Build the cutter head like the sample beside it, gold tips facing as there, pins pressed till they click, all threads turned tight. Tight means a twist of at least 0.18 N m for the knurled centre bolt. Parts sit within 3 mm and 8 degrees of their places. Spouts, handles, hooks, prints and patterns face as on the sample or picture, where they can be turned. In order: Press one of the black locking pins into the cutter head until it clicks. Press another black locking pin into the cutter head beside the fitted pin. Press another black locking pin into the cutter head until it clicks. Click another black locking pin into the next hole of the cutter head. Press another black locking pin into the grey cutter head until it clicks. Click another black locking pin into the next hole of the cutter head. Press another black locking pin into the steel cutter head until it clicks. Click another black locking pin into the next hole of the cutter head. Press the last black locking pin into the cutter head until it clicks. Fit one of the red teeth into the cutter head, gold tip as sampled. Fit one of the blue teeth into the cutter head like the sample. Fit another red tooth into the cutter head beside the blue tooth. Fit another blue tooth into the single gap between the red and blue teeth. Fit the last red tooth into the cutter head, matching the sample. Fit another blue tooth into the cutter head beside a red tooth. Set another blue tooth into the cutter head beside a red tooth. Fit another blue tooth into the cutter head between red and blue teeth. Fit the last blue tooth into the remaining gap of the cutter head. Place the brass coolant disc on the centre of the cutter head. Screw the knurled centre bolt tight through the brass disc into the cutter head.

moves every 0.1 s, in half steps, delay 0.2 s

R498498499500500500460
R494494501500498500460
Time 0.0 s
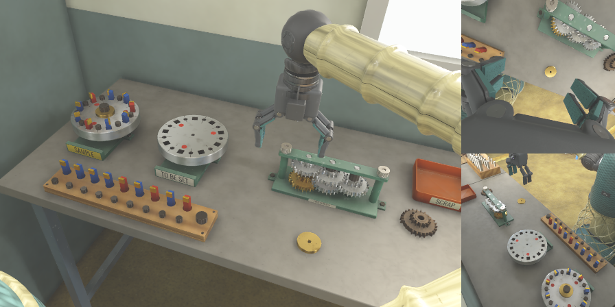C540 R534625409500600500597500476112e586564301

R489488502500494500460
R469484505500488500460
R443482510500482500460
R418488514500478500469e471472543
R403496518500478500500e465470554
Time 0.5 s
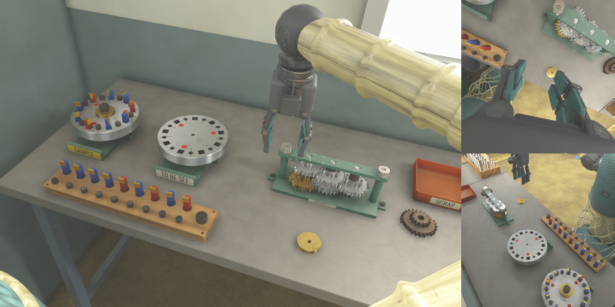C540 R528621410500600500599500485030e583560304

R400504518500480500500e460468558
R399508520500482500500e456470560
R397512519500482500500e455474561
R397514519499482502500e452476562
R397514519500482503500e450478562
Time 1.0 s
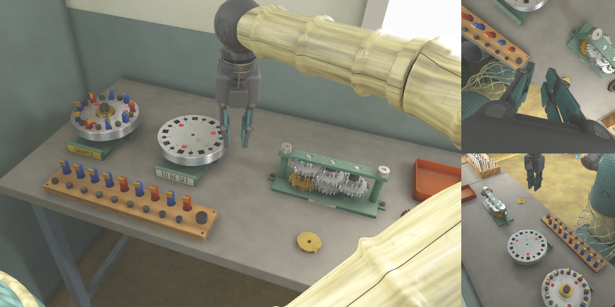C540 R501622415501600500600499504024e572552320

R397516519502484501500e448480564
R398518517502484501500e446482564
R398518517499484502500e443486565
R400520518499484502500e440490565
R400522521502484501500e438492564
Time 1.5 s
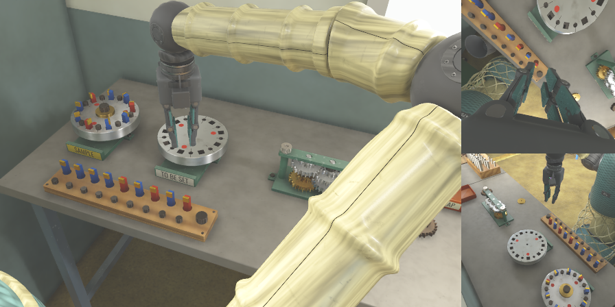C540 R473627420501600500598499520024e556546337

R399522520502484501500e436494564
R400522518500484503500e434498563
R400526518500484503500e432502562
R400526518502484501500e430506563
R400528518500484500500e428508561
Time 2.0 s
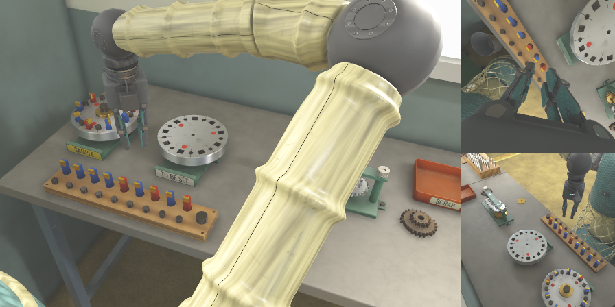C540 R446633426500600500594500534024e538545355

R401530520500484500500e425510559
R403534518502484501500e426516557
R403532518500484503500e427518553
R404536519500484503500e424522553
R405540518502482501500e423526551
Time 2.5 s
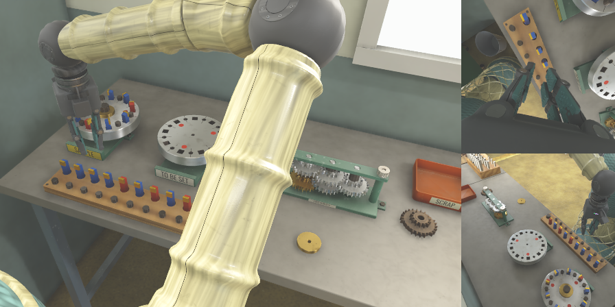C540 R419641430500600500587500548024e517548371

R411544517502480501500e426532547
R418546517502480501500e430536545
R435548514502482501500e443536540
R456550510500484500500
R475540507502488501500
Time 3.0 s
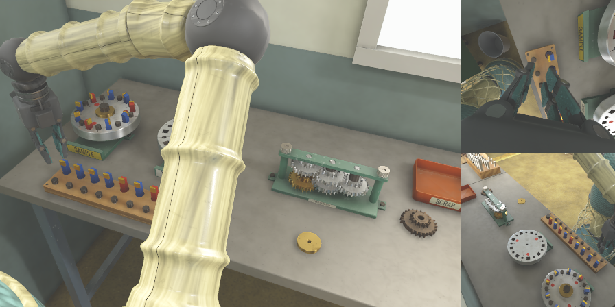C540 R396653435501600500577500563024e497557384

R492528501
R500514500
hold
hold
hold
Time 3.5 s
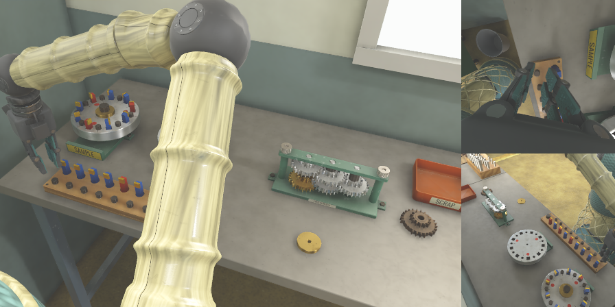C540 R393660436500600500574500567024e494560387

hold
R499506502
R498514503
R499526502
R497534500e498520513
R498540499
R500540500
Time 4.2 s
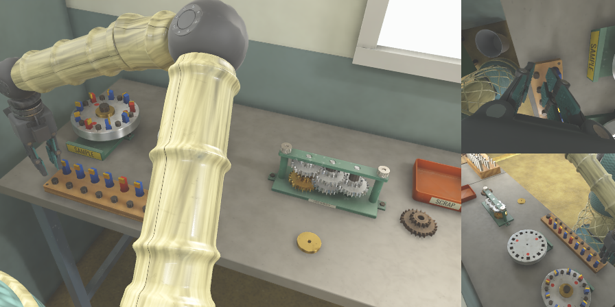C540 R392664436500600500574500567024e493562389

R500528500
R500516500
R500506500
hold
R500500500500500500476
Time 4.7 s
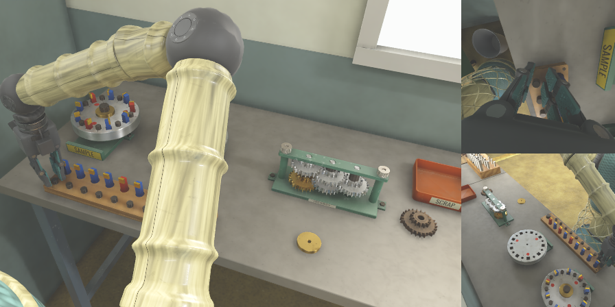C540 R392672436500600500574500567024e492565390

hold
hold
hold
R498498499
R498488499
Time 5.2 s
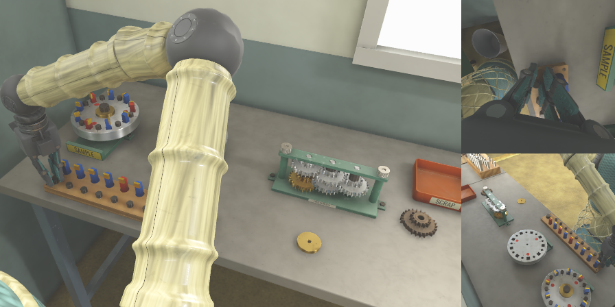C540 R392672436500600500574500567014e492565390

R500474500
R500448500e511484488
R503426502e517478483
R524422515e527476480
R546430531e540482482
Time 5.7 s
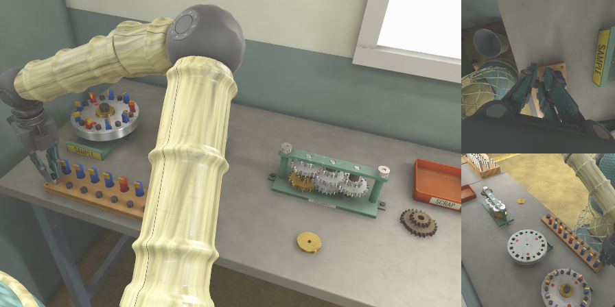C540 R392664436500600501574500567014e494561388

R568448550e551496488
R580466556
R585476560
R587478561e550512492
R587482561e548518495
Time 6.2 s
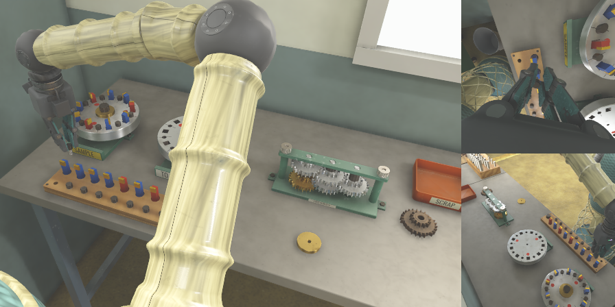C540 R408649447500600500574500567014e507560384

R587486561e545518496
R587488561e541518498
R587492561
R588496562
R588500562
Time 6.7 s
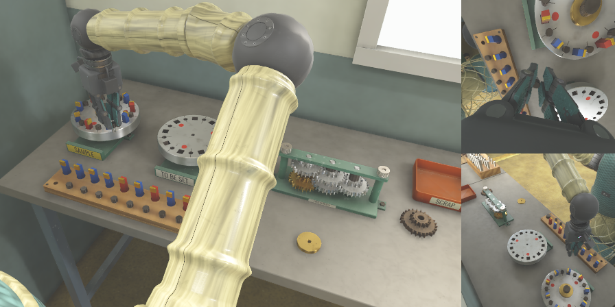C540 R432645464500600500574500567014e519565383

R584506559e529528504
R579512555e527532507
R564524544
R545530530
R521528515
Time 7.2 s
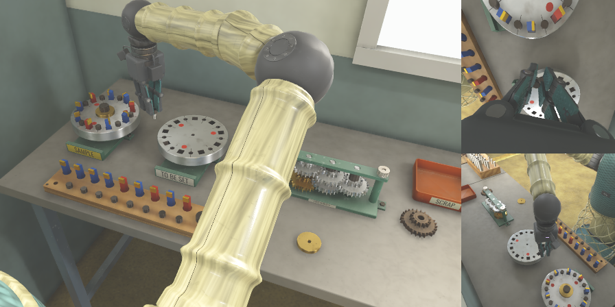C540 R456647480500600500574500567014e526572384

R506520505
R500510500
hold
hold
hold
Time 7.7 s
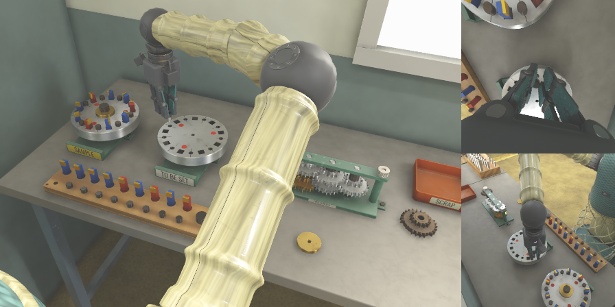C540 R460652483500600500574500567014e527574385

hold
R498504499
R500510500
R500512500
R500508500
R500504500
hold
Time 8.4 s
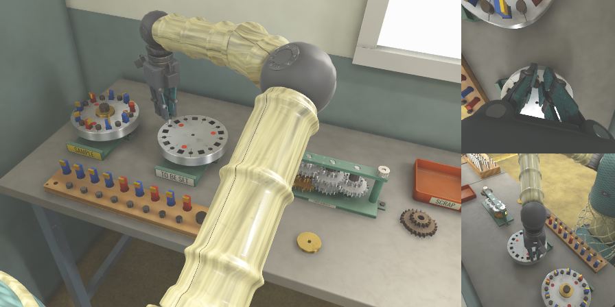C540 R460654483500600500574500567014e527575385

hold
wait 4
R501502498
R501506498
R501508498
R500510500
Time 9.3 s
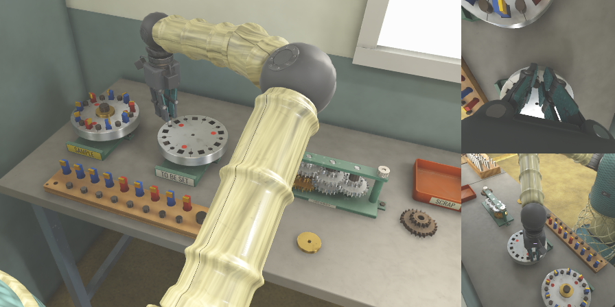C540 R460655483500600500574500567014e527575385

R500512500e505512504
R500516500
R500524500501500498500
R500526500
R498522499
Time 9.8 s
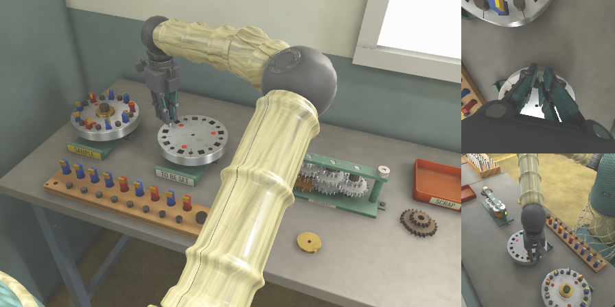C540 R461657483500600500574499567014e528577386

R500524500
R500528500
R500532500
hold
hold
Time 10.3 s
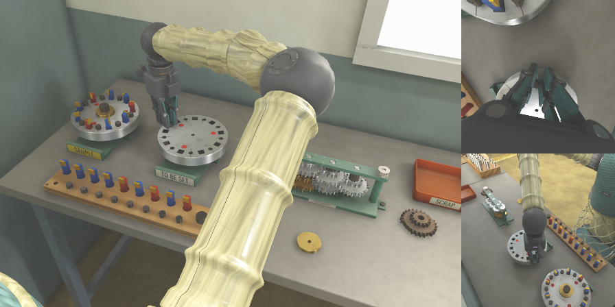C540 R460661483501600501574498567014e527577387

R500514500
R500500500e507502498
R500496500
hold
hold
R500496500500500500510
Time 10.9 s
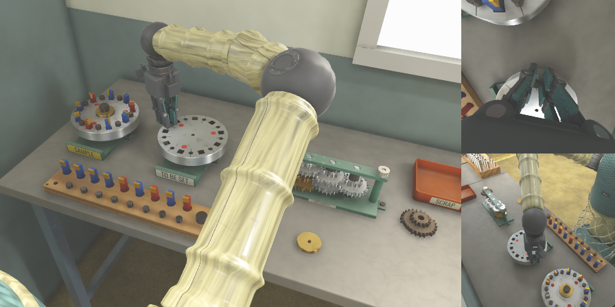C540 R461660483501600501574499567014e528578386

hold
hold
hold
R498494499
R498484499
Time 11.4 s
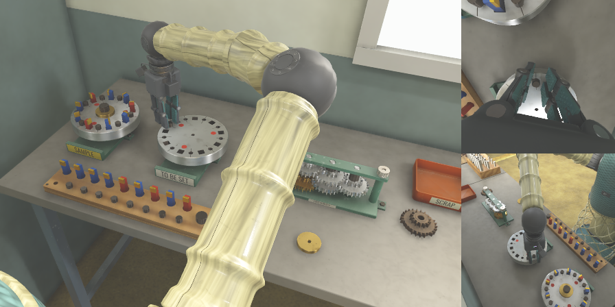C540 R461660483501600501574499567024e528577386

R488472489
R470462473
R447460454e492470487
R429466438
R422478431
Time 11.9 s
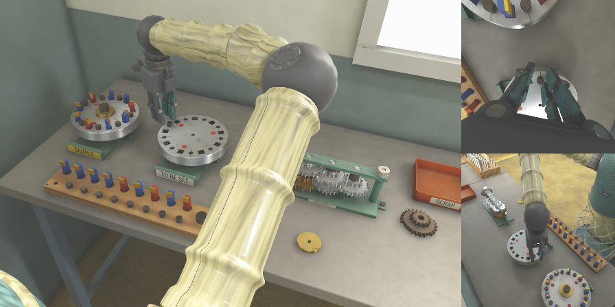C540 R456653479501600501574499567024e527572384

R417484430e477468491
R416490429e476474495
R419496428e474476496
R417500427
R417504427
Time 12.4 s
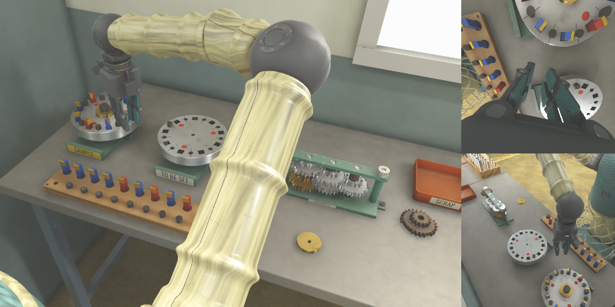C540 R434648460501600501574498567024e520563381

R419514428497500500500e463484503
R420524429e461492509
R426538436e459496512
R431548442499500502500
R449558455
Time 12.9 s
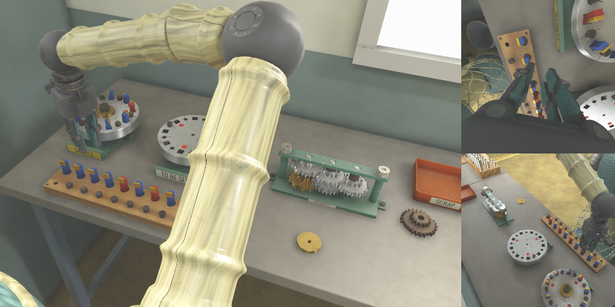C540 R414651443501600501574499567024e511558382

R470560473
R487552488e490522517
R497534498
R500516500
hold
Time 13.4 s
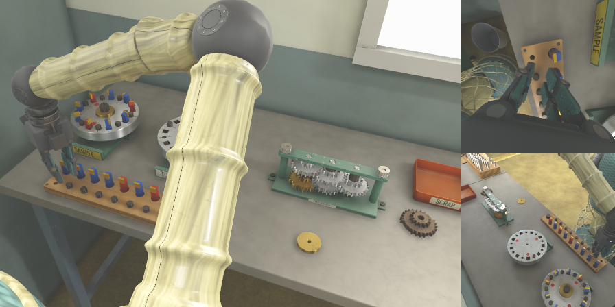C540 R402667432501600500574499567024e502561386

R500500497
hold
R500500500
hold
hold
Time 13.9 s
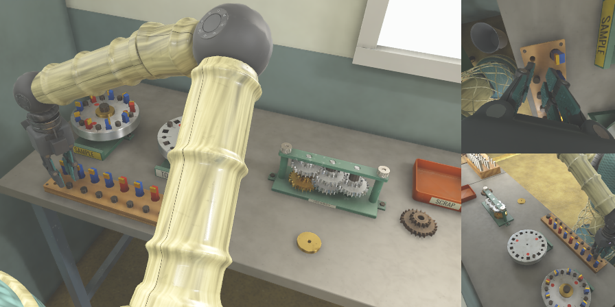C540 R402668432501600500574499567024e502562387

R500504500
R500510500
R500516500
R499518502
R500514500
R500508500
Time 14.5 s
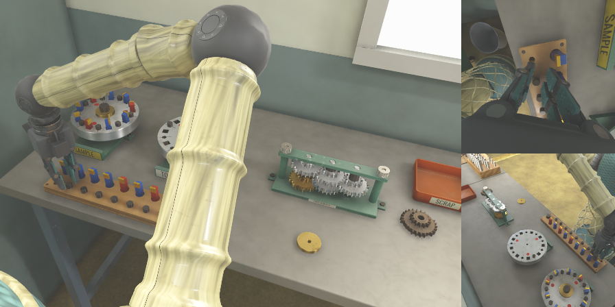C540 R402671432501600500574500567024e501563387

hold
hold
R500500500500500500476
hold
hold
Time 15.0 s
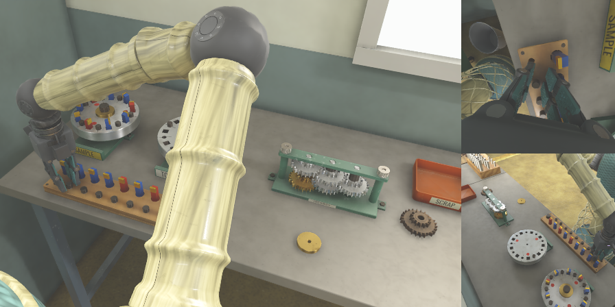C540 R402672432500600500574500567024e501563388

hold
R500498500
R500490500
R500476500
R498450499e512486487
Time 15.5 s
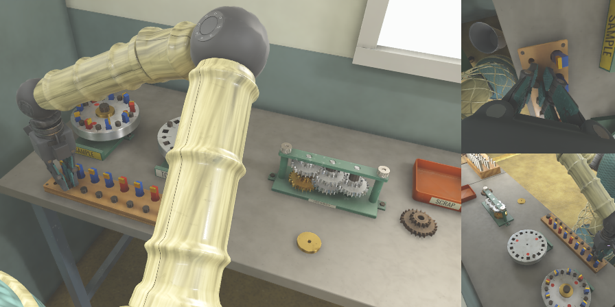C540 R402671433500600500574500567014e501563387

R502430501e517480483
R521426513e525478479
R540432527e537482477
R561450542e547496483
R577468551e554506487
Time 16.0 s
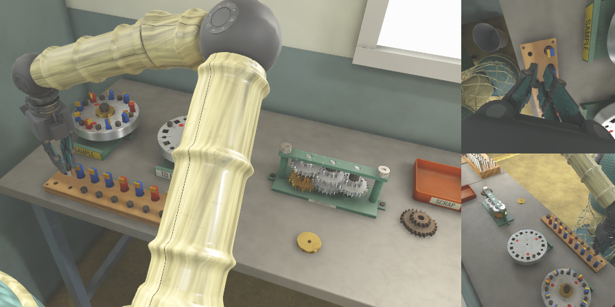C540 R407655435500600500574499567014e507558382

R582482557e554512490
R585486557e550514489
R585488557e547516490
R583492556e543518492
R585496557e541518495
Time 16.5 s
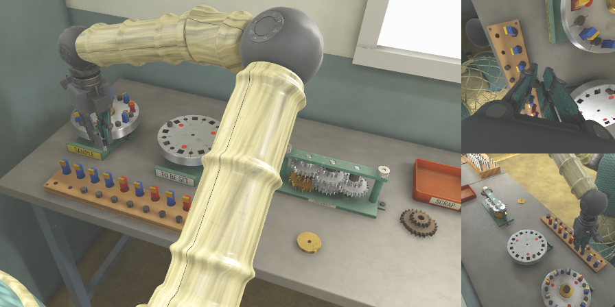C540 R429649450500600500574500567014e521561379

R584500559e538520496
R580504556e533524499
R577510551
R562518540
R545522530
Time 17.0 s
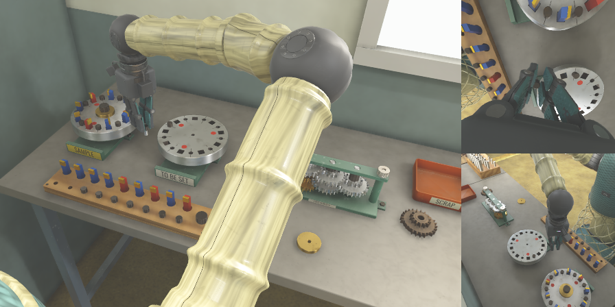C540 R452649465500600500574500567014e531567379

R524520518
R508516506
R500510500
hold
hold
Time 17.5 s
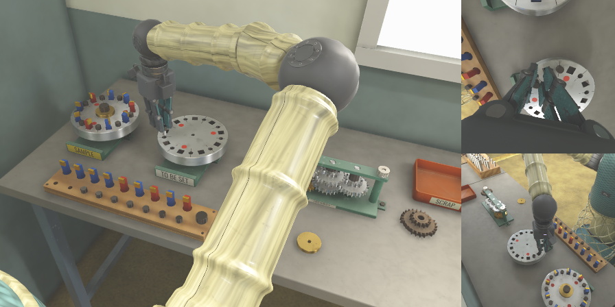C540 R458654470501600500574500567014e533570380

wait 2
R497504500
R496508502
R497510500
R498510499
R500514500
R500516500e505512504
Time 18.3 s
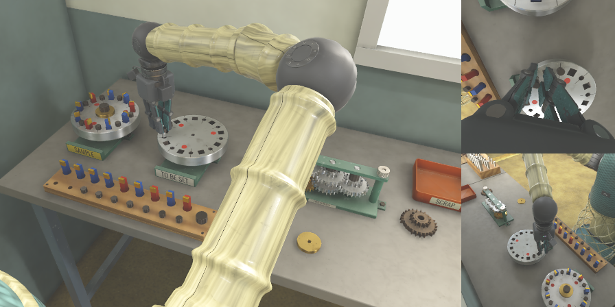C540 R458656470501600500574499567014e533571380

R498522499
R498522499
R498522499
R498526499
R498528499500500500500
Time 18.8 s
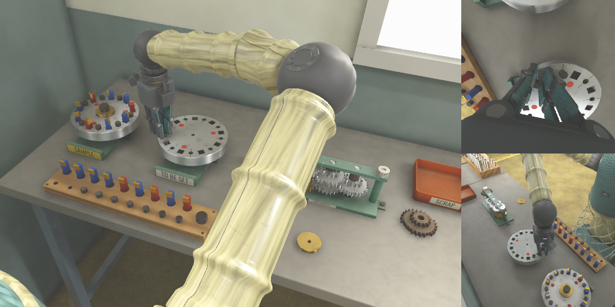C540 R458661470501600500574499567014e533573381

R498532499
hold
hold
R498514499
R498498499e507502498
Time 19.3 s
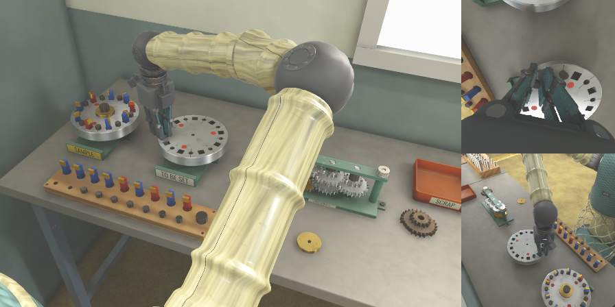C540 R458661470502600501574498567014e532573382

R498496499
R498494499
hold
hold
R498494499500500500510
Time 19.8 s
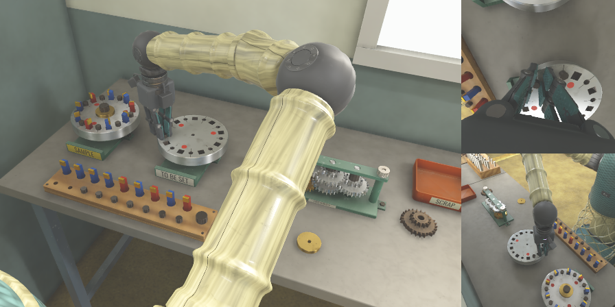C540 R458661470501600500574499567014e533573381

hold
hold
hold
R500496500
R500486500
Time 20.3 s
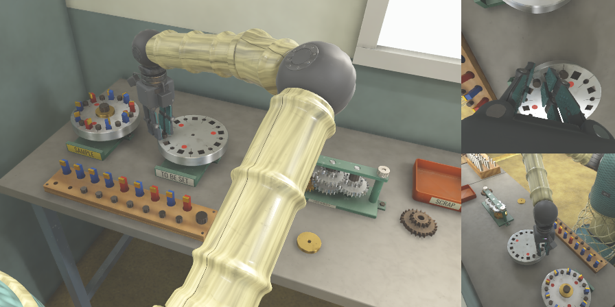C540 R458660470501600501574499567024e533572381

R489472492
R470460476
R452458457e491470486
R436464441e487470488
R428476433e481468489
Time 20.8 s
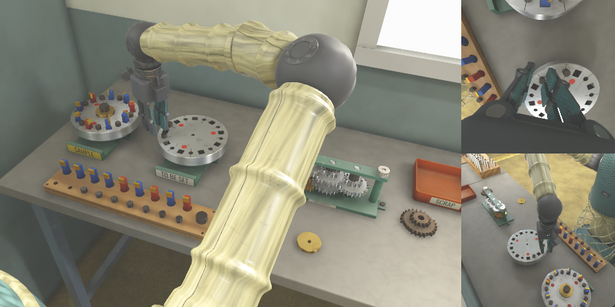C540 R452652465501600501574499567024e531567379

R421486428e476470492
R420494427499500502500
R421502428
R423512429e463480503
R422524431e461490509
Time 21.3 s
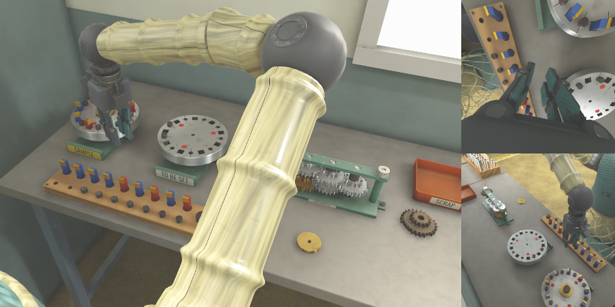C540 R431649446501600501574499567024e524558376

R430538436e461496513
R440552446e461504519
R457560461
R475564477
R490550490
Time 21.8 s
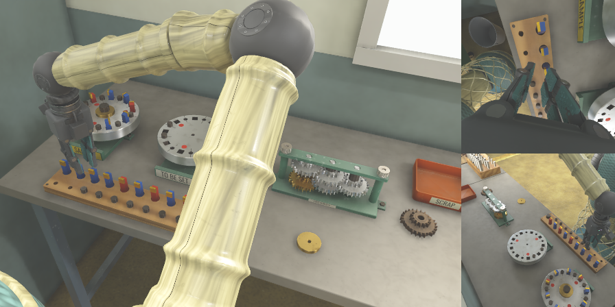C540 R414660430501600501574499567024e513558380

R496532495499500502500
R501516498
Re506510505
hold
hold
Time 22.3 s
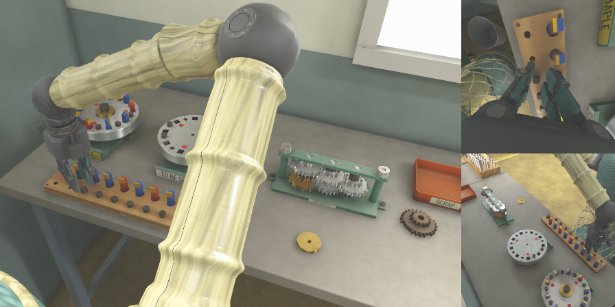C540 R412668429500600500574500567024e512560383

hold
hold
R499504502
R498510499
R498514499
R500516500
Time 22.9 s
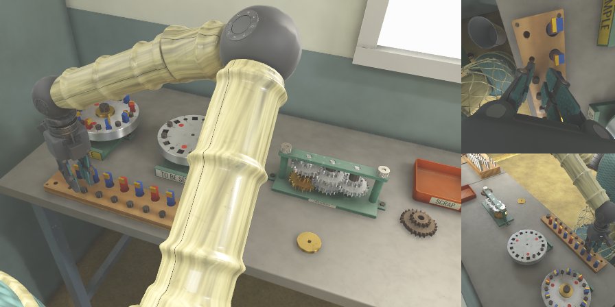C540 R412669429500600500574500567024e512561383

R500514500
R500508500
R500504500
R500500500500500500476
hold
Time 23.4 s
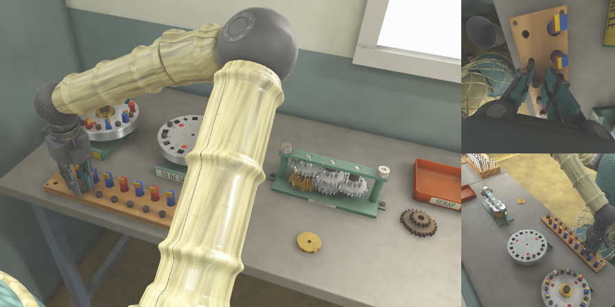C540 R412672429500600500574500567024e511562384

hold
hold
hold
R498490499
R498474499
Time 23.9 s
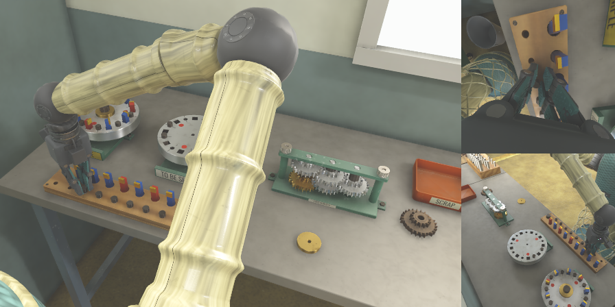C540 R412672429500600500574500567014e511562384

R500448500e511482485
R503426502e518478479
R525422513e530478472
R548432525e543486472
R572450540e555498476
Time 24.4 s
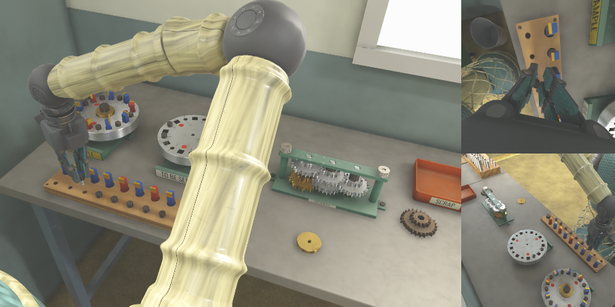C540 R414658430500600500574500567014e515557379

R585468550e557508480
R590482553e557514482
R592488554e553516485
R593492553e551518485
R593496553e547520487
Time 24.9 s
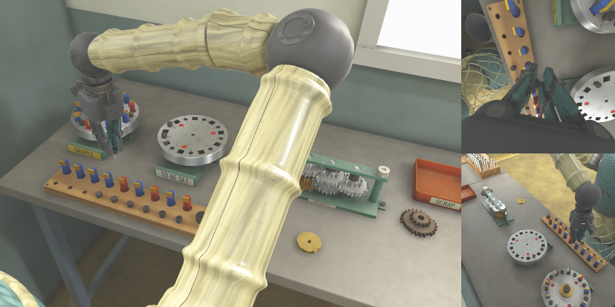C540 R437649443500600500574500567014e530559374

R589502550e543522489
R585508550e538524493
R569518541
R552524531
R528524516
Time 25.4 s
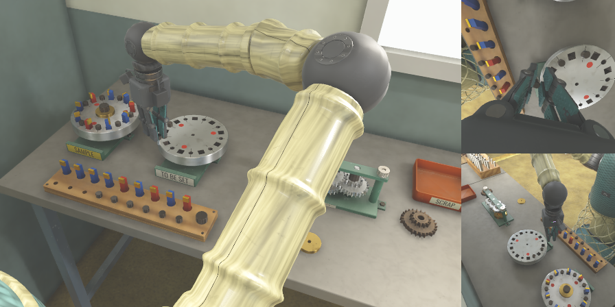C540 R461650456500600500574501567014e541566371

R509518504
R498508499
hold
hold
R500500500
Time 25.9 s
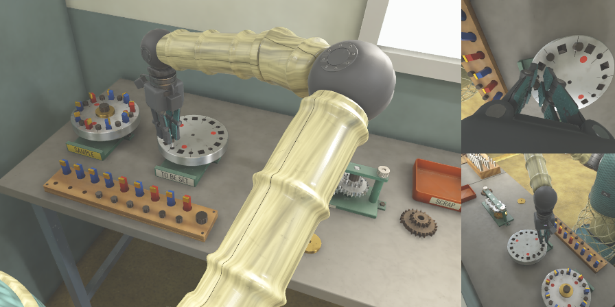C540 R465655458500600500574500567014e543567372

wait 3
R499504502
R500508503
R502510501
R500510500
R498512499501500498500
R498516499e502508504
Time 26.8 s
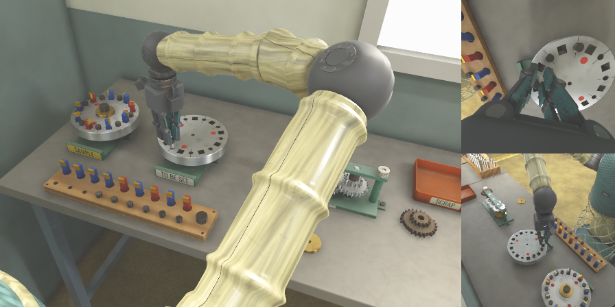C540 R465656458500600500574500567014e543568372

R498520499501500498500e504512505
R500524500
R500524500
R500526500
R500528500
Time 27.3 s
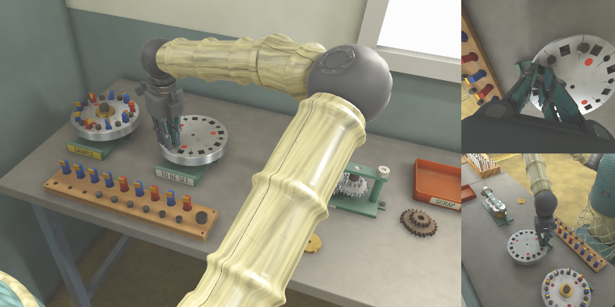C540 R465660458501600501574498567014e542570373

R500534500
hold
hold
R500514500502500501500
R500498500
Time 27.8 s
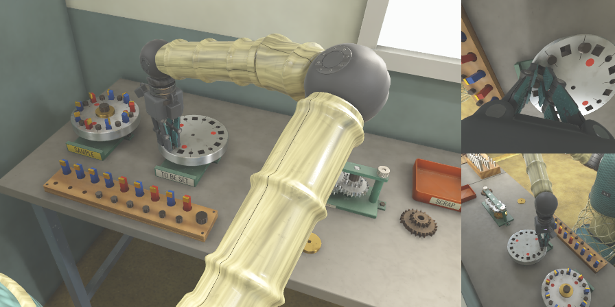C540 R464660458502600501574498567014e542570374

R500494500
hold
hold
R499496502500500500510
hold
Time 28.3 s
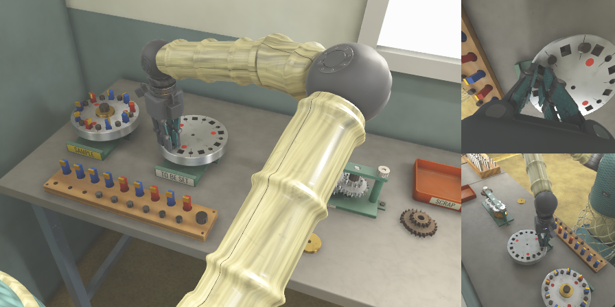C540 R465660458501600501574498567014e542569373

hold
hold
R498496499e504504501
R498486499
R491476491
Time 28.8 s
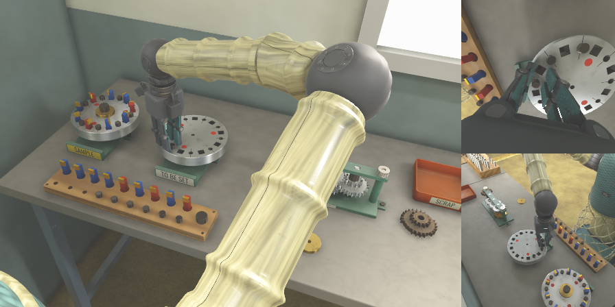C540 R464660458501600501574498567024e543569373

R474468478
R453466463
R438470452e479474495
R430478444497500500500e477478498
R425484440e471476499
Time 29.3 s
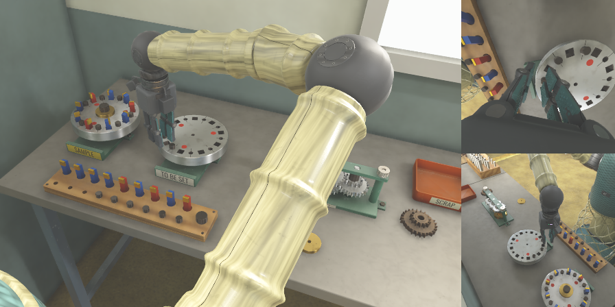C540 R457652452501600502574498567024e540563371

R425492440e469476502
R425500440e466478505
R426510441e464482508
R428522443499500502500e462488512
R435538447e463496517
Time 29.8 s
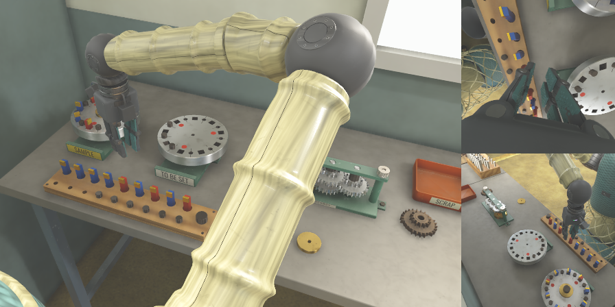C540 R437650436501600501574498567024e530557372

R447552457e466506522
R464560471
R481556486
R492544494499500502500
R500528497
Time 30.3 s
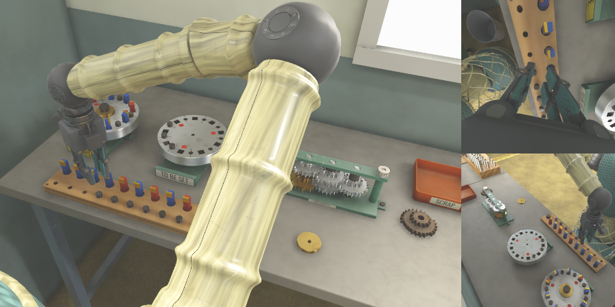C540 R423663425501600500574499567024e521558377

R500514500
hold
hold
hold
hold
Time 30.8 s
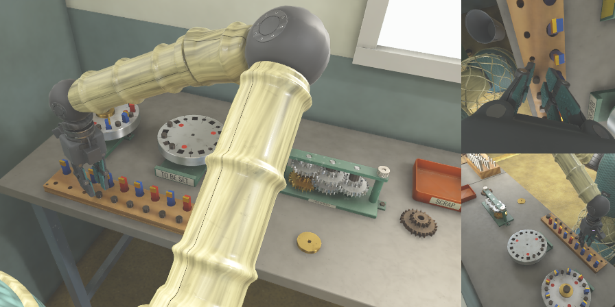C540 R422668425500600500574500567024e521559378

hold
R501504498e505508504
R501510498
R501516498
R498516499
R498514499
R500510500
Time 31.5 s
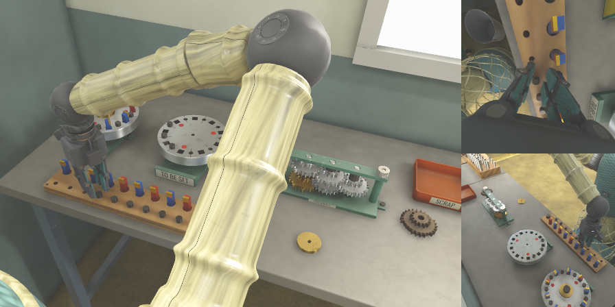C540 R423671425500600500574500567024e521561380

hold
hold
R500500500500500500476
R500500500
hold
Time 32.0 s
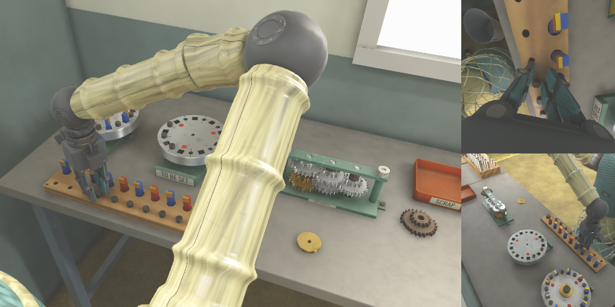C540 R423672425500600500574500567024e520561380

hold
R500498500
R500488500
R498474499
R498448499e510482483
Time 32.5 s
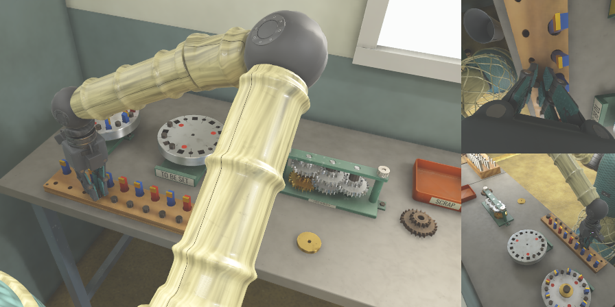C540 R423672425500600500574500567014e521561380

R503424502e518478476
R527420514e530480470
R553432529e544488467
R575452540e556502471
R589472548e560512475
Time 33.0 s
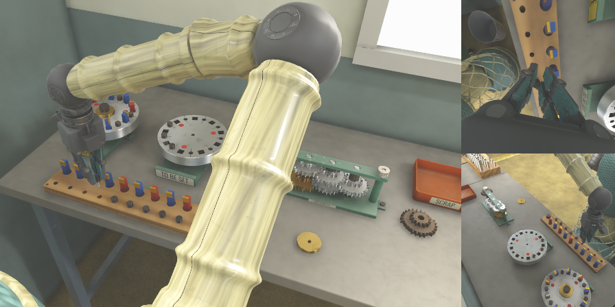C540 R427655427500600500574500567014e527556373

R594482551e557516477
R595488552e554518477
R597492551e550520479
R597498551e547522483
R592502550e542524486
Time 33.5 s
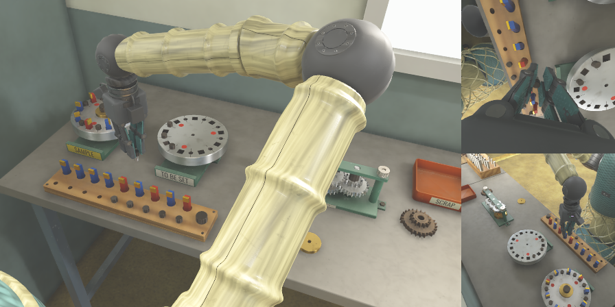C540 R449649438500600500574500567014e540559367

R586506548e535524489
R572516540e529524494
R555524530
R530524517
R509518504
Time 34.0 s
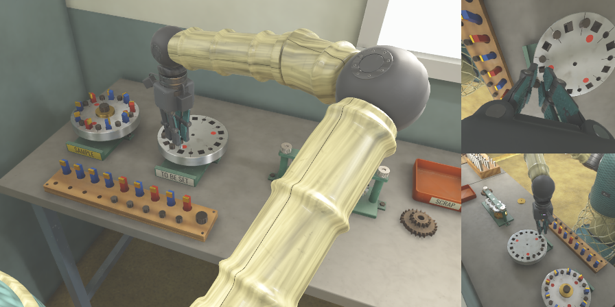C540 R475651452500600499574501567014e552568364

R500510500
hold
hold
hold
hold
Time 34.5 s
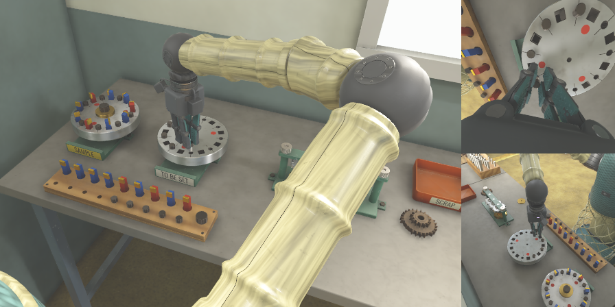C540 R477655453500600500574500567014e552568365

hold
R498504499
R500506497
R500508497
R500510500
R500514500
R498516499
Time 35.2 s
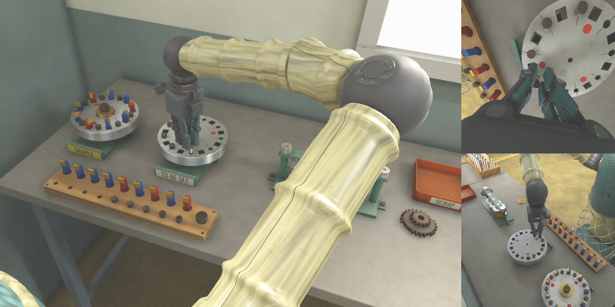C540 R477656453500600500574500567014e553569365

R498520499
R498522499
R498524499e505516506
R498526499
R498526499
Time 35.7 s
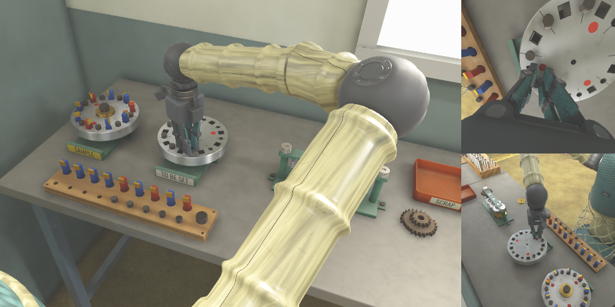C540 R477661453501600500574499567014e553571366

R498532499
hold
hold
R498514499
R498498499
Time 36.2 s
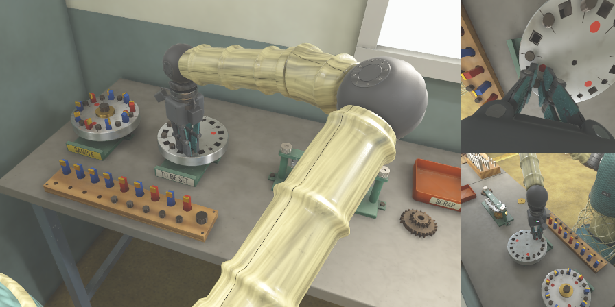C540 R477661453501600500574499567014e552571366

R498494499
hold
hold
R498494499500500500510
hold
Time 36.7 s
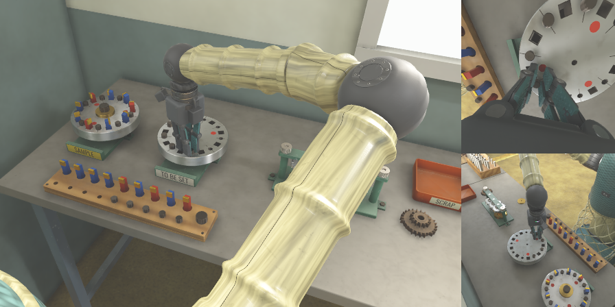C540 R477661453501600500574500567014e553570366

R498496499
hold
R500496500
R500486500
R489476492e501494496
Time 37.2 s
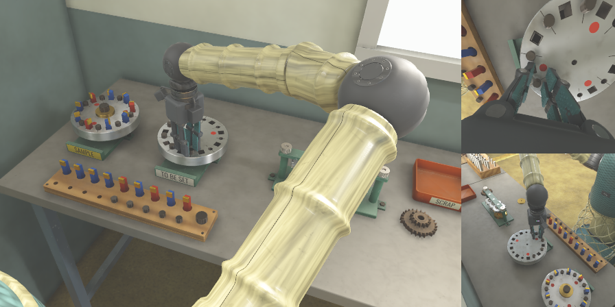C540 R477660453500600500574500567024e552570365

R471468479
R452466465
R434470454
R423478446e476474500
R422486443e473478503
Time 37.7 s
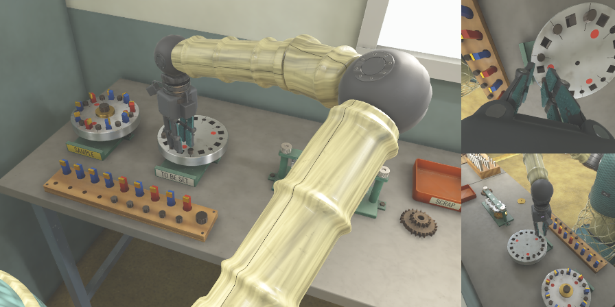C540 R470653448500600500574500567024e549564364

R422492443e470476503
R421498442e465474507
R421510442e463480513
R424520445e461486516
R432536450e462494522
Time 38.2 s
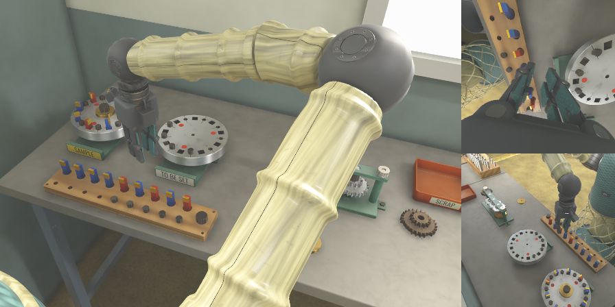C540 R448650432501600500574499567024e540557366

R443552459e464502526
R461560472e473510527
R479558485e482516524
R492544494e493516517
R497528498
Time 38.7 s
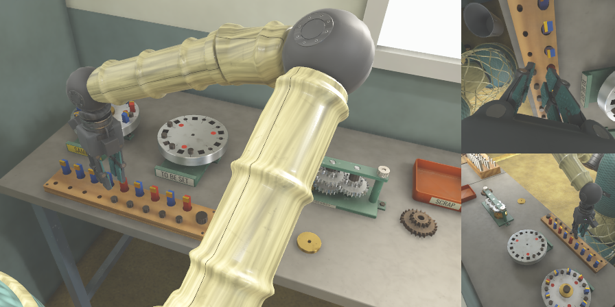C540 R433663421501600500574499567024e531558372

R498514499
hold
hold
hold
hold
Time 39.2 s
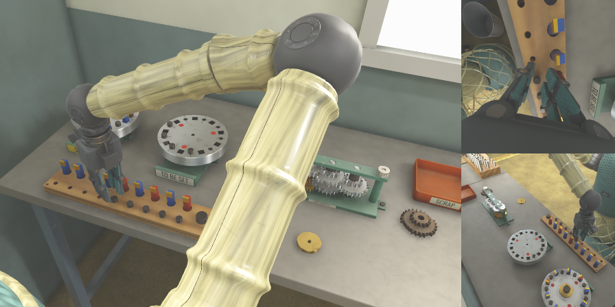C540 R432668421500600500574500567024e530560374

hold
R502504501
R502510501
R502514501
R501516498
R500514497
R498508499
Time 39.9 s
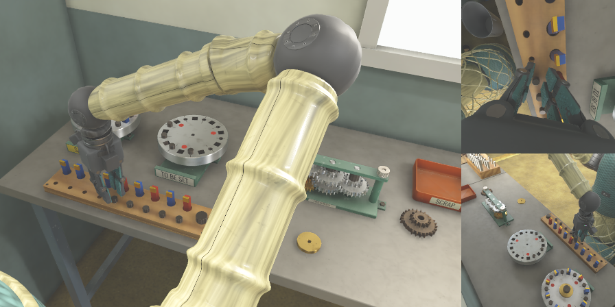C540 R433670421500600500574500567024e530560374

hold
hold
R500500500500500500476
hold
hold
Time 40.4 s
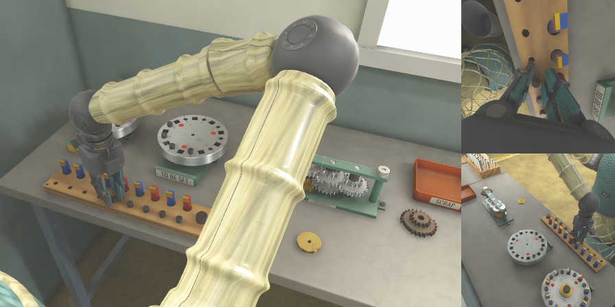C540 R433672421500600500574500567024e530561375

hold
hold
hold
R500494500
R500484500
R498464499e510492490
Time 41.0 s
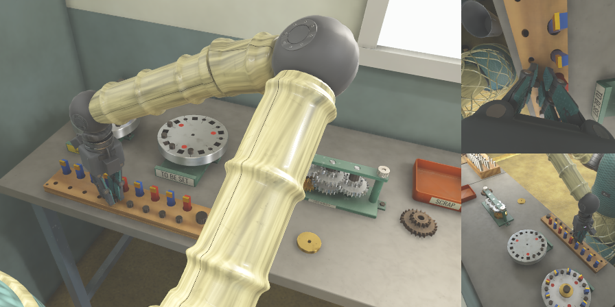C540 R433672421500600500574500567014e530561375

R498440499e513482479
R511426508e518478471
R530426520e528482468
R551440535e540494469
R572460547e546508474
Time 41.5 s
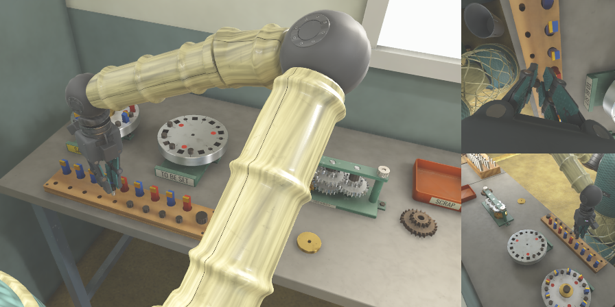C540 R435658422500600500574500567014e534556369

R582476555e548516478
R585484557e545518483
R585490557e541520485
R585492557e538520486
R585496557e534522488
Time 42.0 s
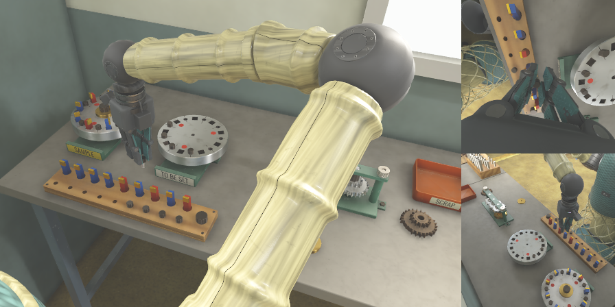C540 R455649436500600500574500567014e547560363

R586498555e531522491
R583502556e529524494
R580506553
R570514546
R556520538
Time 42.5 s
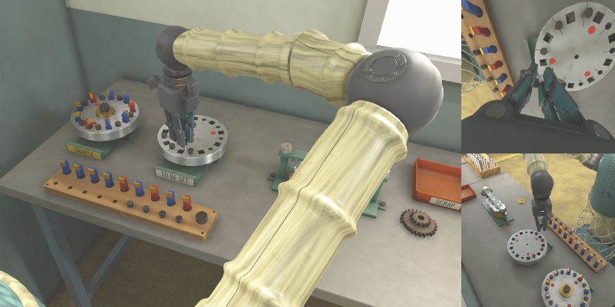C540 R479649451500600500574500567014e555567361

R535522523
R515520511
R502514501
hold
hold
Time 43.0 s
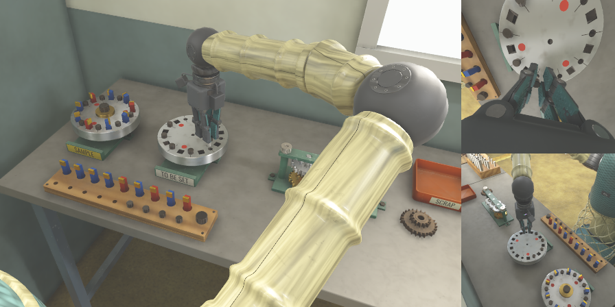C540 R490654458500600500574500567014e557571362

hold
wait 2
R500504500
R502508501e507510500
R502510501
R501510498
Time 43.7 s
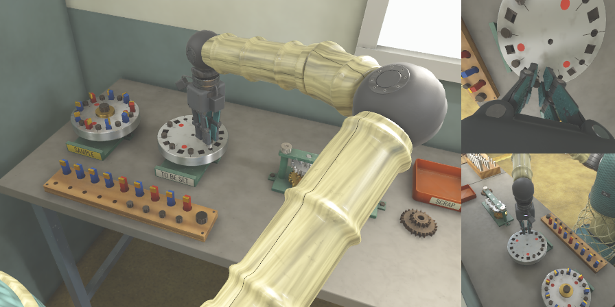C540 R490655458500600500574500567014e557571362

R498512499503500500500
R497514498504500498500
R498518499502500497500
R498522499
R498524499
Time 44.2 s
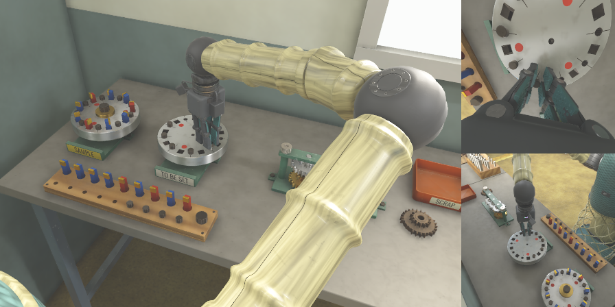C540 R490659458502600502574497567014e557572363

R498526499
R498528499
R500532500
hold
hold
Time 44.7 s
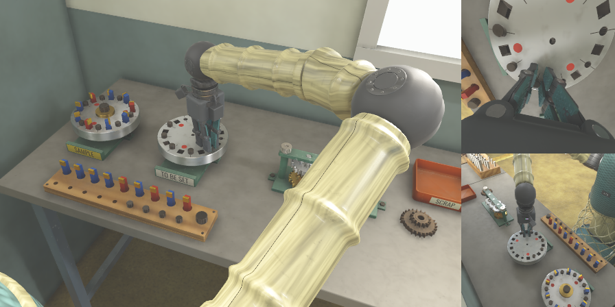C540 R490660458503600502574497567014e557572363

R500514500e507512500
R500500500e508506496
R498496499
hold
hold
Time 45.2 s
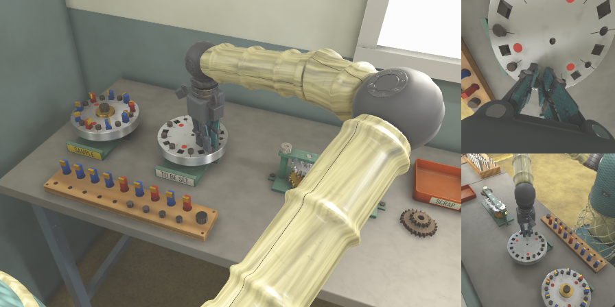C540 R490660458502600502574497567014e558573363

R497496500500500500510
hold
hold
hold
R500494500
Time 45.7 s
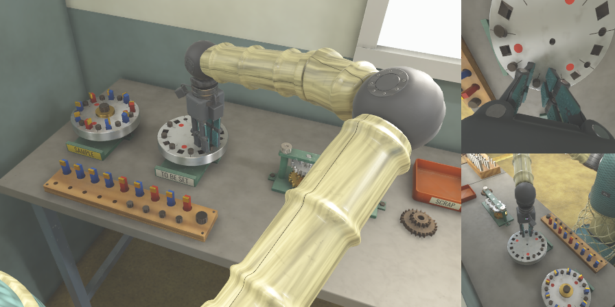C540 R490660458502600502574497567024e557572363

R500484500
R490472490
R472460474
R449458458e492474487
R432466443499500502500e489472487
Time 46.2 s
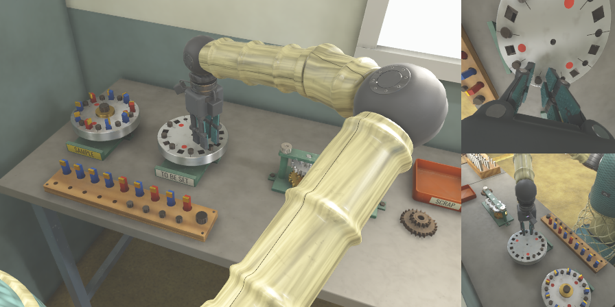C540 R488656456502600502574497567024e557571362

R424476435e484470491
R420484429e482470494
R419494428497500500500e478474499
R419502428e473476503
R419512431e470480508
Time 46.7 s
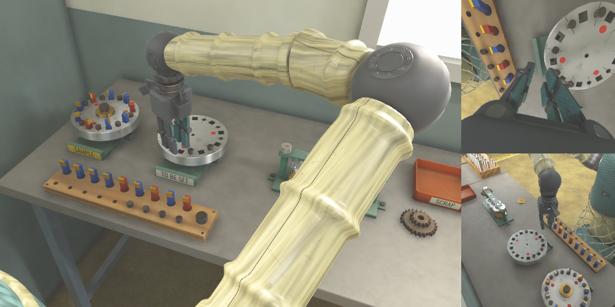C540 R467648438502600502574498567024e552561359

R421522432499500502500e469484512
R427538437498500503500e469492519
R437554447e468500526
R454562461e473510530
R473564476e483518530
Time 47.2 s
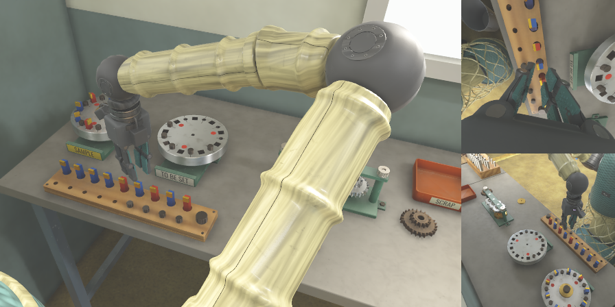C540 R447656421501600501574499567024e543557363

R488552489
R497532498
R498516499
hold
hold
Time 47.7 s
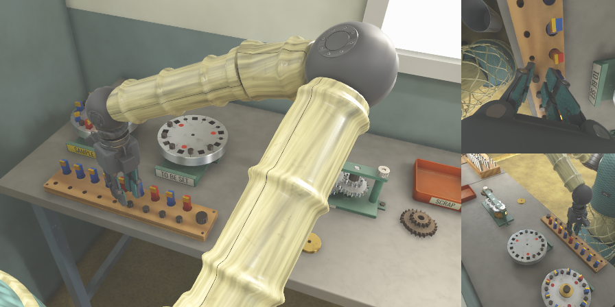C540 R443668417500600500574499567024e540560368

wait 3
R500504500
R500510500
R500516500
R498516499
R500514497
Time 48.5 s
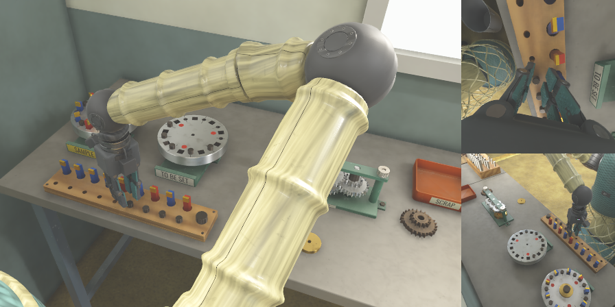C540 R443670417500600500574500567024e540561369

R500508500
R500504500
hold
R498500499500500500476
hold
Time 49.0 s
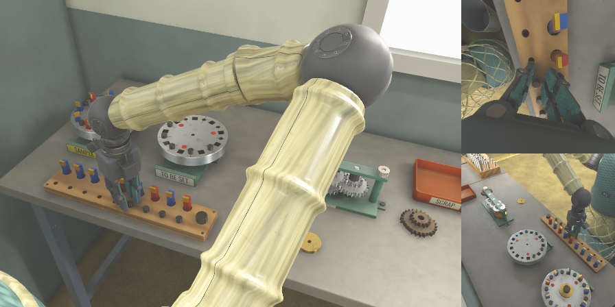C540 R443672417500600500574500567024e539561369

hold
hold
R500498500
R500488500
R500474500e507496490
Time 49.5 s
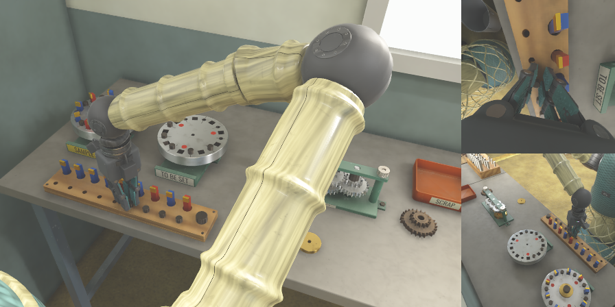C540 R443672417500600500574500567014e539561369

R500446500e511486481
R504426505e513478472
R521422523e520482470
R543434543e527496473
R563454563e534508480
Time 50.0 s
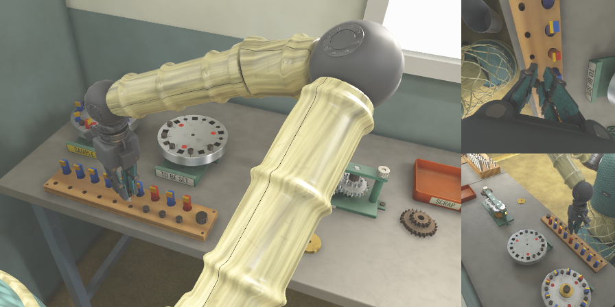C540 R444659418500600501574499567014e543557364

R573474573e533518489
R578484577e529522494
R578488577e525522496
R578490577e522524501
R579494578e516524505
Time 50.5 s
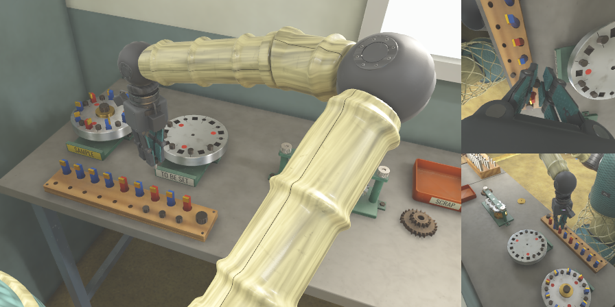C540 R462650436500600500574500567014e551562361

R578498579e513526509
R577500578e509526511
R575506577e507526515
R571510572e503526517
R560518561e501526518
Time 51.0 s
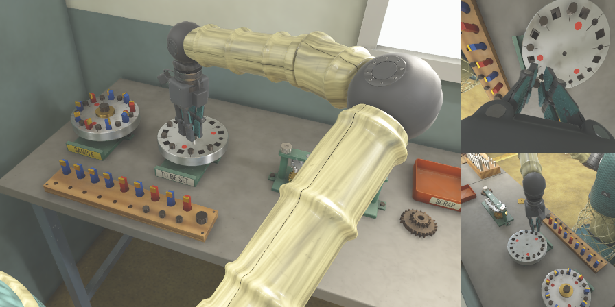C540 R484648457500600499574501567014e555569363

R546522546
R526522526
R506518509
R497510500
hold
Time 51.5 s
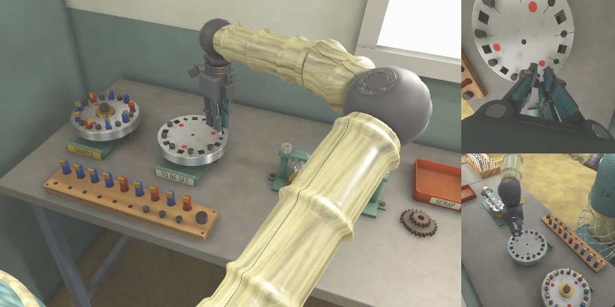C540 R497654469500600500574500567014e555575367

R500500500
hold
hold
hold
hold
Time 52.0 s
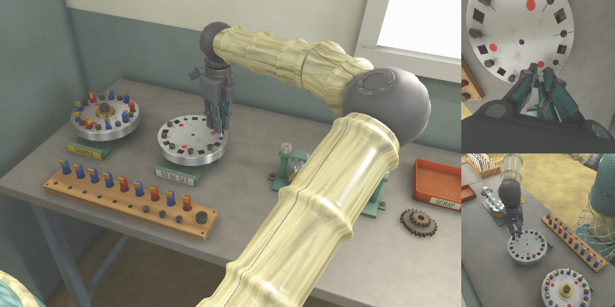C540 R497654469500600500574500567014e555575367

R498504499
R501508498
R501510498
R501512498
R500514500
R500516500
R498520499
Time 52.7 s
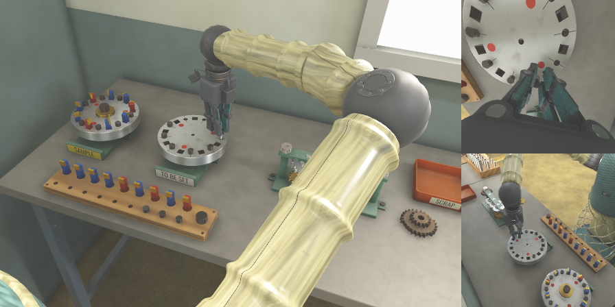C540 R497657469500600500574500567014e555575367

R498522499e505514504
R498522499
R498526499
R498528499
R500532500
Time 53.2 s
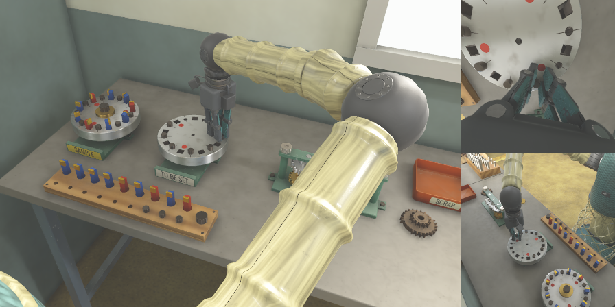C540 R497661469501600501574499567014e556577368

hold
hold
R500514500
R498500499
R498496499
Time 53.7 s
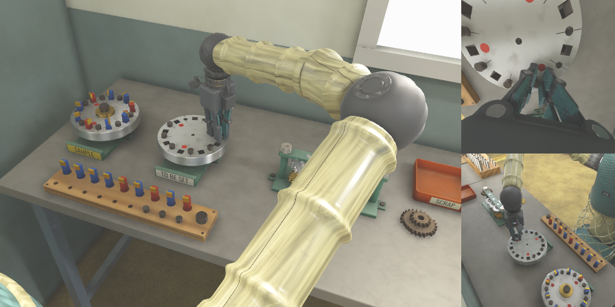C540 R497661469501600500574499567014e555577368

hold
hold
R498496499500500500510
hold
hold
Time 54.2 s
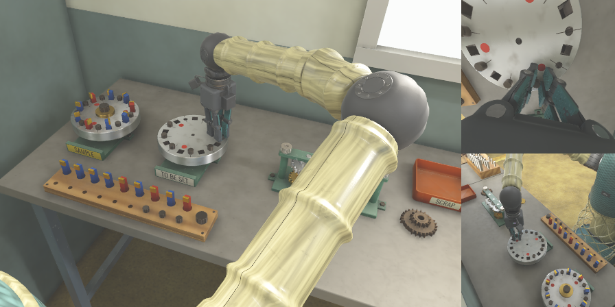C540 R497661469500600500574499567014e555576367

hold
R499494502
R500486500e501500498
R491472489e503494492
R478462472
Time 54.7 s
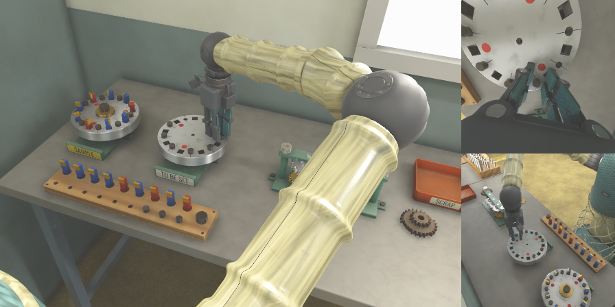C540 R497659469500600500574500567024e555576367

R461460452
R447466434e504466474
R439476424e507470473
R437482420e503470475
R436490418e499472477
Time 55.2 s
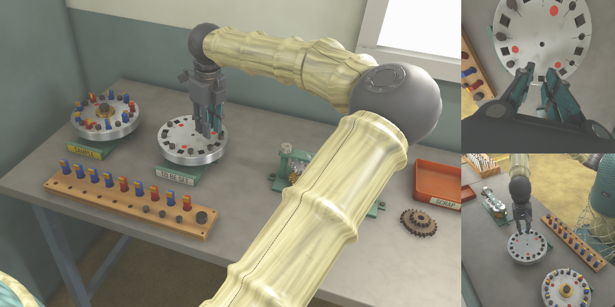C540 R487650457501600501574499567024e557568361

R434494417e497474480
R434502417e493478485
R437508417e491478489
R436516418e489482495
R436524421e486484502
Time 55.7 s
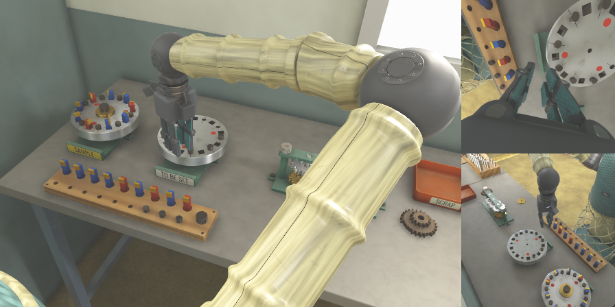C540 R470649435501600501574499567024e555561356

R441538428e483490510
R452552437e481498516
R464560454e485508521
R477558473
R489548487
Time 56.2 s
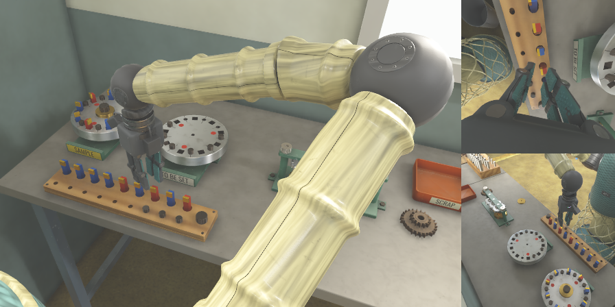C540 R455659416501600501574499567024e550559359

R496532495
R498514499499500502500
R500504500
hold
hold
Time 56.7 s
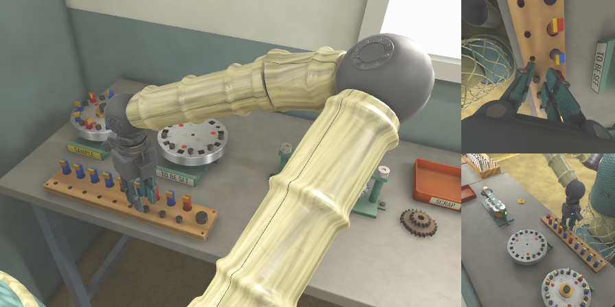C540 R453668413500600500574500567024e549561361

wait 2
R500504500
R498510499
R498516499
R500516500e501510508
R500514500e502510507
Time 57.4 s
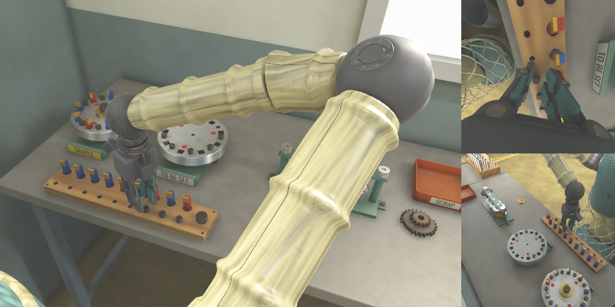C540 R453670413500600500574500567024e549561362

R500510500e499506504
hold
hold
R500500500500500500476
R500500500
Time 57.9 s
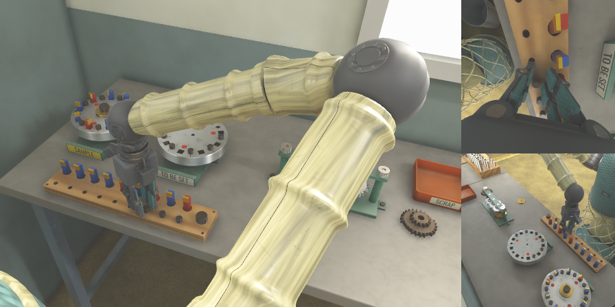C540 R453672414500600500574500567024e549563363

hold
hold
R500498500
R500488500
R498474499
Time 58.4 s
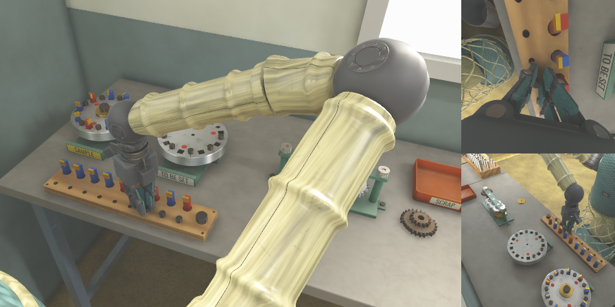C540 R453672414500600500574500567014e549563363

R498450499e504482481
R502428504e507478473
R512422524e512482474
R527432547e511492481
R540452571e512506494
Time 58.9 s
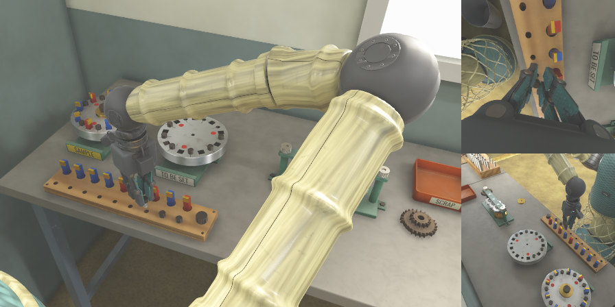C540 R453660414500600500574500567014e551558358

R547468584e509514504
R551478589e505518511
R553482591e502518514
R553486591e499520519
R553488591e496520522
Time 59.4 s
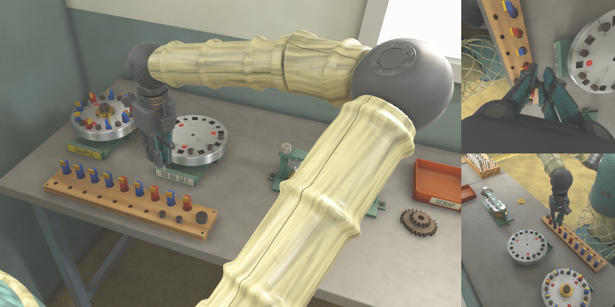C540 R466649435499600499574501567014e553562359

R553494591e492522524
R553496593e490524527
R553500593e486526532
R553502593e482526534
R551510589e481530536
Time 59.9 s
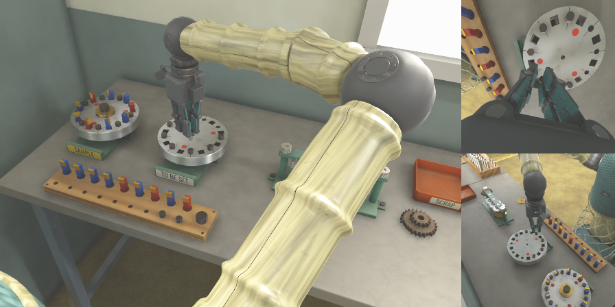C540 R481646459499600499574501567014e551569366

R546516583e480534537
R537528564
R526534546
R512528524
R504522508
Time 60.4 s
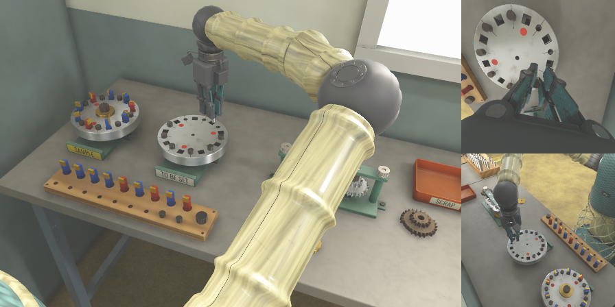C540 R493651480499600499574501567014e547577375

hold
hold
hold
hold
hold
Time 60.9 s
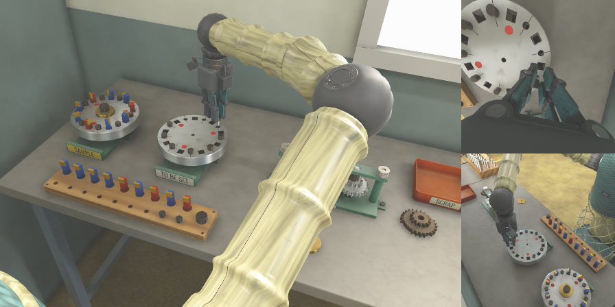C540 R494654482500600500574500567014e546578376

R500506500
R500510500
R500510500
R498510499
R498512499
R500516500
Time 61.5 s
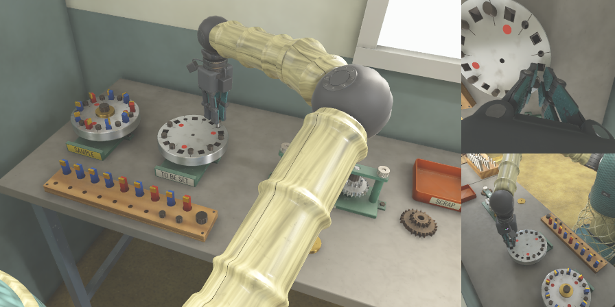C540 R494657482500600500574500567014e546579376

R499522502
R498522499e505514504
R498524499e508516503
R498528499
R498528499
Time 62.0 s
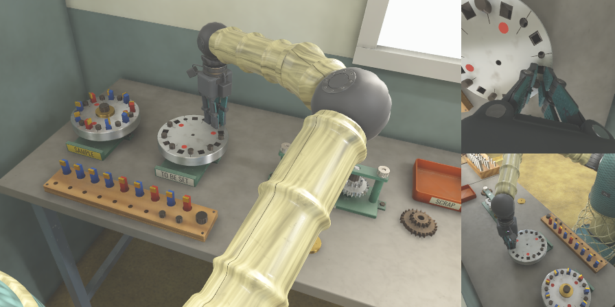C540 R495661482500600500574500567014e547581377

R498532499
hold
R500534500
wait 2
R498516499
R498500499
R498496499
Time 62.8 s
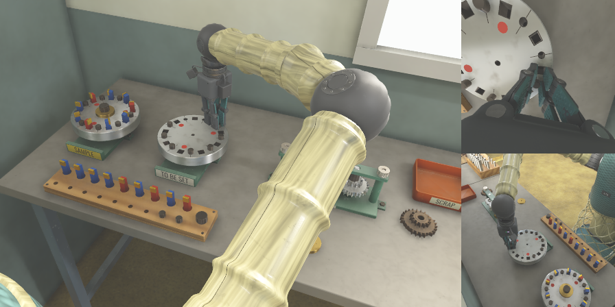C540 R495661482501600500574499567014e547581377

hold
hold
R497496500500500500510
hold
hold
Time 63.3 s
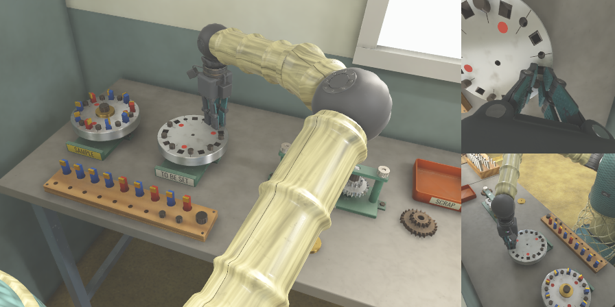C540 R495661482500600500574500567014e547580377

hold
R500496500
R500486500
R494474488e507492490
R486464468
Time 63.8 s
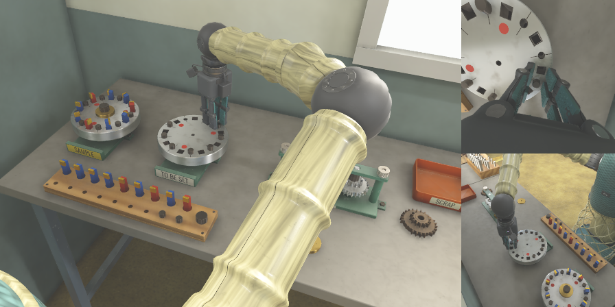C540 R494659483500600500574500567024e546579376

R478462445
R468466425e523464458
R462476413e526468457
R460482409e526470457
R458488408e522470459
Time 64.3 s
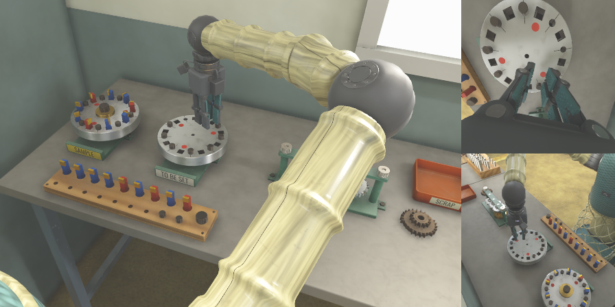C540 R488650467501600501574499567024e552572367

R460492406e519472460
R460496406e517476463
R461500407e518480466
R461506407e514482471
R460512406e512484474
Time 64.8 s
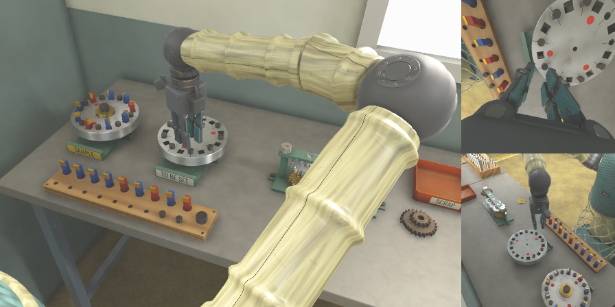C540 R477648442501600501574499567024e557564356

R460518409e509486477
R462526410e505490484
R464538417e501496491
R469550430e499502502
R478558449e497508510
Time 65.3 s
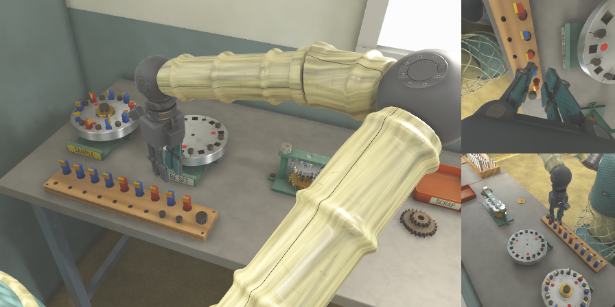C540 R466655417501600501574499567024e559560351

R486558468e497514518
R493546485
R496528495
R498514499
hold
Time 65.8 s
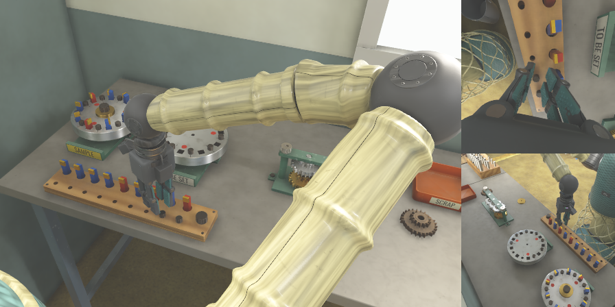C540 R463667410500600500574500567024e558563354

hold
R500500500
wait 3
R498504499
R500510500
R500514500
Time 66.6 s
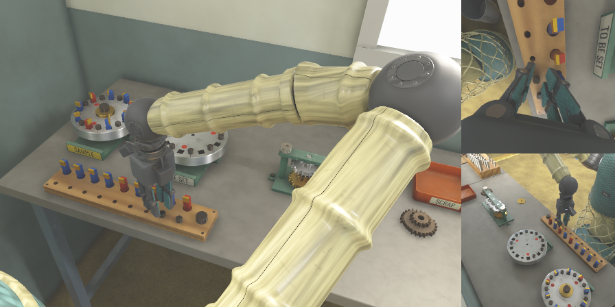C540 R463668410500600500574500567024e558563354

R500516500
R500514500
R499510502
hold
hold
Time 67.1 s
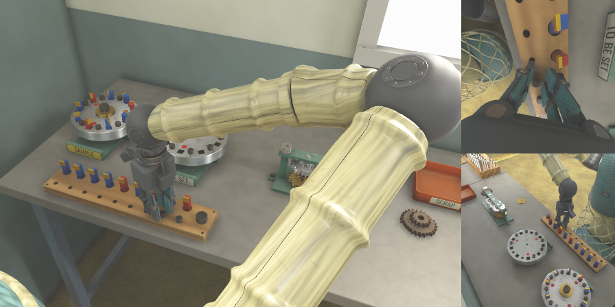C540 R463672410500600500574500568024e558564356

R500500500500500500476
hold
hold
hold
hold
hold
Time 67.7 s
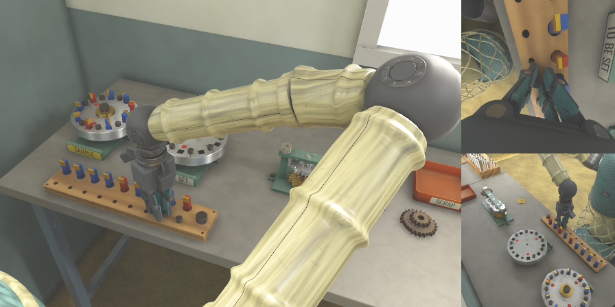C540 R463672410500600500574500568014e558564356

R498498499
R498488499e505502496
R500476500
R500452500
R501428508e504478474
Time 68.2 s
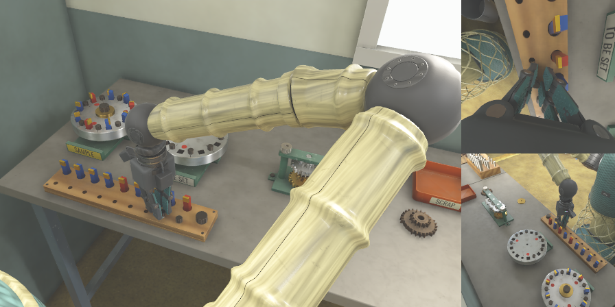C540 R463670410500600500574500567014e558564355

R507422535e500484483
R514434565e494492498
R521450587e488500513
R524466597e485508524
R526476600e482512531
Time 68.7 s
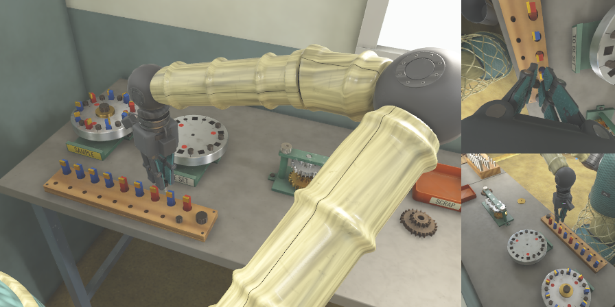C540 R466652422500600500574500568014e558561352

R526482603e478514536
R525488605e476518540
R525492605e472520542
R525496605e470522545
R525498605e467526548
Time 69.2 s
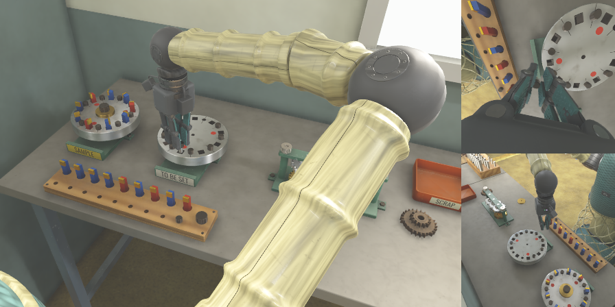C540 R474647450500600499574501568014e552565363

R525502605e465528548
R525508605e462530549
R526512600e459532549
R523516594e459536549
R519522579e464536543
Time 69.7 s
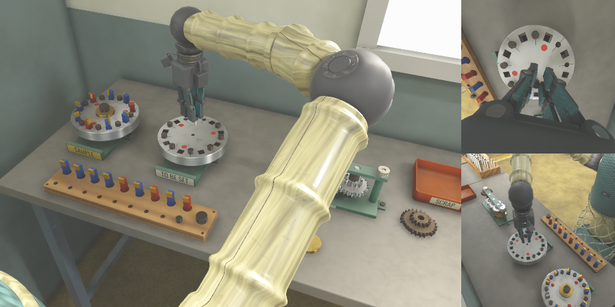C540 R481648478500600499574501568014e542573376

R514526559e471530533
R507526535e486522519
R503520512
R500510500
hold
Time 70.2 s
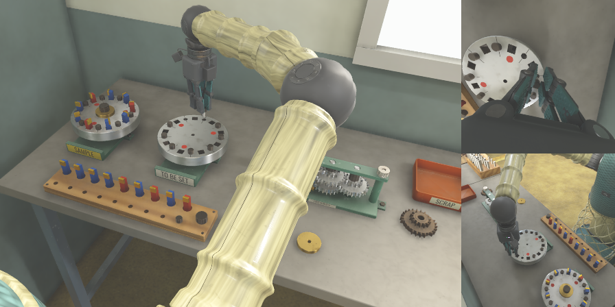C540 R484654491500600500574500567014e536581384

hold
hold
hold
R500504500
R499510502
R499512502
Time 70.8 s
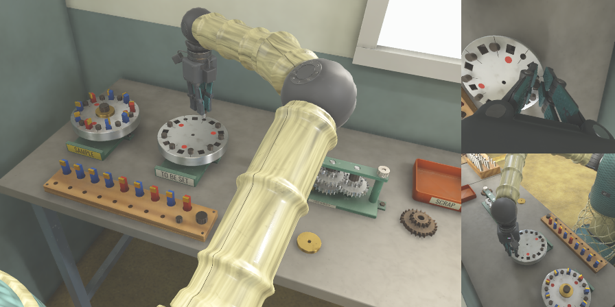C540 R484655491500600500574500567014e536581384

R500510500
R498512499
R498516499
R498524499
R498524499500500500500
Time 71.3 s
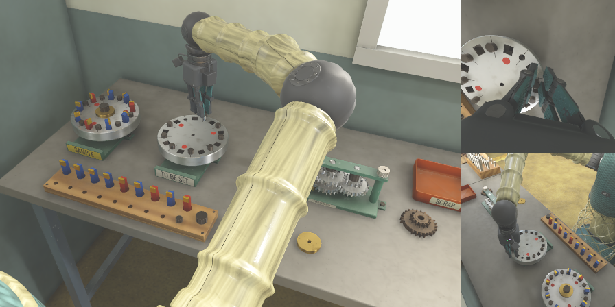C540 R484658491501600500574500567014e536582384

R498524499
R498528499
R500528500
R500532500
hold
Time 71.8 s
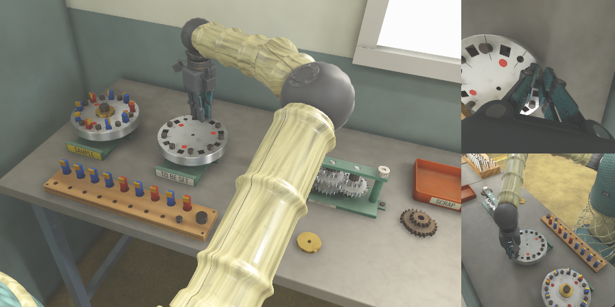C540 R484661491501600501574499567014e536582385

hold
R500514500e508512499
R499500502
R500496500
R498496499502500501500
hold
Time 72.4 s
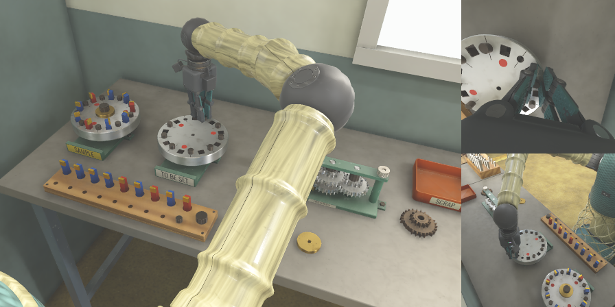C540 R484661491501600500574500567014e536583385

hold
R499496502500500500510
hold
hold
hold
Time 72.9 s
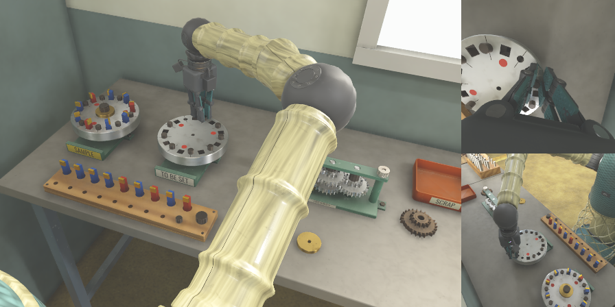C540 R484660491501600501574499567025e536583385

R500494500
R498484499
R497474483
R495464459
R492462432e537464460
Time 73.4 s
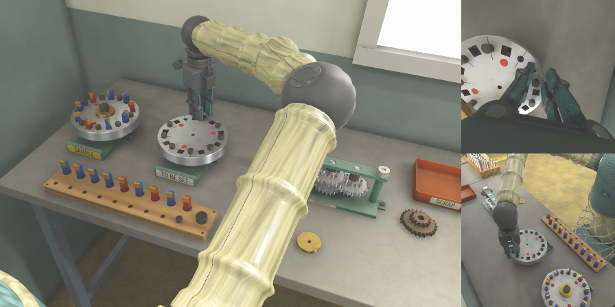C540 R484658491501600501574499567024e537581383

R488466412e547464450
R489476400e548464444
R487482396e547464443
R486488393e544468443
R485492392e543474445
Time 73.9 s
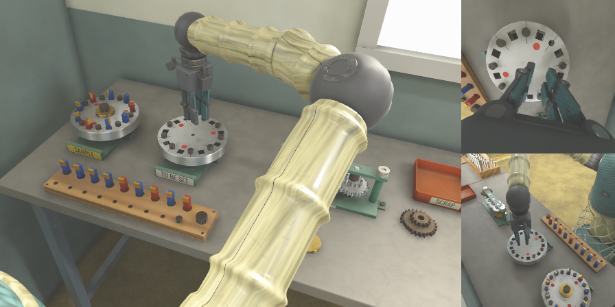C540 R482650470501600501574498567024e548570369

R485496392e539478447
R486500393e536480447
R486506393e534484450
R486510393496500502500e533488452
R485516395e530490455
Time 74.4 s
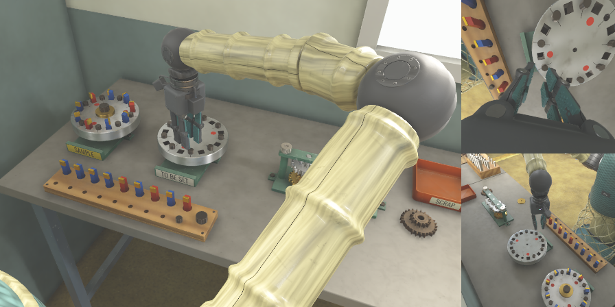C540 R478649441501600502574498567024e559564354

R487524396e528496461
R486536403e525500469
R488550415e520506480
R491558434e515512493
R495558459e508516506
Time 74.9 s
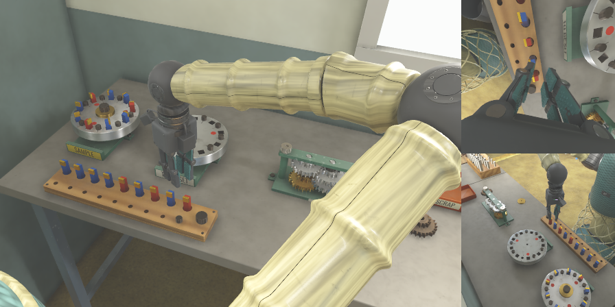C540 R474656414500600501574499567024e566562344

R497548480e503516512
R498532493e499512512
R498516499e498506506
Re500502503
hold
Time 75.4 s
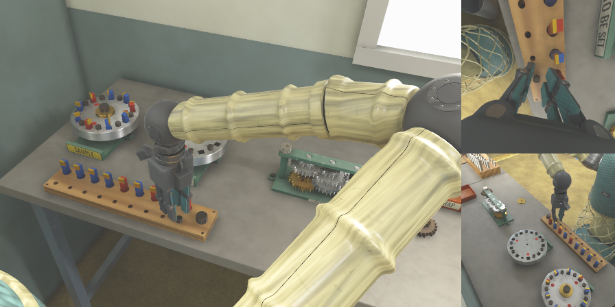C540 R473668406500600500574500568024e567566346

hold
hold
hold
R500504500
R502510501
R502514501
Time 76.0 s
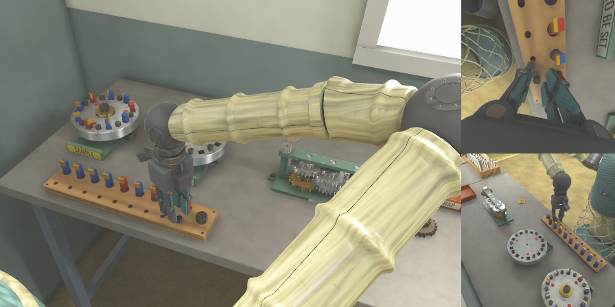C540 R473668406500600500574500567024e567566346

R500516500
R497512500
R497508500
R500504500
hold
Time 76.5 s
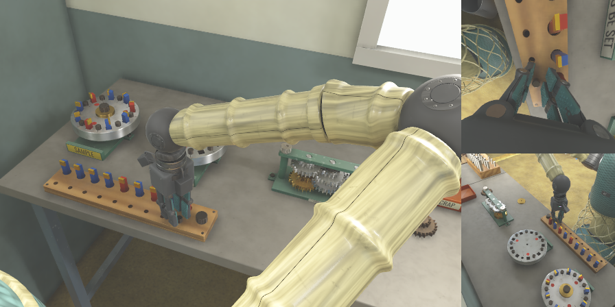C540 R473672406500600500574500567024e567567348

hold
R498500499500500500476
hold
hold
hold
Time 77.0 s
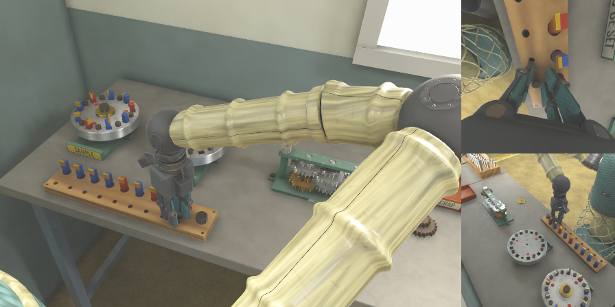C540 R473672406500600500574500567020e567567348

hold
hold
R500496500
R500488500
R499476502e501496491
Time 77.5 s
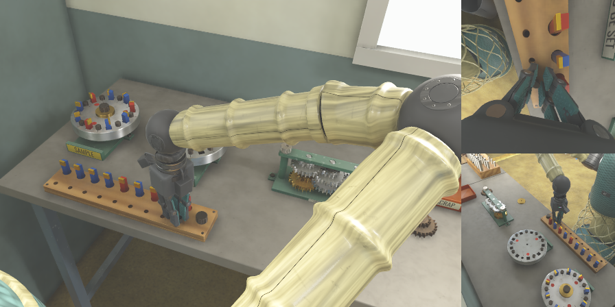C540 R473672406500600500574500567014e567567348

R498452503e503488482
R499430509e499478477
R497422538e489476492
R496432569e477484515
R496452594e468492534
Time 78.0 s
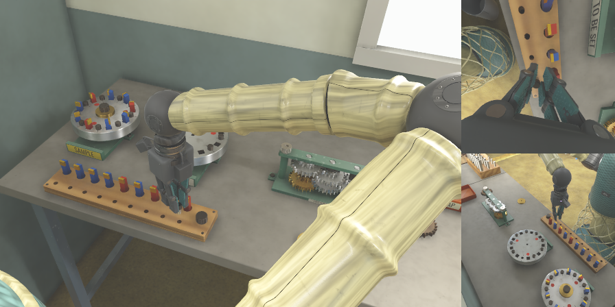C540 R473658409500600501574500567014e567563344

R496466601e463500544
R496476604e461504551
R497482606e458508554
R495488608e456512557
R495492608e453516557
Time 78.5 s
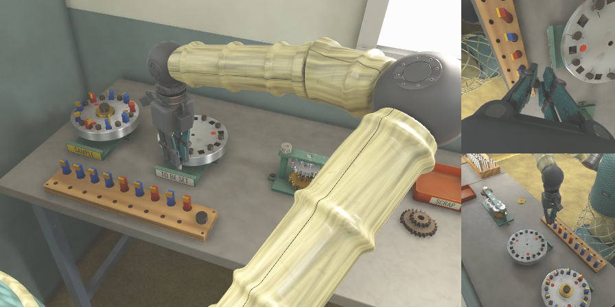C540 R472648436500600499574501567014e557563356

R495496608e452518559
R494500610e449522559
R496504611e446526560
R497508609e444532560
R495510605e443534558
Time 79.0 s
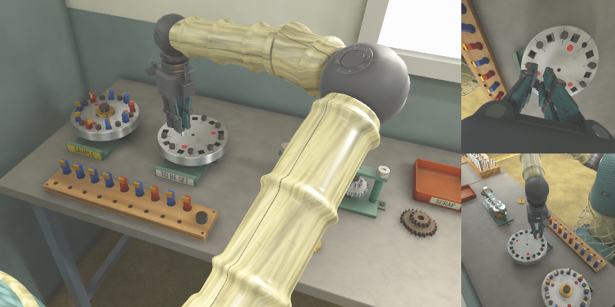C540 R471647466500600499574501567014e543569372

R495516598e444536556
R497524582e452536549
R498528563e463534537
R500524534
R499520512
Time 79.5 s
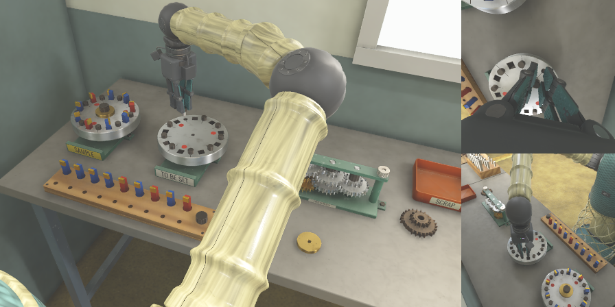C540 R471652490500600499574501567014e529578386

R500510500
hold
hold
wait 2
R500504500
R503510500
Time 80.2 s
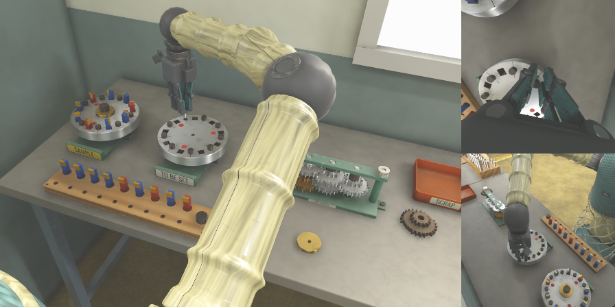C540 R471655491500600500574500567014e529580387

R501512498
R500510500
R500512500
R500516500
R500524500
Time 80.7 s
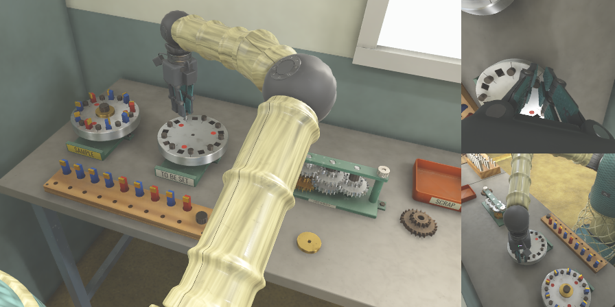C540 R471657491500600500574500567014e529581388

R500522500
R500522500
R500524500e505514504
R500530500e506518505
R500534500
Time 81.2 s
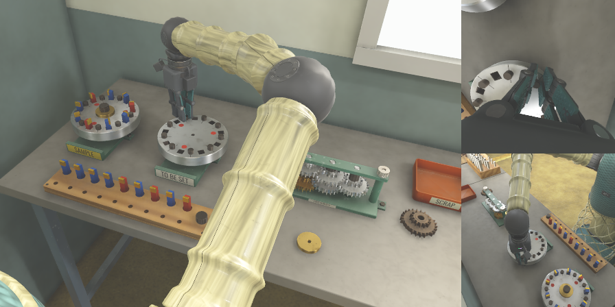C540 R471661491500600500574500567014e529582388

hold
hold
R500516500
R500500500
R500496500
hold
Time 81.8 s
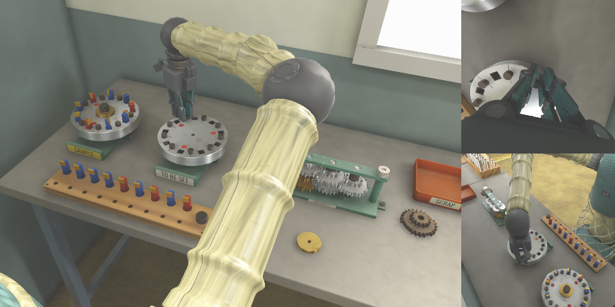C540 R471661491500600500574500567014e529582388

hold
R500496500500500500510
hold
hold
hold
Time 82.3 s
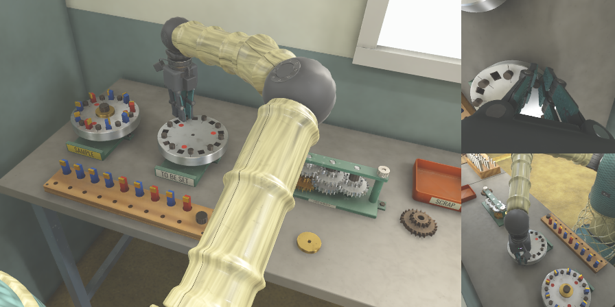C540 R471660491500600500574500567025e529582388

R498494499
R498486499
R498470499500502500500
R501454496500508500500e499480492
R503452480500516500500e510474483
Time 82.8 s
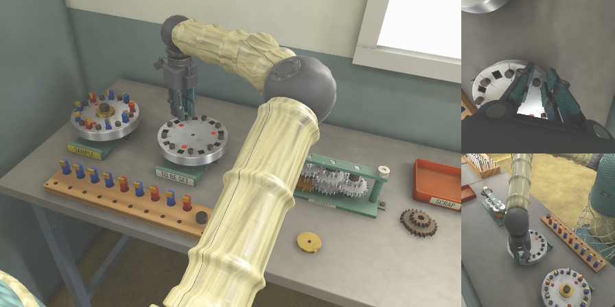C540 R471658491500600500574500567024e529580387

R506466458500526500500e525466469
R510482435500534500500e538460458
R509490420500536500500e545456449
R512494409498534499500e548458444
R512498402497534500500e548460441
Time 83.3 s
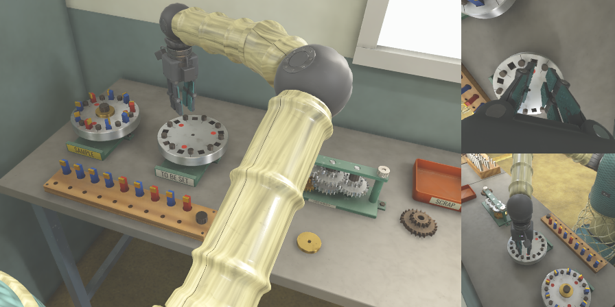C540 R473649481500600501587500549024e536570378

R513502401499534502500e548462438
R514506399498536499500e545464439
R513508398498536499500e540466438
R512512399497534500500e538468438
R513514401497534500500e535472439
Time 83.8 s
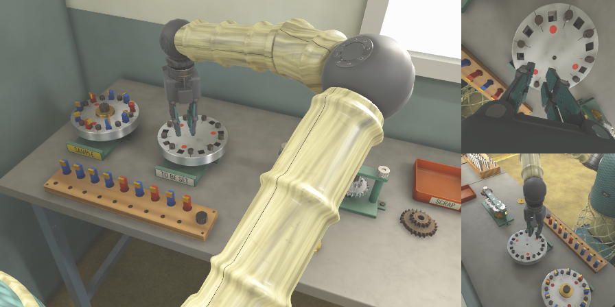C540 R476650454500600501598499518024e549560361

R515516402497534500500e534474440
R512518405498534499500e528476444
R509522413498536499500e522478449
R507526426497534500500e515482459
R507528443499532502500e508486471
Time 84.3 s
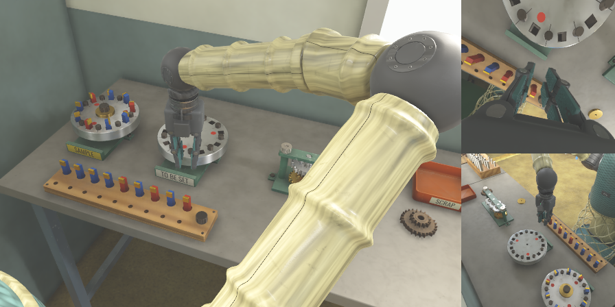C540 R479654428500600501599500486024e557553345

R504526464500524500500e505492486
R502522484498514499500
R500516497
hold
hold
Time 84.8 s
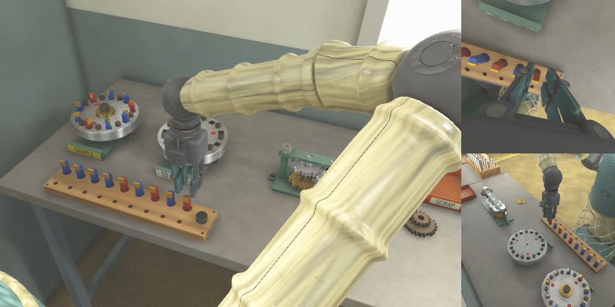C540 R480661417500600500593500464024e558551342

hold
hold
hold
R500506500
R498512499
R498518499
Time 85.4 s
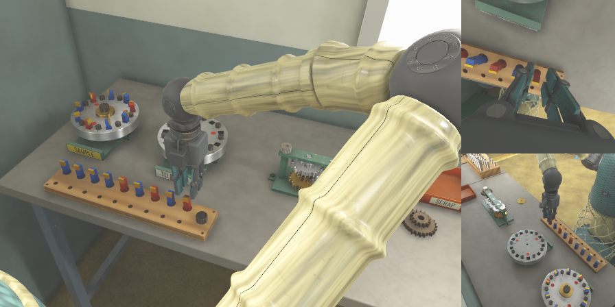C540 R480662417500600500594500465024e558551342

R498520499
R500516500
R500510500500500500476
hold
hold
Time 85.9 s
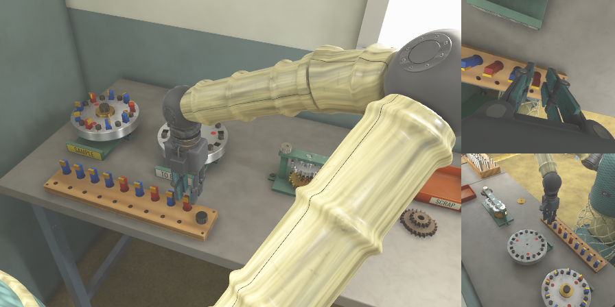C540 R480666417500600500594500465024e557552344

hold
hold
hold
hold
R500492500
R500478500e505500489
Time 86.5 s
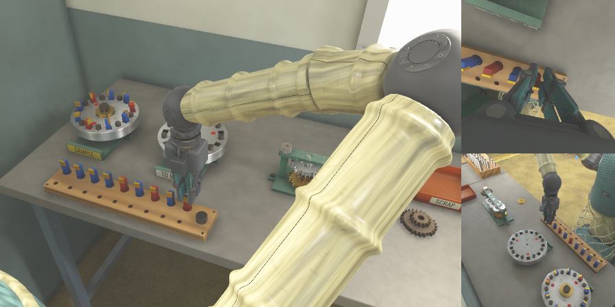C540 R480666417500600500594500465013e557552344

R497458500500496500500e509494481
R498442503500488500500e507490480
R494446518500466500500e506502495
R490460535500446500500e504518515
R485470551500436500500e498526533
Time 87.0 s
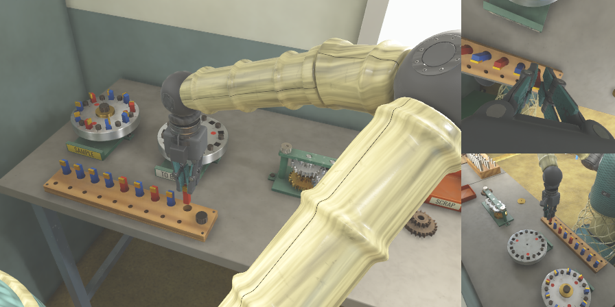C540 R480656418500600500596500472013e558550341

R481472560500432500500e492526541
R478474563500430500500e487528548
R479476566500432500500e485528548
R480480567500432500500e482528549
R480482567502432501500e480530547
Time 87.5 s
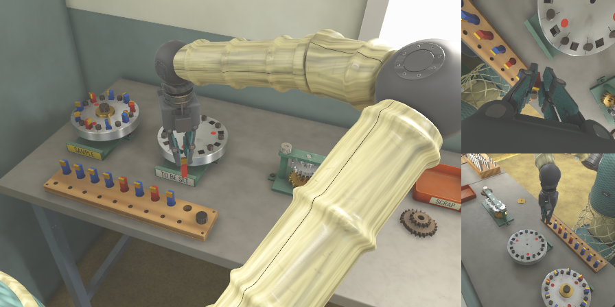C540 R475647434500600500592500539013e556558352

R480488565502432501500e480530547
R482496559501432498500e481532546
R485506548503436500500e486532539
R488514533502444501500e492530529
R494518518500464500500e497522518
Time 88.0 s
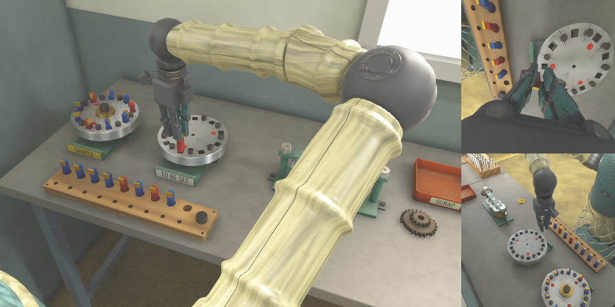C540 R470645451500600500551500586013e551567365

R498516506500484500500
R497508500500494500500
hold
hold
R500500500
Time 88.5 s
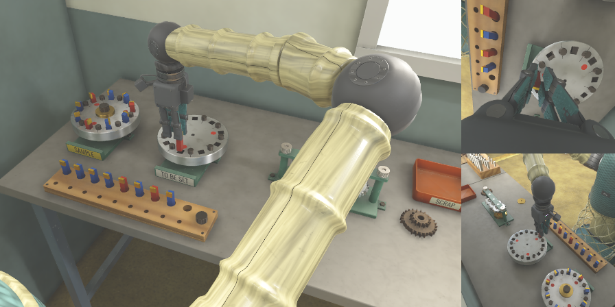C540 R470649453500600500535500594013e551570367

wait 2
R500504500
R503508500
R503510500
R500512500
R497516500
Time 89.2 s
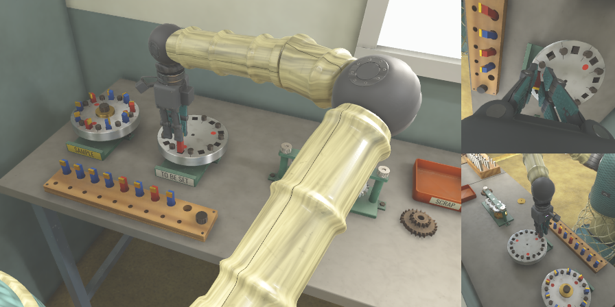C540 R470650453500600500535500594013e551571367

R498524499
R500524500
R500522500
R500518500e505512504
R500512500e506510502
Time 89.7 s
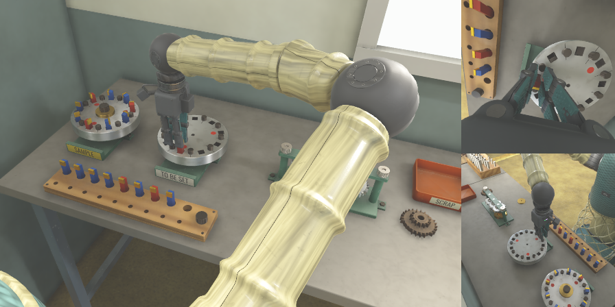C540 R470656453500600500535500594013e551572369

R500506500
hold
hold
R500506500502500501511
hold
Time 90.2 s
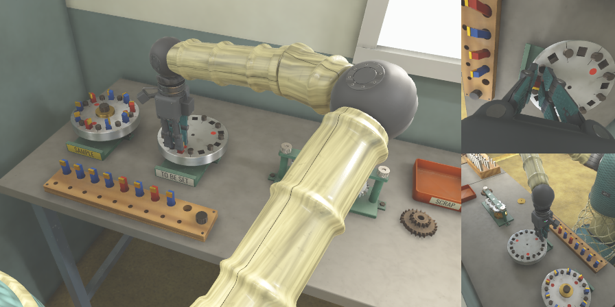C540 R470657453500600500535500593013e551573369

hold
hold
R498494499
R498486499
R500470500500502500500
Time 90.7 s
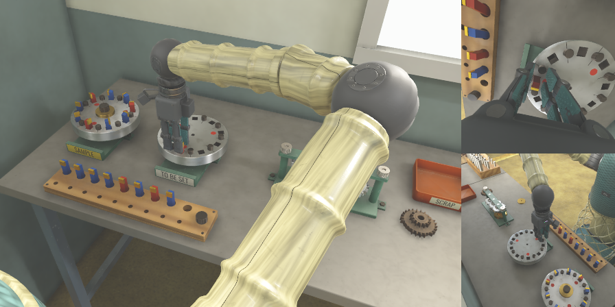C540 R470658453500600501535500593025e552574369

R501452498500508500500
R498450489500524500500e497474483
R499470474498548499500e501472478
R501490461498564499500e503466472
R501500448500568500500e506464468
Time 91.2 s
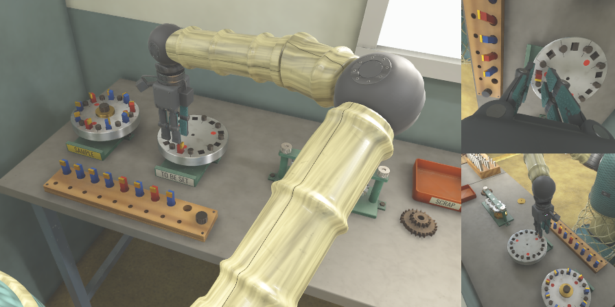C540 R470648451500600500553500585025e551568365

R500504443500568500500e507464463
R500508438500568500500e506466462
R499514440500568500500e504466464
R499516440500568500500e500466466
R501520441497568500500e498466469
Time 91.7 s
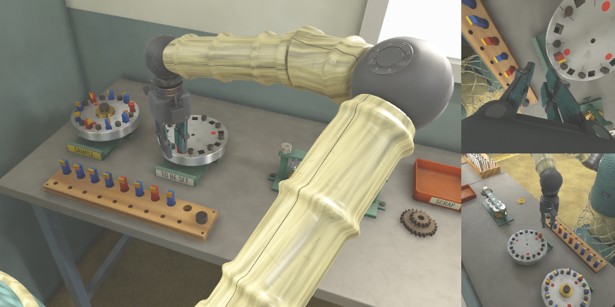C540 R470650435500600501593499536025e553558355

R501526444497570500500e494468471
R500530453500566500500e491472479
R500534463500558500500e488478486
R499530477500544500500e486484495
R500524490498524499500
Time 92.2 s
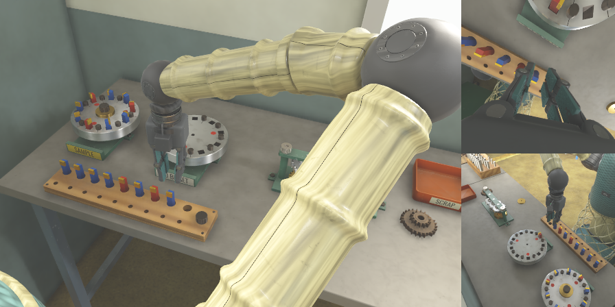C540 R470657422500600501597500475025e551549348

R500514500
R499506502500502500500
hold
hold
hold
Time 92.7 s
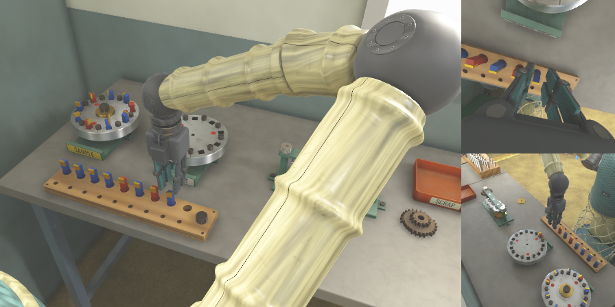C540 R470661421500600500593500464025e549549349

hold
R498506499
R498512499
R498518499
R500520500
R500518500
R498512499500500500476
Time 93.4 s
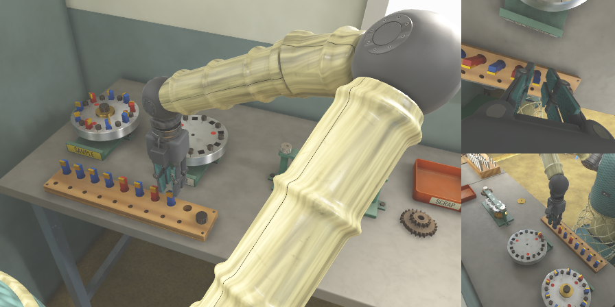C540 R470664421500600500594500465025e549549350

hold
R500500500
R500500500
R500498500
R498490499e508502496
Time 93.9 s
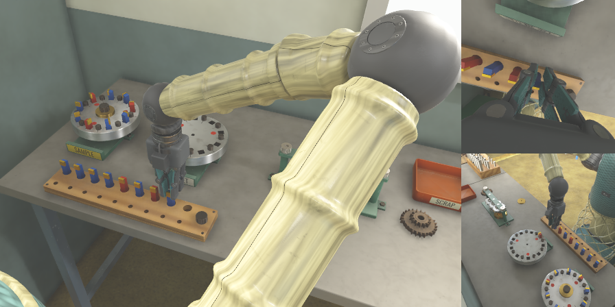C540 R470666421500600500593500464014e548550351

R498476499500498500500
R500458500500492500500
R502444504500482500500
R506454509500458500500e524514490
R511470518500436500500e533534502
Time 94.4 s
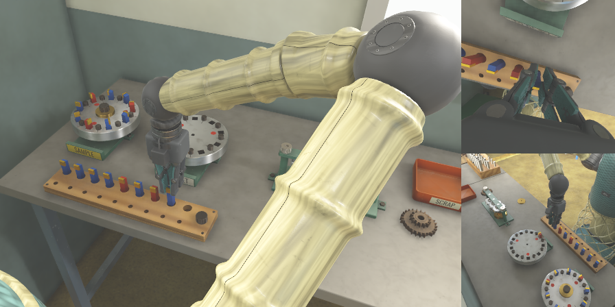C540 R470660421500600501595500469013e550548347

R517482527499426502500e533540509
R519482531499424502500e529540511
R521480535500424500500e526538512
R523482537501424498500e523538512
R523484539500424500500e519536514
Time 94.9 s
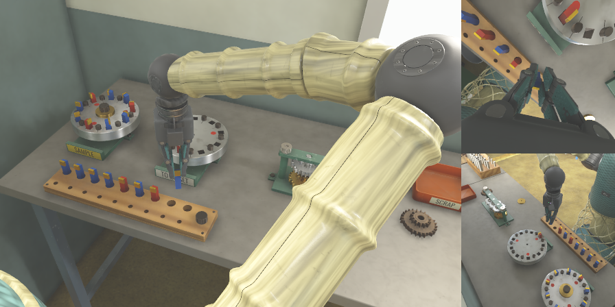C540 R474652427500600500595500530013e559558349

R525484540500422500500e518536513
R527484542500422500500e515534513
R527486542500424500500e512532514
R525486540500424500500e512532514
R525490540503424500500e509532514
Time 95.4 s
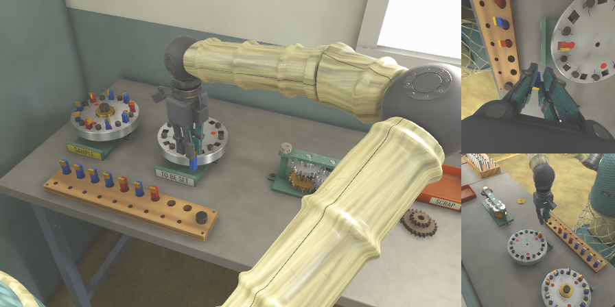C540 R482647438500600499552501586013e563568353

R527490542503424500500e508528513
R526490539500422500500e507528515
R524494538500422500500e505530516
R523498537500424500500e504528515
R521500535501424498500e504528515
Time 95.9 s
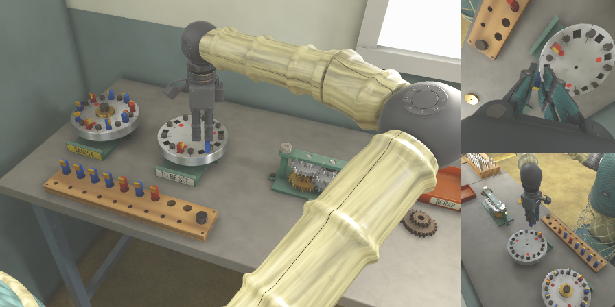C540 R489645449500600500482500598013e565576357

R519502531503424500500e504528515
R515510523500428500500e503526512
R510514517500436500500e503524510
R505516511500456500500
R500514503500478500500
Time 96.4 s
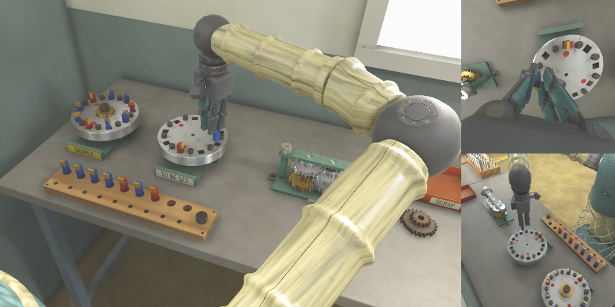C540 R495646457500600500423500564013e566584361

R498508499
hold
hold
hold
hold
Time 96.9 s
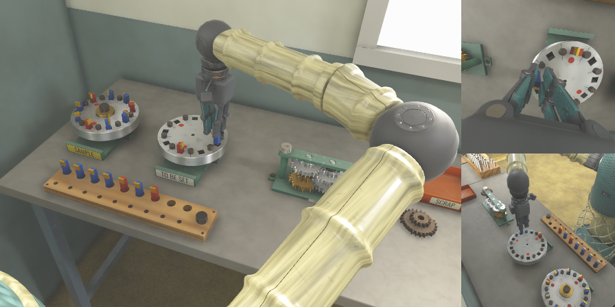C540 R495649458500600500414500551013e566585362

R500502500
R500506503500498500500
R500508503
R500510500
R498516499
R498522499
R498526499
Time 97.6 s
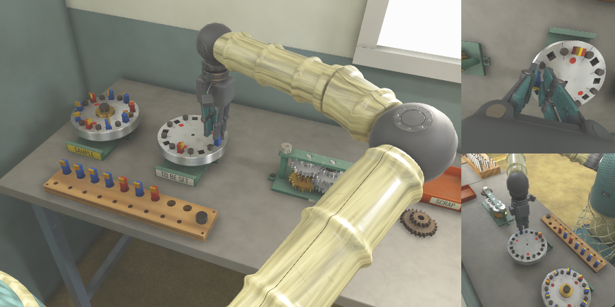C540 R495652458500600500414500551013e567586362

R500524500e505516504
R500518500
R500512500
R498504499
hold
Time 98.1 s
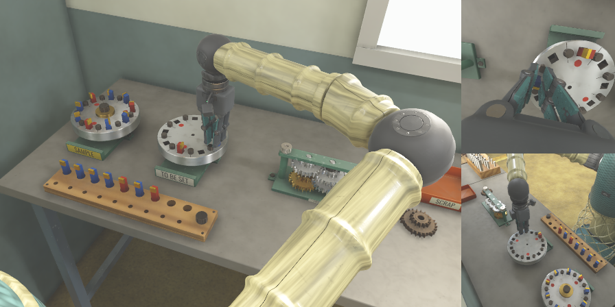C540 R495657458500600500414500551013e567589363

hold
R500502500500500500511
hold
hold
hold
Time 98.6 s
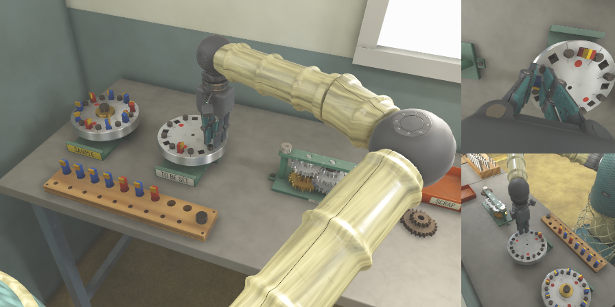C540 R495658458500600500414500551025e567589363

hold
R497488500
R497476498
R493452492500498500500
R483438483500496500500e497476490
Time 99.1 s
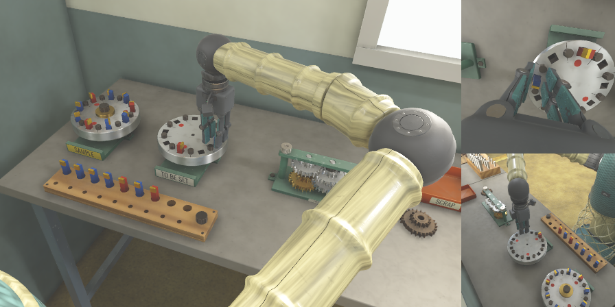C540 R495655458500600500414500551025e567588362

R459454458500494500500e498478489
R436482431500492500500e501482488
R427502420498492499500e500488493
R423512419500492500500
R425520420499492502500
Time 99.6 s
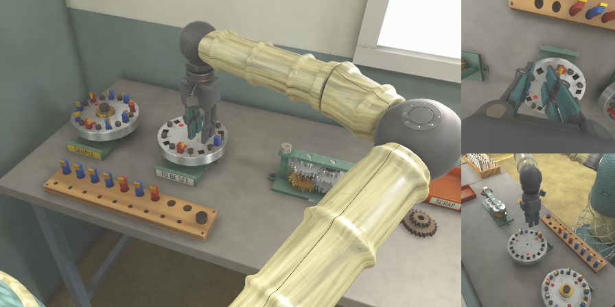C540 R483646445501600500411500546025e567582359

R425524420497492500500e491494506
R428530423497492500500e489500512
R433536429499492502500e487500515
R447540444499492502500e488504516
R461540459499492502500e490510517
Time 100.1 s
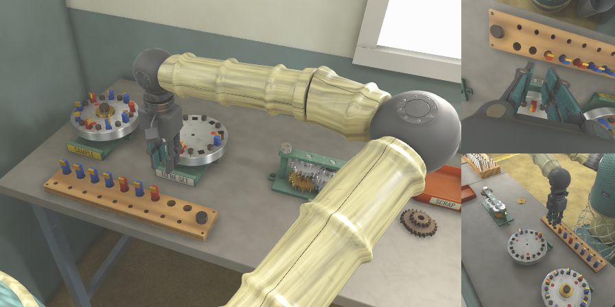C540 R463654424501600501408500539025e564580361

R479534477e493512512
R493522492
R498510499
hold
hold
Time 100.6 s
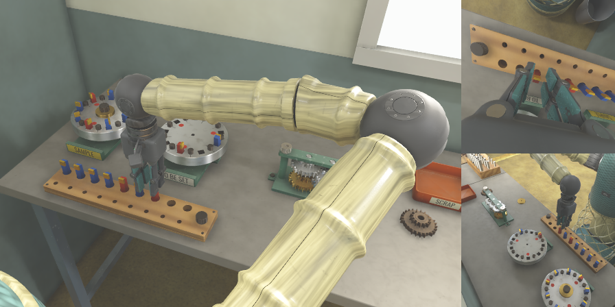C540 R458661418500600500407500536025e562582364

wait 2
R500508500
R500514500
R500520500
R500522500
R500518500
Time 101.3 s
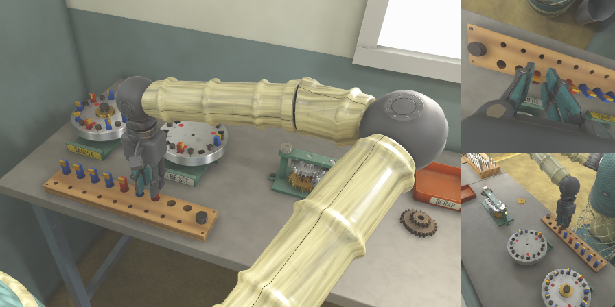C540 R458663419500600500407500536025e563583364

R500510500500500500476
R500504500
hold
hold
R500498500
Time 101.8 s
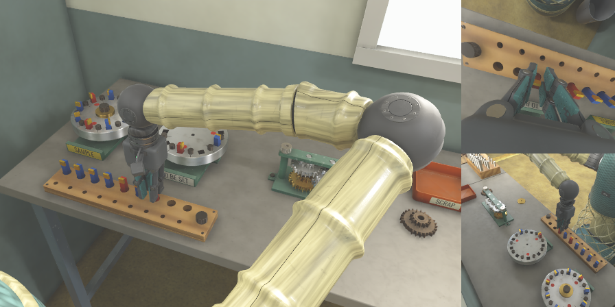C540 R458667419500600500407500535014e563584365

R500490500
R499476502e500494497
R499454502500508500500e499484492
R502442504501520498500e498472486
R511444518501542498500e497468483
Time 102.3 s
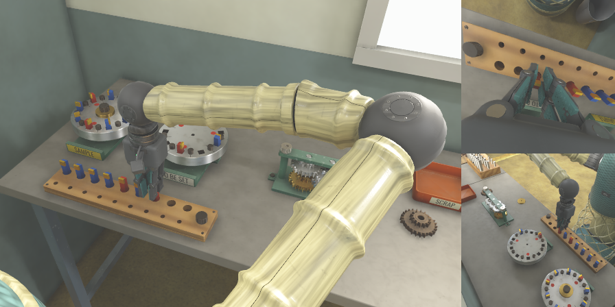C540 R458663419500600500407500536013e563582364

R522454534500564500500e495468484
R533462549499574502500e496472485
R539464558500574500500e494474488
R543466563501576498500e491476491
R545468567501576498500e489478495
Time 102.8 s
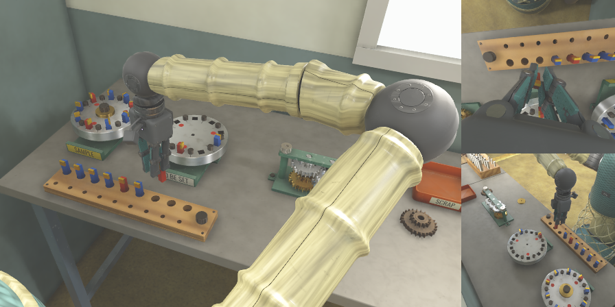C540 R464650427499600500437500577013e562574359

R548472570501576498500e487480498
R550476571501576498500e484480501
R549478573501576498500e481482506
R549480573501574498500e479484509
R549484573501574498500e479488512
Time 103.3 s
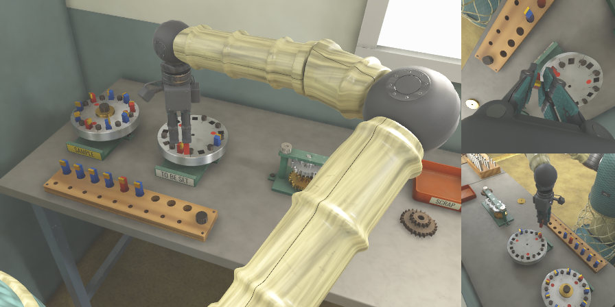C540 R477642446500600500504500600013e558569359

R549488573501576498500e477490515
R546494569501576498500e474492518
R543500566501576498500e474494518
R541510562501576498500e473498520
R537520554501574498500e475500521
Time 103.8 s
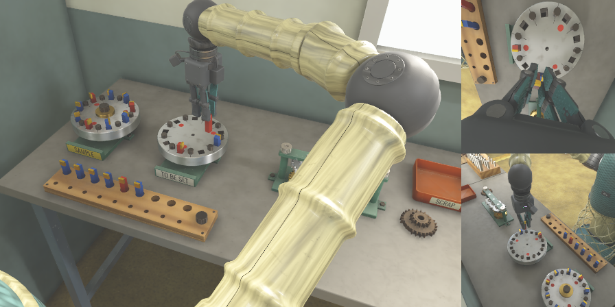C540 R491639465500600499569501573013e552567364

R528530540501566498500e481504519
R517536527503556500500
R506534512503536500500
R502524504500516500500
R498510499
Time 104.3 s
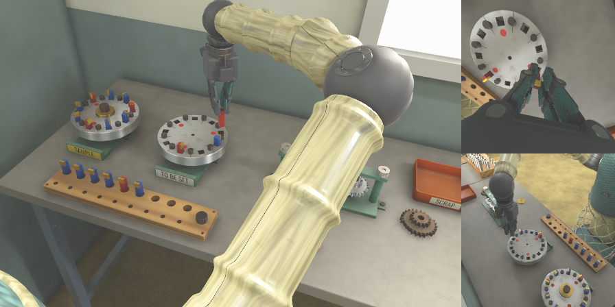C540 R499646477500600500598500520013e547568369

R498502499500502500500
hold
hold
R500500500
hold
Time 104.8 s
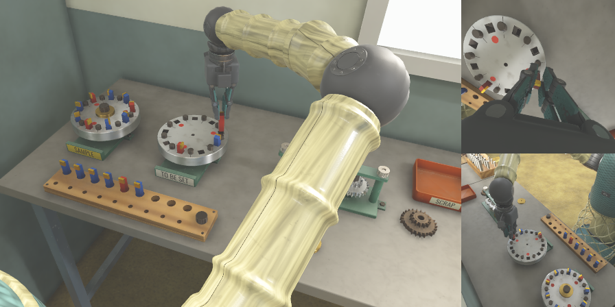C540 R498648477500600500599500516013e547568369

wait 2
R498504499500498500500
R498510499
R500512500
R500512500
R498516499
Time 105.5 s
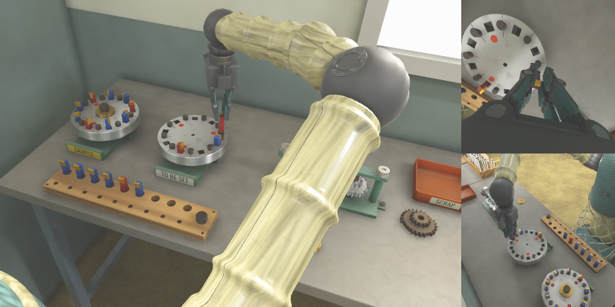C540 R499650477500600500599500517013e547568369

R498522499
R500526500e502514507
R500522500e502514507
R500516500e502510504
R500512500e500504503
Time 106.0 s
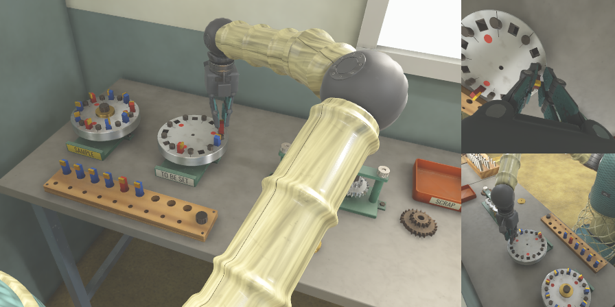C540 R498656477500600500599500517013e547571370

Re500502503
hold
hold
hold
R500504500500500500511
hold
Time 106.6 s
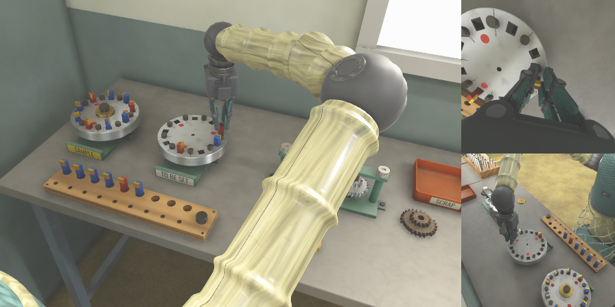C540 R498657477500600500599500517013e548571371

hold
hold
R498492499
R498484499
R497468498
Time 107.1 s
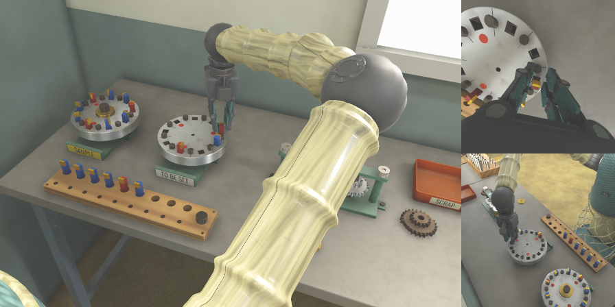C540 R499657477500600500599500517024e548572371

R494446495501504498500
R478444479501510498500e493468482
R454462454498518499500e498466476
R438486435498522499500e496464475
R432498430500522500500
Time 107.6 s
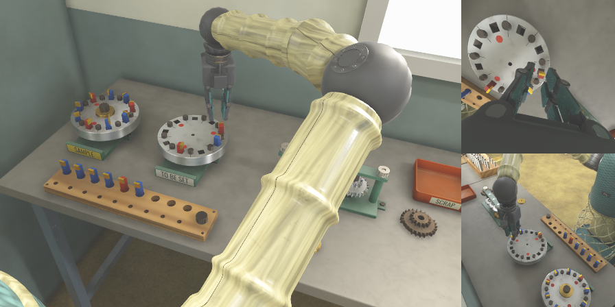C540 R493647472500600500600500509025e546564367

R429504428499520502500
R429508428499518502500e487466481
R430512429499518502500e486472485
R432514430499518502500e482472487
R430518429500518500500e477472491
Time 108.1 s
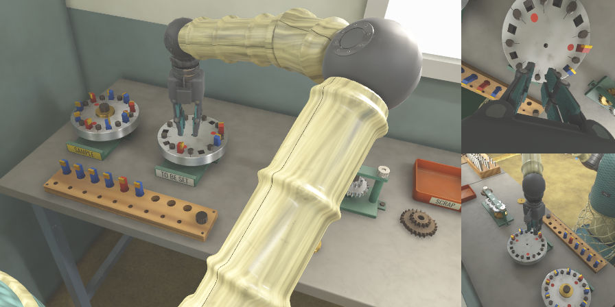C540 R475648453500600501600500490025e543554361

R429522431500518500500
R432524433497518500500
R437526437497518500500e468476499
R447532444499518502500
R461534459499516502500
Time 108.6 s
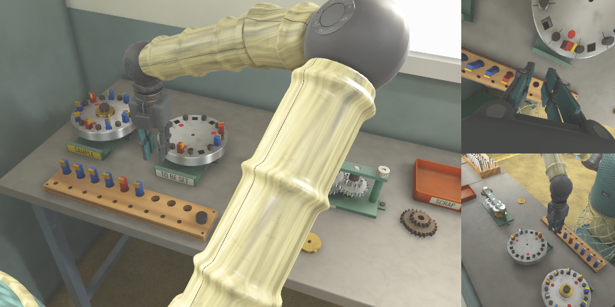C540 R456654434501600500596499473025e535546359

R476530475499512502500
R488522489500506500500
R497514498500502500500
hold
hold
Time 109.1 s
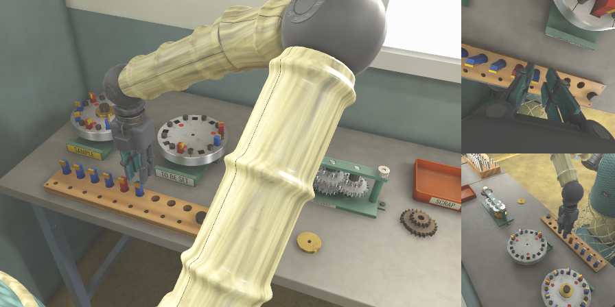C540 R450661428500600500594500465025e529544360

hold
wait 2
R500506500
R498512499
R498518499e502510511
R500520500
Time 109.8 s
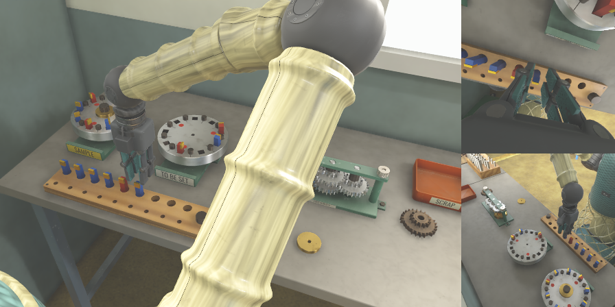C540 R450662428500600500594500465025e529545361

R500516500
R498510499500500500476
R498504499
R500502500
hold
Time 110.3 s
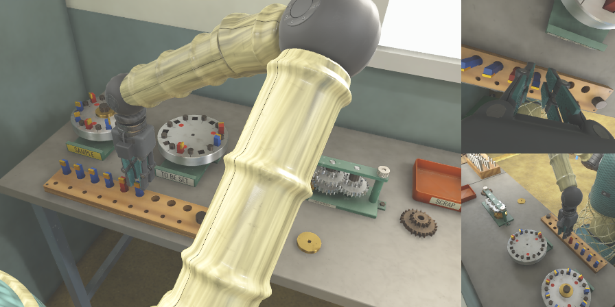C540 R450666428500600500594500465018e529546363

R500500500
R500490500
R500478500
R500458500500494500500
R502444501500484500500e520494480
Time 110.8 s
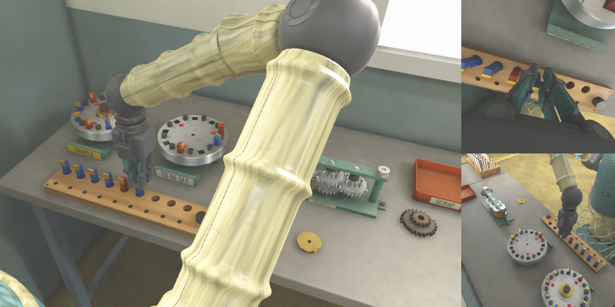C540 R450665428500600500594500465013e529545362

R510450507500462500500e535512489
R521466515500440500500e546530499
R531476522500428500500e550540502
R536478526500426500500e550542502
R539476528500428500500e546540501
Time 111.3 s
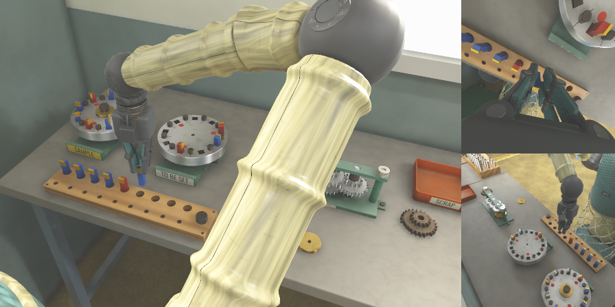C540 R453654431500600500600500499013e539550359

R542478531500428500500e543540502
R545480530500426500500e542540501
R545484530500426500500e539540501
R545484530500426500500e533538502
R545486530501426498500e530538502
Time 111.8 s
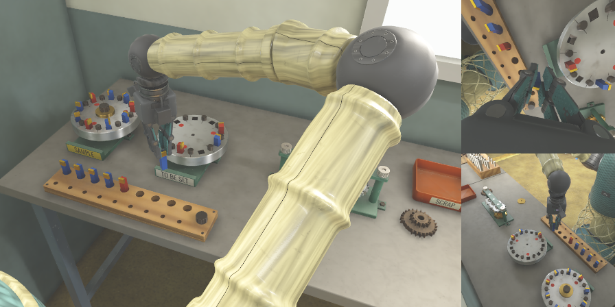C540 R464648438500600500582500557013e549559359

R544488532501428498500e528536503
R542492531500428500500e525534503
R540496527500426500500e522534504
R537500524500426500500e522534504
R529508518500432500500e518534506
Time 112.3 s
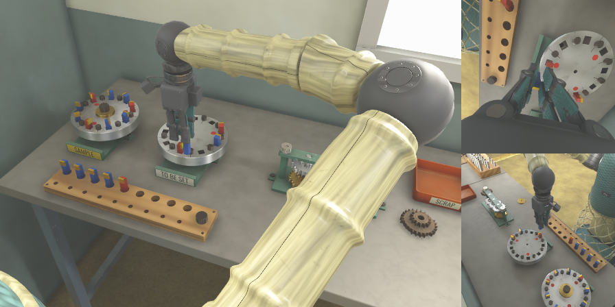C540 R477645447500600500520500598013e559571360

R521514515501440498500e512530507
R511518508501458498500
R503514502500480500500
R498508499500494500500
R498502499500498500500
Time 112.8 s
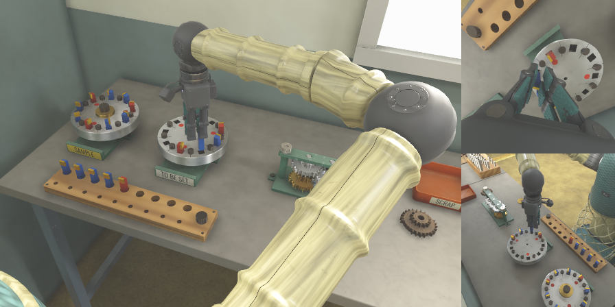C540 R484648451500600500468500595013e562578361

hold
hold
hold
R499504502
R498508503500498500500
R498510503
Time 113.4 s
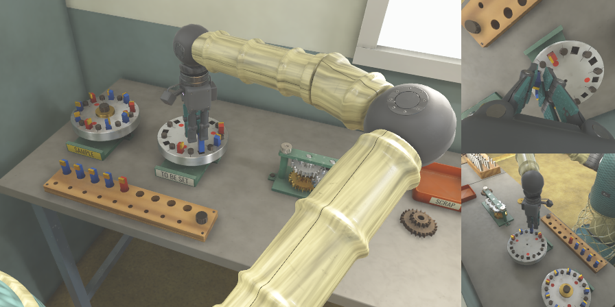C540 R484649451500600500467500594013e562578361

R499512502
R498516499
R498524499
R498526499
R500522500
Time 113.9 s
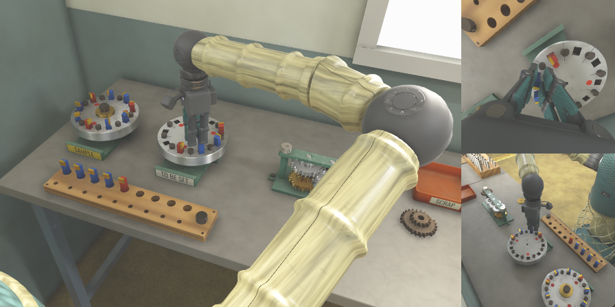C540 R483653451500600500466500594013e562579362

R500516500
R500512500e505512504
hold
hold
hold
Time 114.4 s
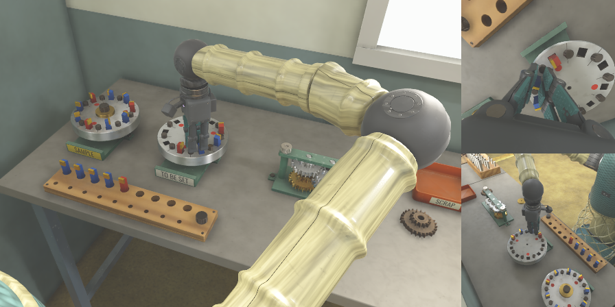C540 R483657451500600500466500594013e563581363

R498506499500500500511
hold
hold
hold
R500492500
R499484502
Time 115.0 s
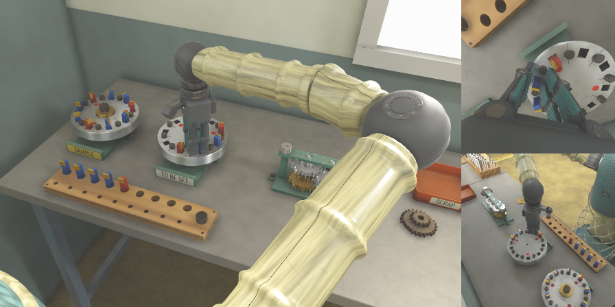C540 R483658451500600500466500594025e563582363

R497468500500498500500
R497452498500494500500
R483452490500486500500e495486496
R461470479500474500500
R441492469500464500500
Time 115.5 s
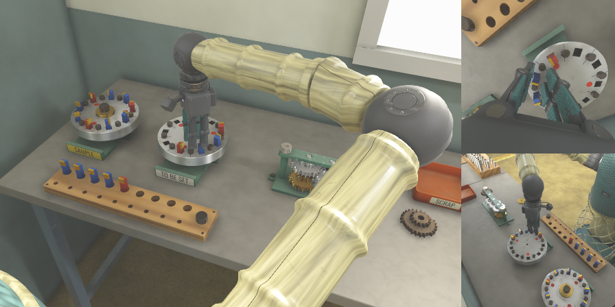C540 R483650451500600500463500593025e562578362

R429502461500462500500
R420506457500464500500e477498521
R417510454500464500500e474502526
R417516454498464499500e470502528
R417518454497464500500e466500530
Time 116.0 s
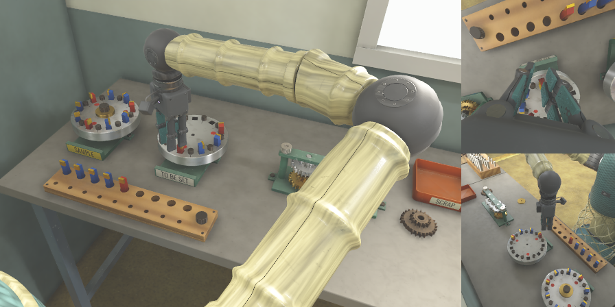C540 R467648442500600501438500578025e558576365

R419522455499462502500e468506531
R425526457499462502500e468508531
R436530463499466502500e470512530
R448532472500468500500e477516528
R469530482500476500500
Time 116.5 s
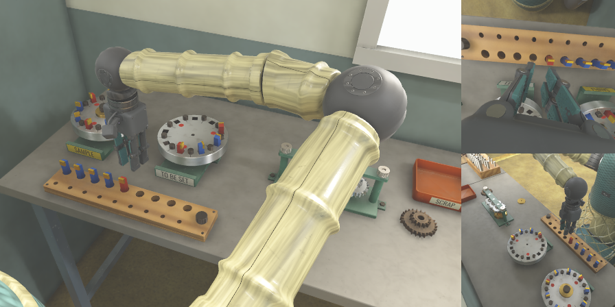C540 R443655429500600500413500549025e547578375

R488526493499488502500
R498516499
R500508500500498500500
hold
hold
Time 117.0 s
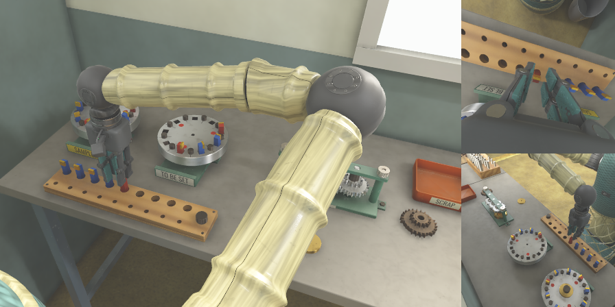C540 R438661426500600500407500536025e545581378

hold
hold
R500504500
R500512500
R500518500
R500520500
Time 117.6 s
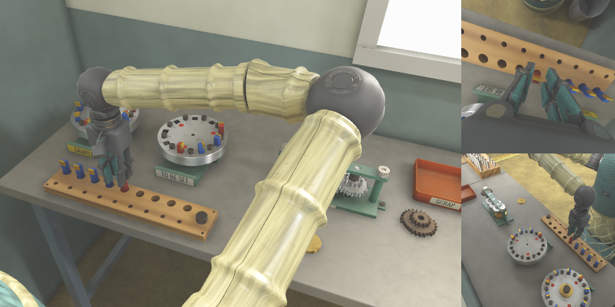C540 R438663426500600500406500535025e545581378

R500516500
R500510500
R500506500
R498502499
Re504508501
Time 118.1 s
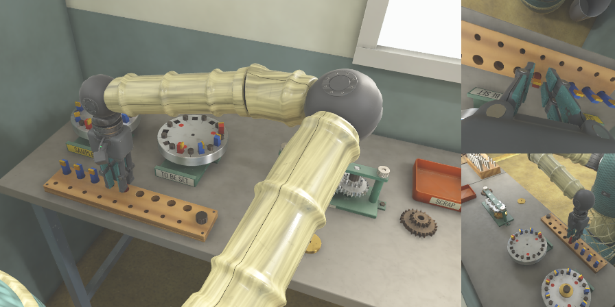C540 R438666426500600500406500535025e545582379

R500498500500500500476
hold
hold
hold
R498498499
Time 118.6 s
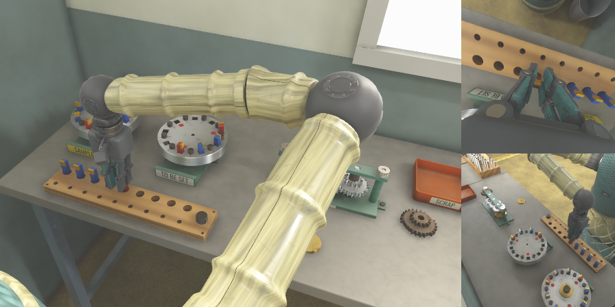C540 R438666426500600500406500535014e545583379

R498490499
R499474502
R501450506500504500500
R507430515500508500500e502472484
R518432543500516500500e501480488
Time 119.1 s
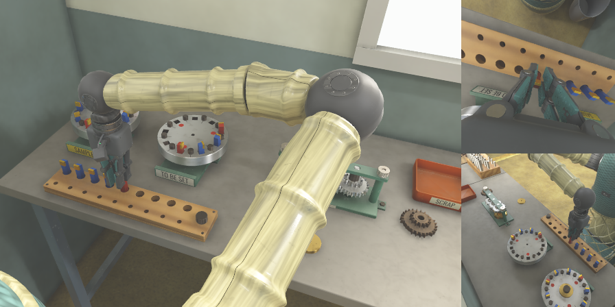C540 R438661427500600500407500536013e545580378

R534446572500522500500e500488493
R541458589500522500500e497496500
R543466593500522500500e492498504
R542472595503520500500e486500509
R542478598503520500500e483502513
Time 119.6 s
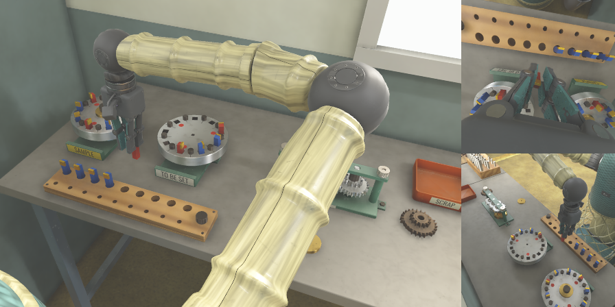C540 R447646445500600499415500553013e544577377

R544482599501522498500e479506519
R545488597501522498500e476512522
R544496596503520500500e473514523
R540504591503520500500e471516526
R533520574501520498500e475520524
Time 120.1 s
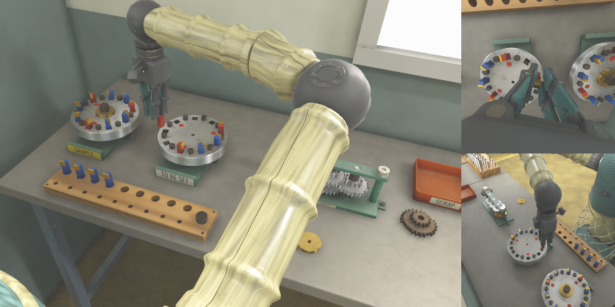C540 R459642472499600499427500568013e538580382

R522532551502518497500e483522520
R512530528504512498500e493514510
R503522510e499508504
R498512499
R498504499500500500500
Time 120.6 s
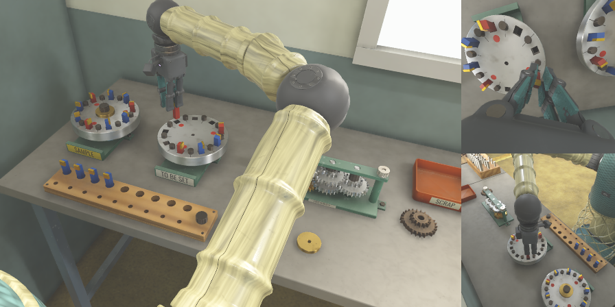C540 R465648484500600500436500577013e535584386

hold
R498498499
hold
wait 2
R500504497
R500508497
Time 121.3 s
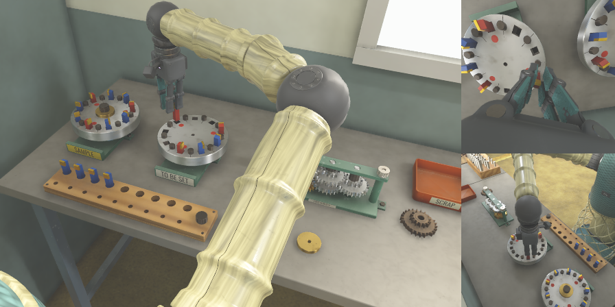C540 R465649484500600500436500577013e535585386

R501510498
R500510500
R498516499
R498522499
R498524499
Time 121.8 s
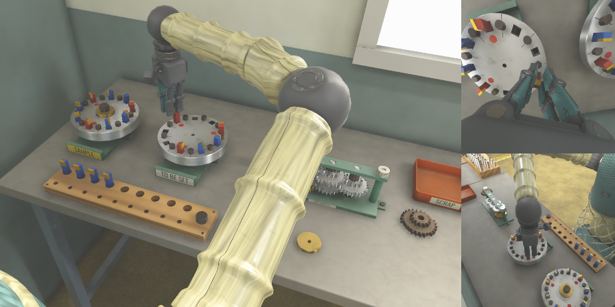C540 R465652483500600500436500577013e535586386

R498522499
R498518499
R498512499
R498506499
hold
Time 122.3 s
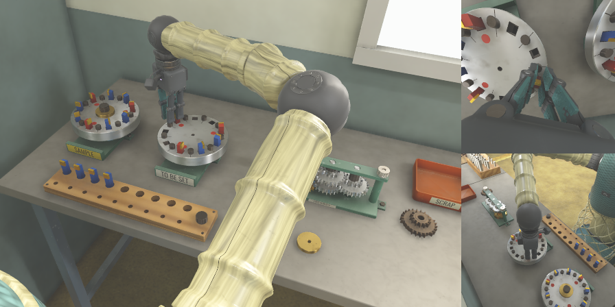C540 R465657483500600500437500577013e535587387

hold
R498504499499500502511
hold
hold
hold
R501494498
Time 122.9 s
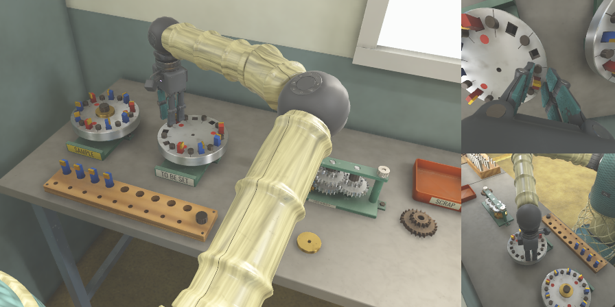C540 R465658483500600500437500577025e536588387

R500484500e501500498
R498466496500498500500e500490497
R493444490500494500500e496474492
R476442468500488500500e499468487
R456464438501480498500e510476483
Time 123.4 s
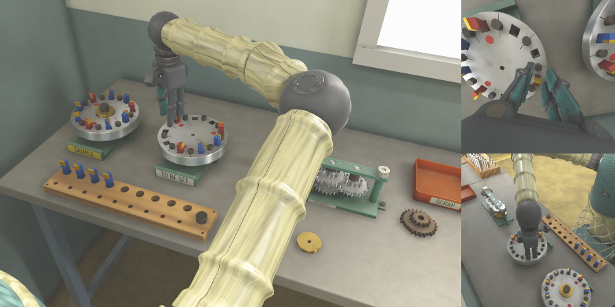C540 R464651482500600500435500576025e536585386

R445490420500476500500e516482482
R440502412500478500500e513484485
R437508410498480499500e508486489
R437514410497480500500e505492494
R439518411497478500500e505494494
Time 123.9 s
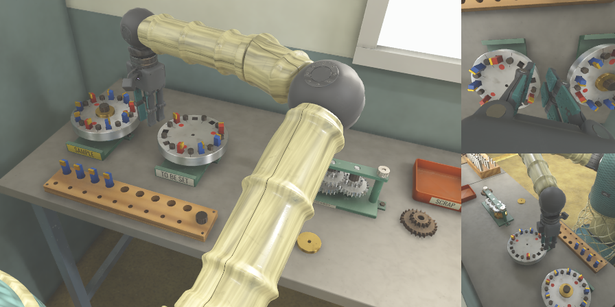C540 R450647462501600501422500562025e539579382

R440522412499480502500e498496499
R441524415499480502500e493496502
R441530418499480502500e491500506
R450534429497480500500e489506509
R461538444497480500500e489512512
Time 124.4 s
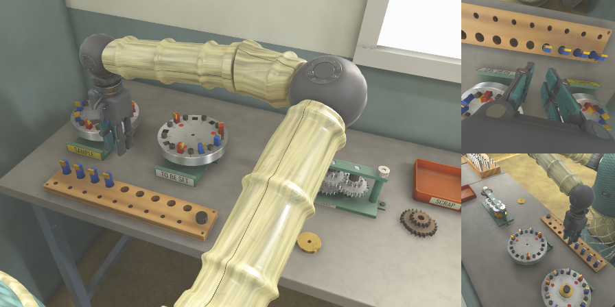C540 R433653438500600501411500546025e538578381

R476534465500484500500e492512511
R489526485
R496516495499498502500
hold
hold
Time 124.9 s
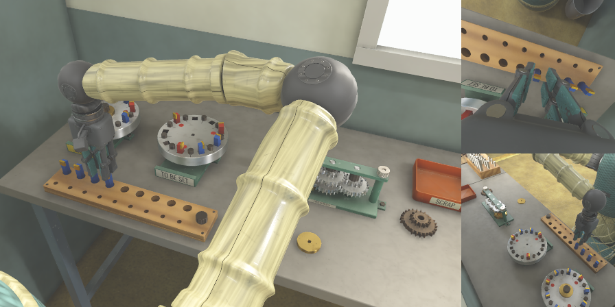C540 R428661430500600501406500535025e536580383

hold
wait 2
R500506500
R500512500
R500518500
R500522500
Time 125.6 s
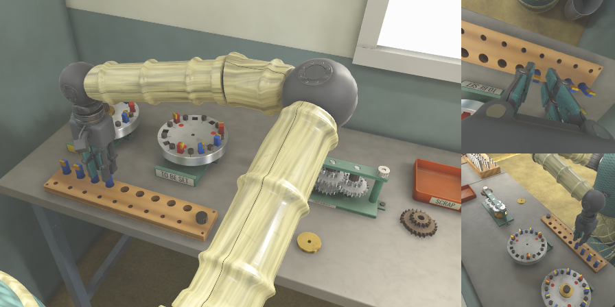C540 R428662430500600500406500535025e536581384

R500518500
R500510500500500500476
R500504500
hold
hold
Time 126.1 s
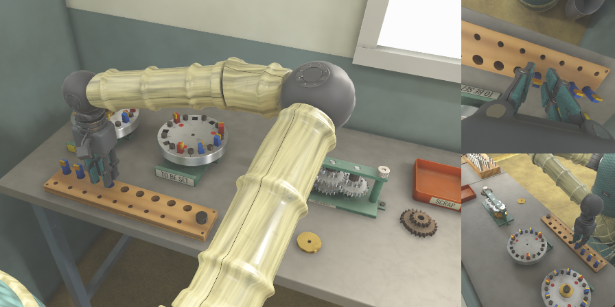C540 R428666430500600500406500535020e536582385

hold
R498500499
R498498499
R500490500e503502500
R500476500e502496497
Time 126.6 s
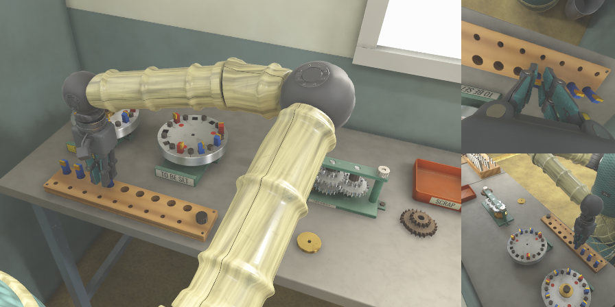C540 R428666430500600500406500535013e536582384

R502454501500508500500e501480488
R509436509500520500500e501466481
R529438528500540500500e509466477
R550452547500558500500e518474476
R567464561500564500500e520480475
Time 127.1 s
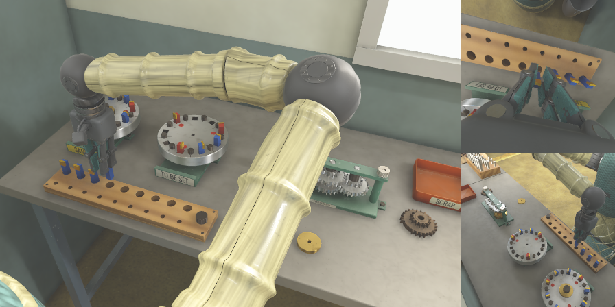C540 R431654433500600500413500550013e537576381

R574470569501564498500e519484477
R575472570501560498500e516488482
R575476570501558498500e513490485
R577480571501556498500e511492488
R576482573501556498500e508496493
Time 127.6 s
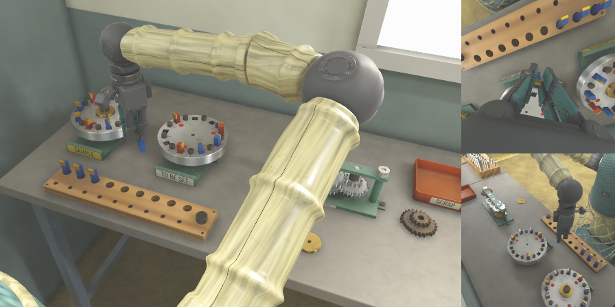C540 R450646451500600500456500590013e543573375

R577484574501556498500
R577488574501556498500
R577492571501558498500e498502503
R577494571501560498500e496510509
R576502573501562498500
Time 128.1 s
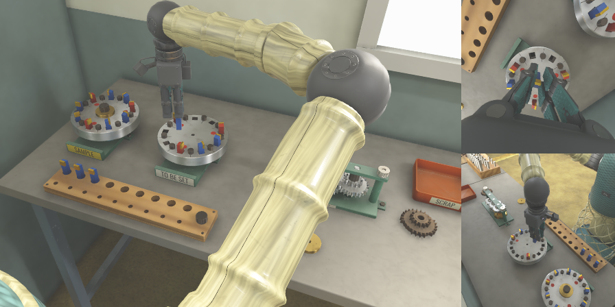C540 R472642471500600500508501600013e543572375

R569510568501562498500
R555518553503558500500
R540526537503550500500e493514512
R520528520501534498500e497514510
R505524506501516498500
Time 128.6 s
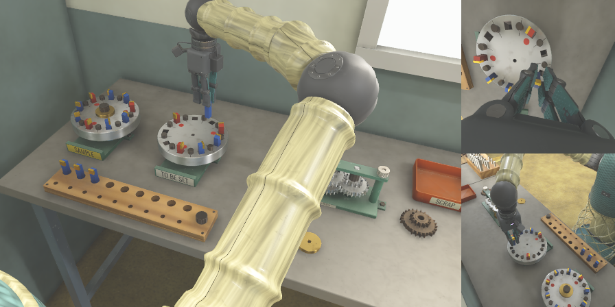C540 R489645486500600500559500581013e541575378

R497510500
hold
R498498499500500500500
R500500500
hold
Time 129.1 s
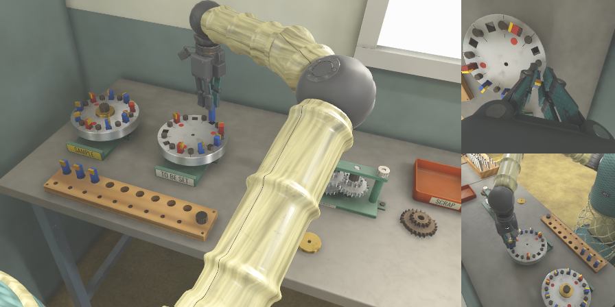C540 R490649487500600500565500576013e541576379

hold
R498504499
R500508500
R500510500
R500512500
R498518499
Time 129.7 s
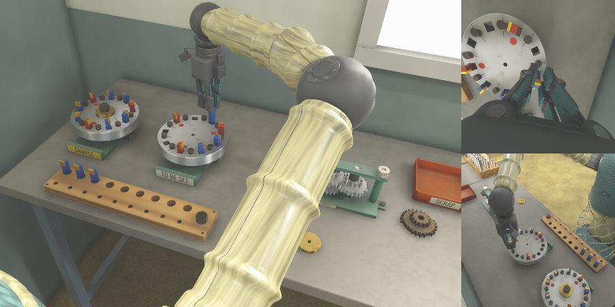C540 R490650487500600500565500576013e541577379

R498522499
R500524500
R500522500
R498518499
R498512499
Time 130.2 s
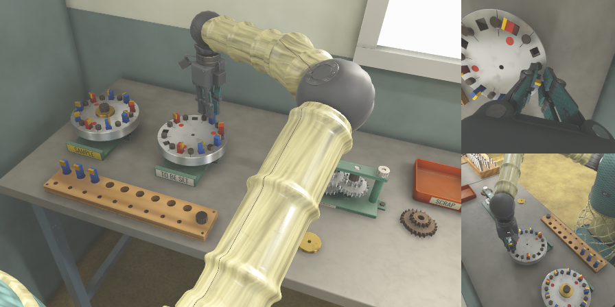C540 R490656487500600500565500576013e541579380

hold
hold
R500502500
R500500500499500502511
hold
R498498499
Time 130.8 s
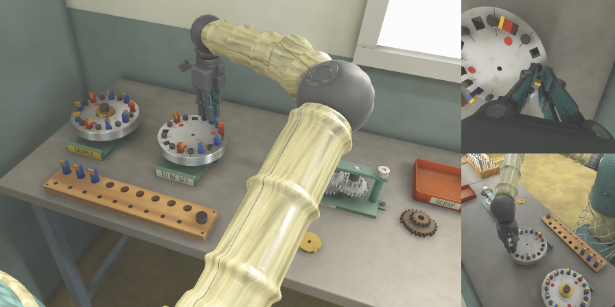C540 R490657487500600500565500576014e541579380

hold
hold
R500490500e500500500
R500478500e498496499
R498458499501504498500e496486495
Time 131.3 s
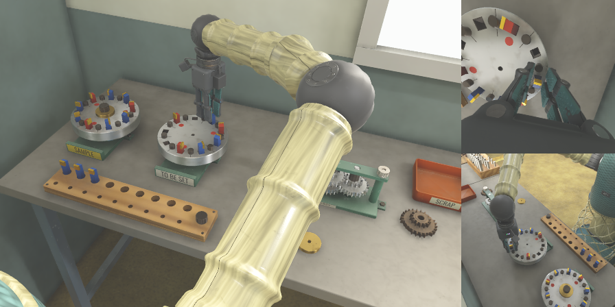C540 R490657487500600500565500576025e541579380

R494446495501510498500
R475454484500520500500
R457470471498530499500
R441484459498536499500
R430490454500536500500e487466488
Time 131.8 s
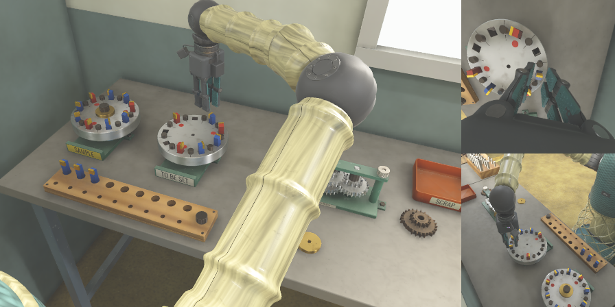C540 R486646485500600500573500568025e539572377

R423496446500536500500e484468488
R420500444499536502500e477466491
R415502443499534502500e471464492
R415504443500534500500e468464494
R414508442500534500500e462464494
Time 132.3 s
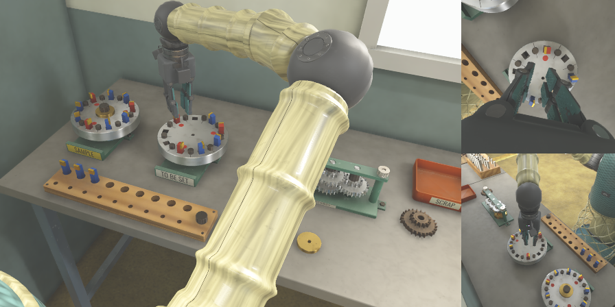C540 R466645471500600500592500540025e533562374

R415512443499534502500e459466495
R416512441499534502500e455466497
R418516443499534502500e452468497
R418518445500536500500e448470499
R420524447500536500500
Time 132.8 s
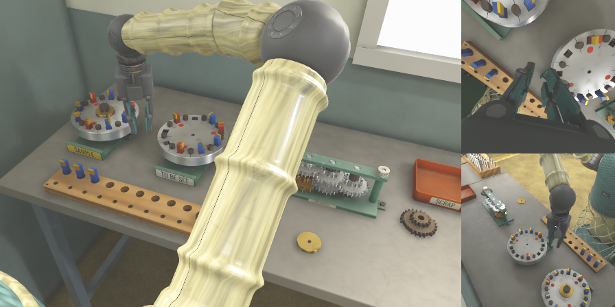C540 R443648455500600501600500508025e521552373

R425526450499536502500
R434532454499534502500
R450534466500532500500e453486503
R466538475500528500500
R484530488499518502500
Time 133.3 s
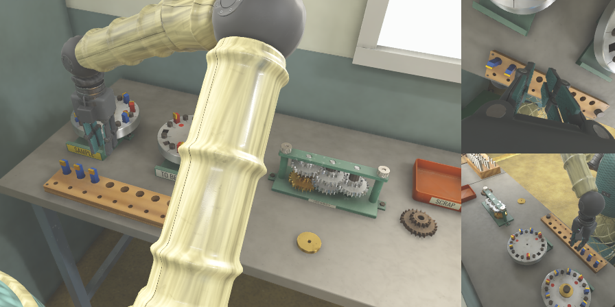C540 R423655442500600500597500475025e505545373

R495520496
R500510500
R500504500500500500500
hold
R500498500
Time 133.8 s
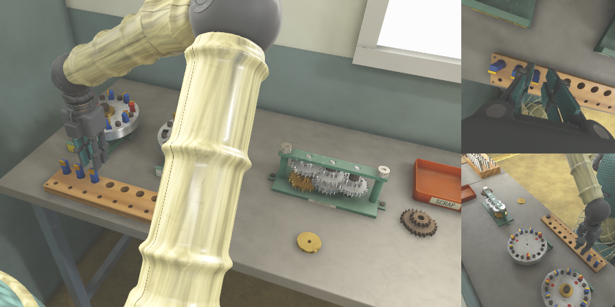C540 R420661440500600500594500465025e502546374

hold
hold
hold
R498506499
R498512499
R498518499
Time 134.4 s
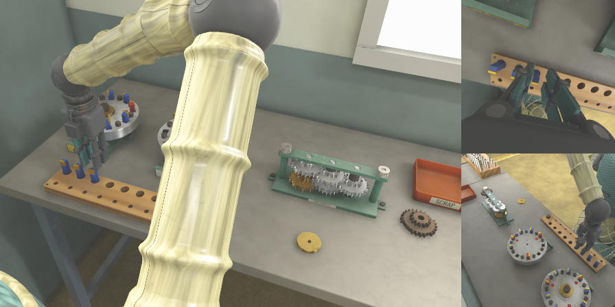C540 R420661440500600500594500465025e502546374

R498520499
R500518500
R500512500
hold
hold
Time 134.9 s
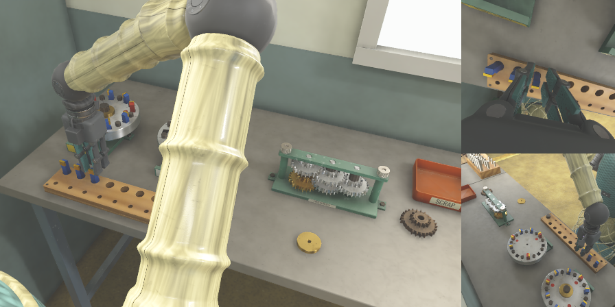C540 R420666440500600500594500465025e501547376

R498500499500500500476
hold
hold
hold
R500498500
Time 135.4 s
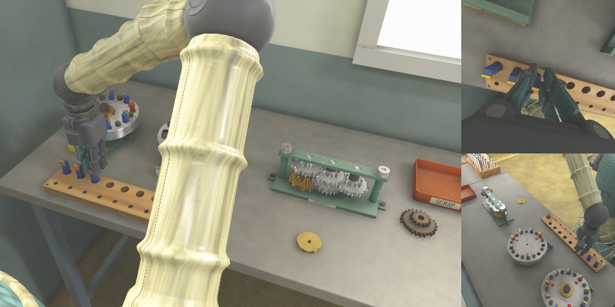C540 R420666440500600500594500465014e501547376

R500490500e507500498
R500476500e510496493
R502454501500496500500e513488485
R505438504500492500500e519484481
R521440513500480500500e535494486
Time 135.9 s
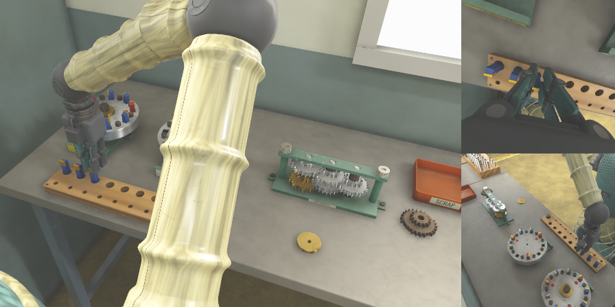C540 R420663440500600500594500465013e502546374

R542452523500468500500e549508491
R560462534500464500500e560518496
R566468538500464500500e560524499
R569474541500464500500
R573478543500464500500
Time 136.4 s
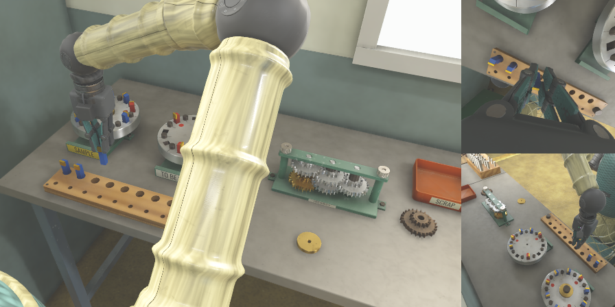C540 R430649445500600500599500489013e516548372

R574482544500462500500
R573488543500462500500e549534504
R569494541501464498500e544536505
R566500538501464498500e538534506
R554508532501466498500e531530505
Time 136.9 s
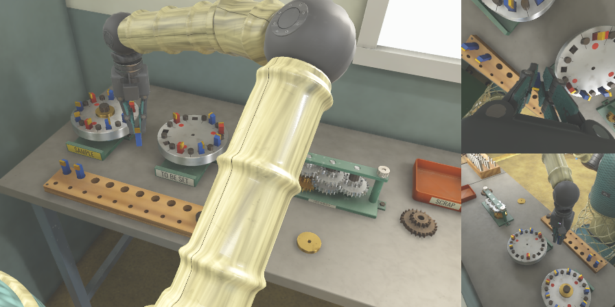C540 R450644457499600500597501524013e530557372

R538516523500470500500
R519520511500480500500
R506518505501490498500
R500510500501496498500
hold
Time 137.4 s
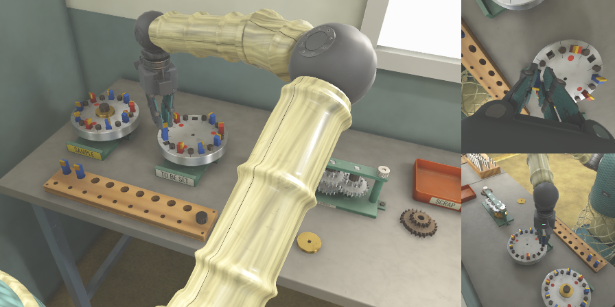C540 R461648463500600500588500548013e536563373

hold
hold
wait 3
R499504502
R499508502
R499510502
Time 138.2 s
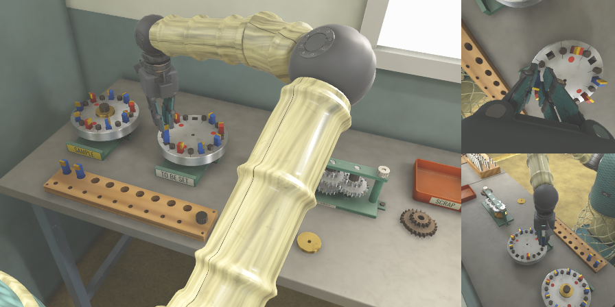C540 R461649463500600500587500549013e535563373

R500510500
R498516499
R498522499501500498500
R498526499e501512508
R498522499
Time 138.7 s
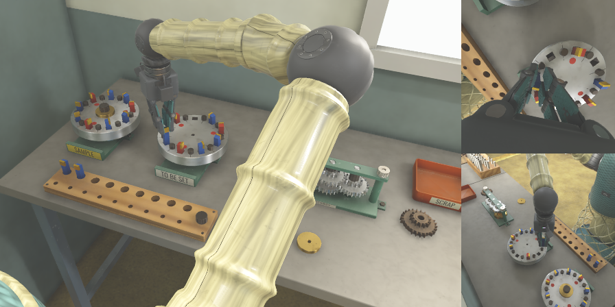C540 R461653464501600500587499549013e535564374

R500518500
R500512500
R498506499
hold
hold
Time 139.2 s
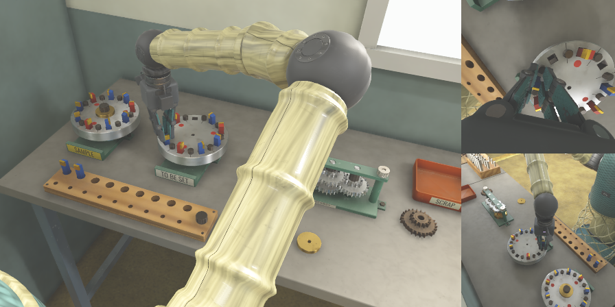C540 R461657464501600501587499549013e535566376

hold
R500504500500500500511
hold
hold
hold
R498492499
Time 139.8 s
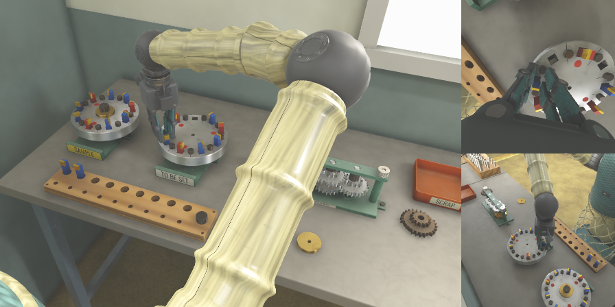C540 R461658464501600501587499549024e535566376

R498484499
R498468499500502500500
R496448499500506500500e497482488
R480446493500516500500e487476491
R456464483500528500500e471470496
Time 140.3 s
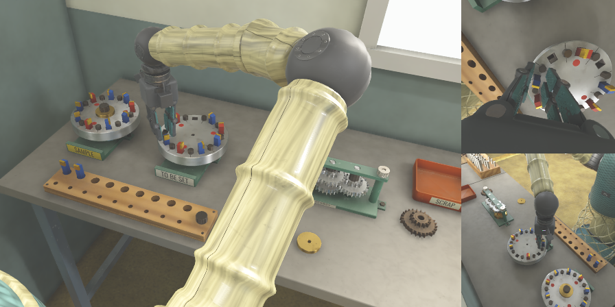C540 R461653464501600501588499548025e535563374

R433484473500534500500
R419498468500536500500
R414506465499538502500e441470506
R408512463499538502500e439476510
R406518463500536500500e433478510
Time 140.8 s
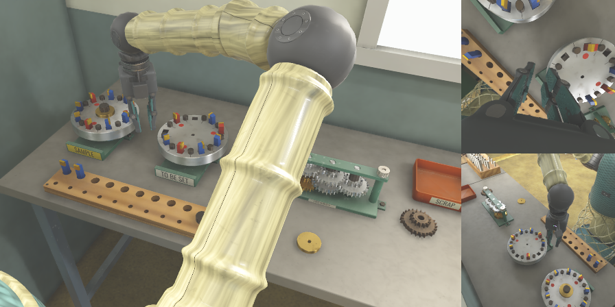C540 R445646457501600501598499521025e523554374

R407522462500536500500e429478510
R410526464500538500500e429480510
R416528466499538502500
R428534470500534503500
R445538477500532503500
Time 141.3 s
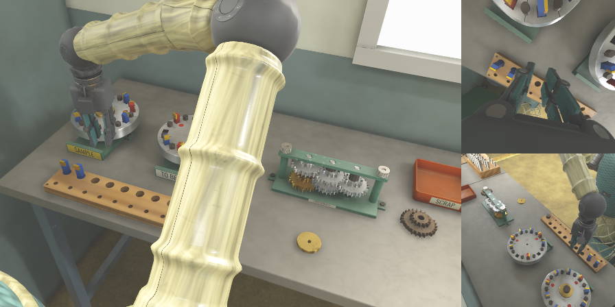C540 R420652447501600500599499486025e503548377

R467534488500524500500
R486524495500514500500
R497514498e501508506
R501506498e508508503
Re504502501
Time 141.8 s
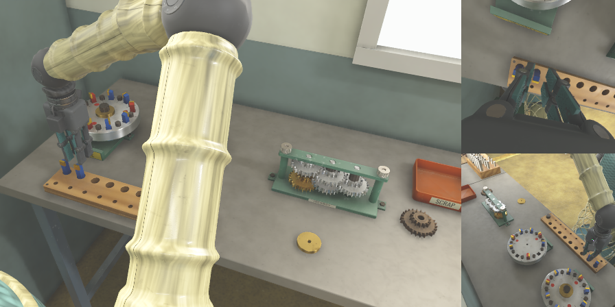C540 R409661443501600500593499464025e494548378

hold
hold
hold
R499506502
R497512500
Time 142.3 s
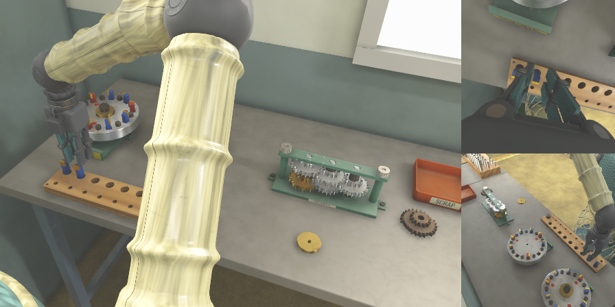C540 R410661443500600500594500465025e494548378

R498518499
R500522500
R500518500
R500512500
hold
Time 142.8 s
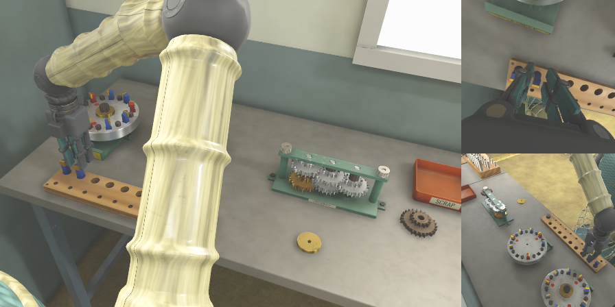C540 R409665443500600500594500465025e493550380

hold
R498500499500500500476
hold
hold
hold
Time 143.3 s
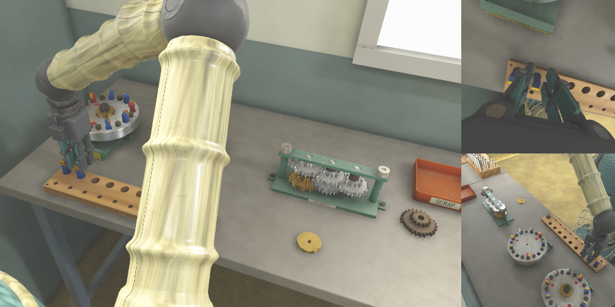C540 R409666443500600500594500465014e492550380

R500498500
R500490500
R500476500
R503452502e515486486
R510432507500498500500e523484482
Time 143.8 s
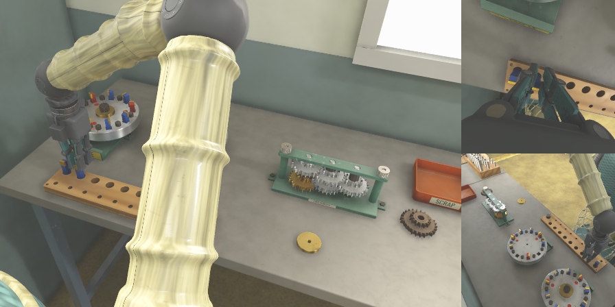C540 R409665443500600500594500465013e493549379

R537434524500494500500e537490483
R564448542500492500500e550502489
R580464553499492502500e555512496
R585472557500494500500e553514499
R583476556501494498500e549516501
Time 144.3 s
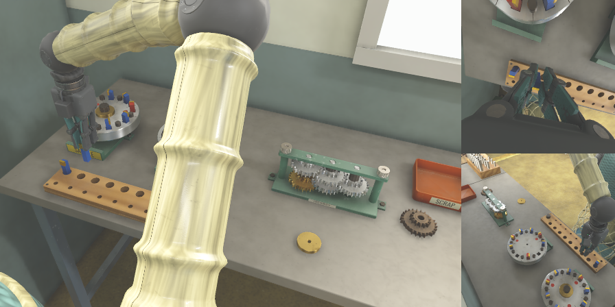C540 R419650450500600500595500469013e504548375

R583480556501494498500e543518502
R585486557500492500500e540522502
R585488557500492500500e539524504
R583492556501494498500e535526506
R577500554501494498500e530528510
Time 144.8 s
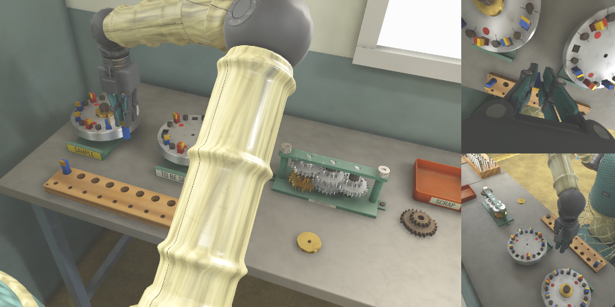C540 R443645465499600500597500475013e516554376

R564510544500492500500
R548518533500494500500
R525520516501496498500
R506516505
R500508500
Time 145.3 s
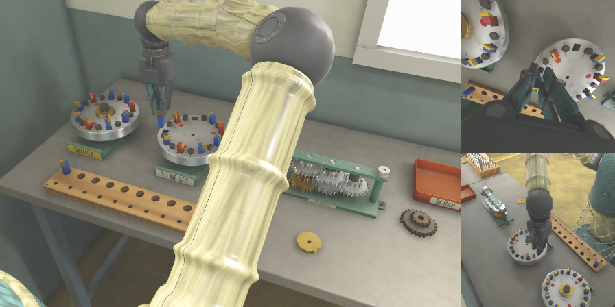C540 R460647477499600500598500481013e522560378

hold
R498500499
hold
hold
hold
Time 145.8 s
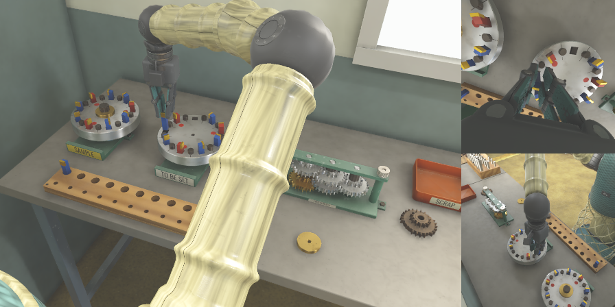C540 R461649477500600500598500481013e522560379

hold
R500504500
R498508499
R498510499
R500512500
R501516498
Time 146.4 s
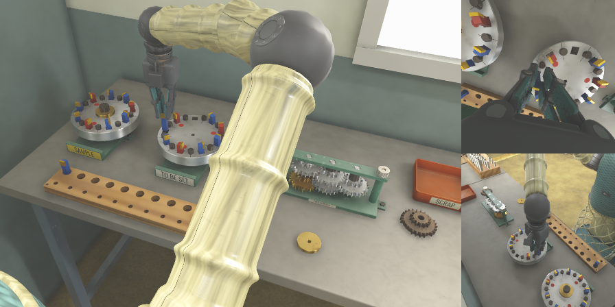C540 R460650477500600500598500481013e522561379

R498522499
R498524499e505514506
R498522499
R500518500
R500512500
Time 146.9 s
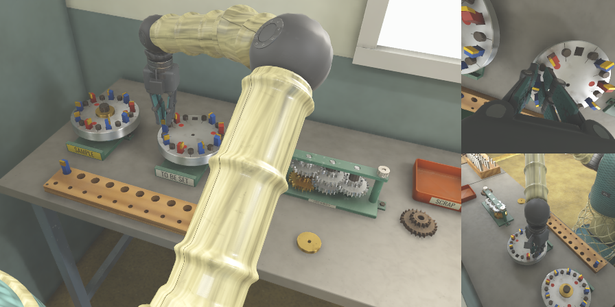C540 R461655477501600500598500481013e523563380

hold
hold
R498504499500500500511
hold
hold
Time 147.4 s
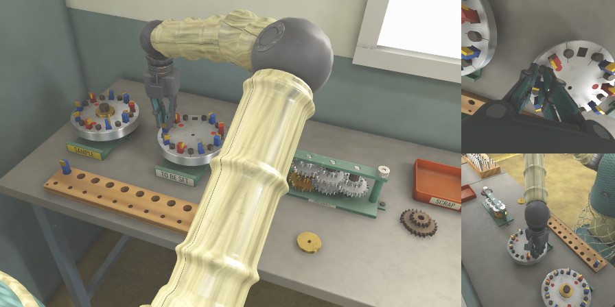C540 R461657477500600500598500481015e523564381

hold
R500494500
R500484500
R498468499
R494446498
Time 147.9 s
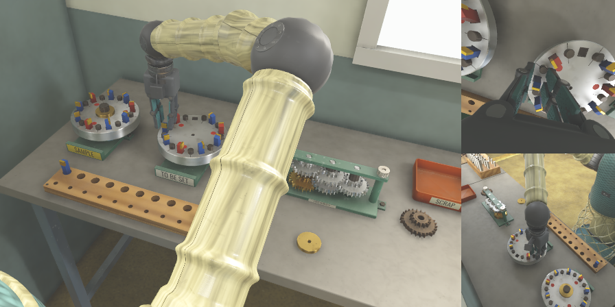C540 R460656477500600500598500481025e523563380

R472444487500504500500e489474487
R440462471500506500500e476474492
R419486461500506500500e464474496
R412498458500508500500e457476498
R411504455500508500500e454480501
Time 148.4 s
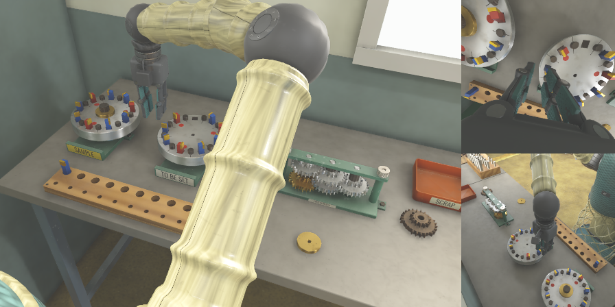C540 R449646472500600500598500478025e518556378

R411508455500506500500e453482503
R413512456500506500500e452484505
R413516456499506502500
R413518456499506502500
R413520456500506500500e444492506
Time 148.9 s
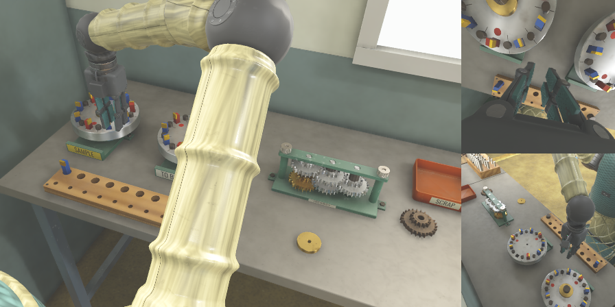C540 R425649460500600500596500472025e504551378

R416522459500506500500
R421528462499506502500
R434530469499506502500
R449534475500504500500e462506512
R467530484500504500500
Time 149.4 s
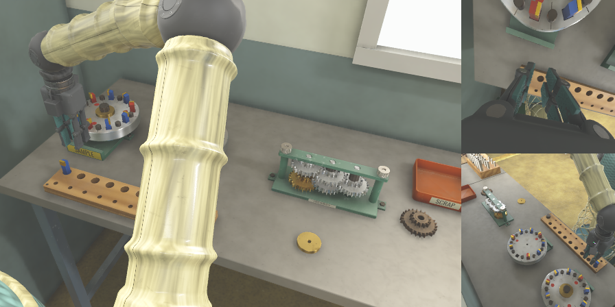C540 R403656449500600500594500466025e489550380

R487524491
R498514499
hold
R500500500
hold
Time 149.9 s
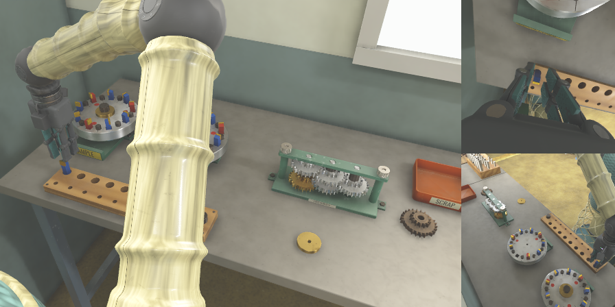C540 R399661447500600500593500465025e485551382

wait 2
R500506500
R501514498
R501520498
R500522500
R500518500
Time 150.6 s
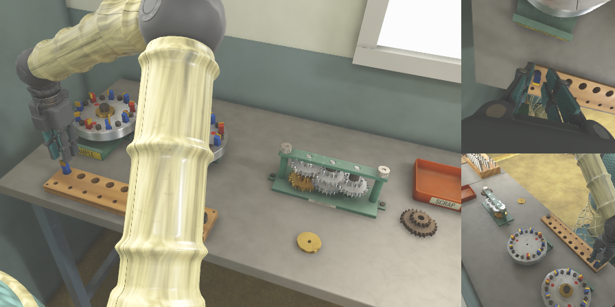C540 R399663447500600500594500465025e485552382

R500512500
hold
hold
R500500500500500500476
hold
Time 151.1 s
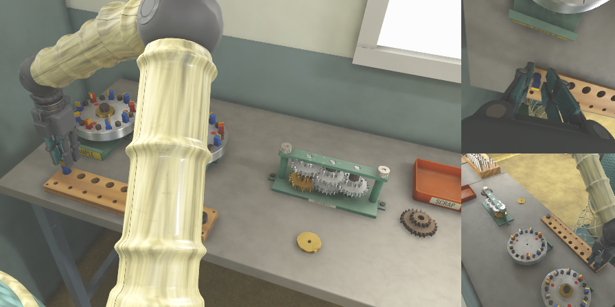C540 R399667447500600500594500465024e484553383

hold
hold
R500498500
R500490500
R500476500e509494494
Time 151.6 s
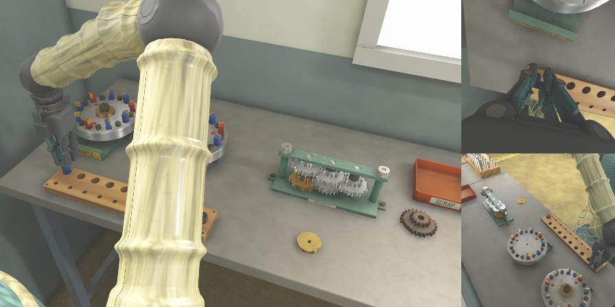C540 R399667447500600500594500465013e484553383

R502454501500504500500e512484487
R508438503500510500500e511474478
R529440514500522500500e518472476
R554452527500532500500e528478478
R577460541500536500500e537484480
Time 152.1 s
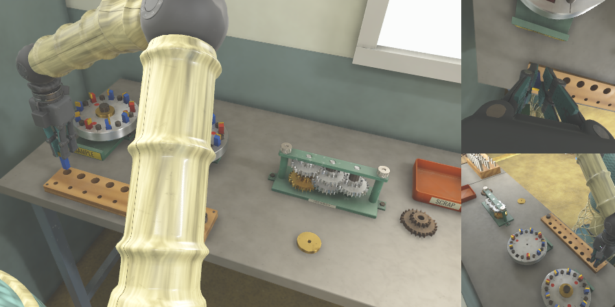C540 R401656448500600500591500459013e487548379

R587464546500536500500e540488482
R592468547500536500500e541492485
R592470547500534500500e537494487
R592474550501534498500e534496490
R595476550501534498500e533500492
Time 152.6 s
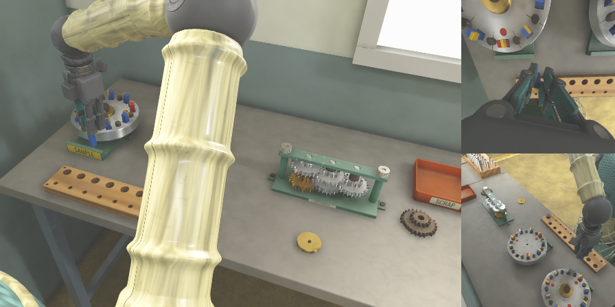C540 R423646459499600500573500431013e498545374

R595478550501532498500e531504495
R595482550500532500500
R595486550500532500500
R595488550501534498500
R595492550501534498500e524516508
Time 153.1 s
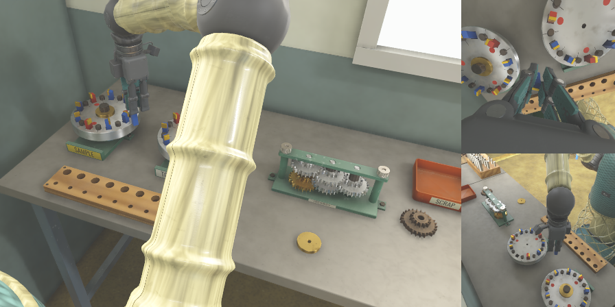C540 R449640473499600500548500412013e507546373

R595498550501534498500e525524513
R592512547500536500500e518526516
R581518545500538500500e513524517
R561530532501534498500e507522518
R540538519501528498500e502518514
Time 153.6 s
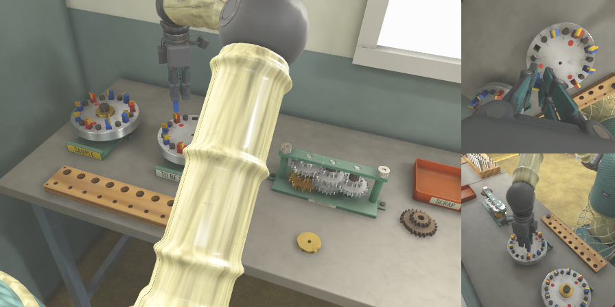C540 R475641486499600500516500401013e512552377

R519534509501516498500e500514510
R505522504501506498500
hold
R498500499
R498498499500500500500
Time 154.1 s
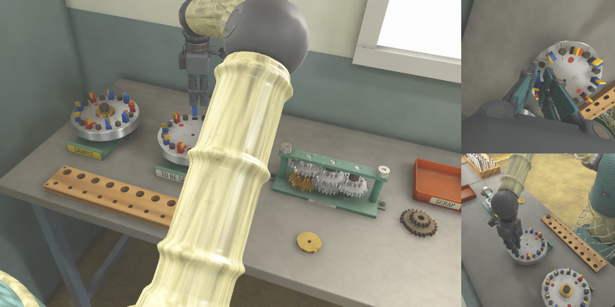C540 R483649490500600500499500400013e513556379

hold
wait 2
R498504499
R498510499
R498512499
R500512500
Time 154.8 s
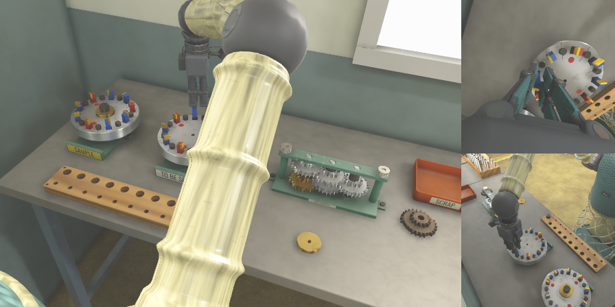C540 R482649490500600500499500400013e513556379

R500516500
R500522500
R498524499
R498522499
R498518499
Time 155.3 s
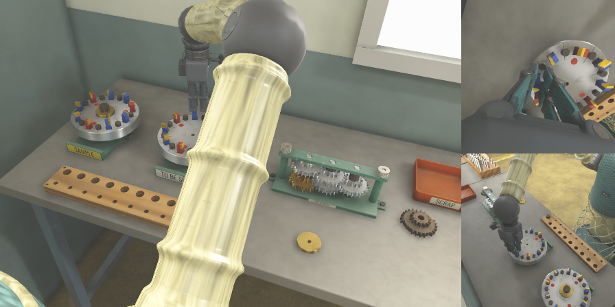C540 R483654490500600500499500400013e512557380

R500512500
R500506500
hold
hold
R498502499500500500511
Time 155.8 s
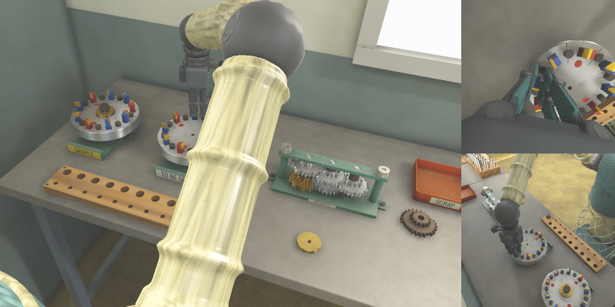C540 R483657490500600500499500400013e513558381

hold
hold
hold
R500494500
R500486500e506498499
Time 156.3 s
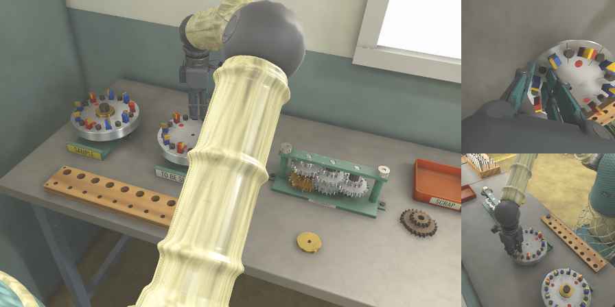C540 R482658490500600500499500400025e513558381

R505476494500494500540e511492491
R511470481500484500540e521486481
R524472463500474500540
R540480442500470500529
R551490426500468500500
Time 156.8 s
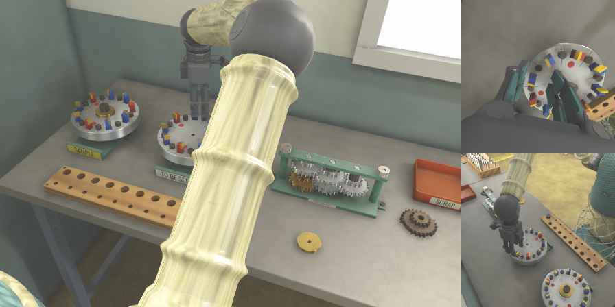C540 R485652486500600500510500401068e518555377

R556496417500468500500e577472435
R558500414497470500500e581480433
R561502413497470500500e577484432
R560504415498472499500e572486429
R558506414500474500500e570492427
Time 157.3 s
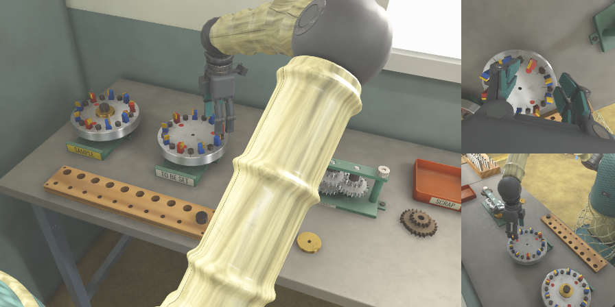C540 R500651464500600501539501408074e537548359

R558508414497474500500e570496427
R560508415497474500500e569502426
R560510415498474499500e568504424
R558512414498474499500e567510422
R558512414498474499500e563514420
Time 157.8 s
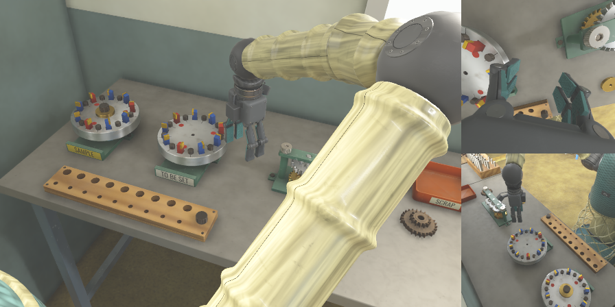C540 R517654440500600501561501421074e557547338

R559514416497474500500e562520419
R559516416497474500500e561524416
R559518416498472499500e560528415
R557520415498472499500e559534412
R557522415498472499500e558542411
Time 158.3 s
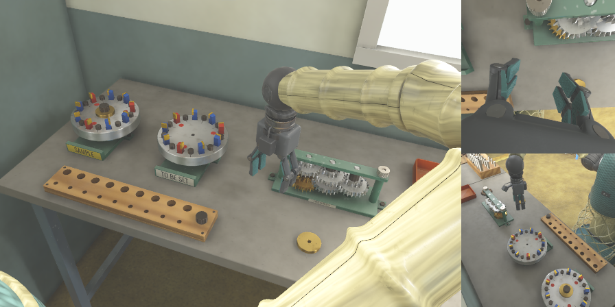C540 R532658417500600501579501439074e574553314

R556526420498470499500e555548411
R554530423498470499500e551554416
R546532434498470499500
R533536452498472499500
R521534471498480499500
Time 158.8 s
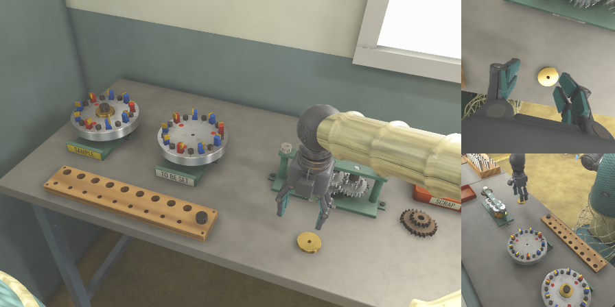C540 R547665396500600501593501463074e589567291

R508524489498490499500
R502514497498496499500
hold
hold
hold
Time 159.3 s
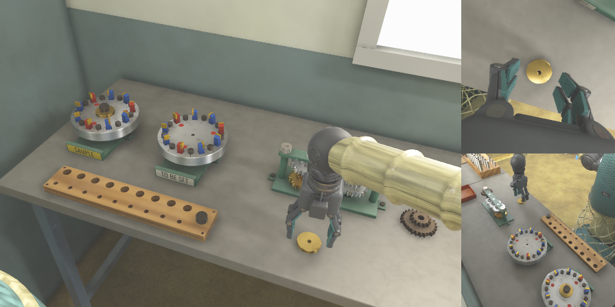C540 R550672392500600500596500473074e592571288

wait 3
R500504503
R500508503e504508505
R500514503
R500520500
R500524500
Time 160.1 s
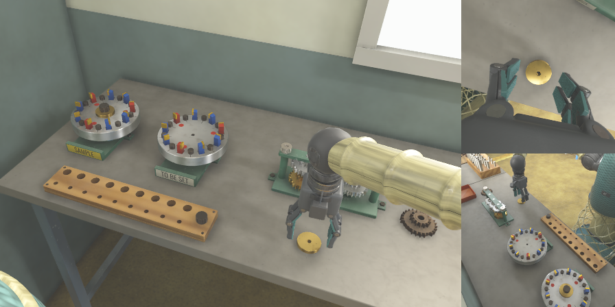C540 R550673393500600500596500473074e592572289

R499522502
R499516502
R498510499
R498504499
hold
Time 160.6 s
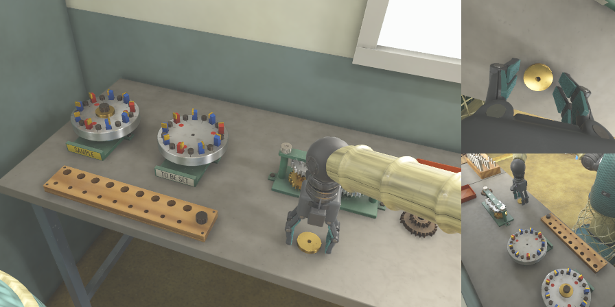C540 R550678393500600500596500473074e592573291

R500498500500500500460
R500498500500500500460
R499500502500500500460
R497500500500500500460
R498498499500500500490
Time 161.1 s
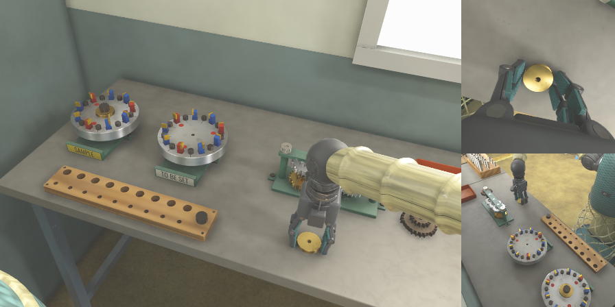C540 R550679393500600500596500473052e592573291

R498490499500500500490
R499478502500498500490e500500493
R492456507500492500500e498494493
R484442515500484500500e489482502
R466440537500476500500e478466531
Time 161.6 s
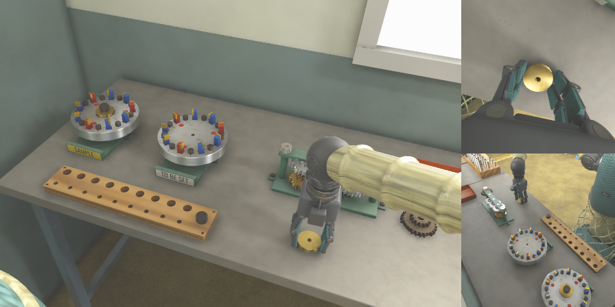C540 R550675393500600500597500474051e592572289

R448446554500470500500e469460559
R438454568500470500500e463458577
R433462572500470500500e460462585
R431468574500470500500e457468585
R430470575502472501500e457474583
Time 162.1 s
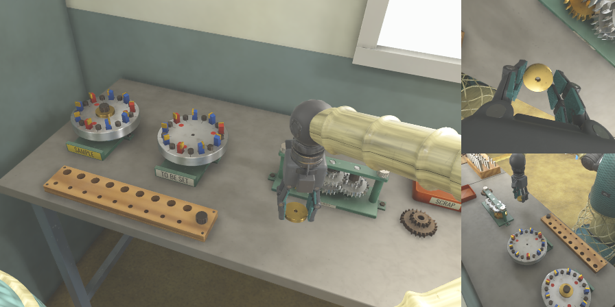C540 R538661406500600500600500498051e583562306

R430474575502474501500e455480581
R432476576502474501500e455484581
R431478578502474501500e453488582
R429480577502474501500e451492581
R429484577503474500500e449498579
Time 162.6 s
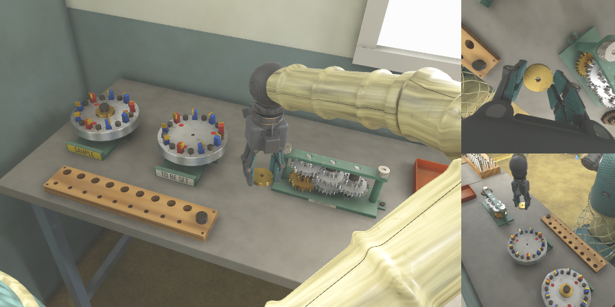C540 R519654426500600499597500524051e571556329

R431486578503474500500e448502578
R429488577502474501500e448506578
R429492577502472501500e446510577
R429496580502470501500e443514578
R429502580502470501500e442520576
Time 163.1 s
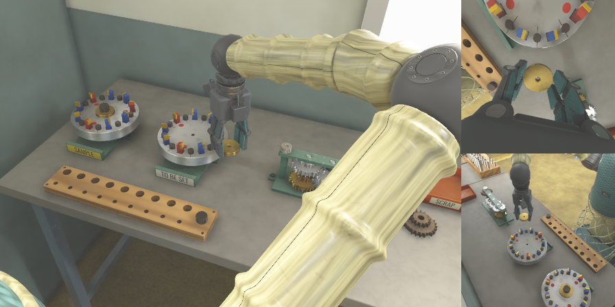C540 R500650448500600499588500548051e556557351

R433510575503470500500e444526573
R440520568503470500500e450532568
R455530551502472501500e464534556
R471538533500476500500e479532539
R488532516503484500500
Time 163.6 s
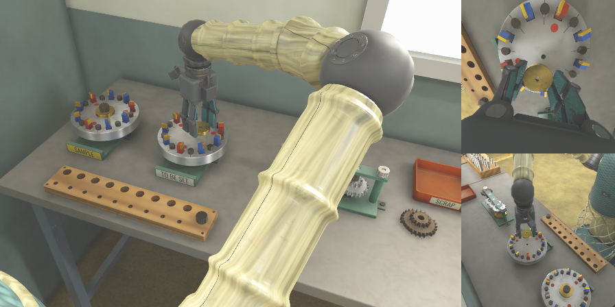C540 R482653467500600500571500571051e542564370

R498520506
R500508500500498500500
hold
hold
hold
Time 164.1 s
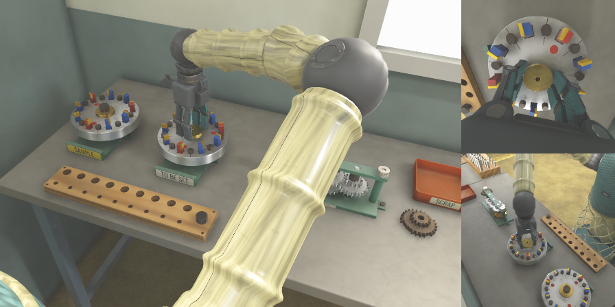C540 R479659471500600500563500578051e540567373

hold
hold
R503502500
R503504500
R503506500
R500506500
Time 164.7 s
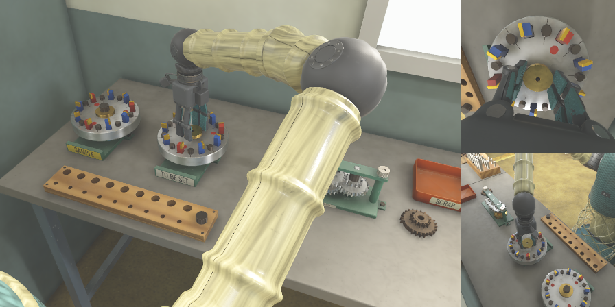C540 R480660471500600500563500578051e541567373

hold
hold
R498500499500500500510
R500500500500500500509
R500500500
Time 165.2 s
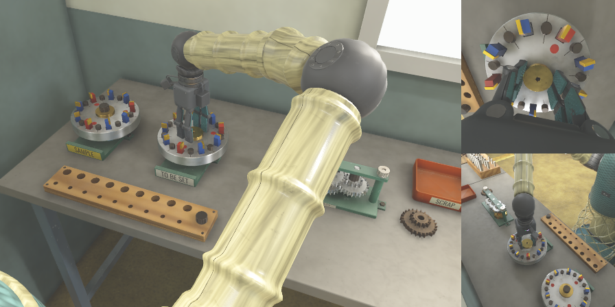C540 R480661471500600500563500578052e541568373

hold
R498496499
R498486499
R500468497500496500477
R501450491500486500500
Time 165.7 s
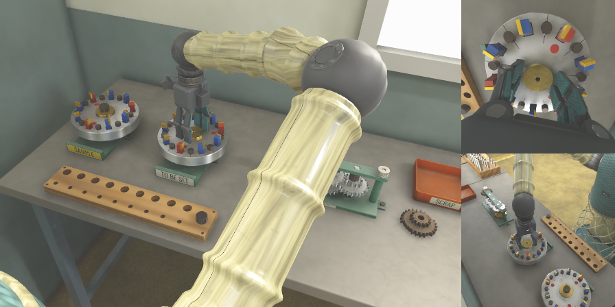C540 R480660470500600500563500578061e540567373

R504450468500470500500e526486472
R507466436500454500500e549490457
R511484414500448500500e562494446
R514496403500448500500e564498443
R512504402499450502500e562502442
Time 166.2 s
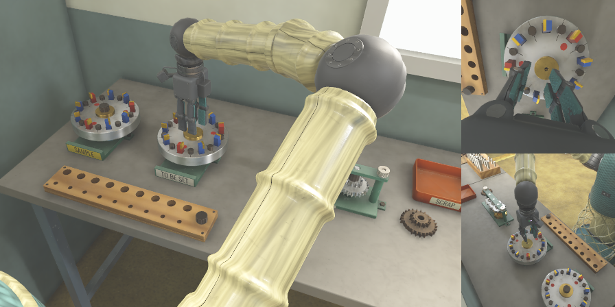C540 R481650461500600500541500591038e549563363

R513508401497452500500e560506442
R513512401497452500500e557510445
R512514402498454499500e555514446
R512520402498454499500e553518447
R512526402497452500500e552522449
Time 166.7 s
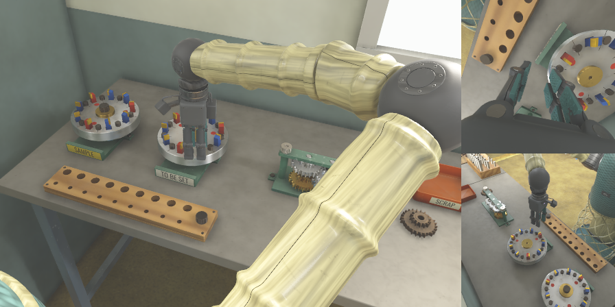C540 R484652434500600501496499600038e566565348

R511530407497452500500e550526452
R511536414497454500500
R509540430497456500500
R505542452499460502500
R503538472500472500500
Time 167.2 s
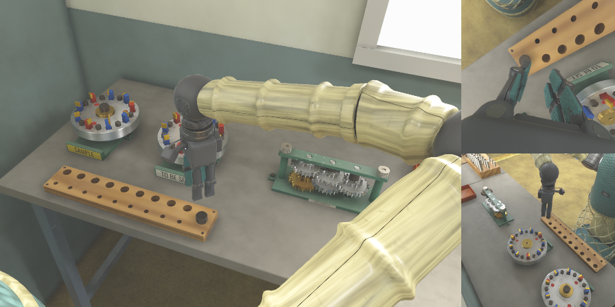C540 R488660410500600501453500588038e578572335

R499528487498486499500
R497516498
hold
R500500500
hold
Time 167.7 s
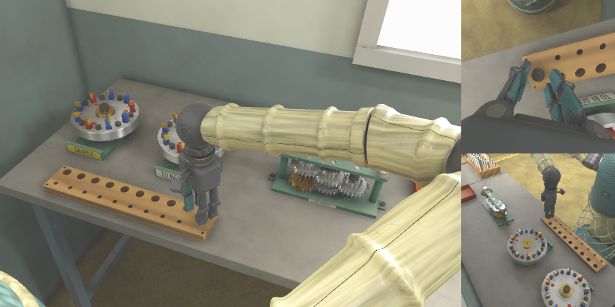C540 R488668405500600500438500579038e580575335

hold
hold
R502504501e504510501
R502512501
R502518501
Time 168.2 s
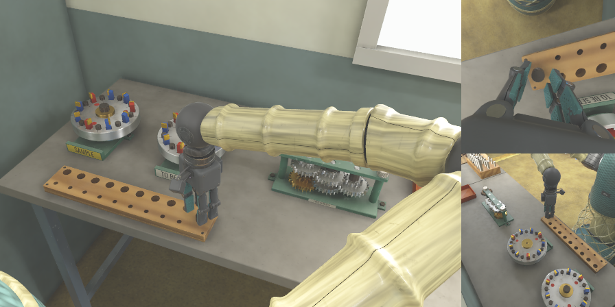C540 R488668404500600500439500579038e580576335

R500520500
R500516500
R500510500500500500463
hold
hold
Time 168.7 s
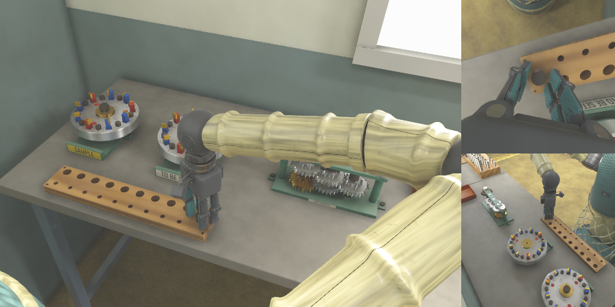C540 R489672405500600500439500579033e580577337

R498500499
hold
R500490500
R499478502
R499452502500494500500
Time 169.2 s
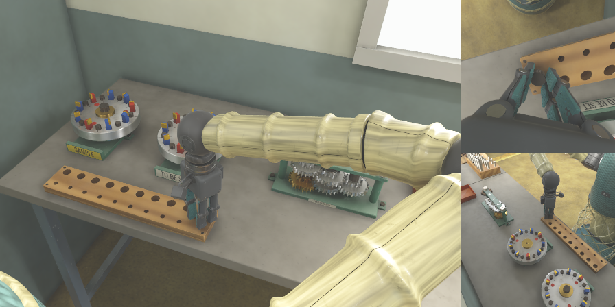C540 R489672405500600500439500579024e580577336

R497430508500486500500e499482484
R494424532500472500500e492488504
R492436561500456500500
R489452583500450500500
R484460593500452500500
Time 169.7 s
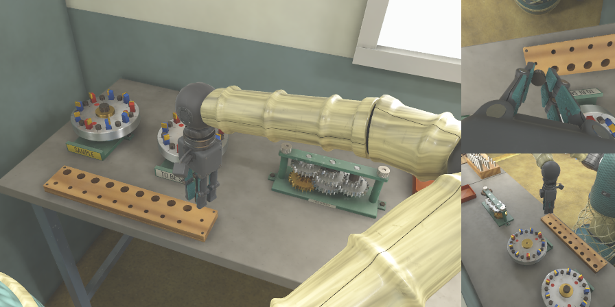C540 R488655412500600500423500564024e578573337

R485466595500452500500e464504560
R485472595503452500500e462510562
R485478598503454500500e461512561
R485482598503454500500e457512563
R484488600502452501500e456518564
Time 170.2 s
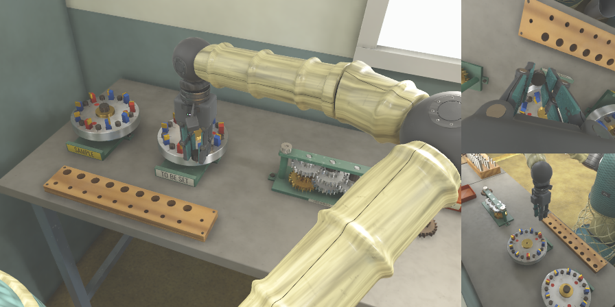C540 R484646437500600500403500524024e568574353

R486494601502452501500e453520565
R485502598503452500500e451524563
R486510591503450500500e454528560
R489522569501454498500e466530547
R495532548503462500500e478530533
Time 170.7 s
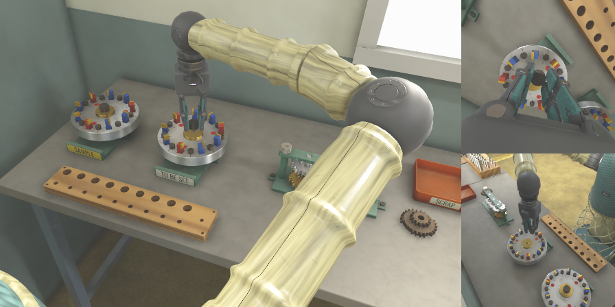C540 R480646464500600499402499478024e555580370

R498530523503476500500
R500520507503488500500
R498508499
R498502499500500500500
hold
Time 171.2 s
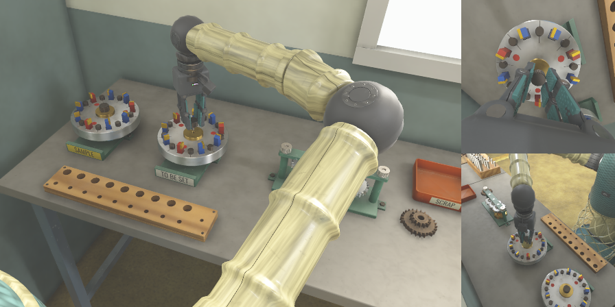C540 R480652470500600501409500459024e552585375

hold
hold
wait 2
R500504500
R501508498
R500510500
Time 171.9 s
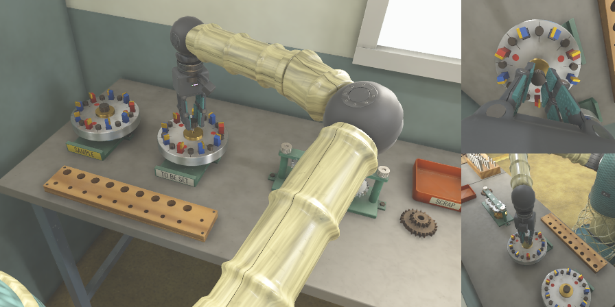C540 R480652471500600500409500459024e552585375

R500510500
R498510499
R498512499
R500512500
R500510500
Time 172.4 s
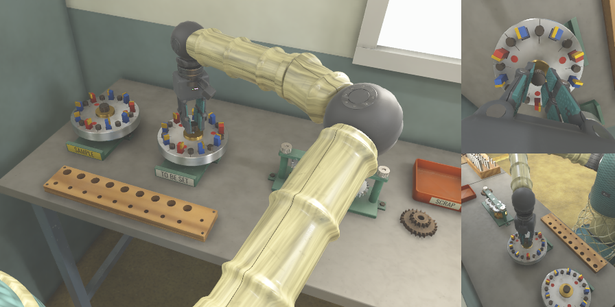C540 R480656470500600500409500459024e552586375

R501506498
hold
hold
R501506498500524500500e502502501
R501506498500554500500
R501506498500578500500e494486498
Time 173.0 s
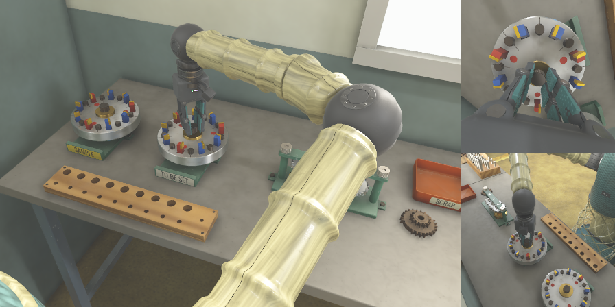C540 R480656471500600500408500461024e552586375

R501506498500594500500
R501508498500602500500e488476496
R501508498500604500500e488476496
R501508498500606500500e488474496
R501508498500606500500e485472497
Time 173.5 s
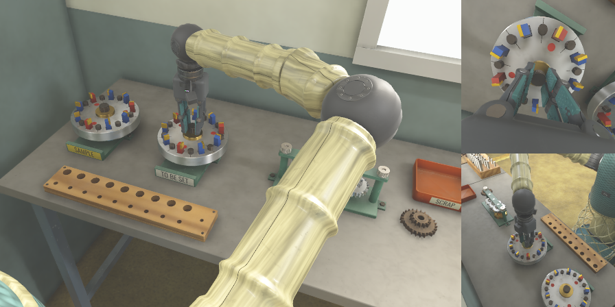C540 R480656471500600501408500540024e549580374

R501508498500606500500e484472495
R501508498500608500500e481470496
R501508498500610500500e479466495
R501508498500610500500e476466495
R501508498500610500500e474466496
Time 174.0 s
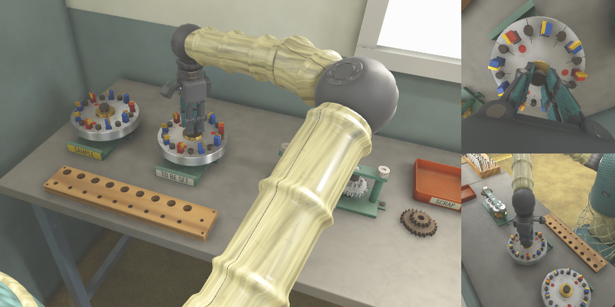C540 R480656471500600500483500599024e545571373

R500508500498610499500e471464496
R500508500498610499500e468464496
R500508500500610500500e466462495
R501508498498610499500e461462496
R503508500498610499500e458462497
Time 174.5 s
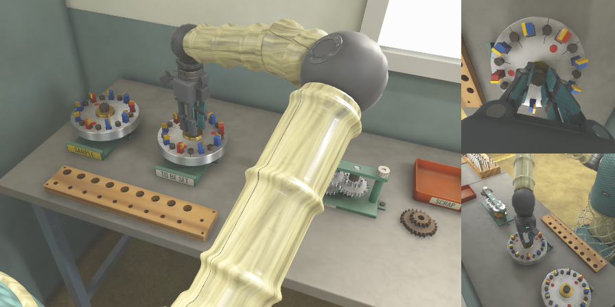C540 R480656470500600501576500565024e537561371

R503508500498612499500e454462496
R502508501498610499500e450462498
R503508500498610499500e448462497
R503508500500610500500e444464496
R503508500498610499500e438466497
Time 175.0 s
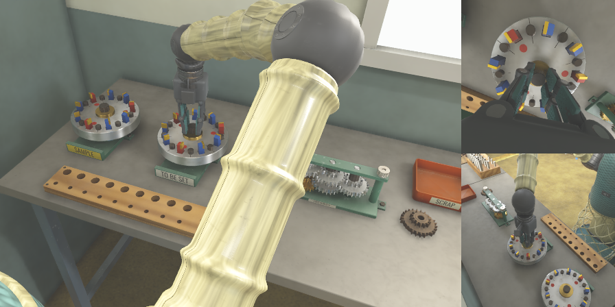C540 R479656470500600500595500469024e524550370

R503508500498610499500e435468497
R504508501498612499500e432468498
R504508501498610499500e428470500
R506508499498610499500e424474499
R506508499500610497500e421478499
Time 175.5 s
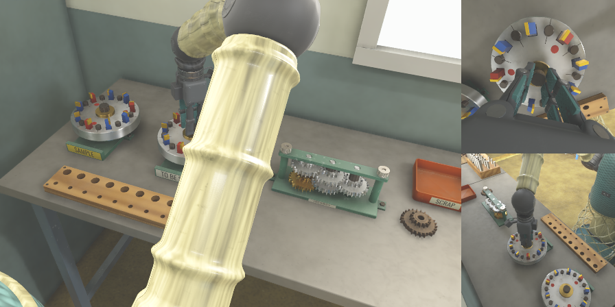C540 R479656470499600500523500403024e507541368

R506508499500596497500e430484501
R506508499498576499500
R506508499498546499500
R506508499498518499500
hold
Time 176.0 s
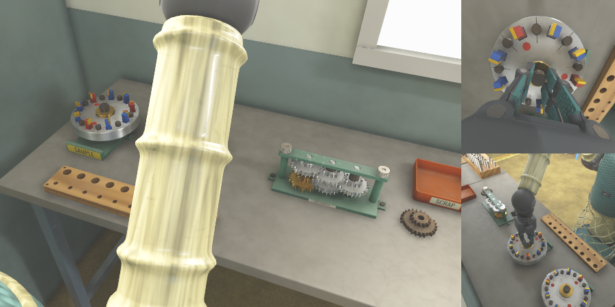C540 R479656471499600501443500418024e492537368

R506508499498502499500
hold
hold
R506504499
R506502499498500499510
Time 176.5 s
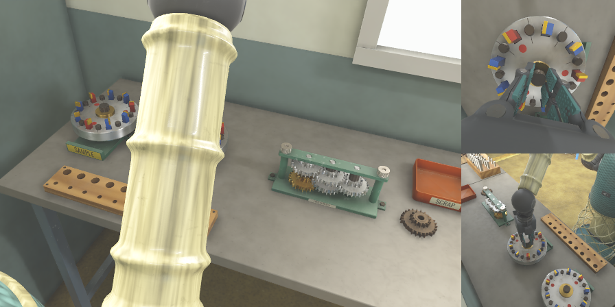C540 R479656471499600501439500421024e491537368

R506500499498500499509
hold
hold
hold
R498500499500482500500
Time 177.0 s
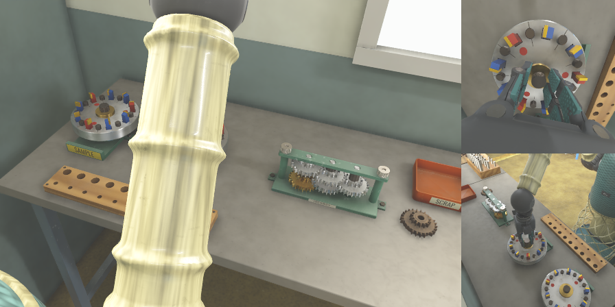C540 R480656470500600500439500421034e491537368

R500500500500458500500
R500500500500432500500e550512502
R500500500500412500500
R500500500500400500500e572522503
R498500499500398500500
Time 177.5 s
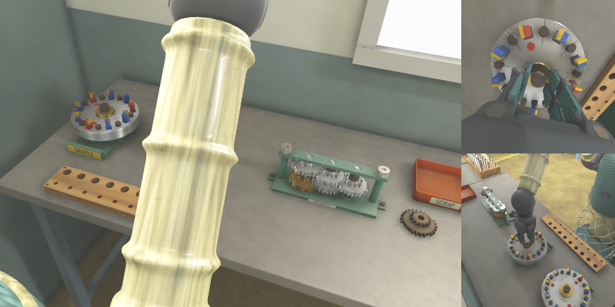C540 R480656470500600500482500402033e501539368

R500500500500398500500e569530504
R498500499500396500500
R500500500500396500500e564534504
R500500500500398500500
R498500499499398502500e557538507
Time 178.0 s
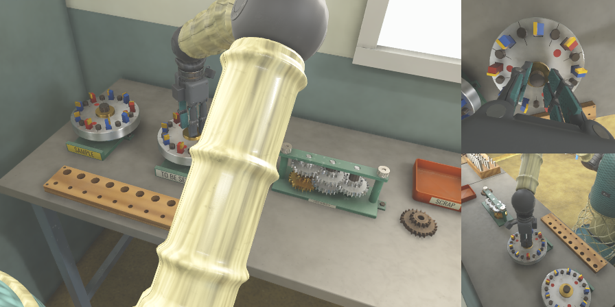C540 R480656470500600500572500430034e519547369

R497500500499396502500
R500500500500396500500e550540507
R498500499500398500500
R498500499500398500500e542540506
R500502500500396500500
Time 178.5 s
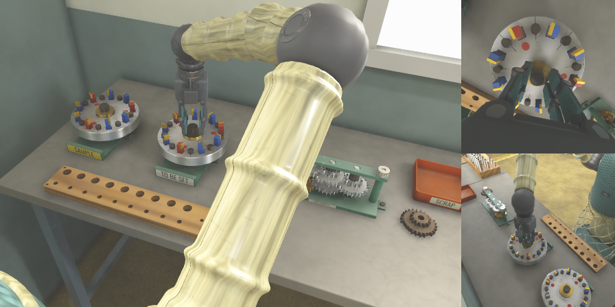C540 R480656470500600500598500520033e532557371

R500502500500396500500
R497500500500398500500e532538506
R497498500499398502500
R500500500499396502500
R498500499500396500500e525536506
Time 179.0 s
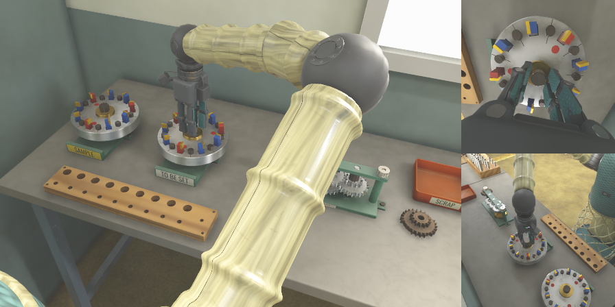C540 R480656470500600500538500592034e542567372

R498500499500396500500
R500502500500396500500e521536505
R499500502500398500500
R498500499500398500500e518532506
R498498499500396500500
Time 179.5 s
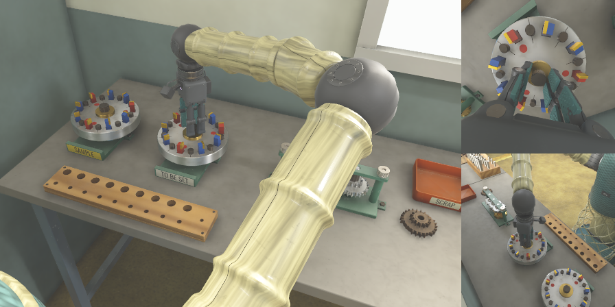C540 R480657470500600500445500583033e547576374

R500500500499396502500e516532505
R499500502499398502500
R500502500500398500500e514530505
R498500499500396500500
R498500499500410500500
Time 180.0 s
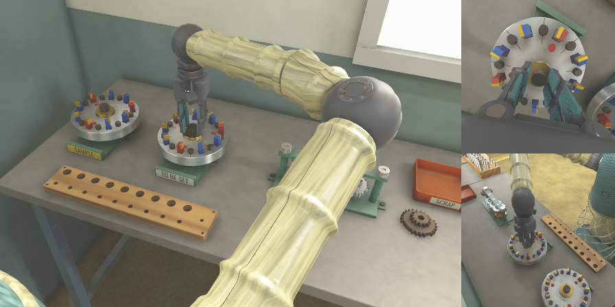C540 R480656471500600500400500501033e551584375

R498498499500430500500e506516502
R498500499500458500500
R500502500500484500500
R499498502
R499498502500500500467
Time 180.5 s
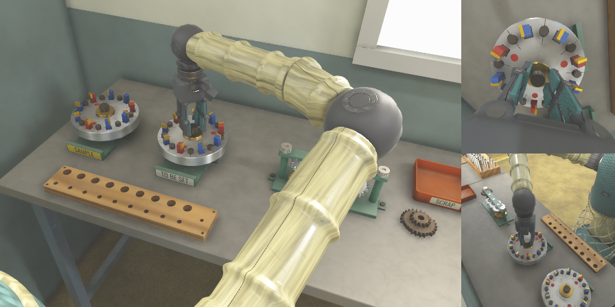C540 R480657470500600500414500449034e553588376

hold
hold
hold
hold
hold
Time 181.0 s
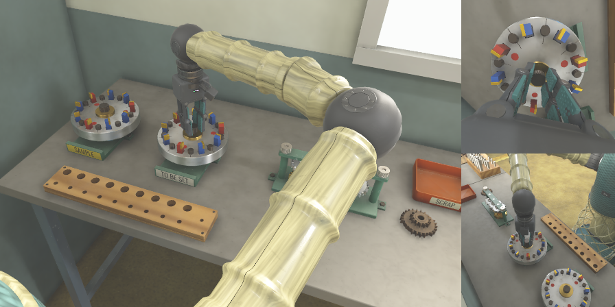C540 R480657470500600500414500449024e553588376

R500500500500524500500
R500500500500552500500e498490496
R500500500500576500500
R500500500500594500500e494480495
R500500500500602500500
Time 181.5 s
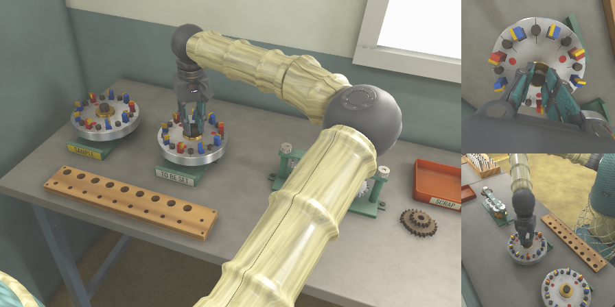C540 R480657470500600500402500481024e552586375

R500500500500604500500e489474495
R500500500501604498500
R500500500500602500500e488472493
R500500500500604500500
R501500498501604498500e484470495
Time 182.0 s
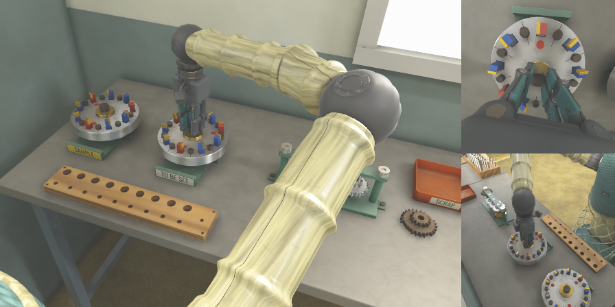C540 R480657470500600500429500570024e549579374

R501500498501602498500
R501500498500604500500e481468496
R501500498498604499500
R501500498498604499500e475466497
R501500498498604499500
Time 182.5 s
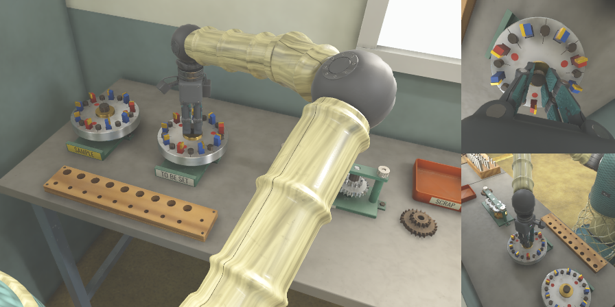C540 R480657471500600500519500598024e543570373

R501500498498604499500e469464495
R501500498498602499500
R501500498498602499500e466464495
R501500498498604499500
R503500500498604499500e459464495
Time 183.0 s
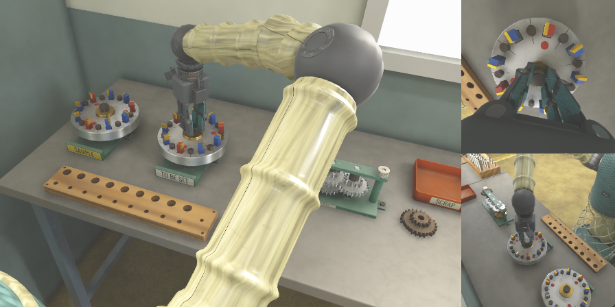C540 R479657471500600501592500540024e535560371

R503502500498604499500
R503502500498604499500e455464494
R503502500498604499500
R503502500498604499500
R503502500498604499500e443466493
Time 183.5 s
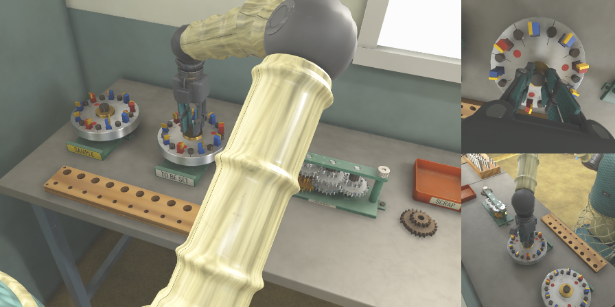C540 R479657471500600500584500446024e523550370

R503502500500602497500
R503502500500602497500e436470496
R503502500500604497500
R504502498498604499500
R503502500498600499500e428478497
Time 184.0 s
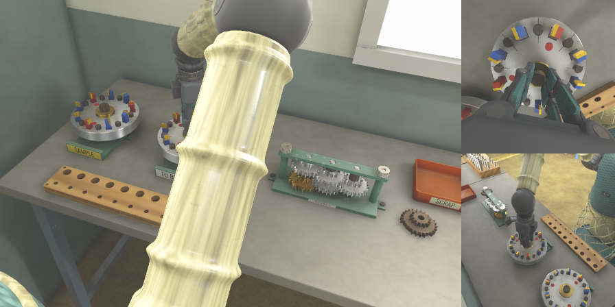C540 R479657471499600500503500400024e507541368

R503500500498584499500
R503500500498562499500
R503500500498534499500
R504500501498512499500
Re500502503
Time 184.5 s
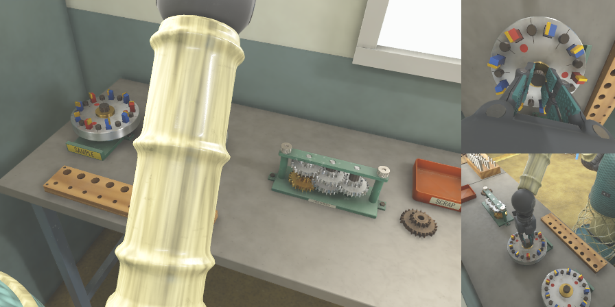C540 R479657470499600501440500420024e493537368

hold
hold
R503500500498498499510
R503500500498498499509
hold
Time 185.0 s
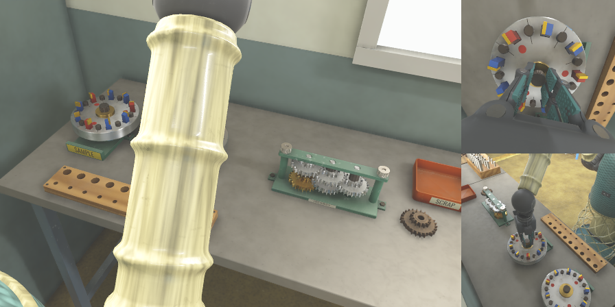C540 R479657470499600501439500421025e493537368

hold
R498500499498496499500
R500500500500476500500
R500500500500452500500e539508501
R500500500500426500500
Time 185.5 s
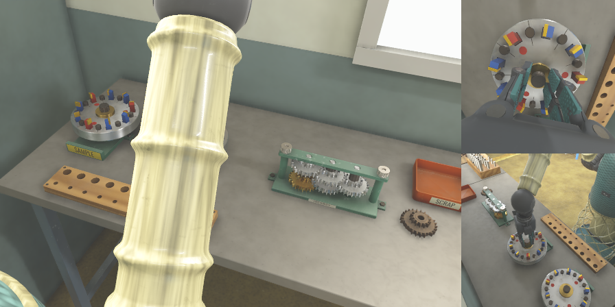C540 R480657470500600500445500416033e494538368

R498500499500406500500e568520502
R498500499500398500500
R500500500500396500500
R500500500500396500500e568532505
R497500500500396500500
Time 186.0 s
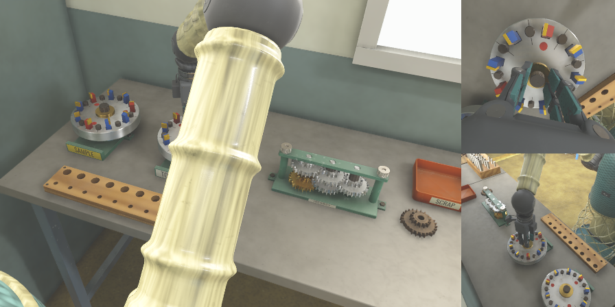C540 R480657470500600500527500404033e510543369

R500500500499398502500
R498500499499398502500e560538506
R498500499500396500500
R500502500500396500500e551540505
R497500500500398500500
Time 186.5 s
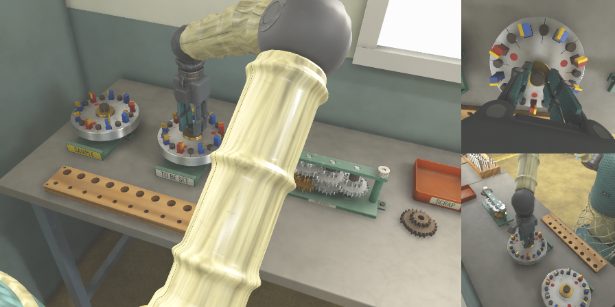C540 R480657470500600500595500468033e527552370

R499500502500398500500e544540507
R498500499499396502500
R500500500499396502500
R500500500500398500500e534538505
R498500499500398500500
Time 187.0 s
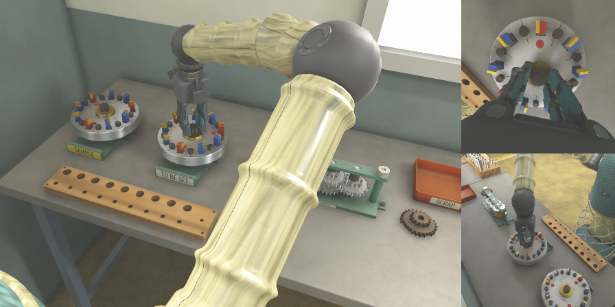C540 R480657471500600500579500561033e538563372

R498500499500396500500e529538504
R498500499500396500500
R500500500500396500500e524534505
R500500500500398500500
R499500502500398500500e521534505
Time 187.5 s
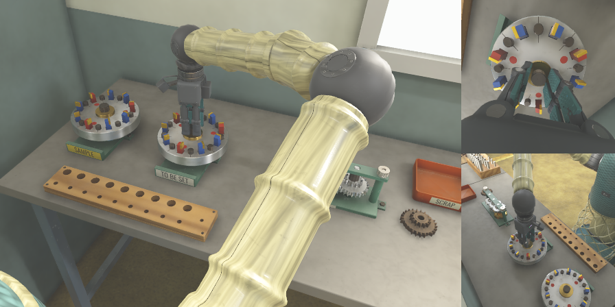C540 R480657470500600500494500600033e545572373

R497500500499396502500
R500500500499396502500e519534504
R498500499500396500500
R498500499500396500500e514530505
R498500499500398500500
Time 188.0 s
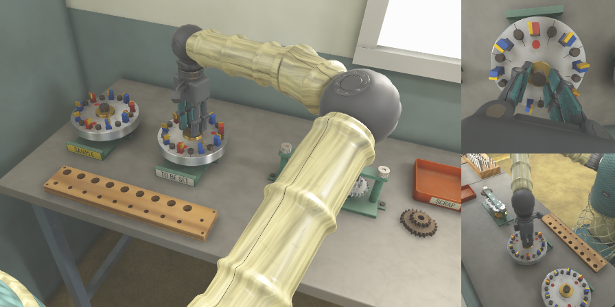C540 R480657470500600500414500551033e550581375

R500500500500398500500e512528504
R500500500500400500500
R499500502500416500500
R497498500500436500500e508518503
R498500499500466500500
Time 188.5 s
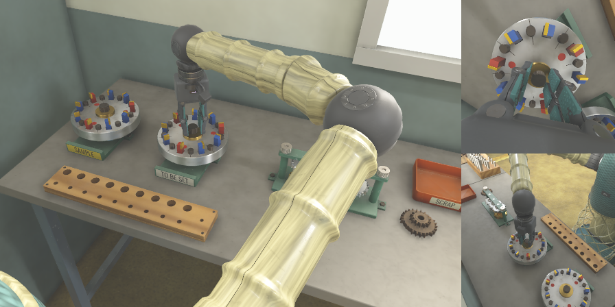C540 R480657471500600500407500463033e552587376

R500500500500490500500
hold
R498500499500500500467
hold
hold
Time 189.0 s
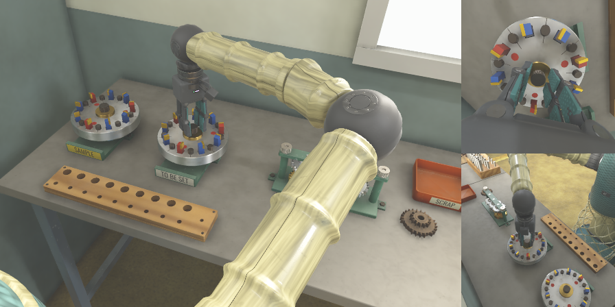C540 R480657470500600500414500449033e553589376

hold
hold
hold
R500500500500524500500
R500500500500552500500
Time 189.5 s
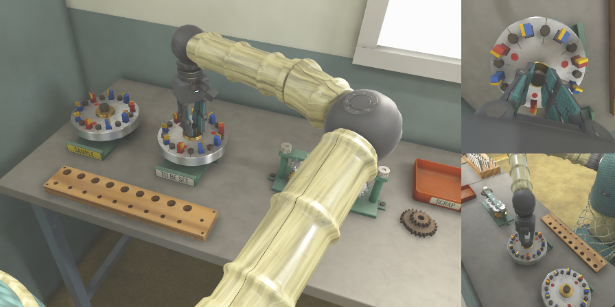C540 R480657470500600500414500449024e553589376

R500500500500576500500e494482495
R500500500500594500500
R500500500500602500500e491478496
R500500500500602500500
R500500500500602500500e488474496
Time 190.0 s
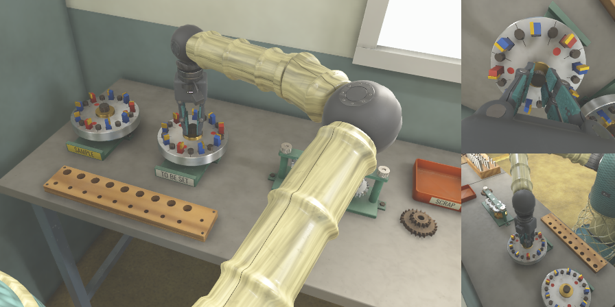C540 R480657470500600500402500520024e551584375

R500500500500604500500
R500500500500604500500e486472495
R500500500500604500500
R501500498500604500500e484470495
R501500498500604500500
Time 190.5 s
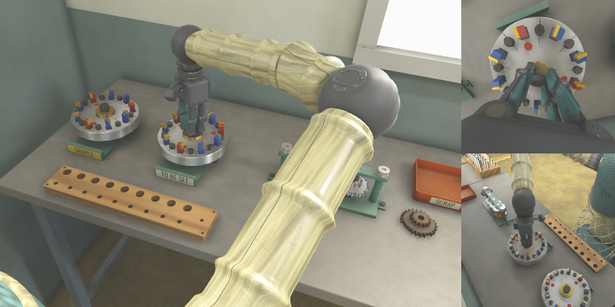C540 R480657470500600500461500592024e547576374

R501500498498604499500e479468495
R501500498498604499500
R501500498498602499500e475466494
R501500498498602499500
R501500498498604499500e469464495
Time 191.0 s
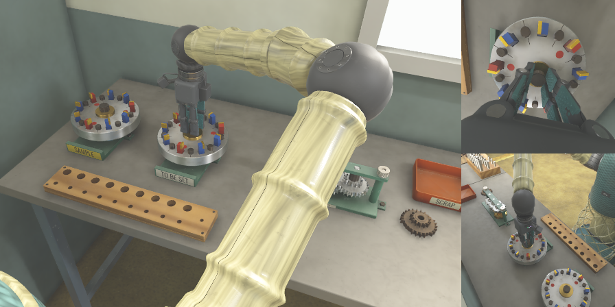C540 R479657471499600500554500584024e541567372

R501500498498604499500
R501500498498604499500e464464496
R501500498498604499500
R503500500498604499500e458464497
R501500498498602499500
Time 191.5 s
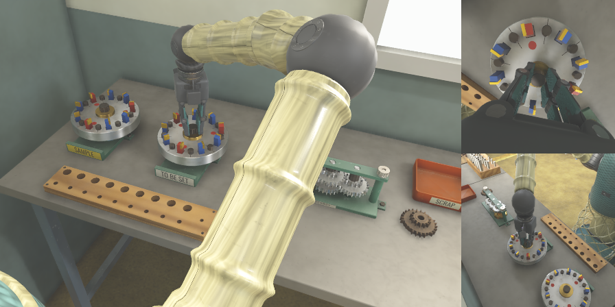C540 R479657471500600501600500501024e532556371

R503500500498604499500e449464495
R503500500498604499500
R503500500498602499500e444464496
R503500500498604499500
R503500500498604499500e434468496
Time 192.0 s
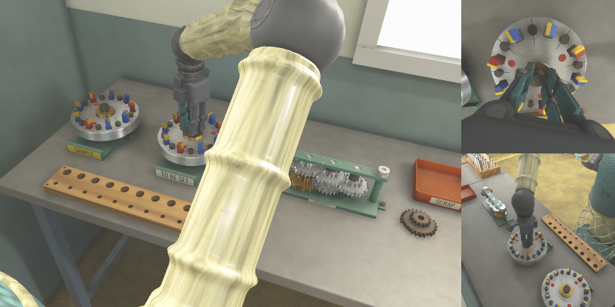C540 R479657471499600500558501418024e519547369

R503500500500604497500e434472496
R503500500500604497500
R503500500497600498500
R503500500497584498500e436484500
R503500500498562496500
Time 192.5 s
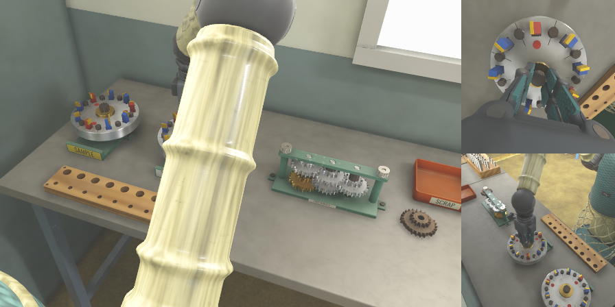C540 R479657471499600501465500406024e501539368

R503500500500534497500
hold
hold
R504500501500500497510
R503500500500500497509
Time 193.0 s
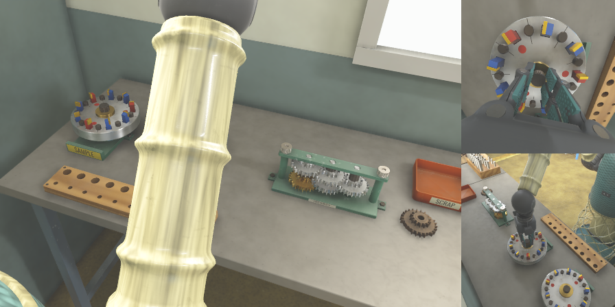C540 R479657470499600500439500421024e494538368

R501500498
R498500499500498500500
R498500499500494500500
R500500500500476500500
R500500500500452500500e539510501
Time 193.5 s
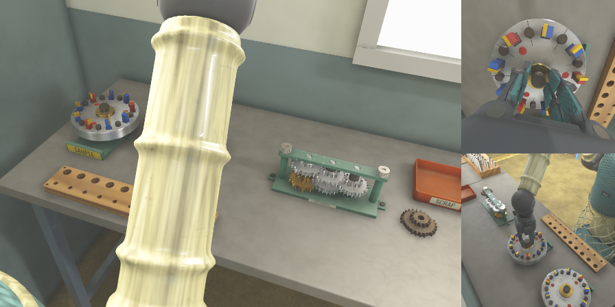C540 R480657470500600500440500420033e494538368

R498500499500424500500
R500500500500406500500e569522504
R500500500499398502500
R500500500499398502500
R498500499500398500500e565532506
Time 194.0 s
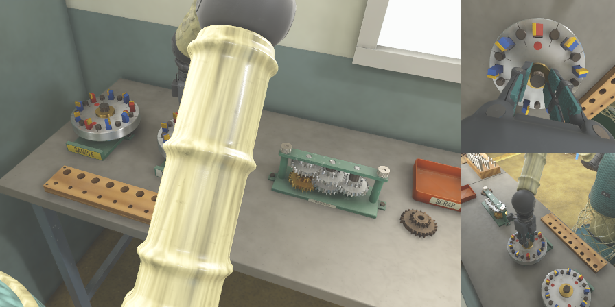C540 R480657470500600500508500400033e509542369

R497500500500396500500
R499500502500396500500
R500500500500398500500e555536506
R498500499499398502500
R500500500499396502500e551540505
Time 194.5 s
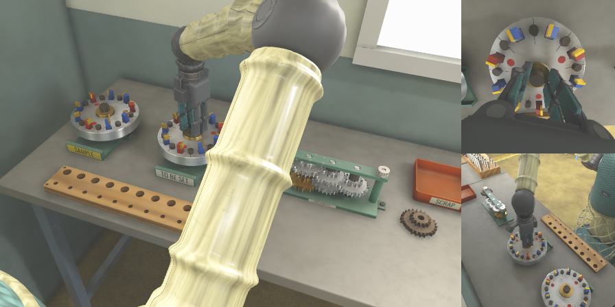C540 R480657471501600500587500450033e525551370

R498500499500396500500
R497500500500398500500e541540505
R498500499500398500500
R500500500500396500500e538540506
R498498499500396500500
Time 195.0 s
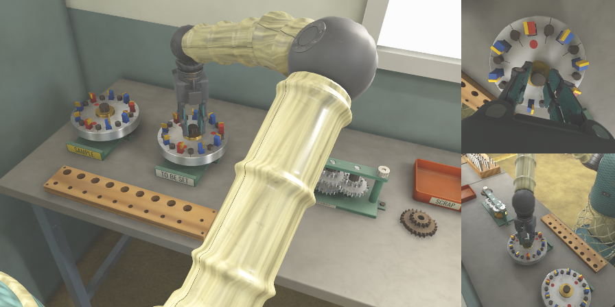C540 R480657470500600500590500544033e537562372

R498500499499396502500
R499500502499396502500e528538506
R499502502500398500500
R500500500500398500500e524536505
R497498498500396500500
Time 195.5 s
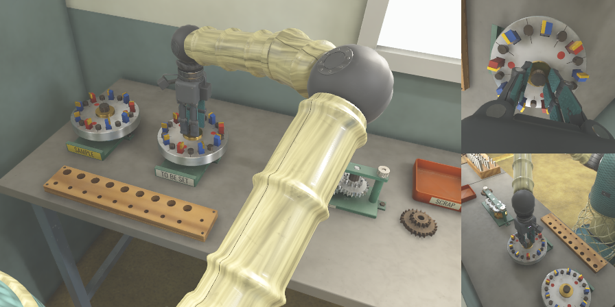C540 R480657471500600500514500599033e544571373

R498500499500396500500e521534505
R500500500500396500500
R500502500500398500500e516532505
R497500500500398500500
R498500499500396500500e514530505
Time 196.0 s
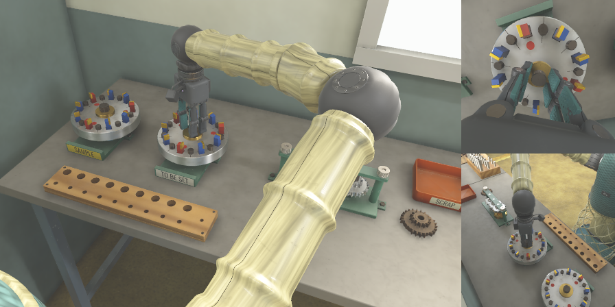C540 R480657470500600500426500567033e549580374

R500498500500396500500
R500500500499396502500e512528504
R499500502499400502500
R500500500500416500500e509524504
R498500499500438500500
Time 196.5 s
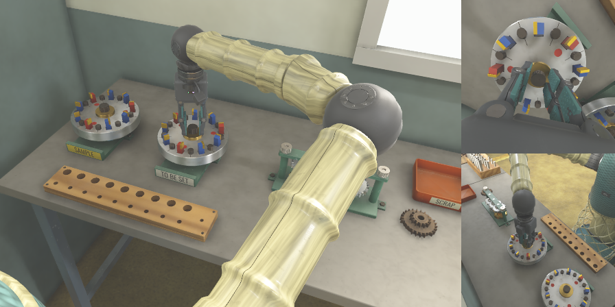C540 R480657471500600500403500476033e552587376

R498500499500466500500
hold
hold
R500500500500500500467
hold
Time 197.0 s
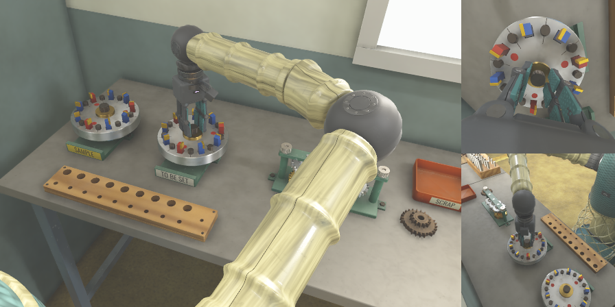C540 R480657470500600500414500449033e553589376

hold
hold
hold
hold
hold
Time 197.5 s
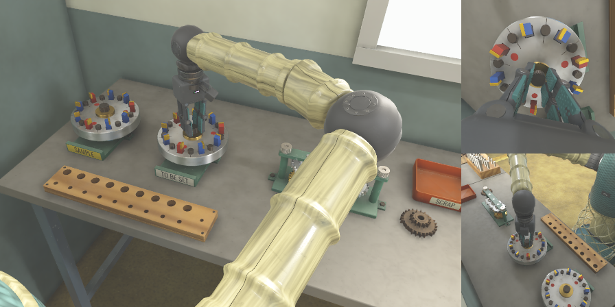C540 R480657470500600500414500449024e553590376

hold
R500500500500524500500
R500500500500552500500e497490498
R500500500500576500500
R500500500500594500500e492478497
R500500500500602500500
R500500500500604500500e489474495
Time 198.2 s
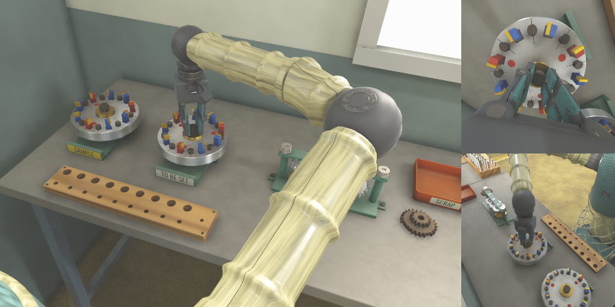C540 R480657470500600500400500490024e552586375

R500500500500604500500
R500500500500604500500e488474496
R500500500498604499500
R501500498498604499500e485472497
R501500498498604499500
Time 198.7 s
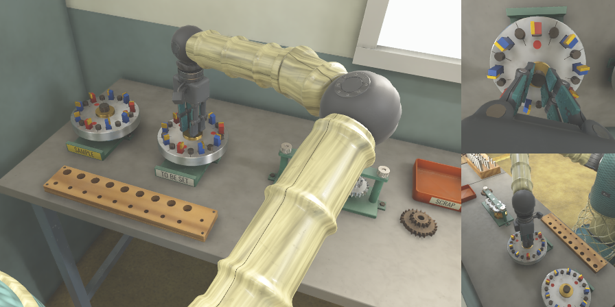C540 R480657470500600500436499577024e549578374

R501500498498602499500e481470496
R501500498498602499500
R501500498498604499500e475466497
R501500498498604499500
R501500498498604499500e471466496
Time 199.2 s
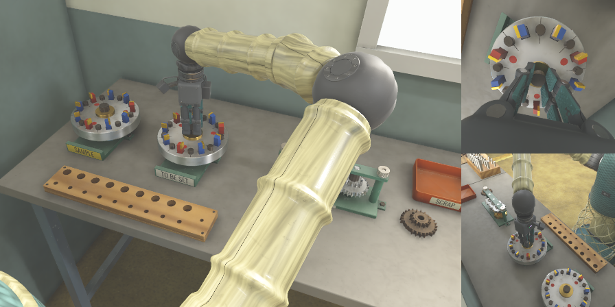C540 R480657471499600501528499596024e543570373

R501500498498604499500
R501500498498604499500e465464497
R501500498498604499500
R501500498498602499500e461464496
R503500500497602500500
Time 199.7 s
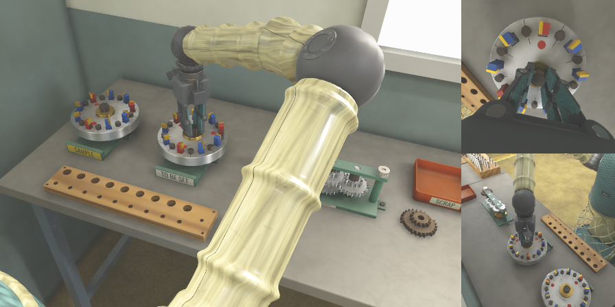C540 R479657471500600501595500530024e535559371

R503500500497604500500e455464497
R503500500498604499500
R503502500498604499500e449464495
R503502500498604499500
R503502500500604497500e439466495
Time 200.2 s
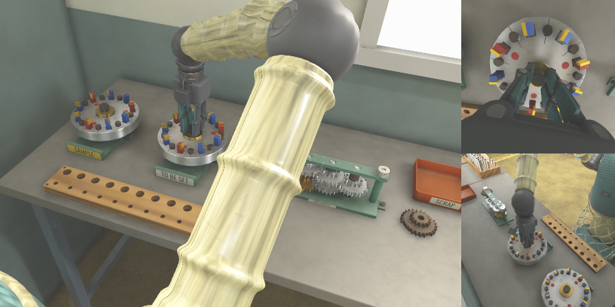C540 R479657471499600500579501438024e523550370

R503502500500604497500
R503502500498602499500
R503502500498602499500e430472498
R503502500498600496500
R503500500498586496500e438482500
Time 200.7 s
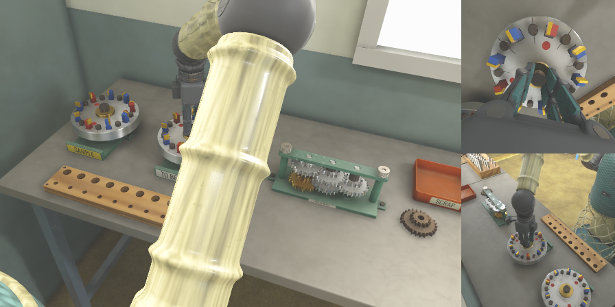C540 R479657471499600501493501400024e506541368

R503500500497564498500
R506500499498534499500
hold
hold
R504500501498500499510
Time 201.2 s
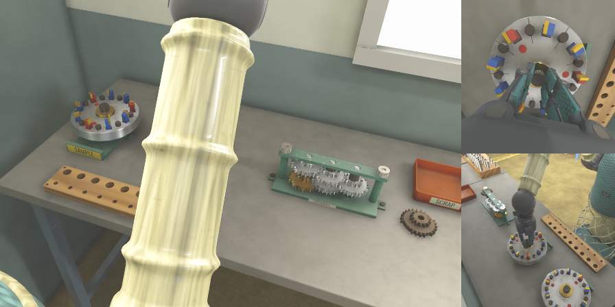C540 R479657471499600501439500421024e497538368

R503500500498500499509
hold
R498500499
R500500500500494500500
R500500500500474500500
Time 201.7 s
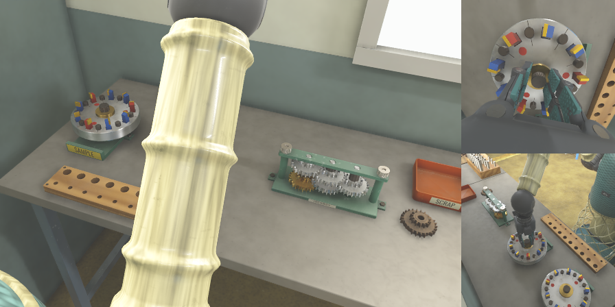C540 R480658470500600500439500421033e496538368

R500500500500450500500
R498500499500422500500
R498500499500402500500e569524504
R500500500500394500500
R500500500500392500500e571532505
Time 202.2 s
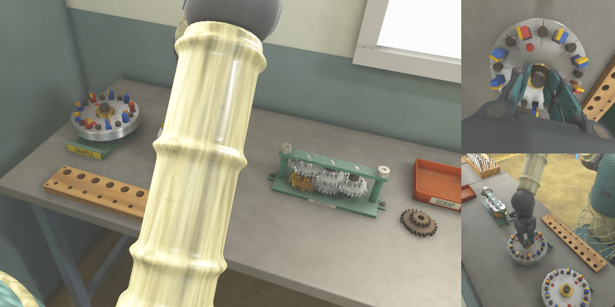C540 R480658470500600500480500402033e507542369

R497500500500392500500
R498500499500392500500e564538504
R500500500499392502500
R500500500499392502500
R497500500500392500500e552540506
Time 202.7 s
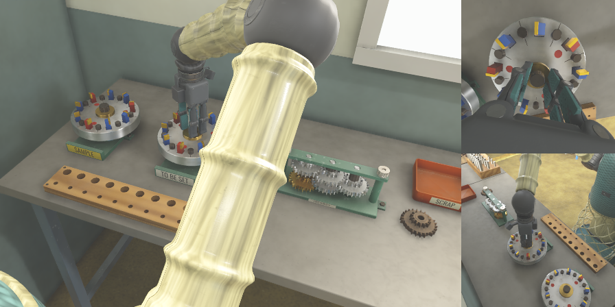C540 R480658470500600500573500432033e524551370

R496500499500392500500
R500500500500392500500e545540506
R500500500500392500500
R498500499500392500500e537542507
R498500499500392500500
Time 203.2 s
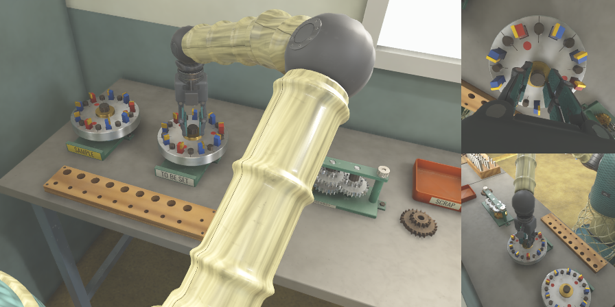C540 R480657471500600500596500527033e537562372

R500502500499394502500e532540506
R499498502499392502500
R500500500500392500500e525538506
R498500499500392500500
R498500499500392500500e521536505
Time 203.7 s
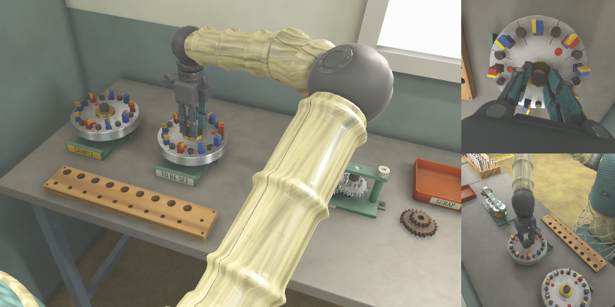C540 R480657471500600500527500596033e545572373

R499500502500392500500
R500500500500394500500e518532506
R498500499500396500500
R498500499500398500500e515530503
R498500499500398500500
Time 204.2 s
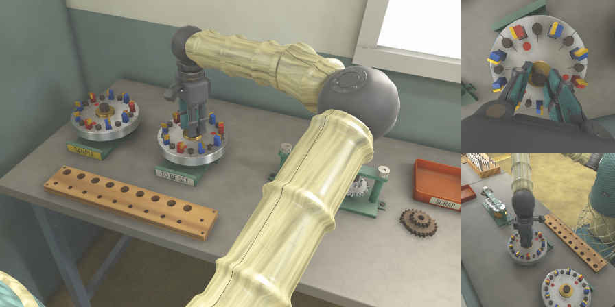C540 R480657470500600500433500574033e550581375

R500500500500398500500e512526504
R500500500499398502500
R499500502499410502500e509526504
R497500500500428500500
R498500499500456500500
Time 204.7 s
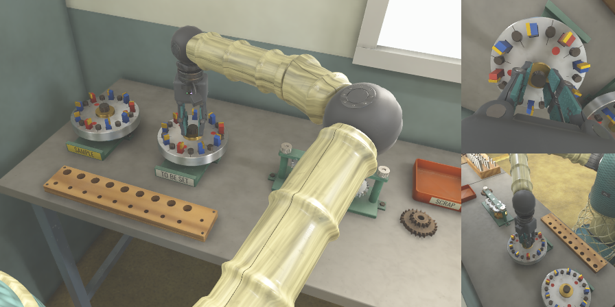C540 R480657470500600500401500488033e553588376

R498498499500482500500
hold
R500500500500502500467
hold
hold
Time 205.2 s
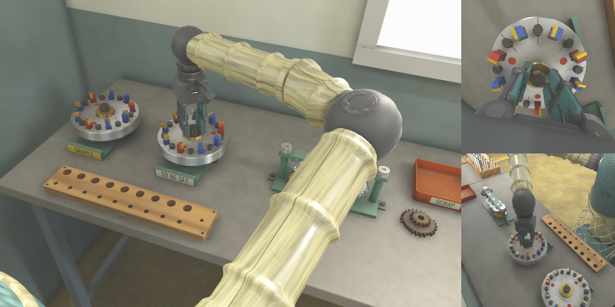C540 R480658470500600500408500462033e553589376

hold
hold
hold
R500498500500522500500e500498500
R500498500501546498500
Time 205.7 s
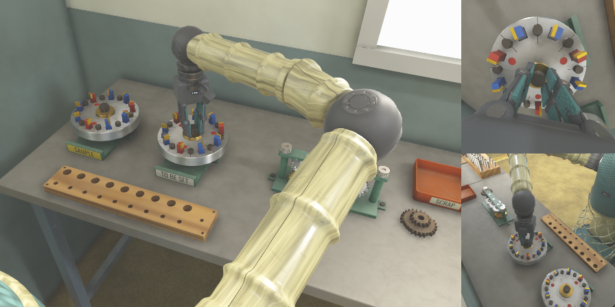C540 R480658470500600500407500462024e553589376

R500498500501570498500e494484498
R500498500501586498500
R500498500501594498500e491476496
R500498500501592498500
R502498501501578498500
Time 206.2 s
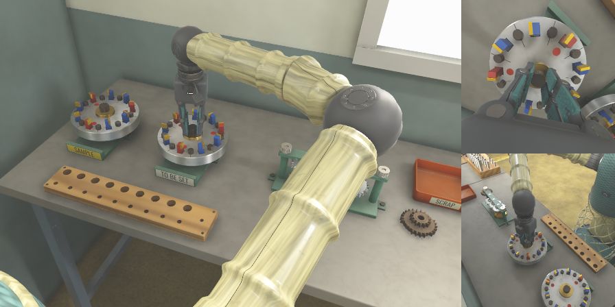C540 R480658470500600500402500519024e552585375

R502498501500558500500e492484497
R502498501500532500500
hold
hold
R502498501501522498500
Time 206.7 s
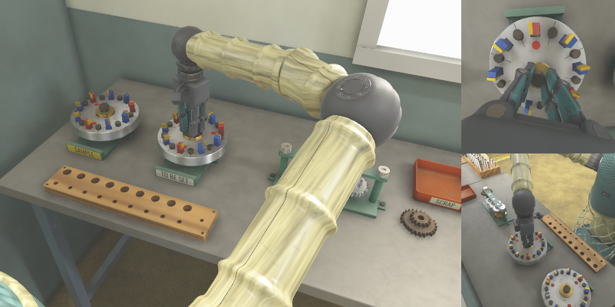C540 R479658470499600500426500567024e550581375

R502498501500546497500e494488498
R502498501500568497500
R503500500498586499500
R503500500498594499500e484470495
R503500500500592497500
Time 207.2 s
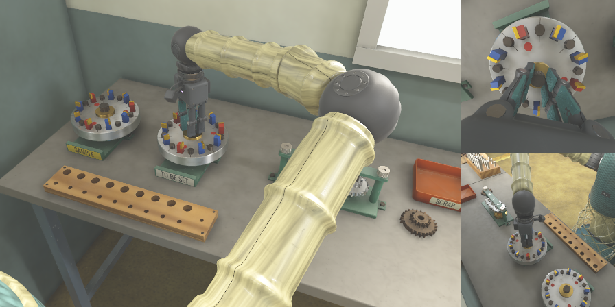C540 R479658470499600500457500590024e548577374

R501500498500580497500e485476497
R501498498498562499500
R501500498498536499500
R501500498500516500500
hold
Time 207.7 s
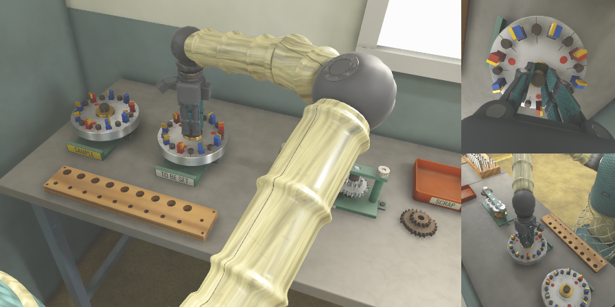C540 R480658471500600500523500597024e545572373

hold
R500500500500502500513
hold
hold
R498498499
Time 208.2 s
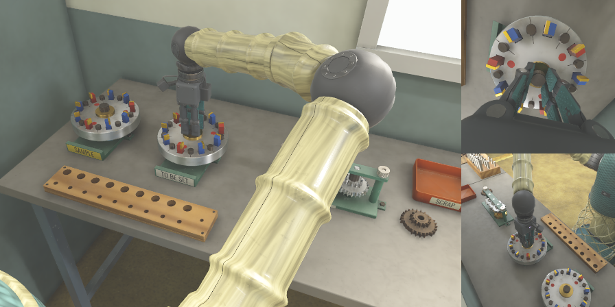C540 R480658471500600500527500596036e545572373

R498492499
R500482500
R500468500
R498454499
R498446499500500500523e496482492
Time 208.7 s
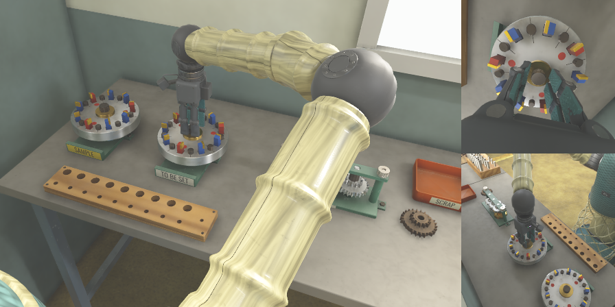C540 R480655470500600500527500596038e544570372

R498442499e496484492
R500448500e494484491
R500458500e495486494
R499474502e497492498
hold
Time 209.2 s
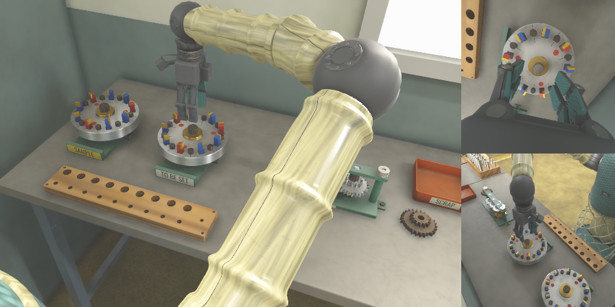C540 R480641470500600500527500596060e543565369

R498500499
hold
hold
hold
hold
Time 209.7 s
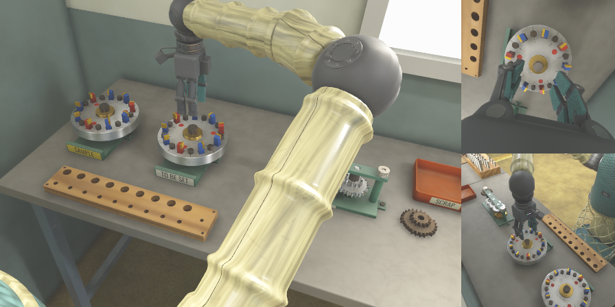C540 R480639470500600500527500596061e543565369

hold
R500498500
hold
hold
hold
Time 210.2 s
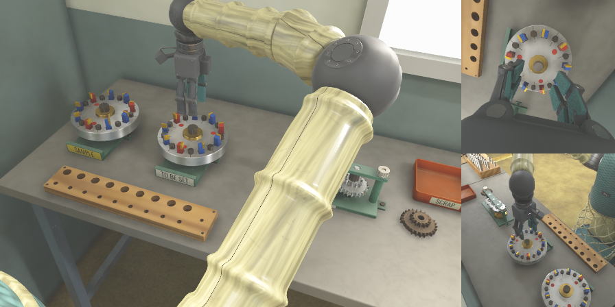C540 R480639470500600500527500596061e543565369

hold
hold
hold
hold
hold
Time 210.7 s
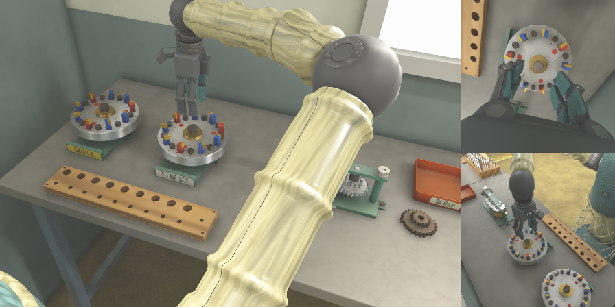C540 R480639470500600500527500596060e543565369

done
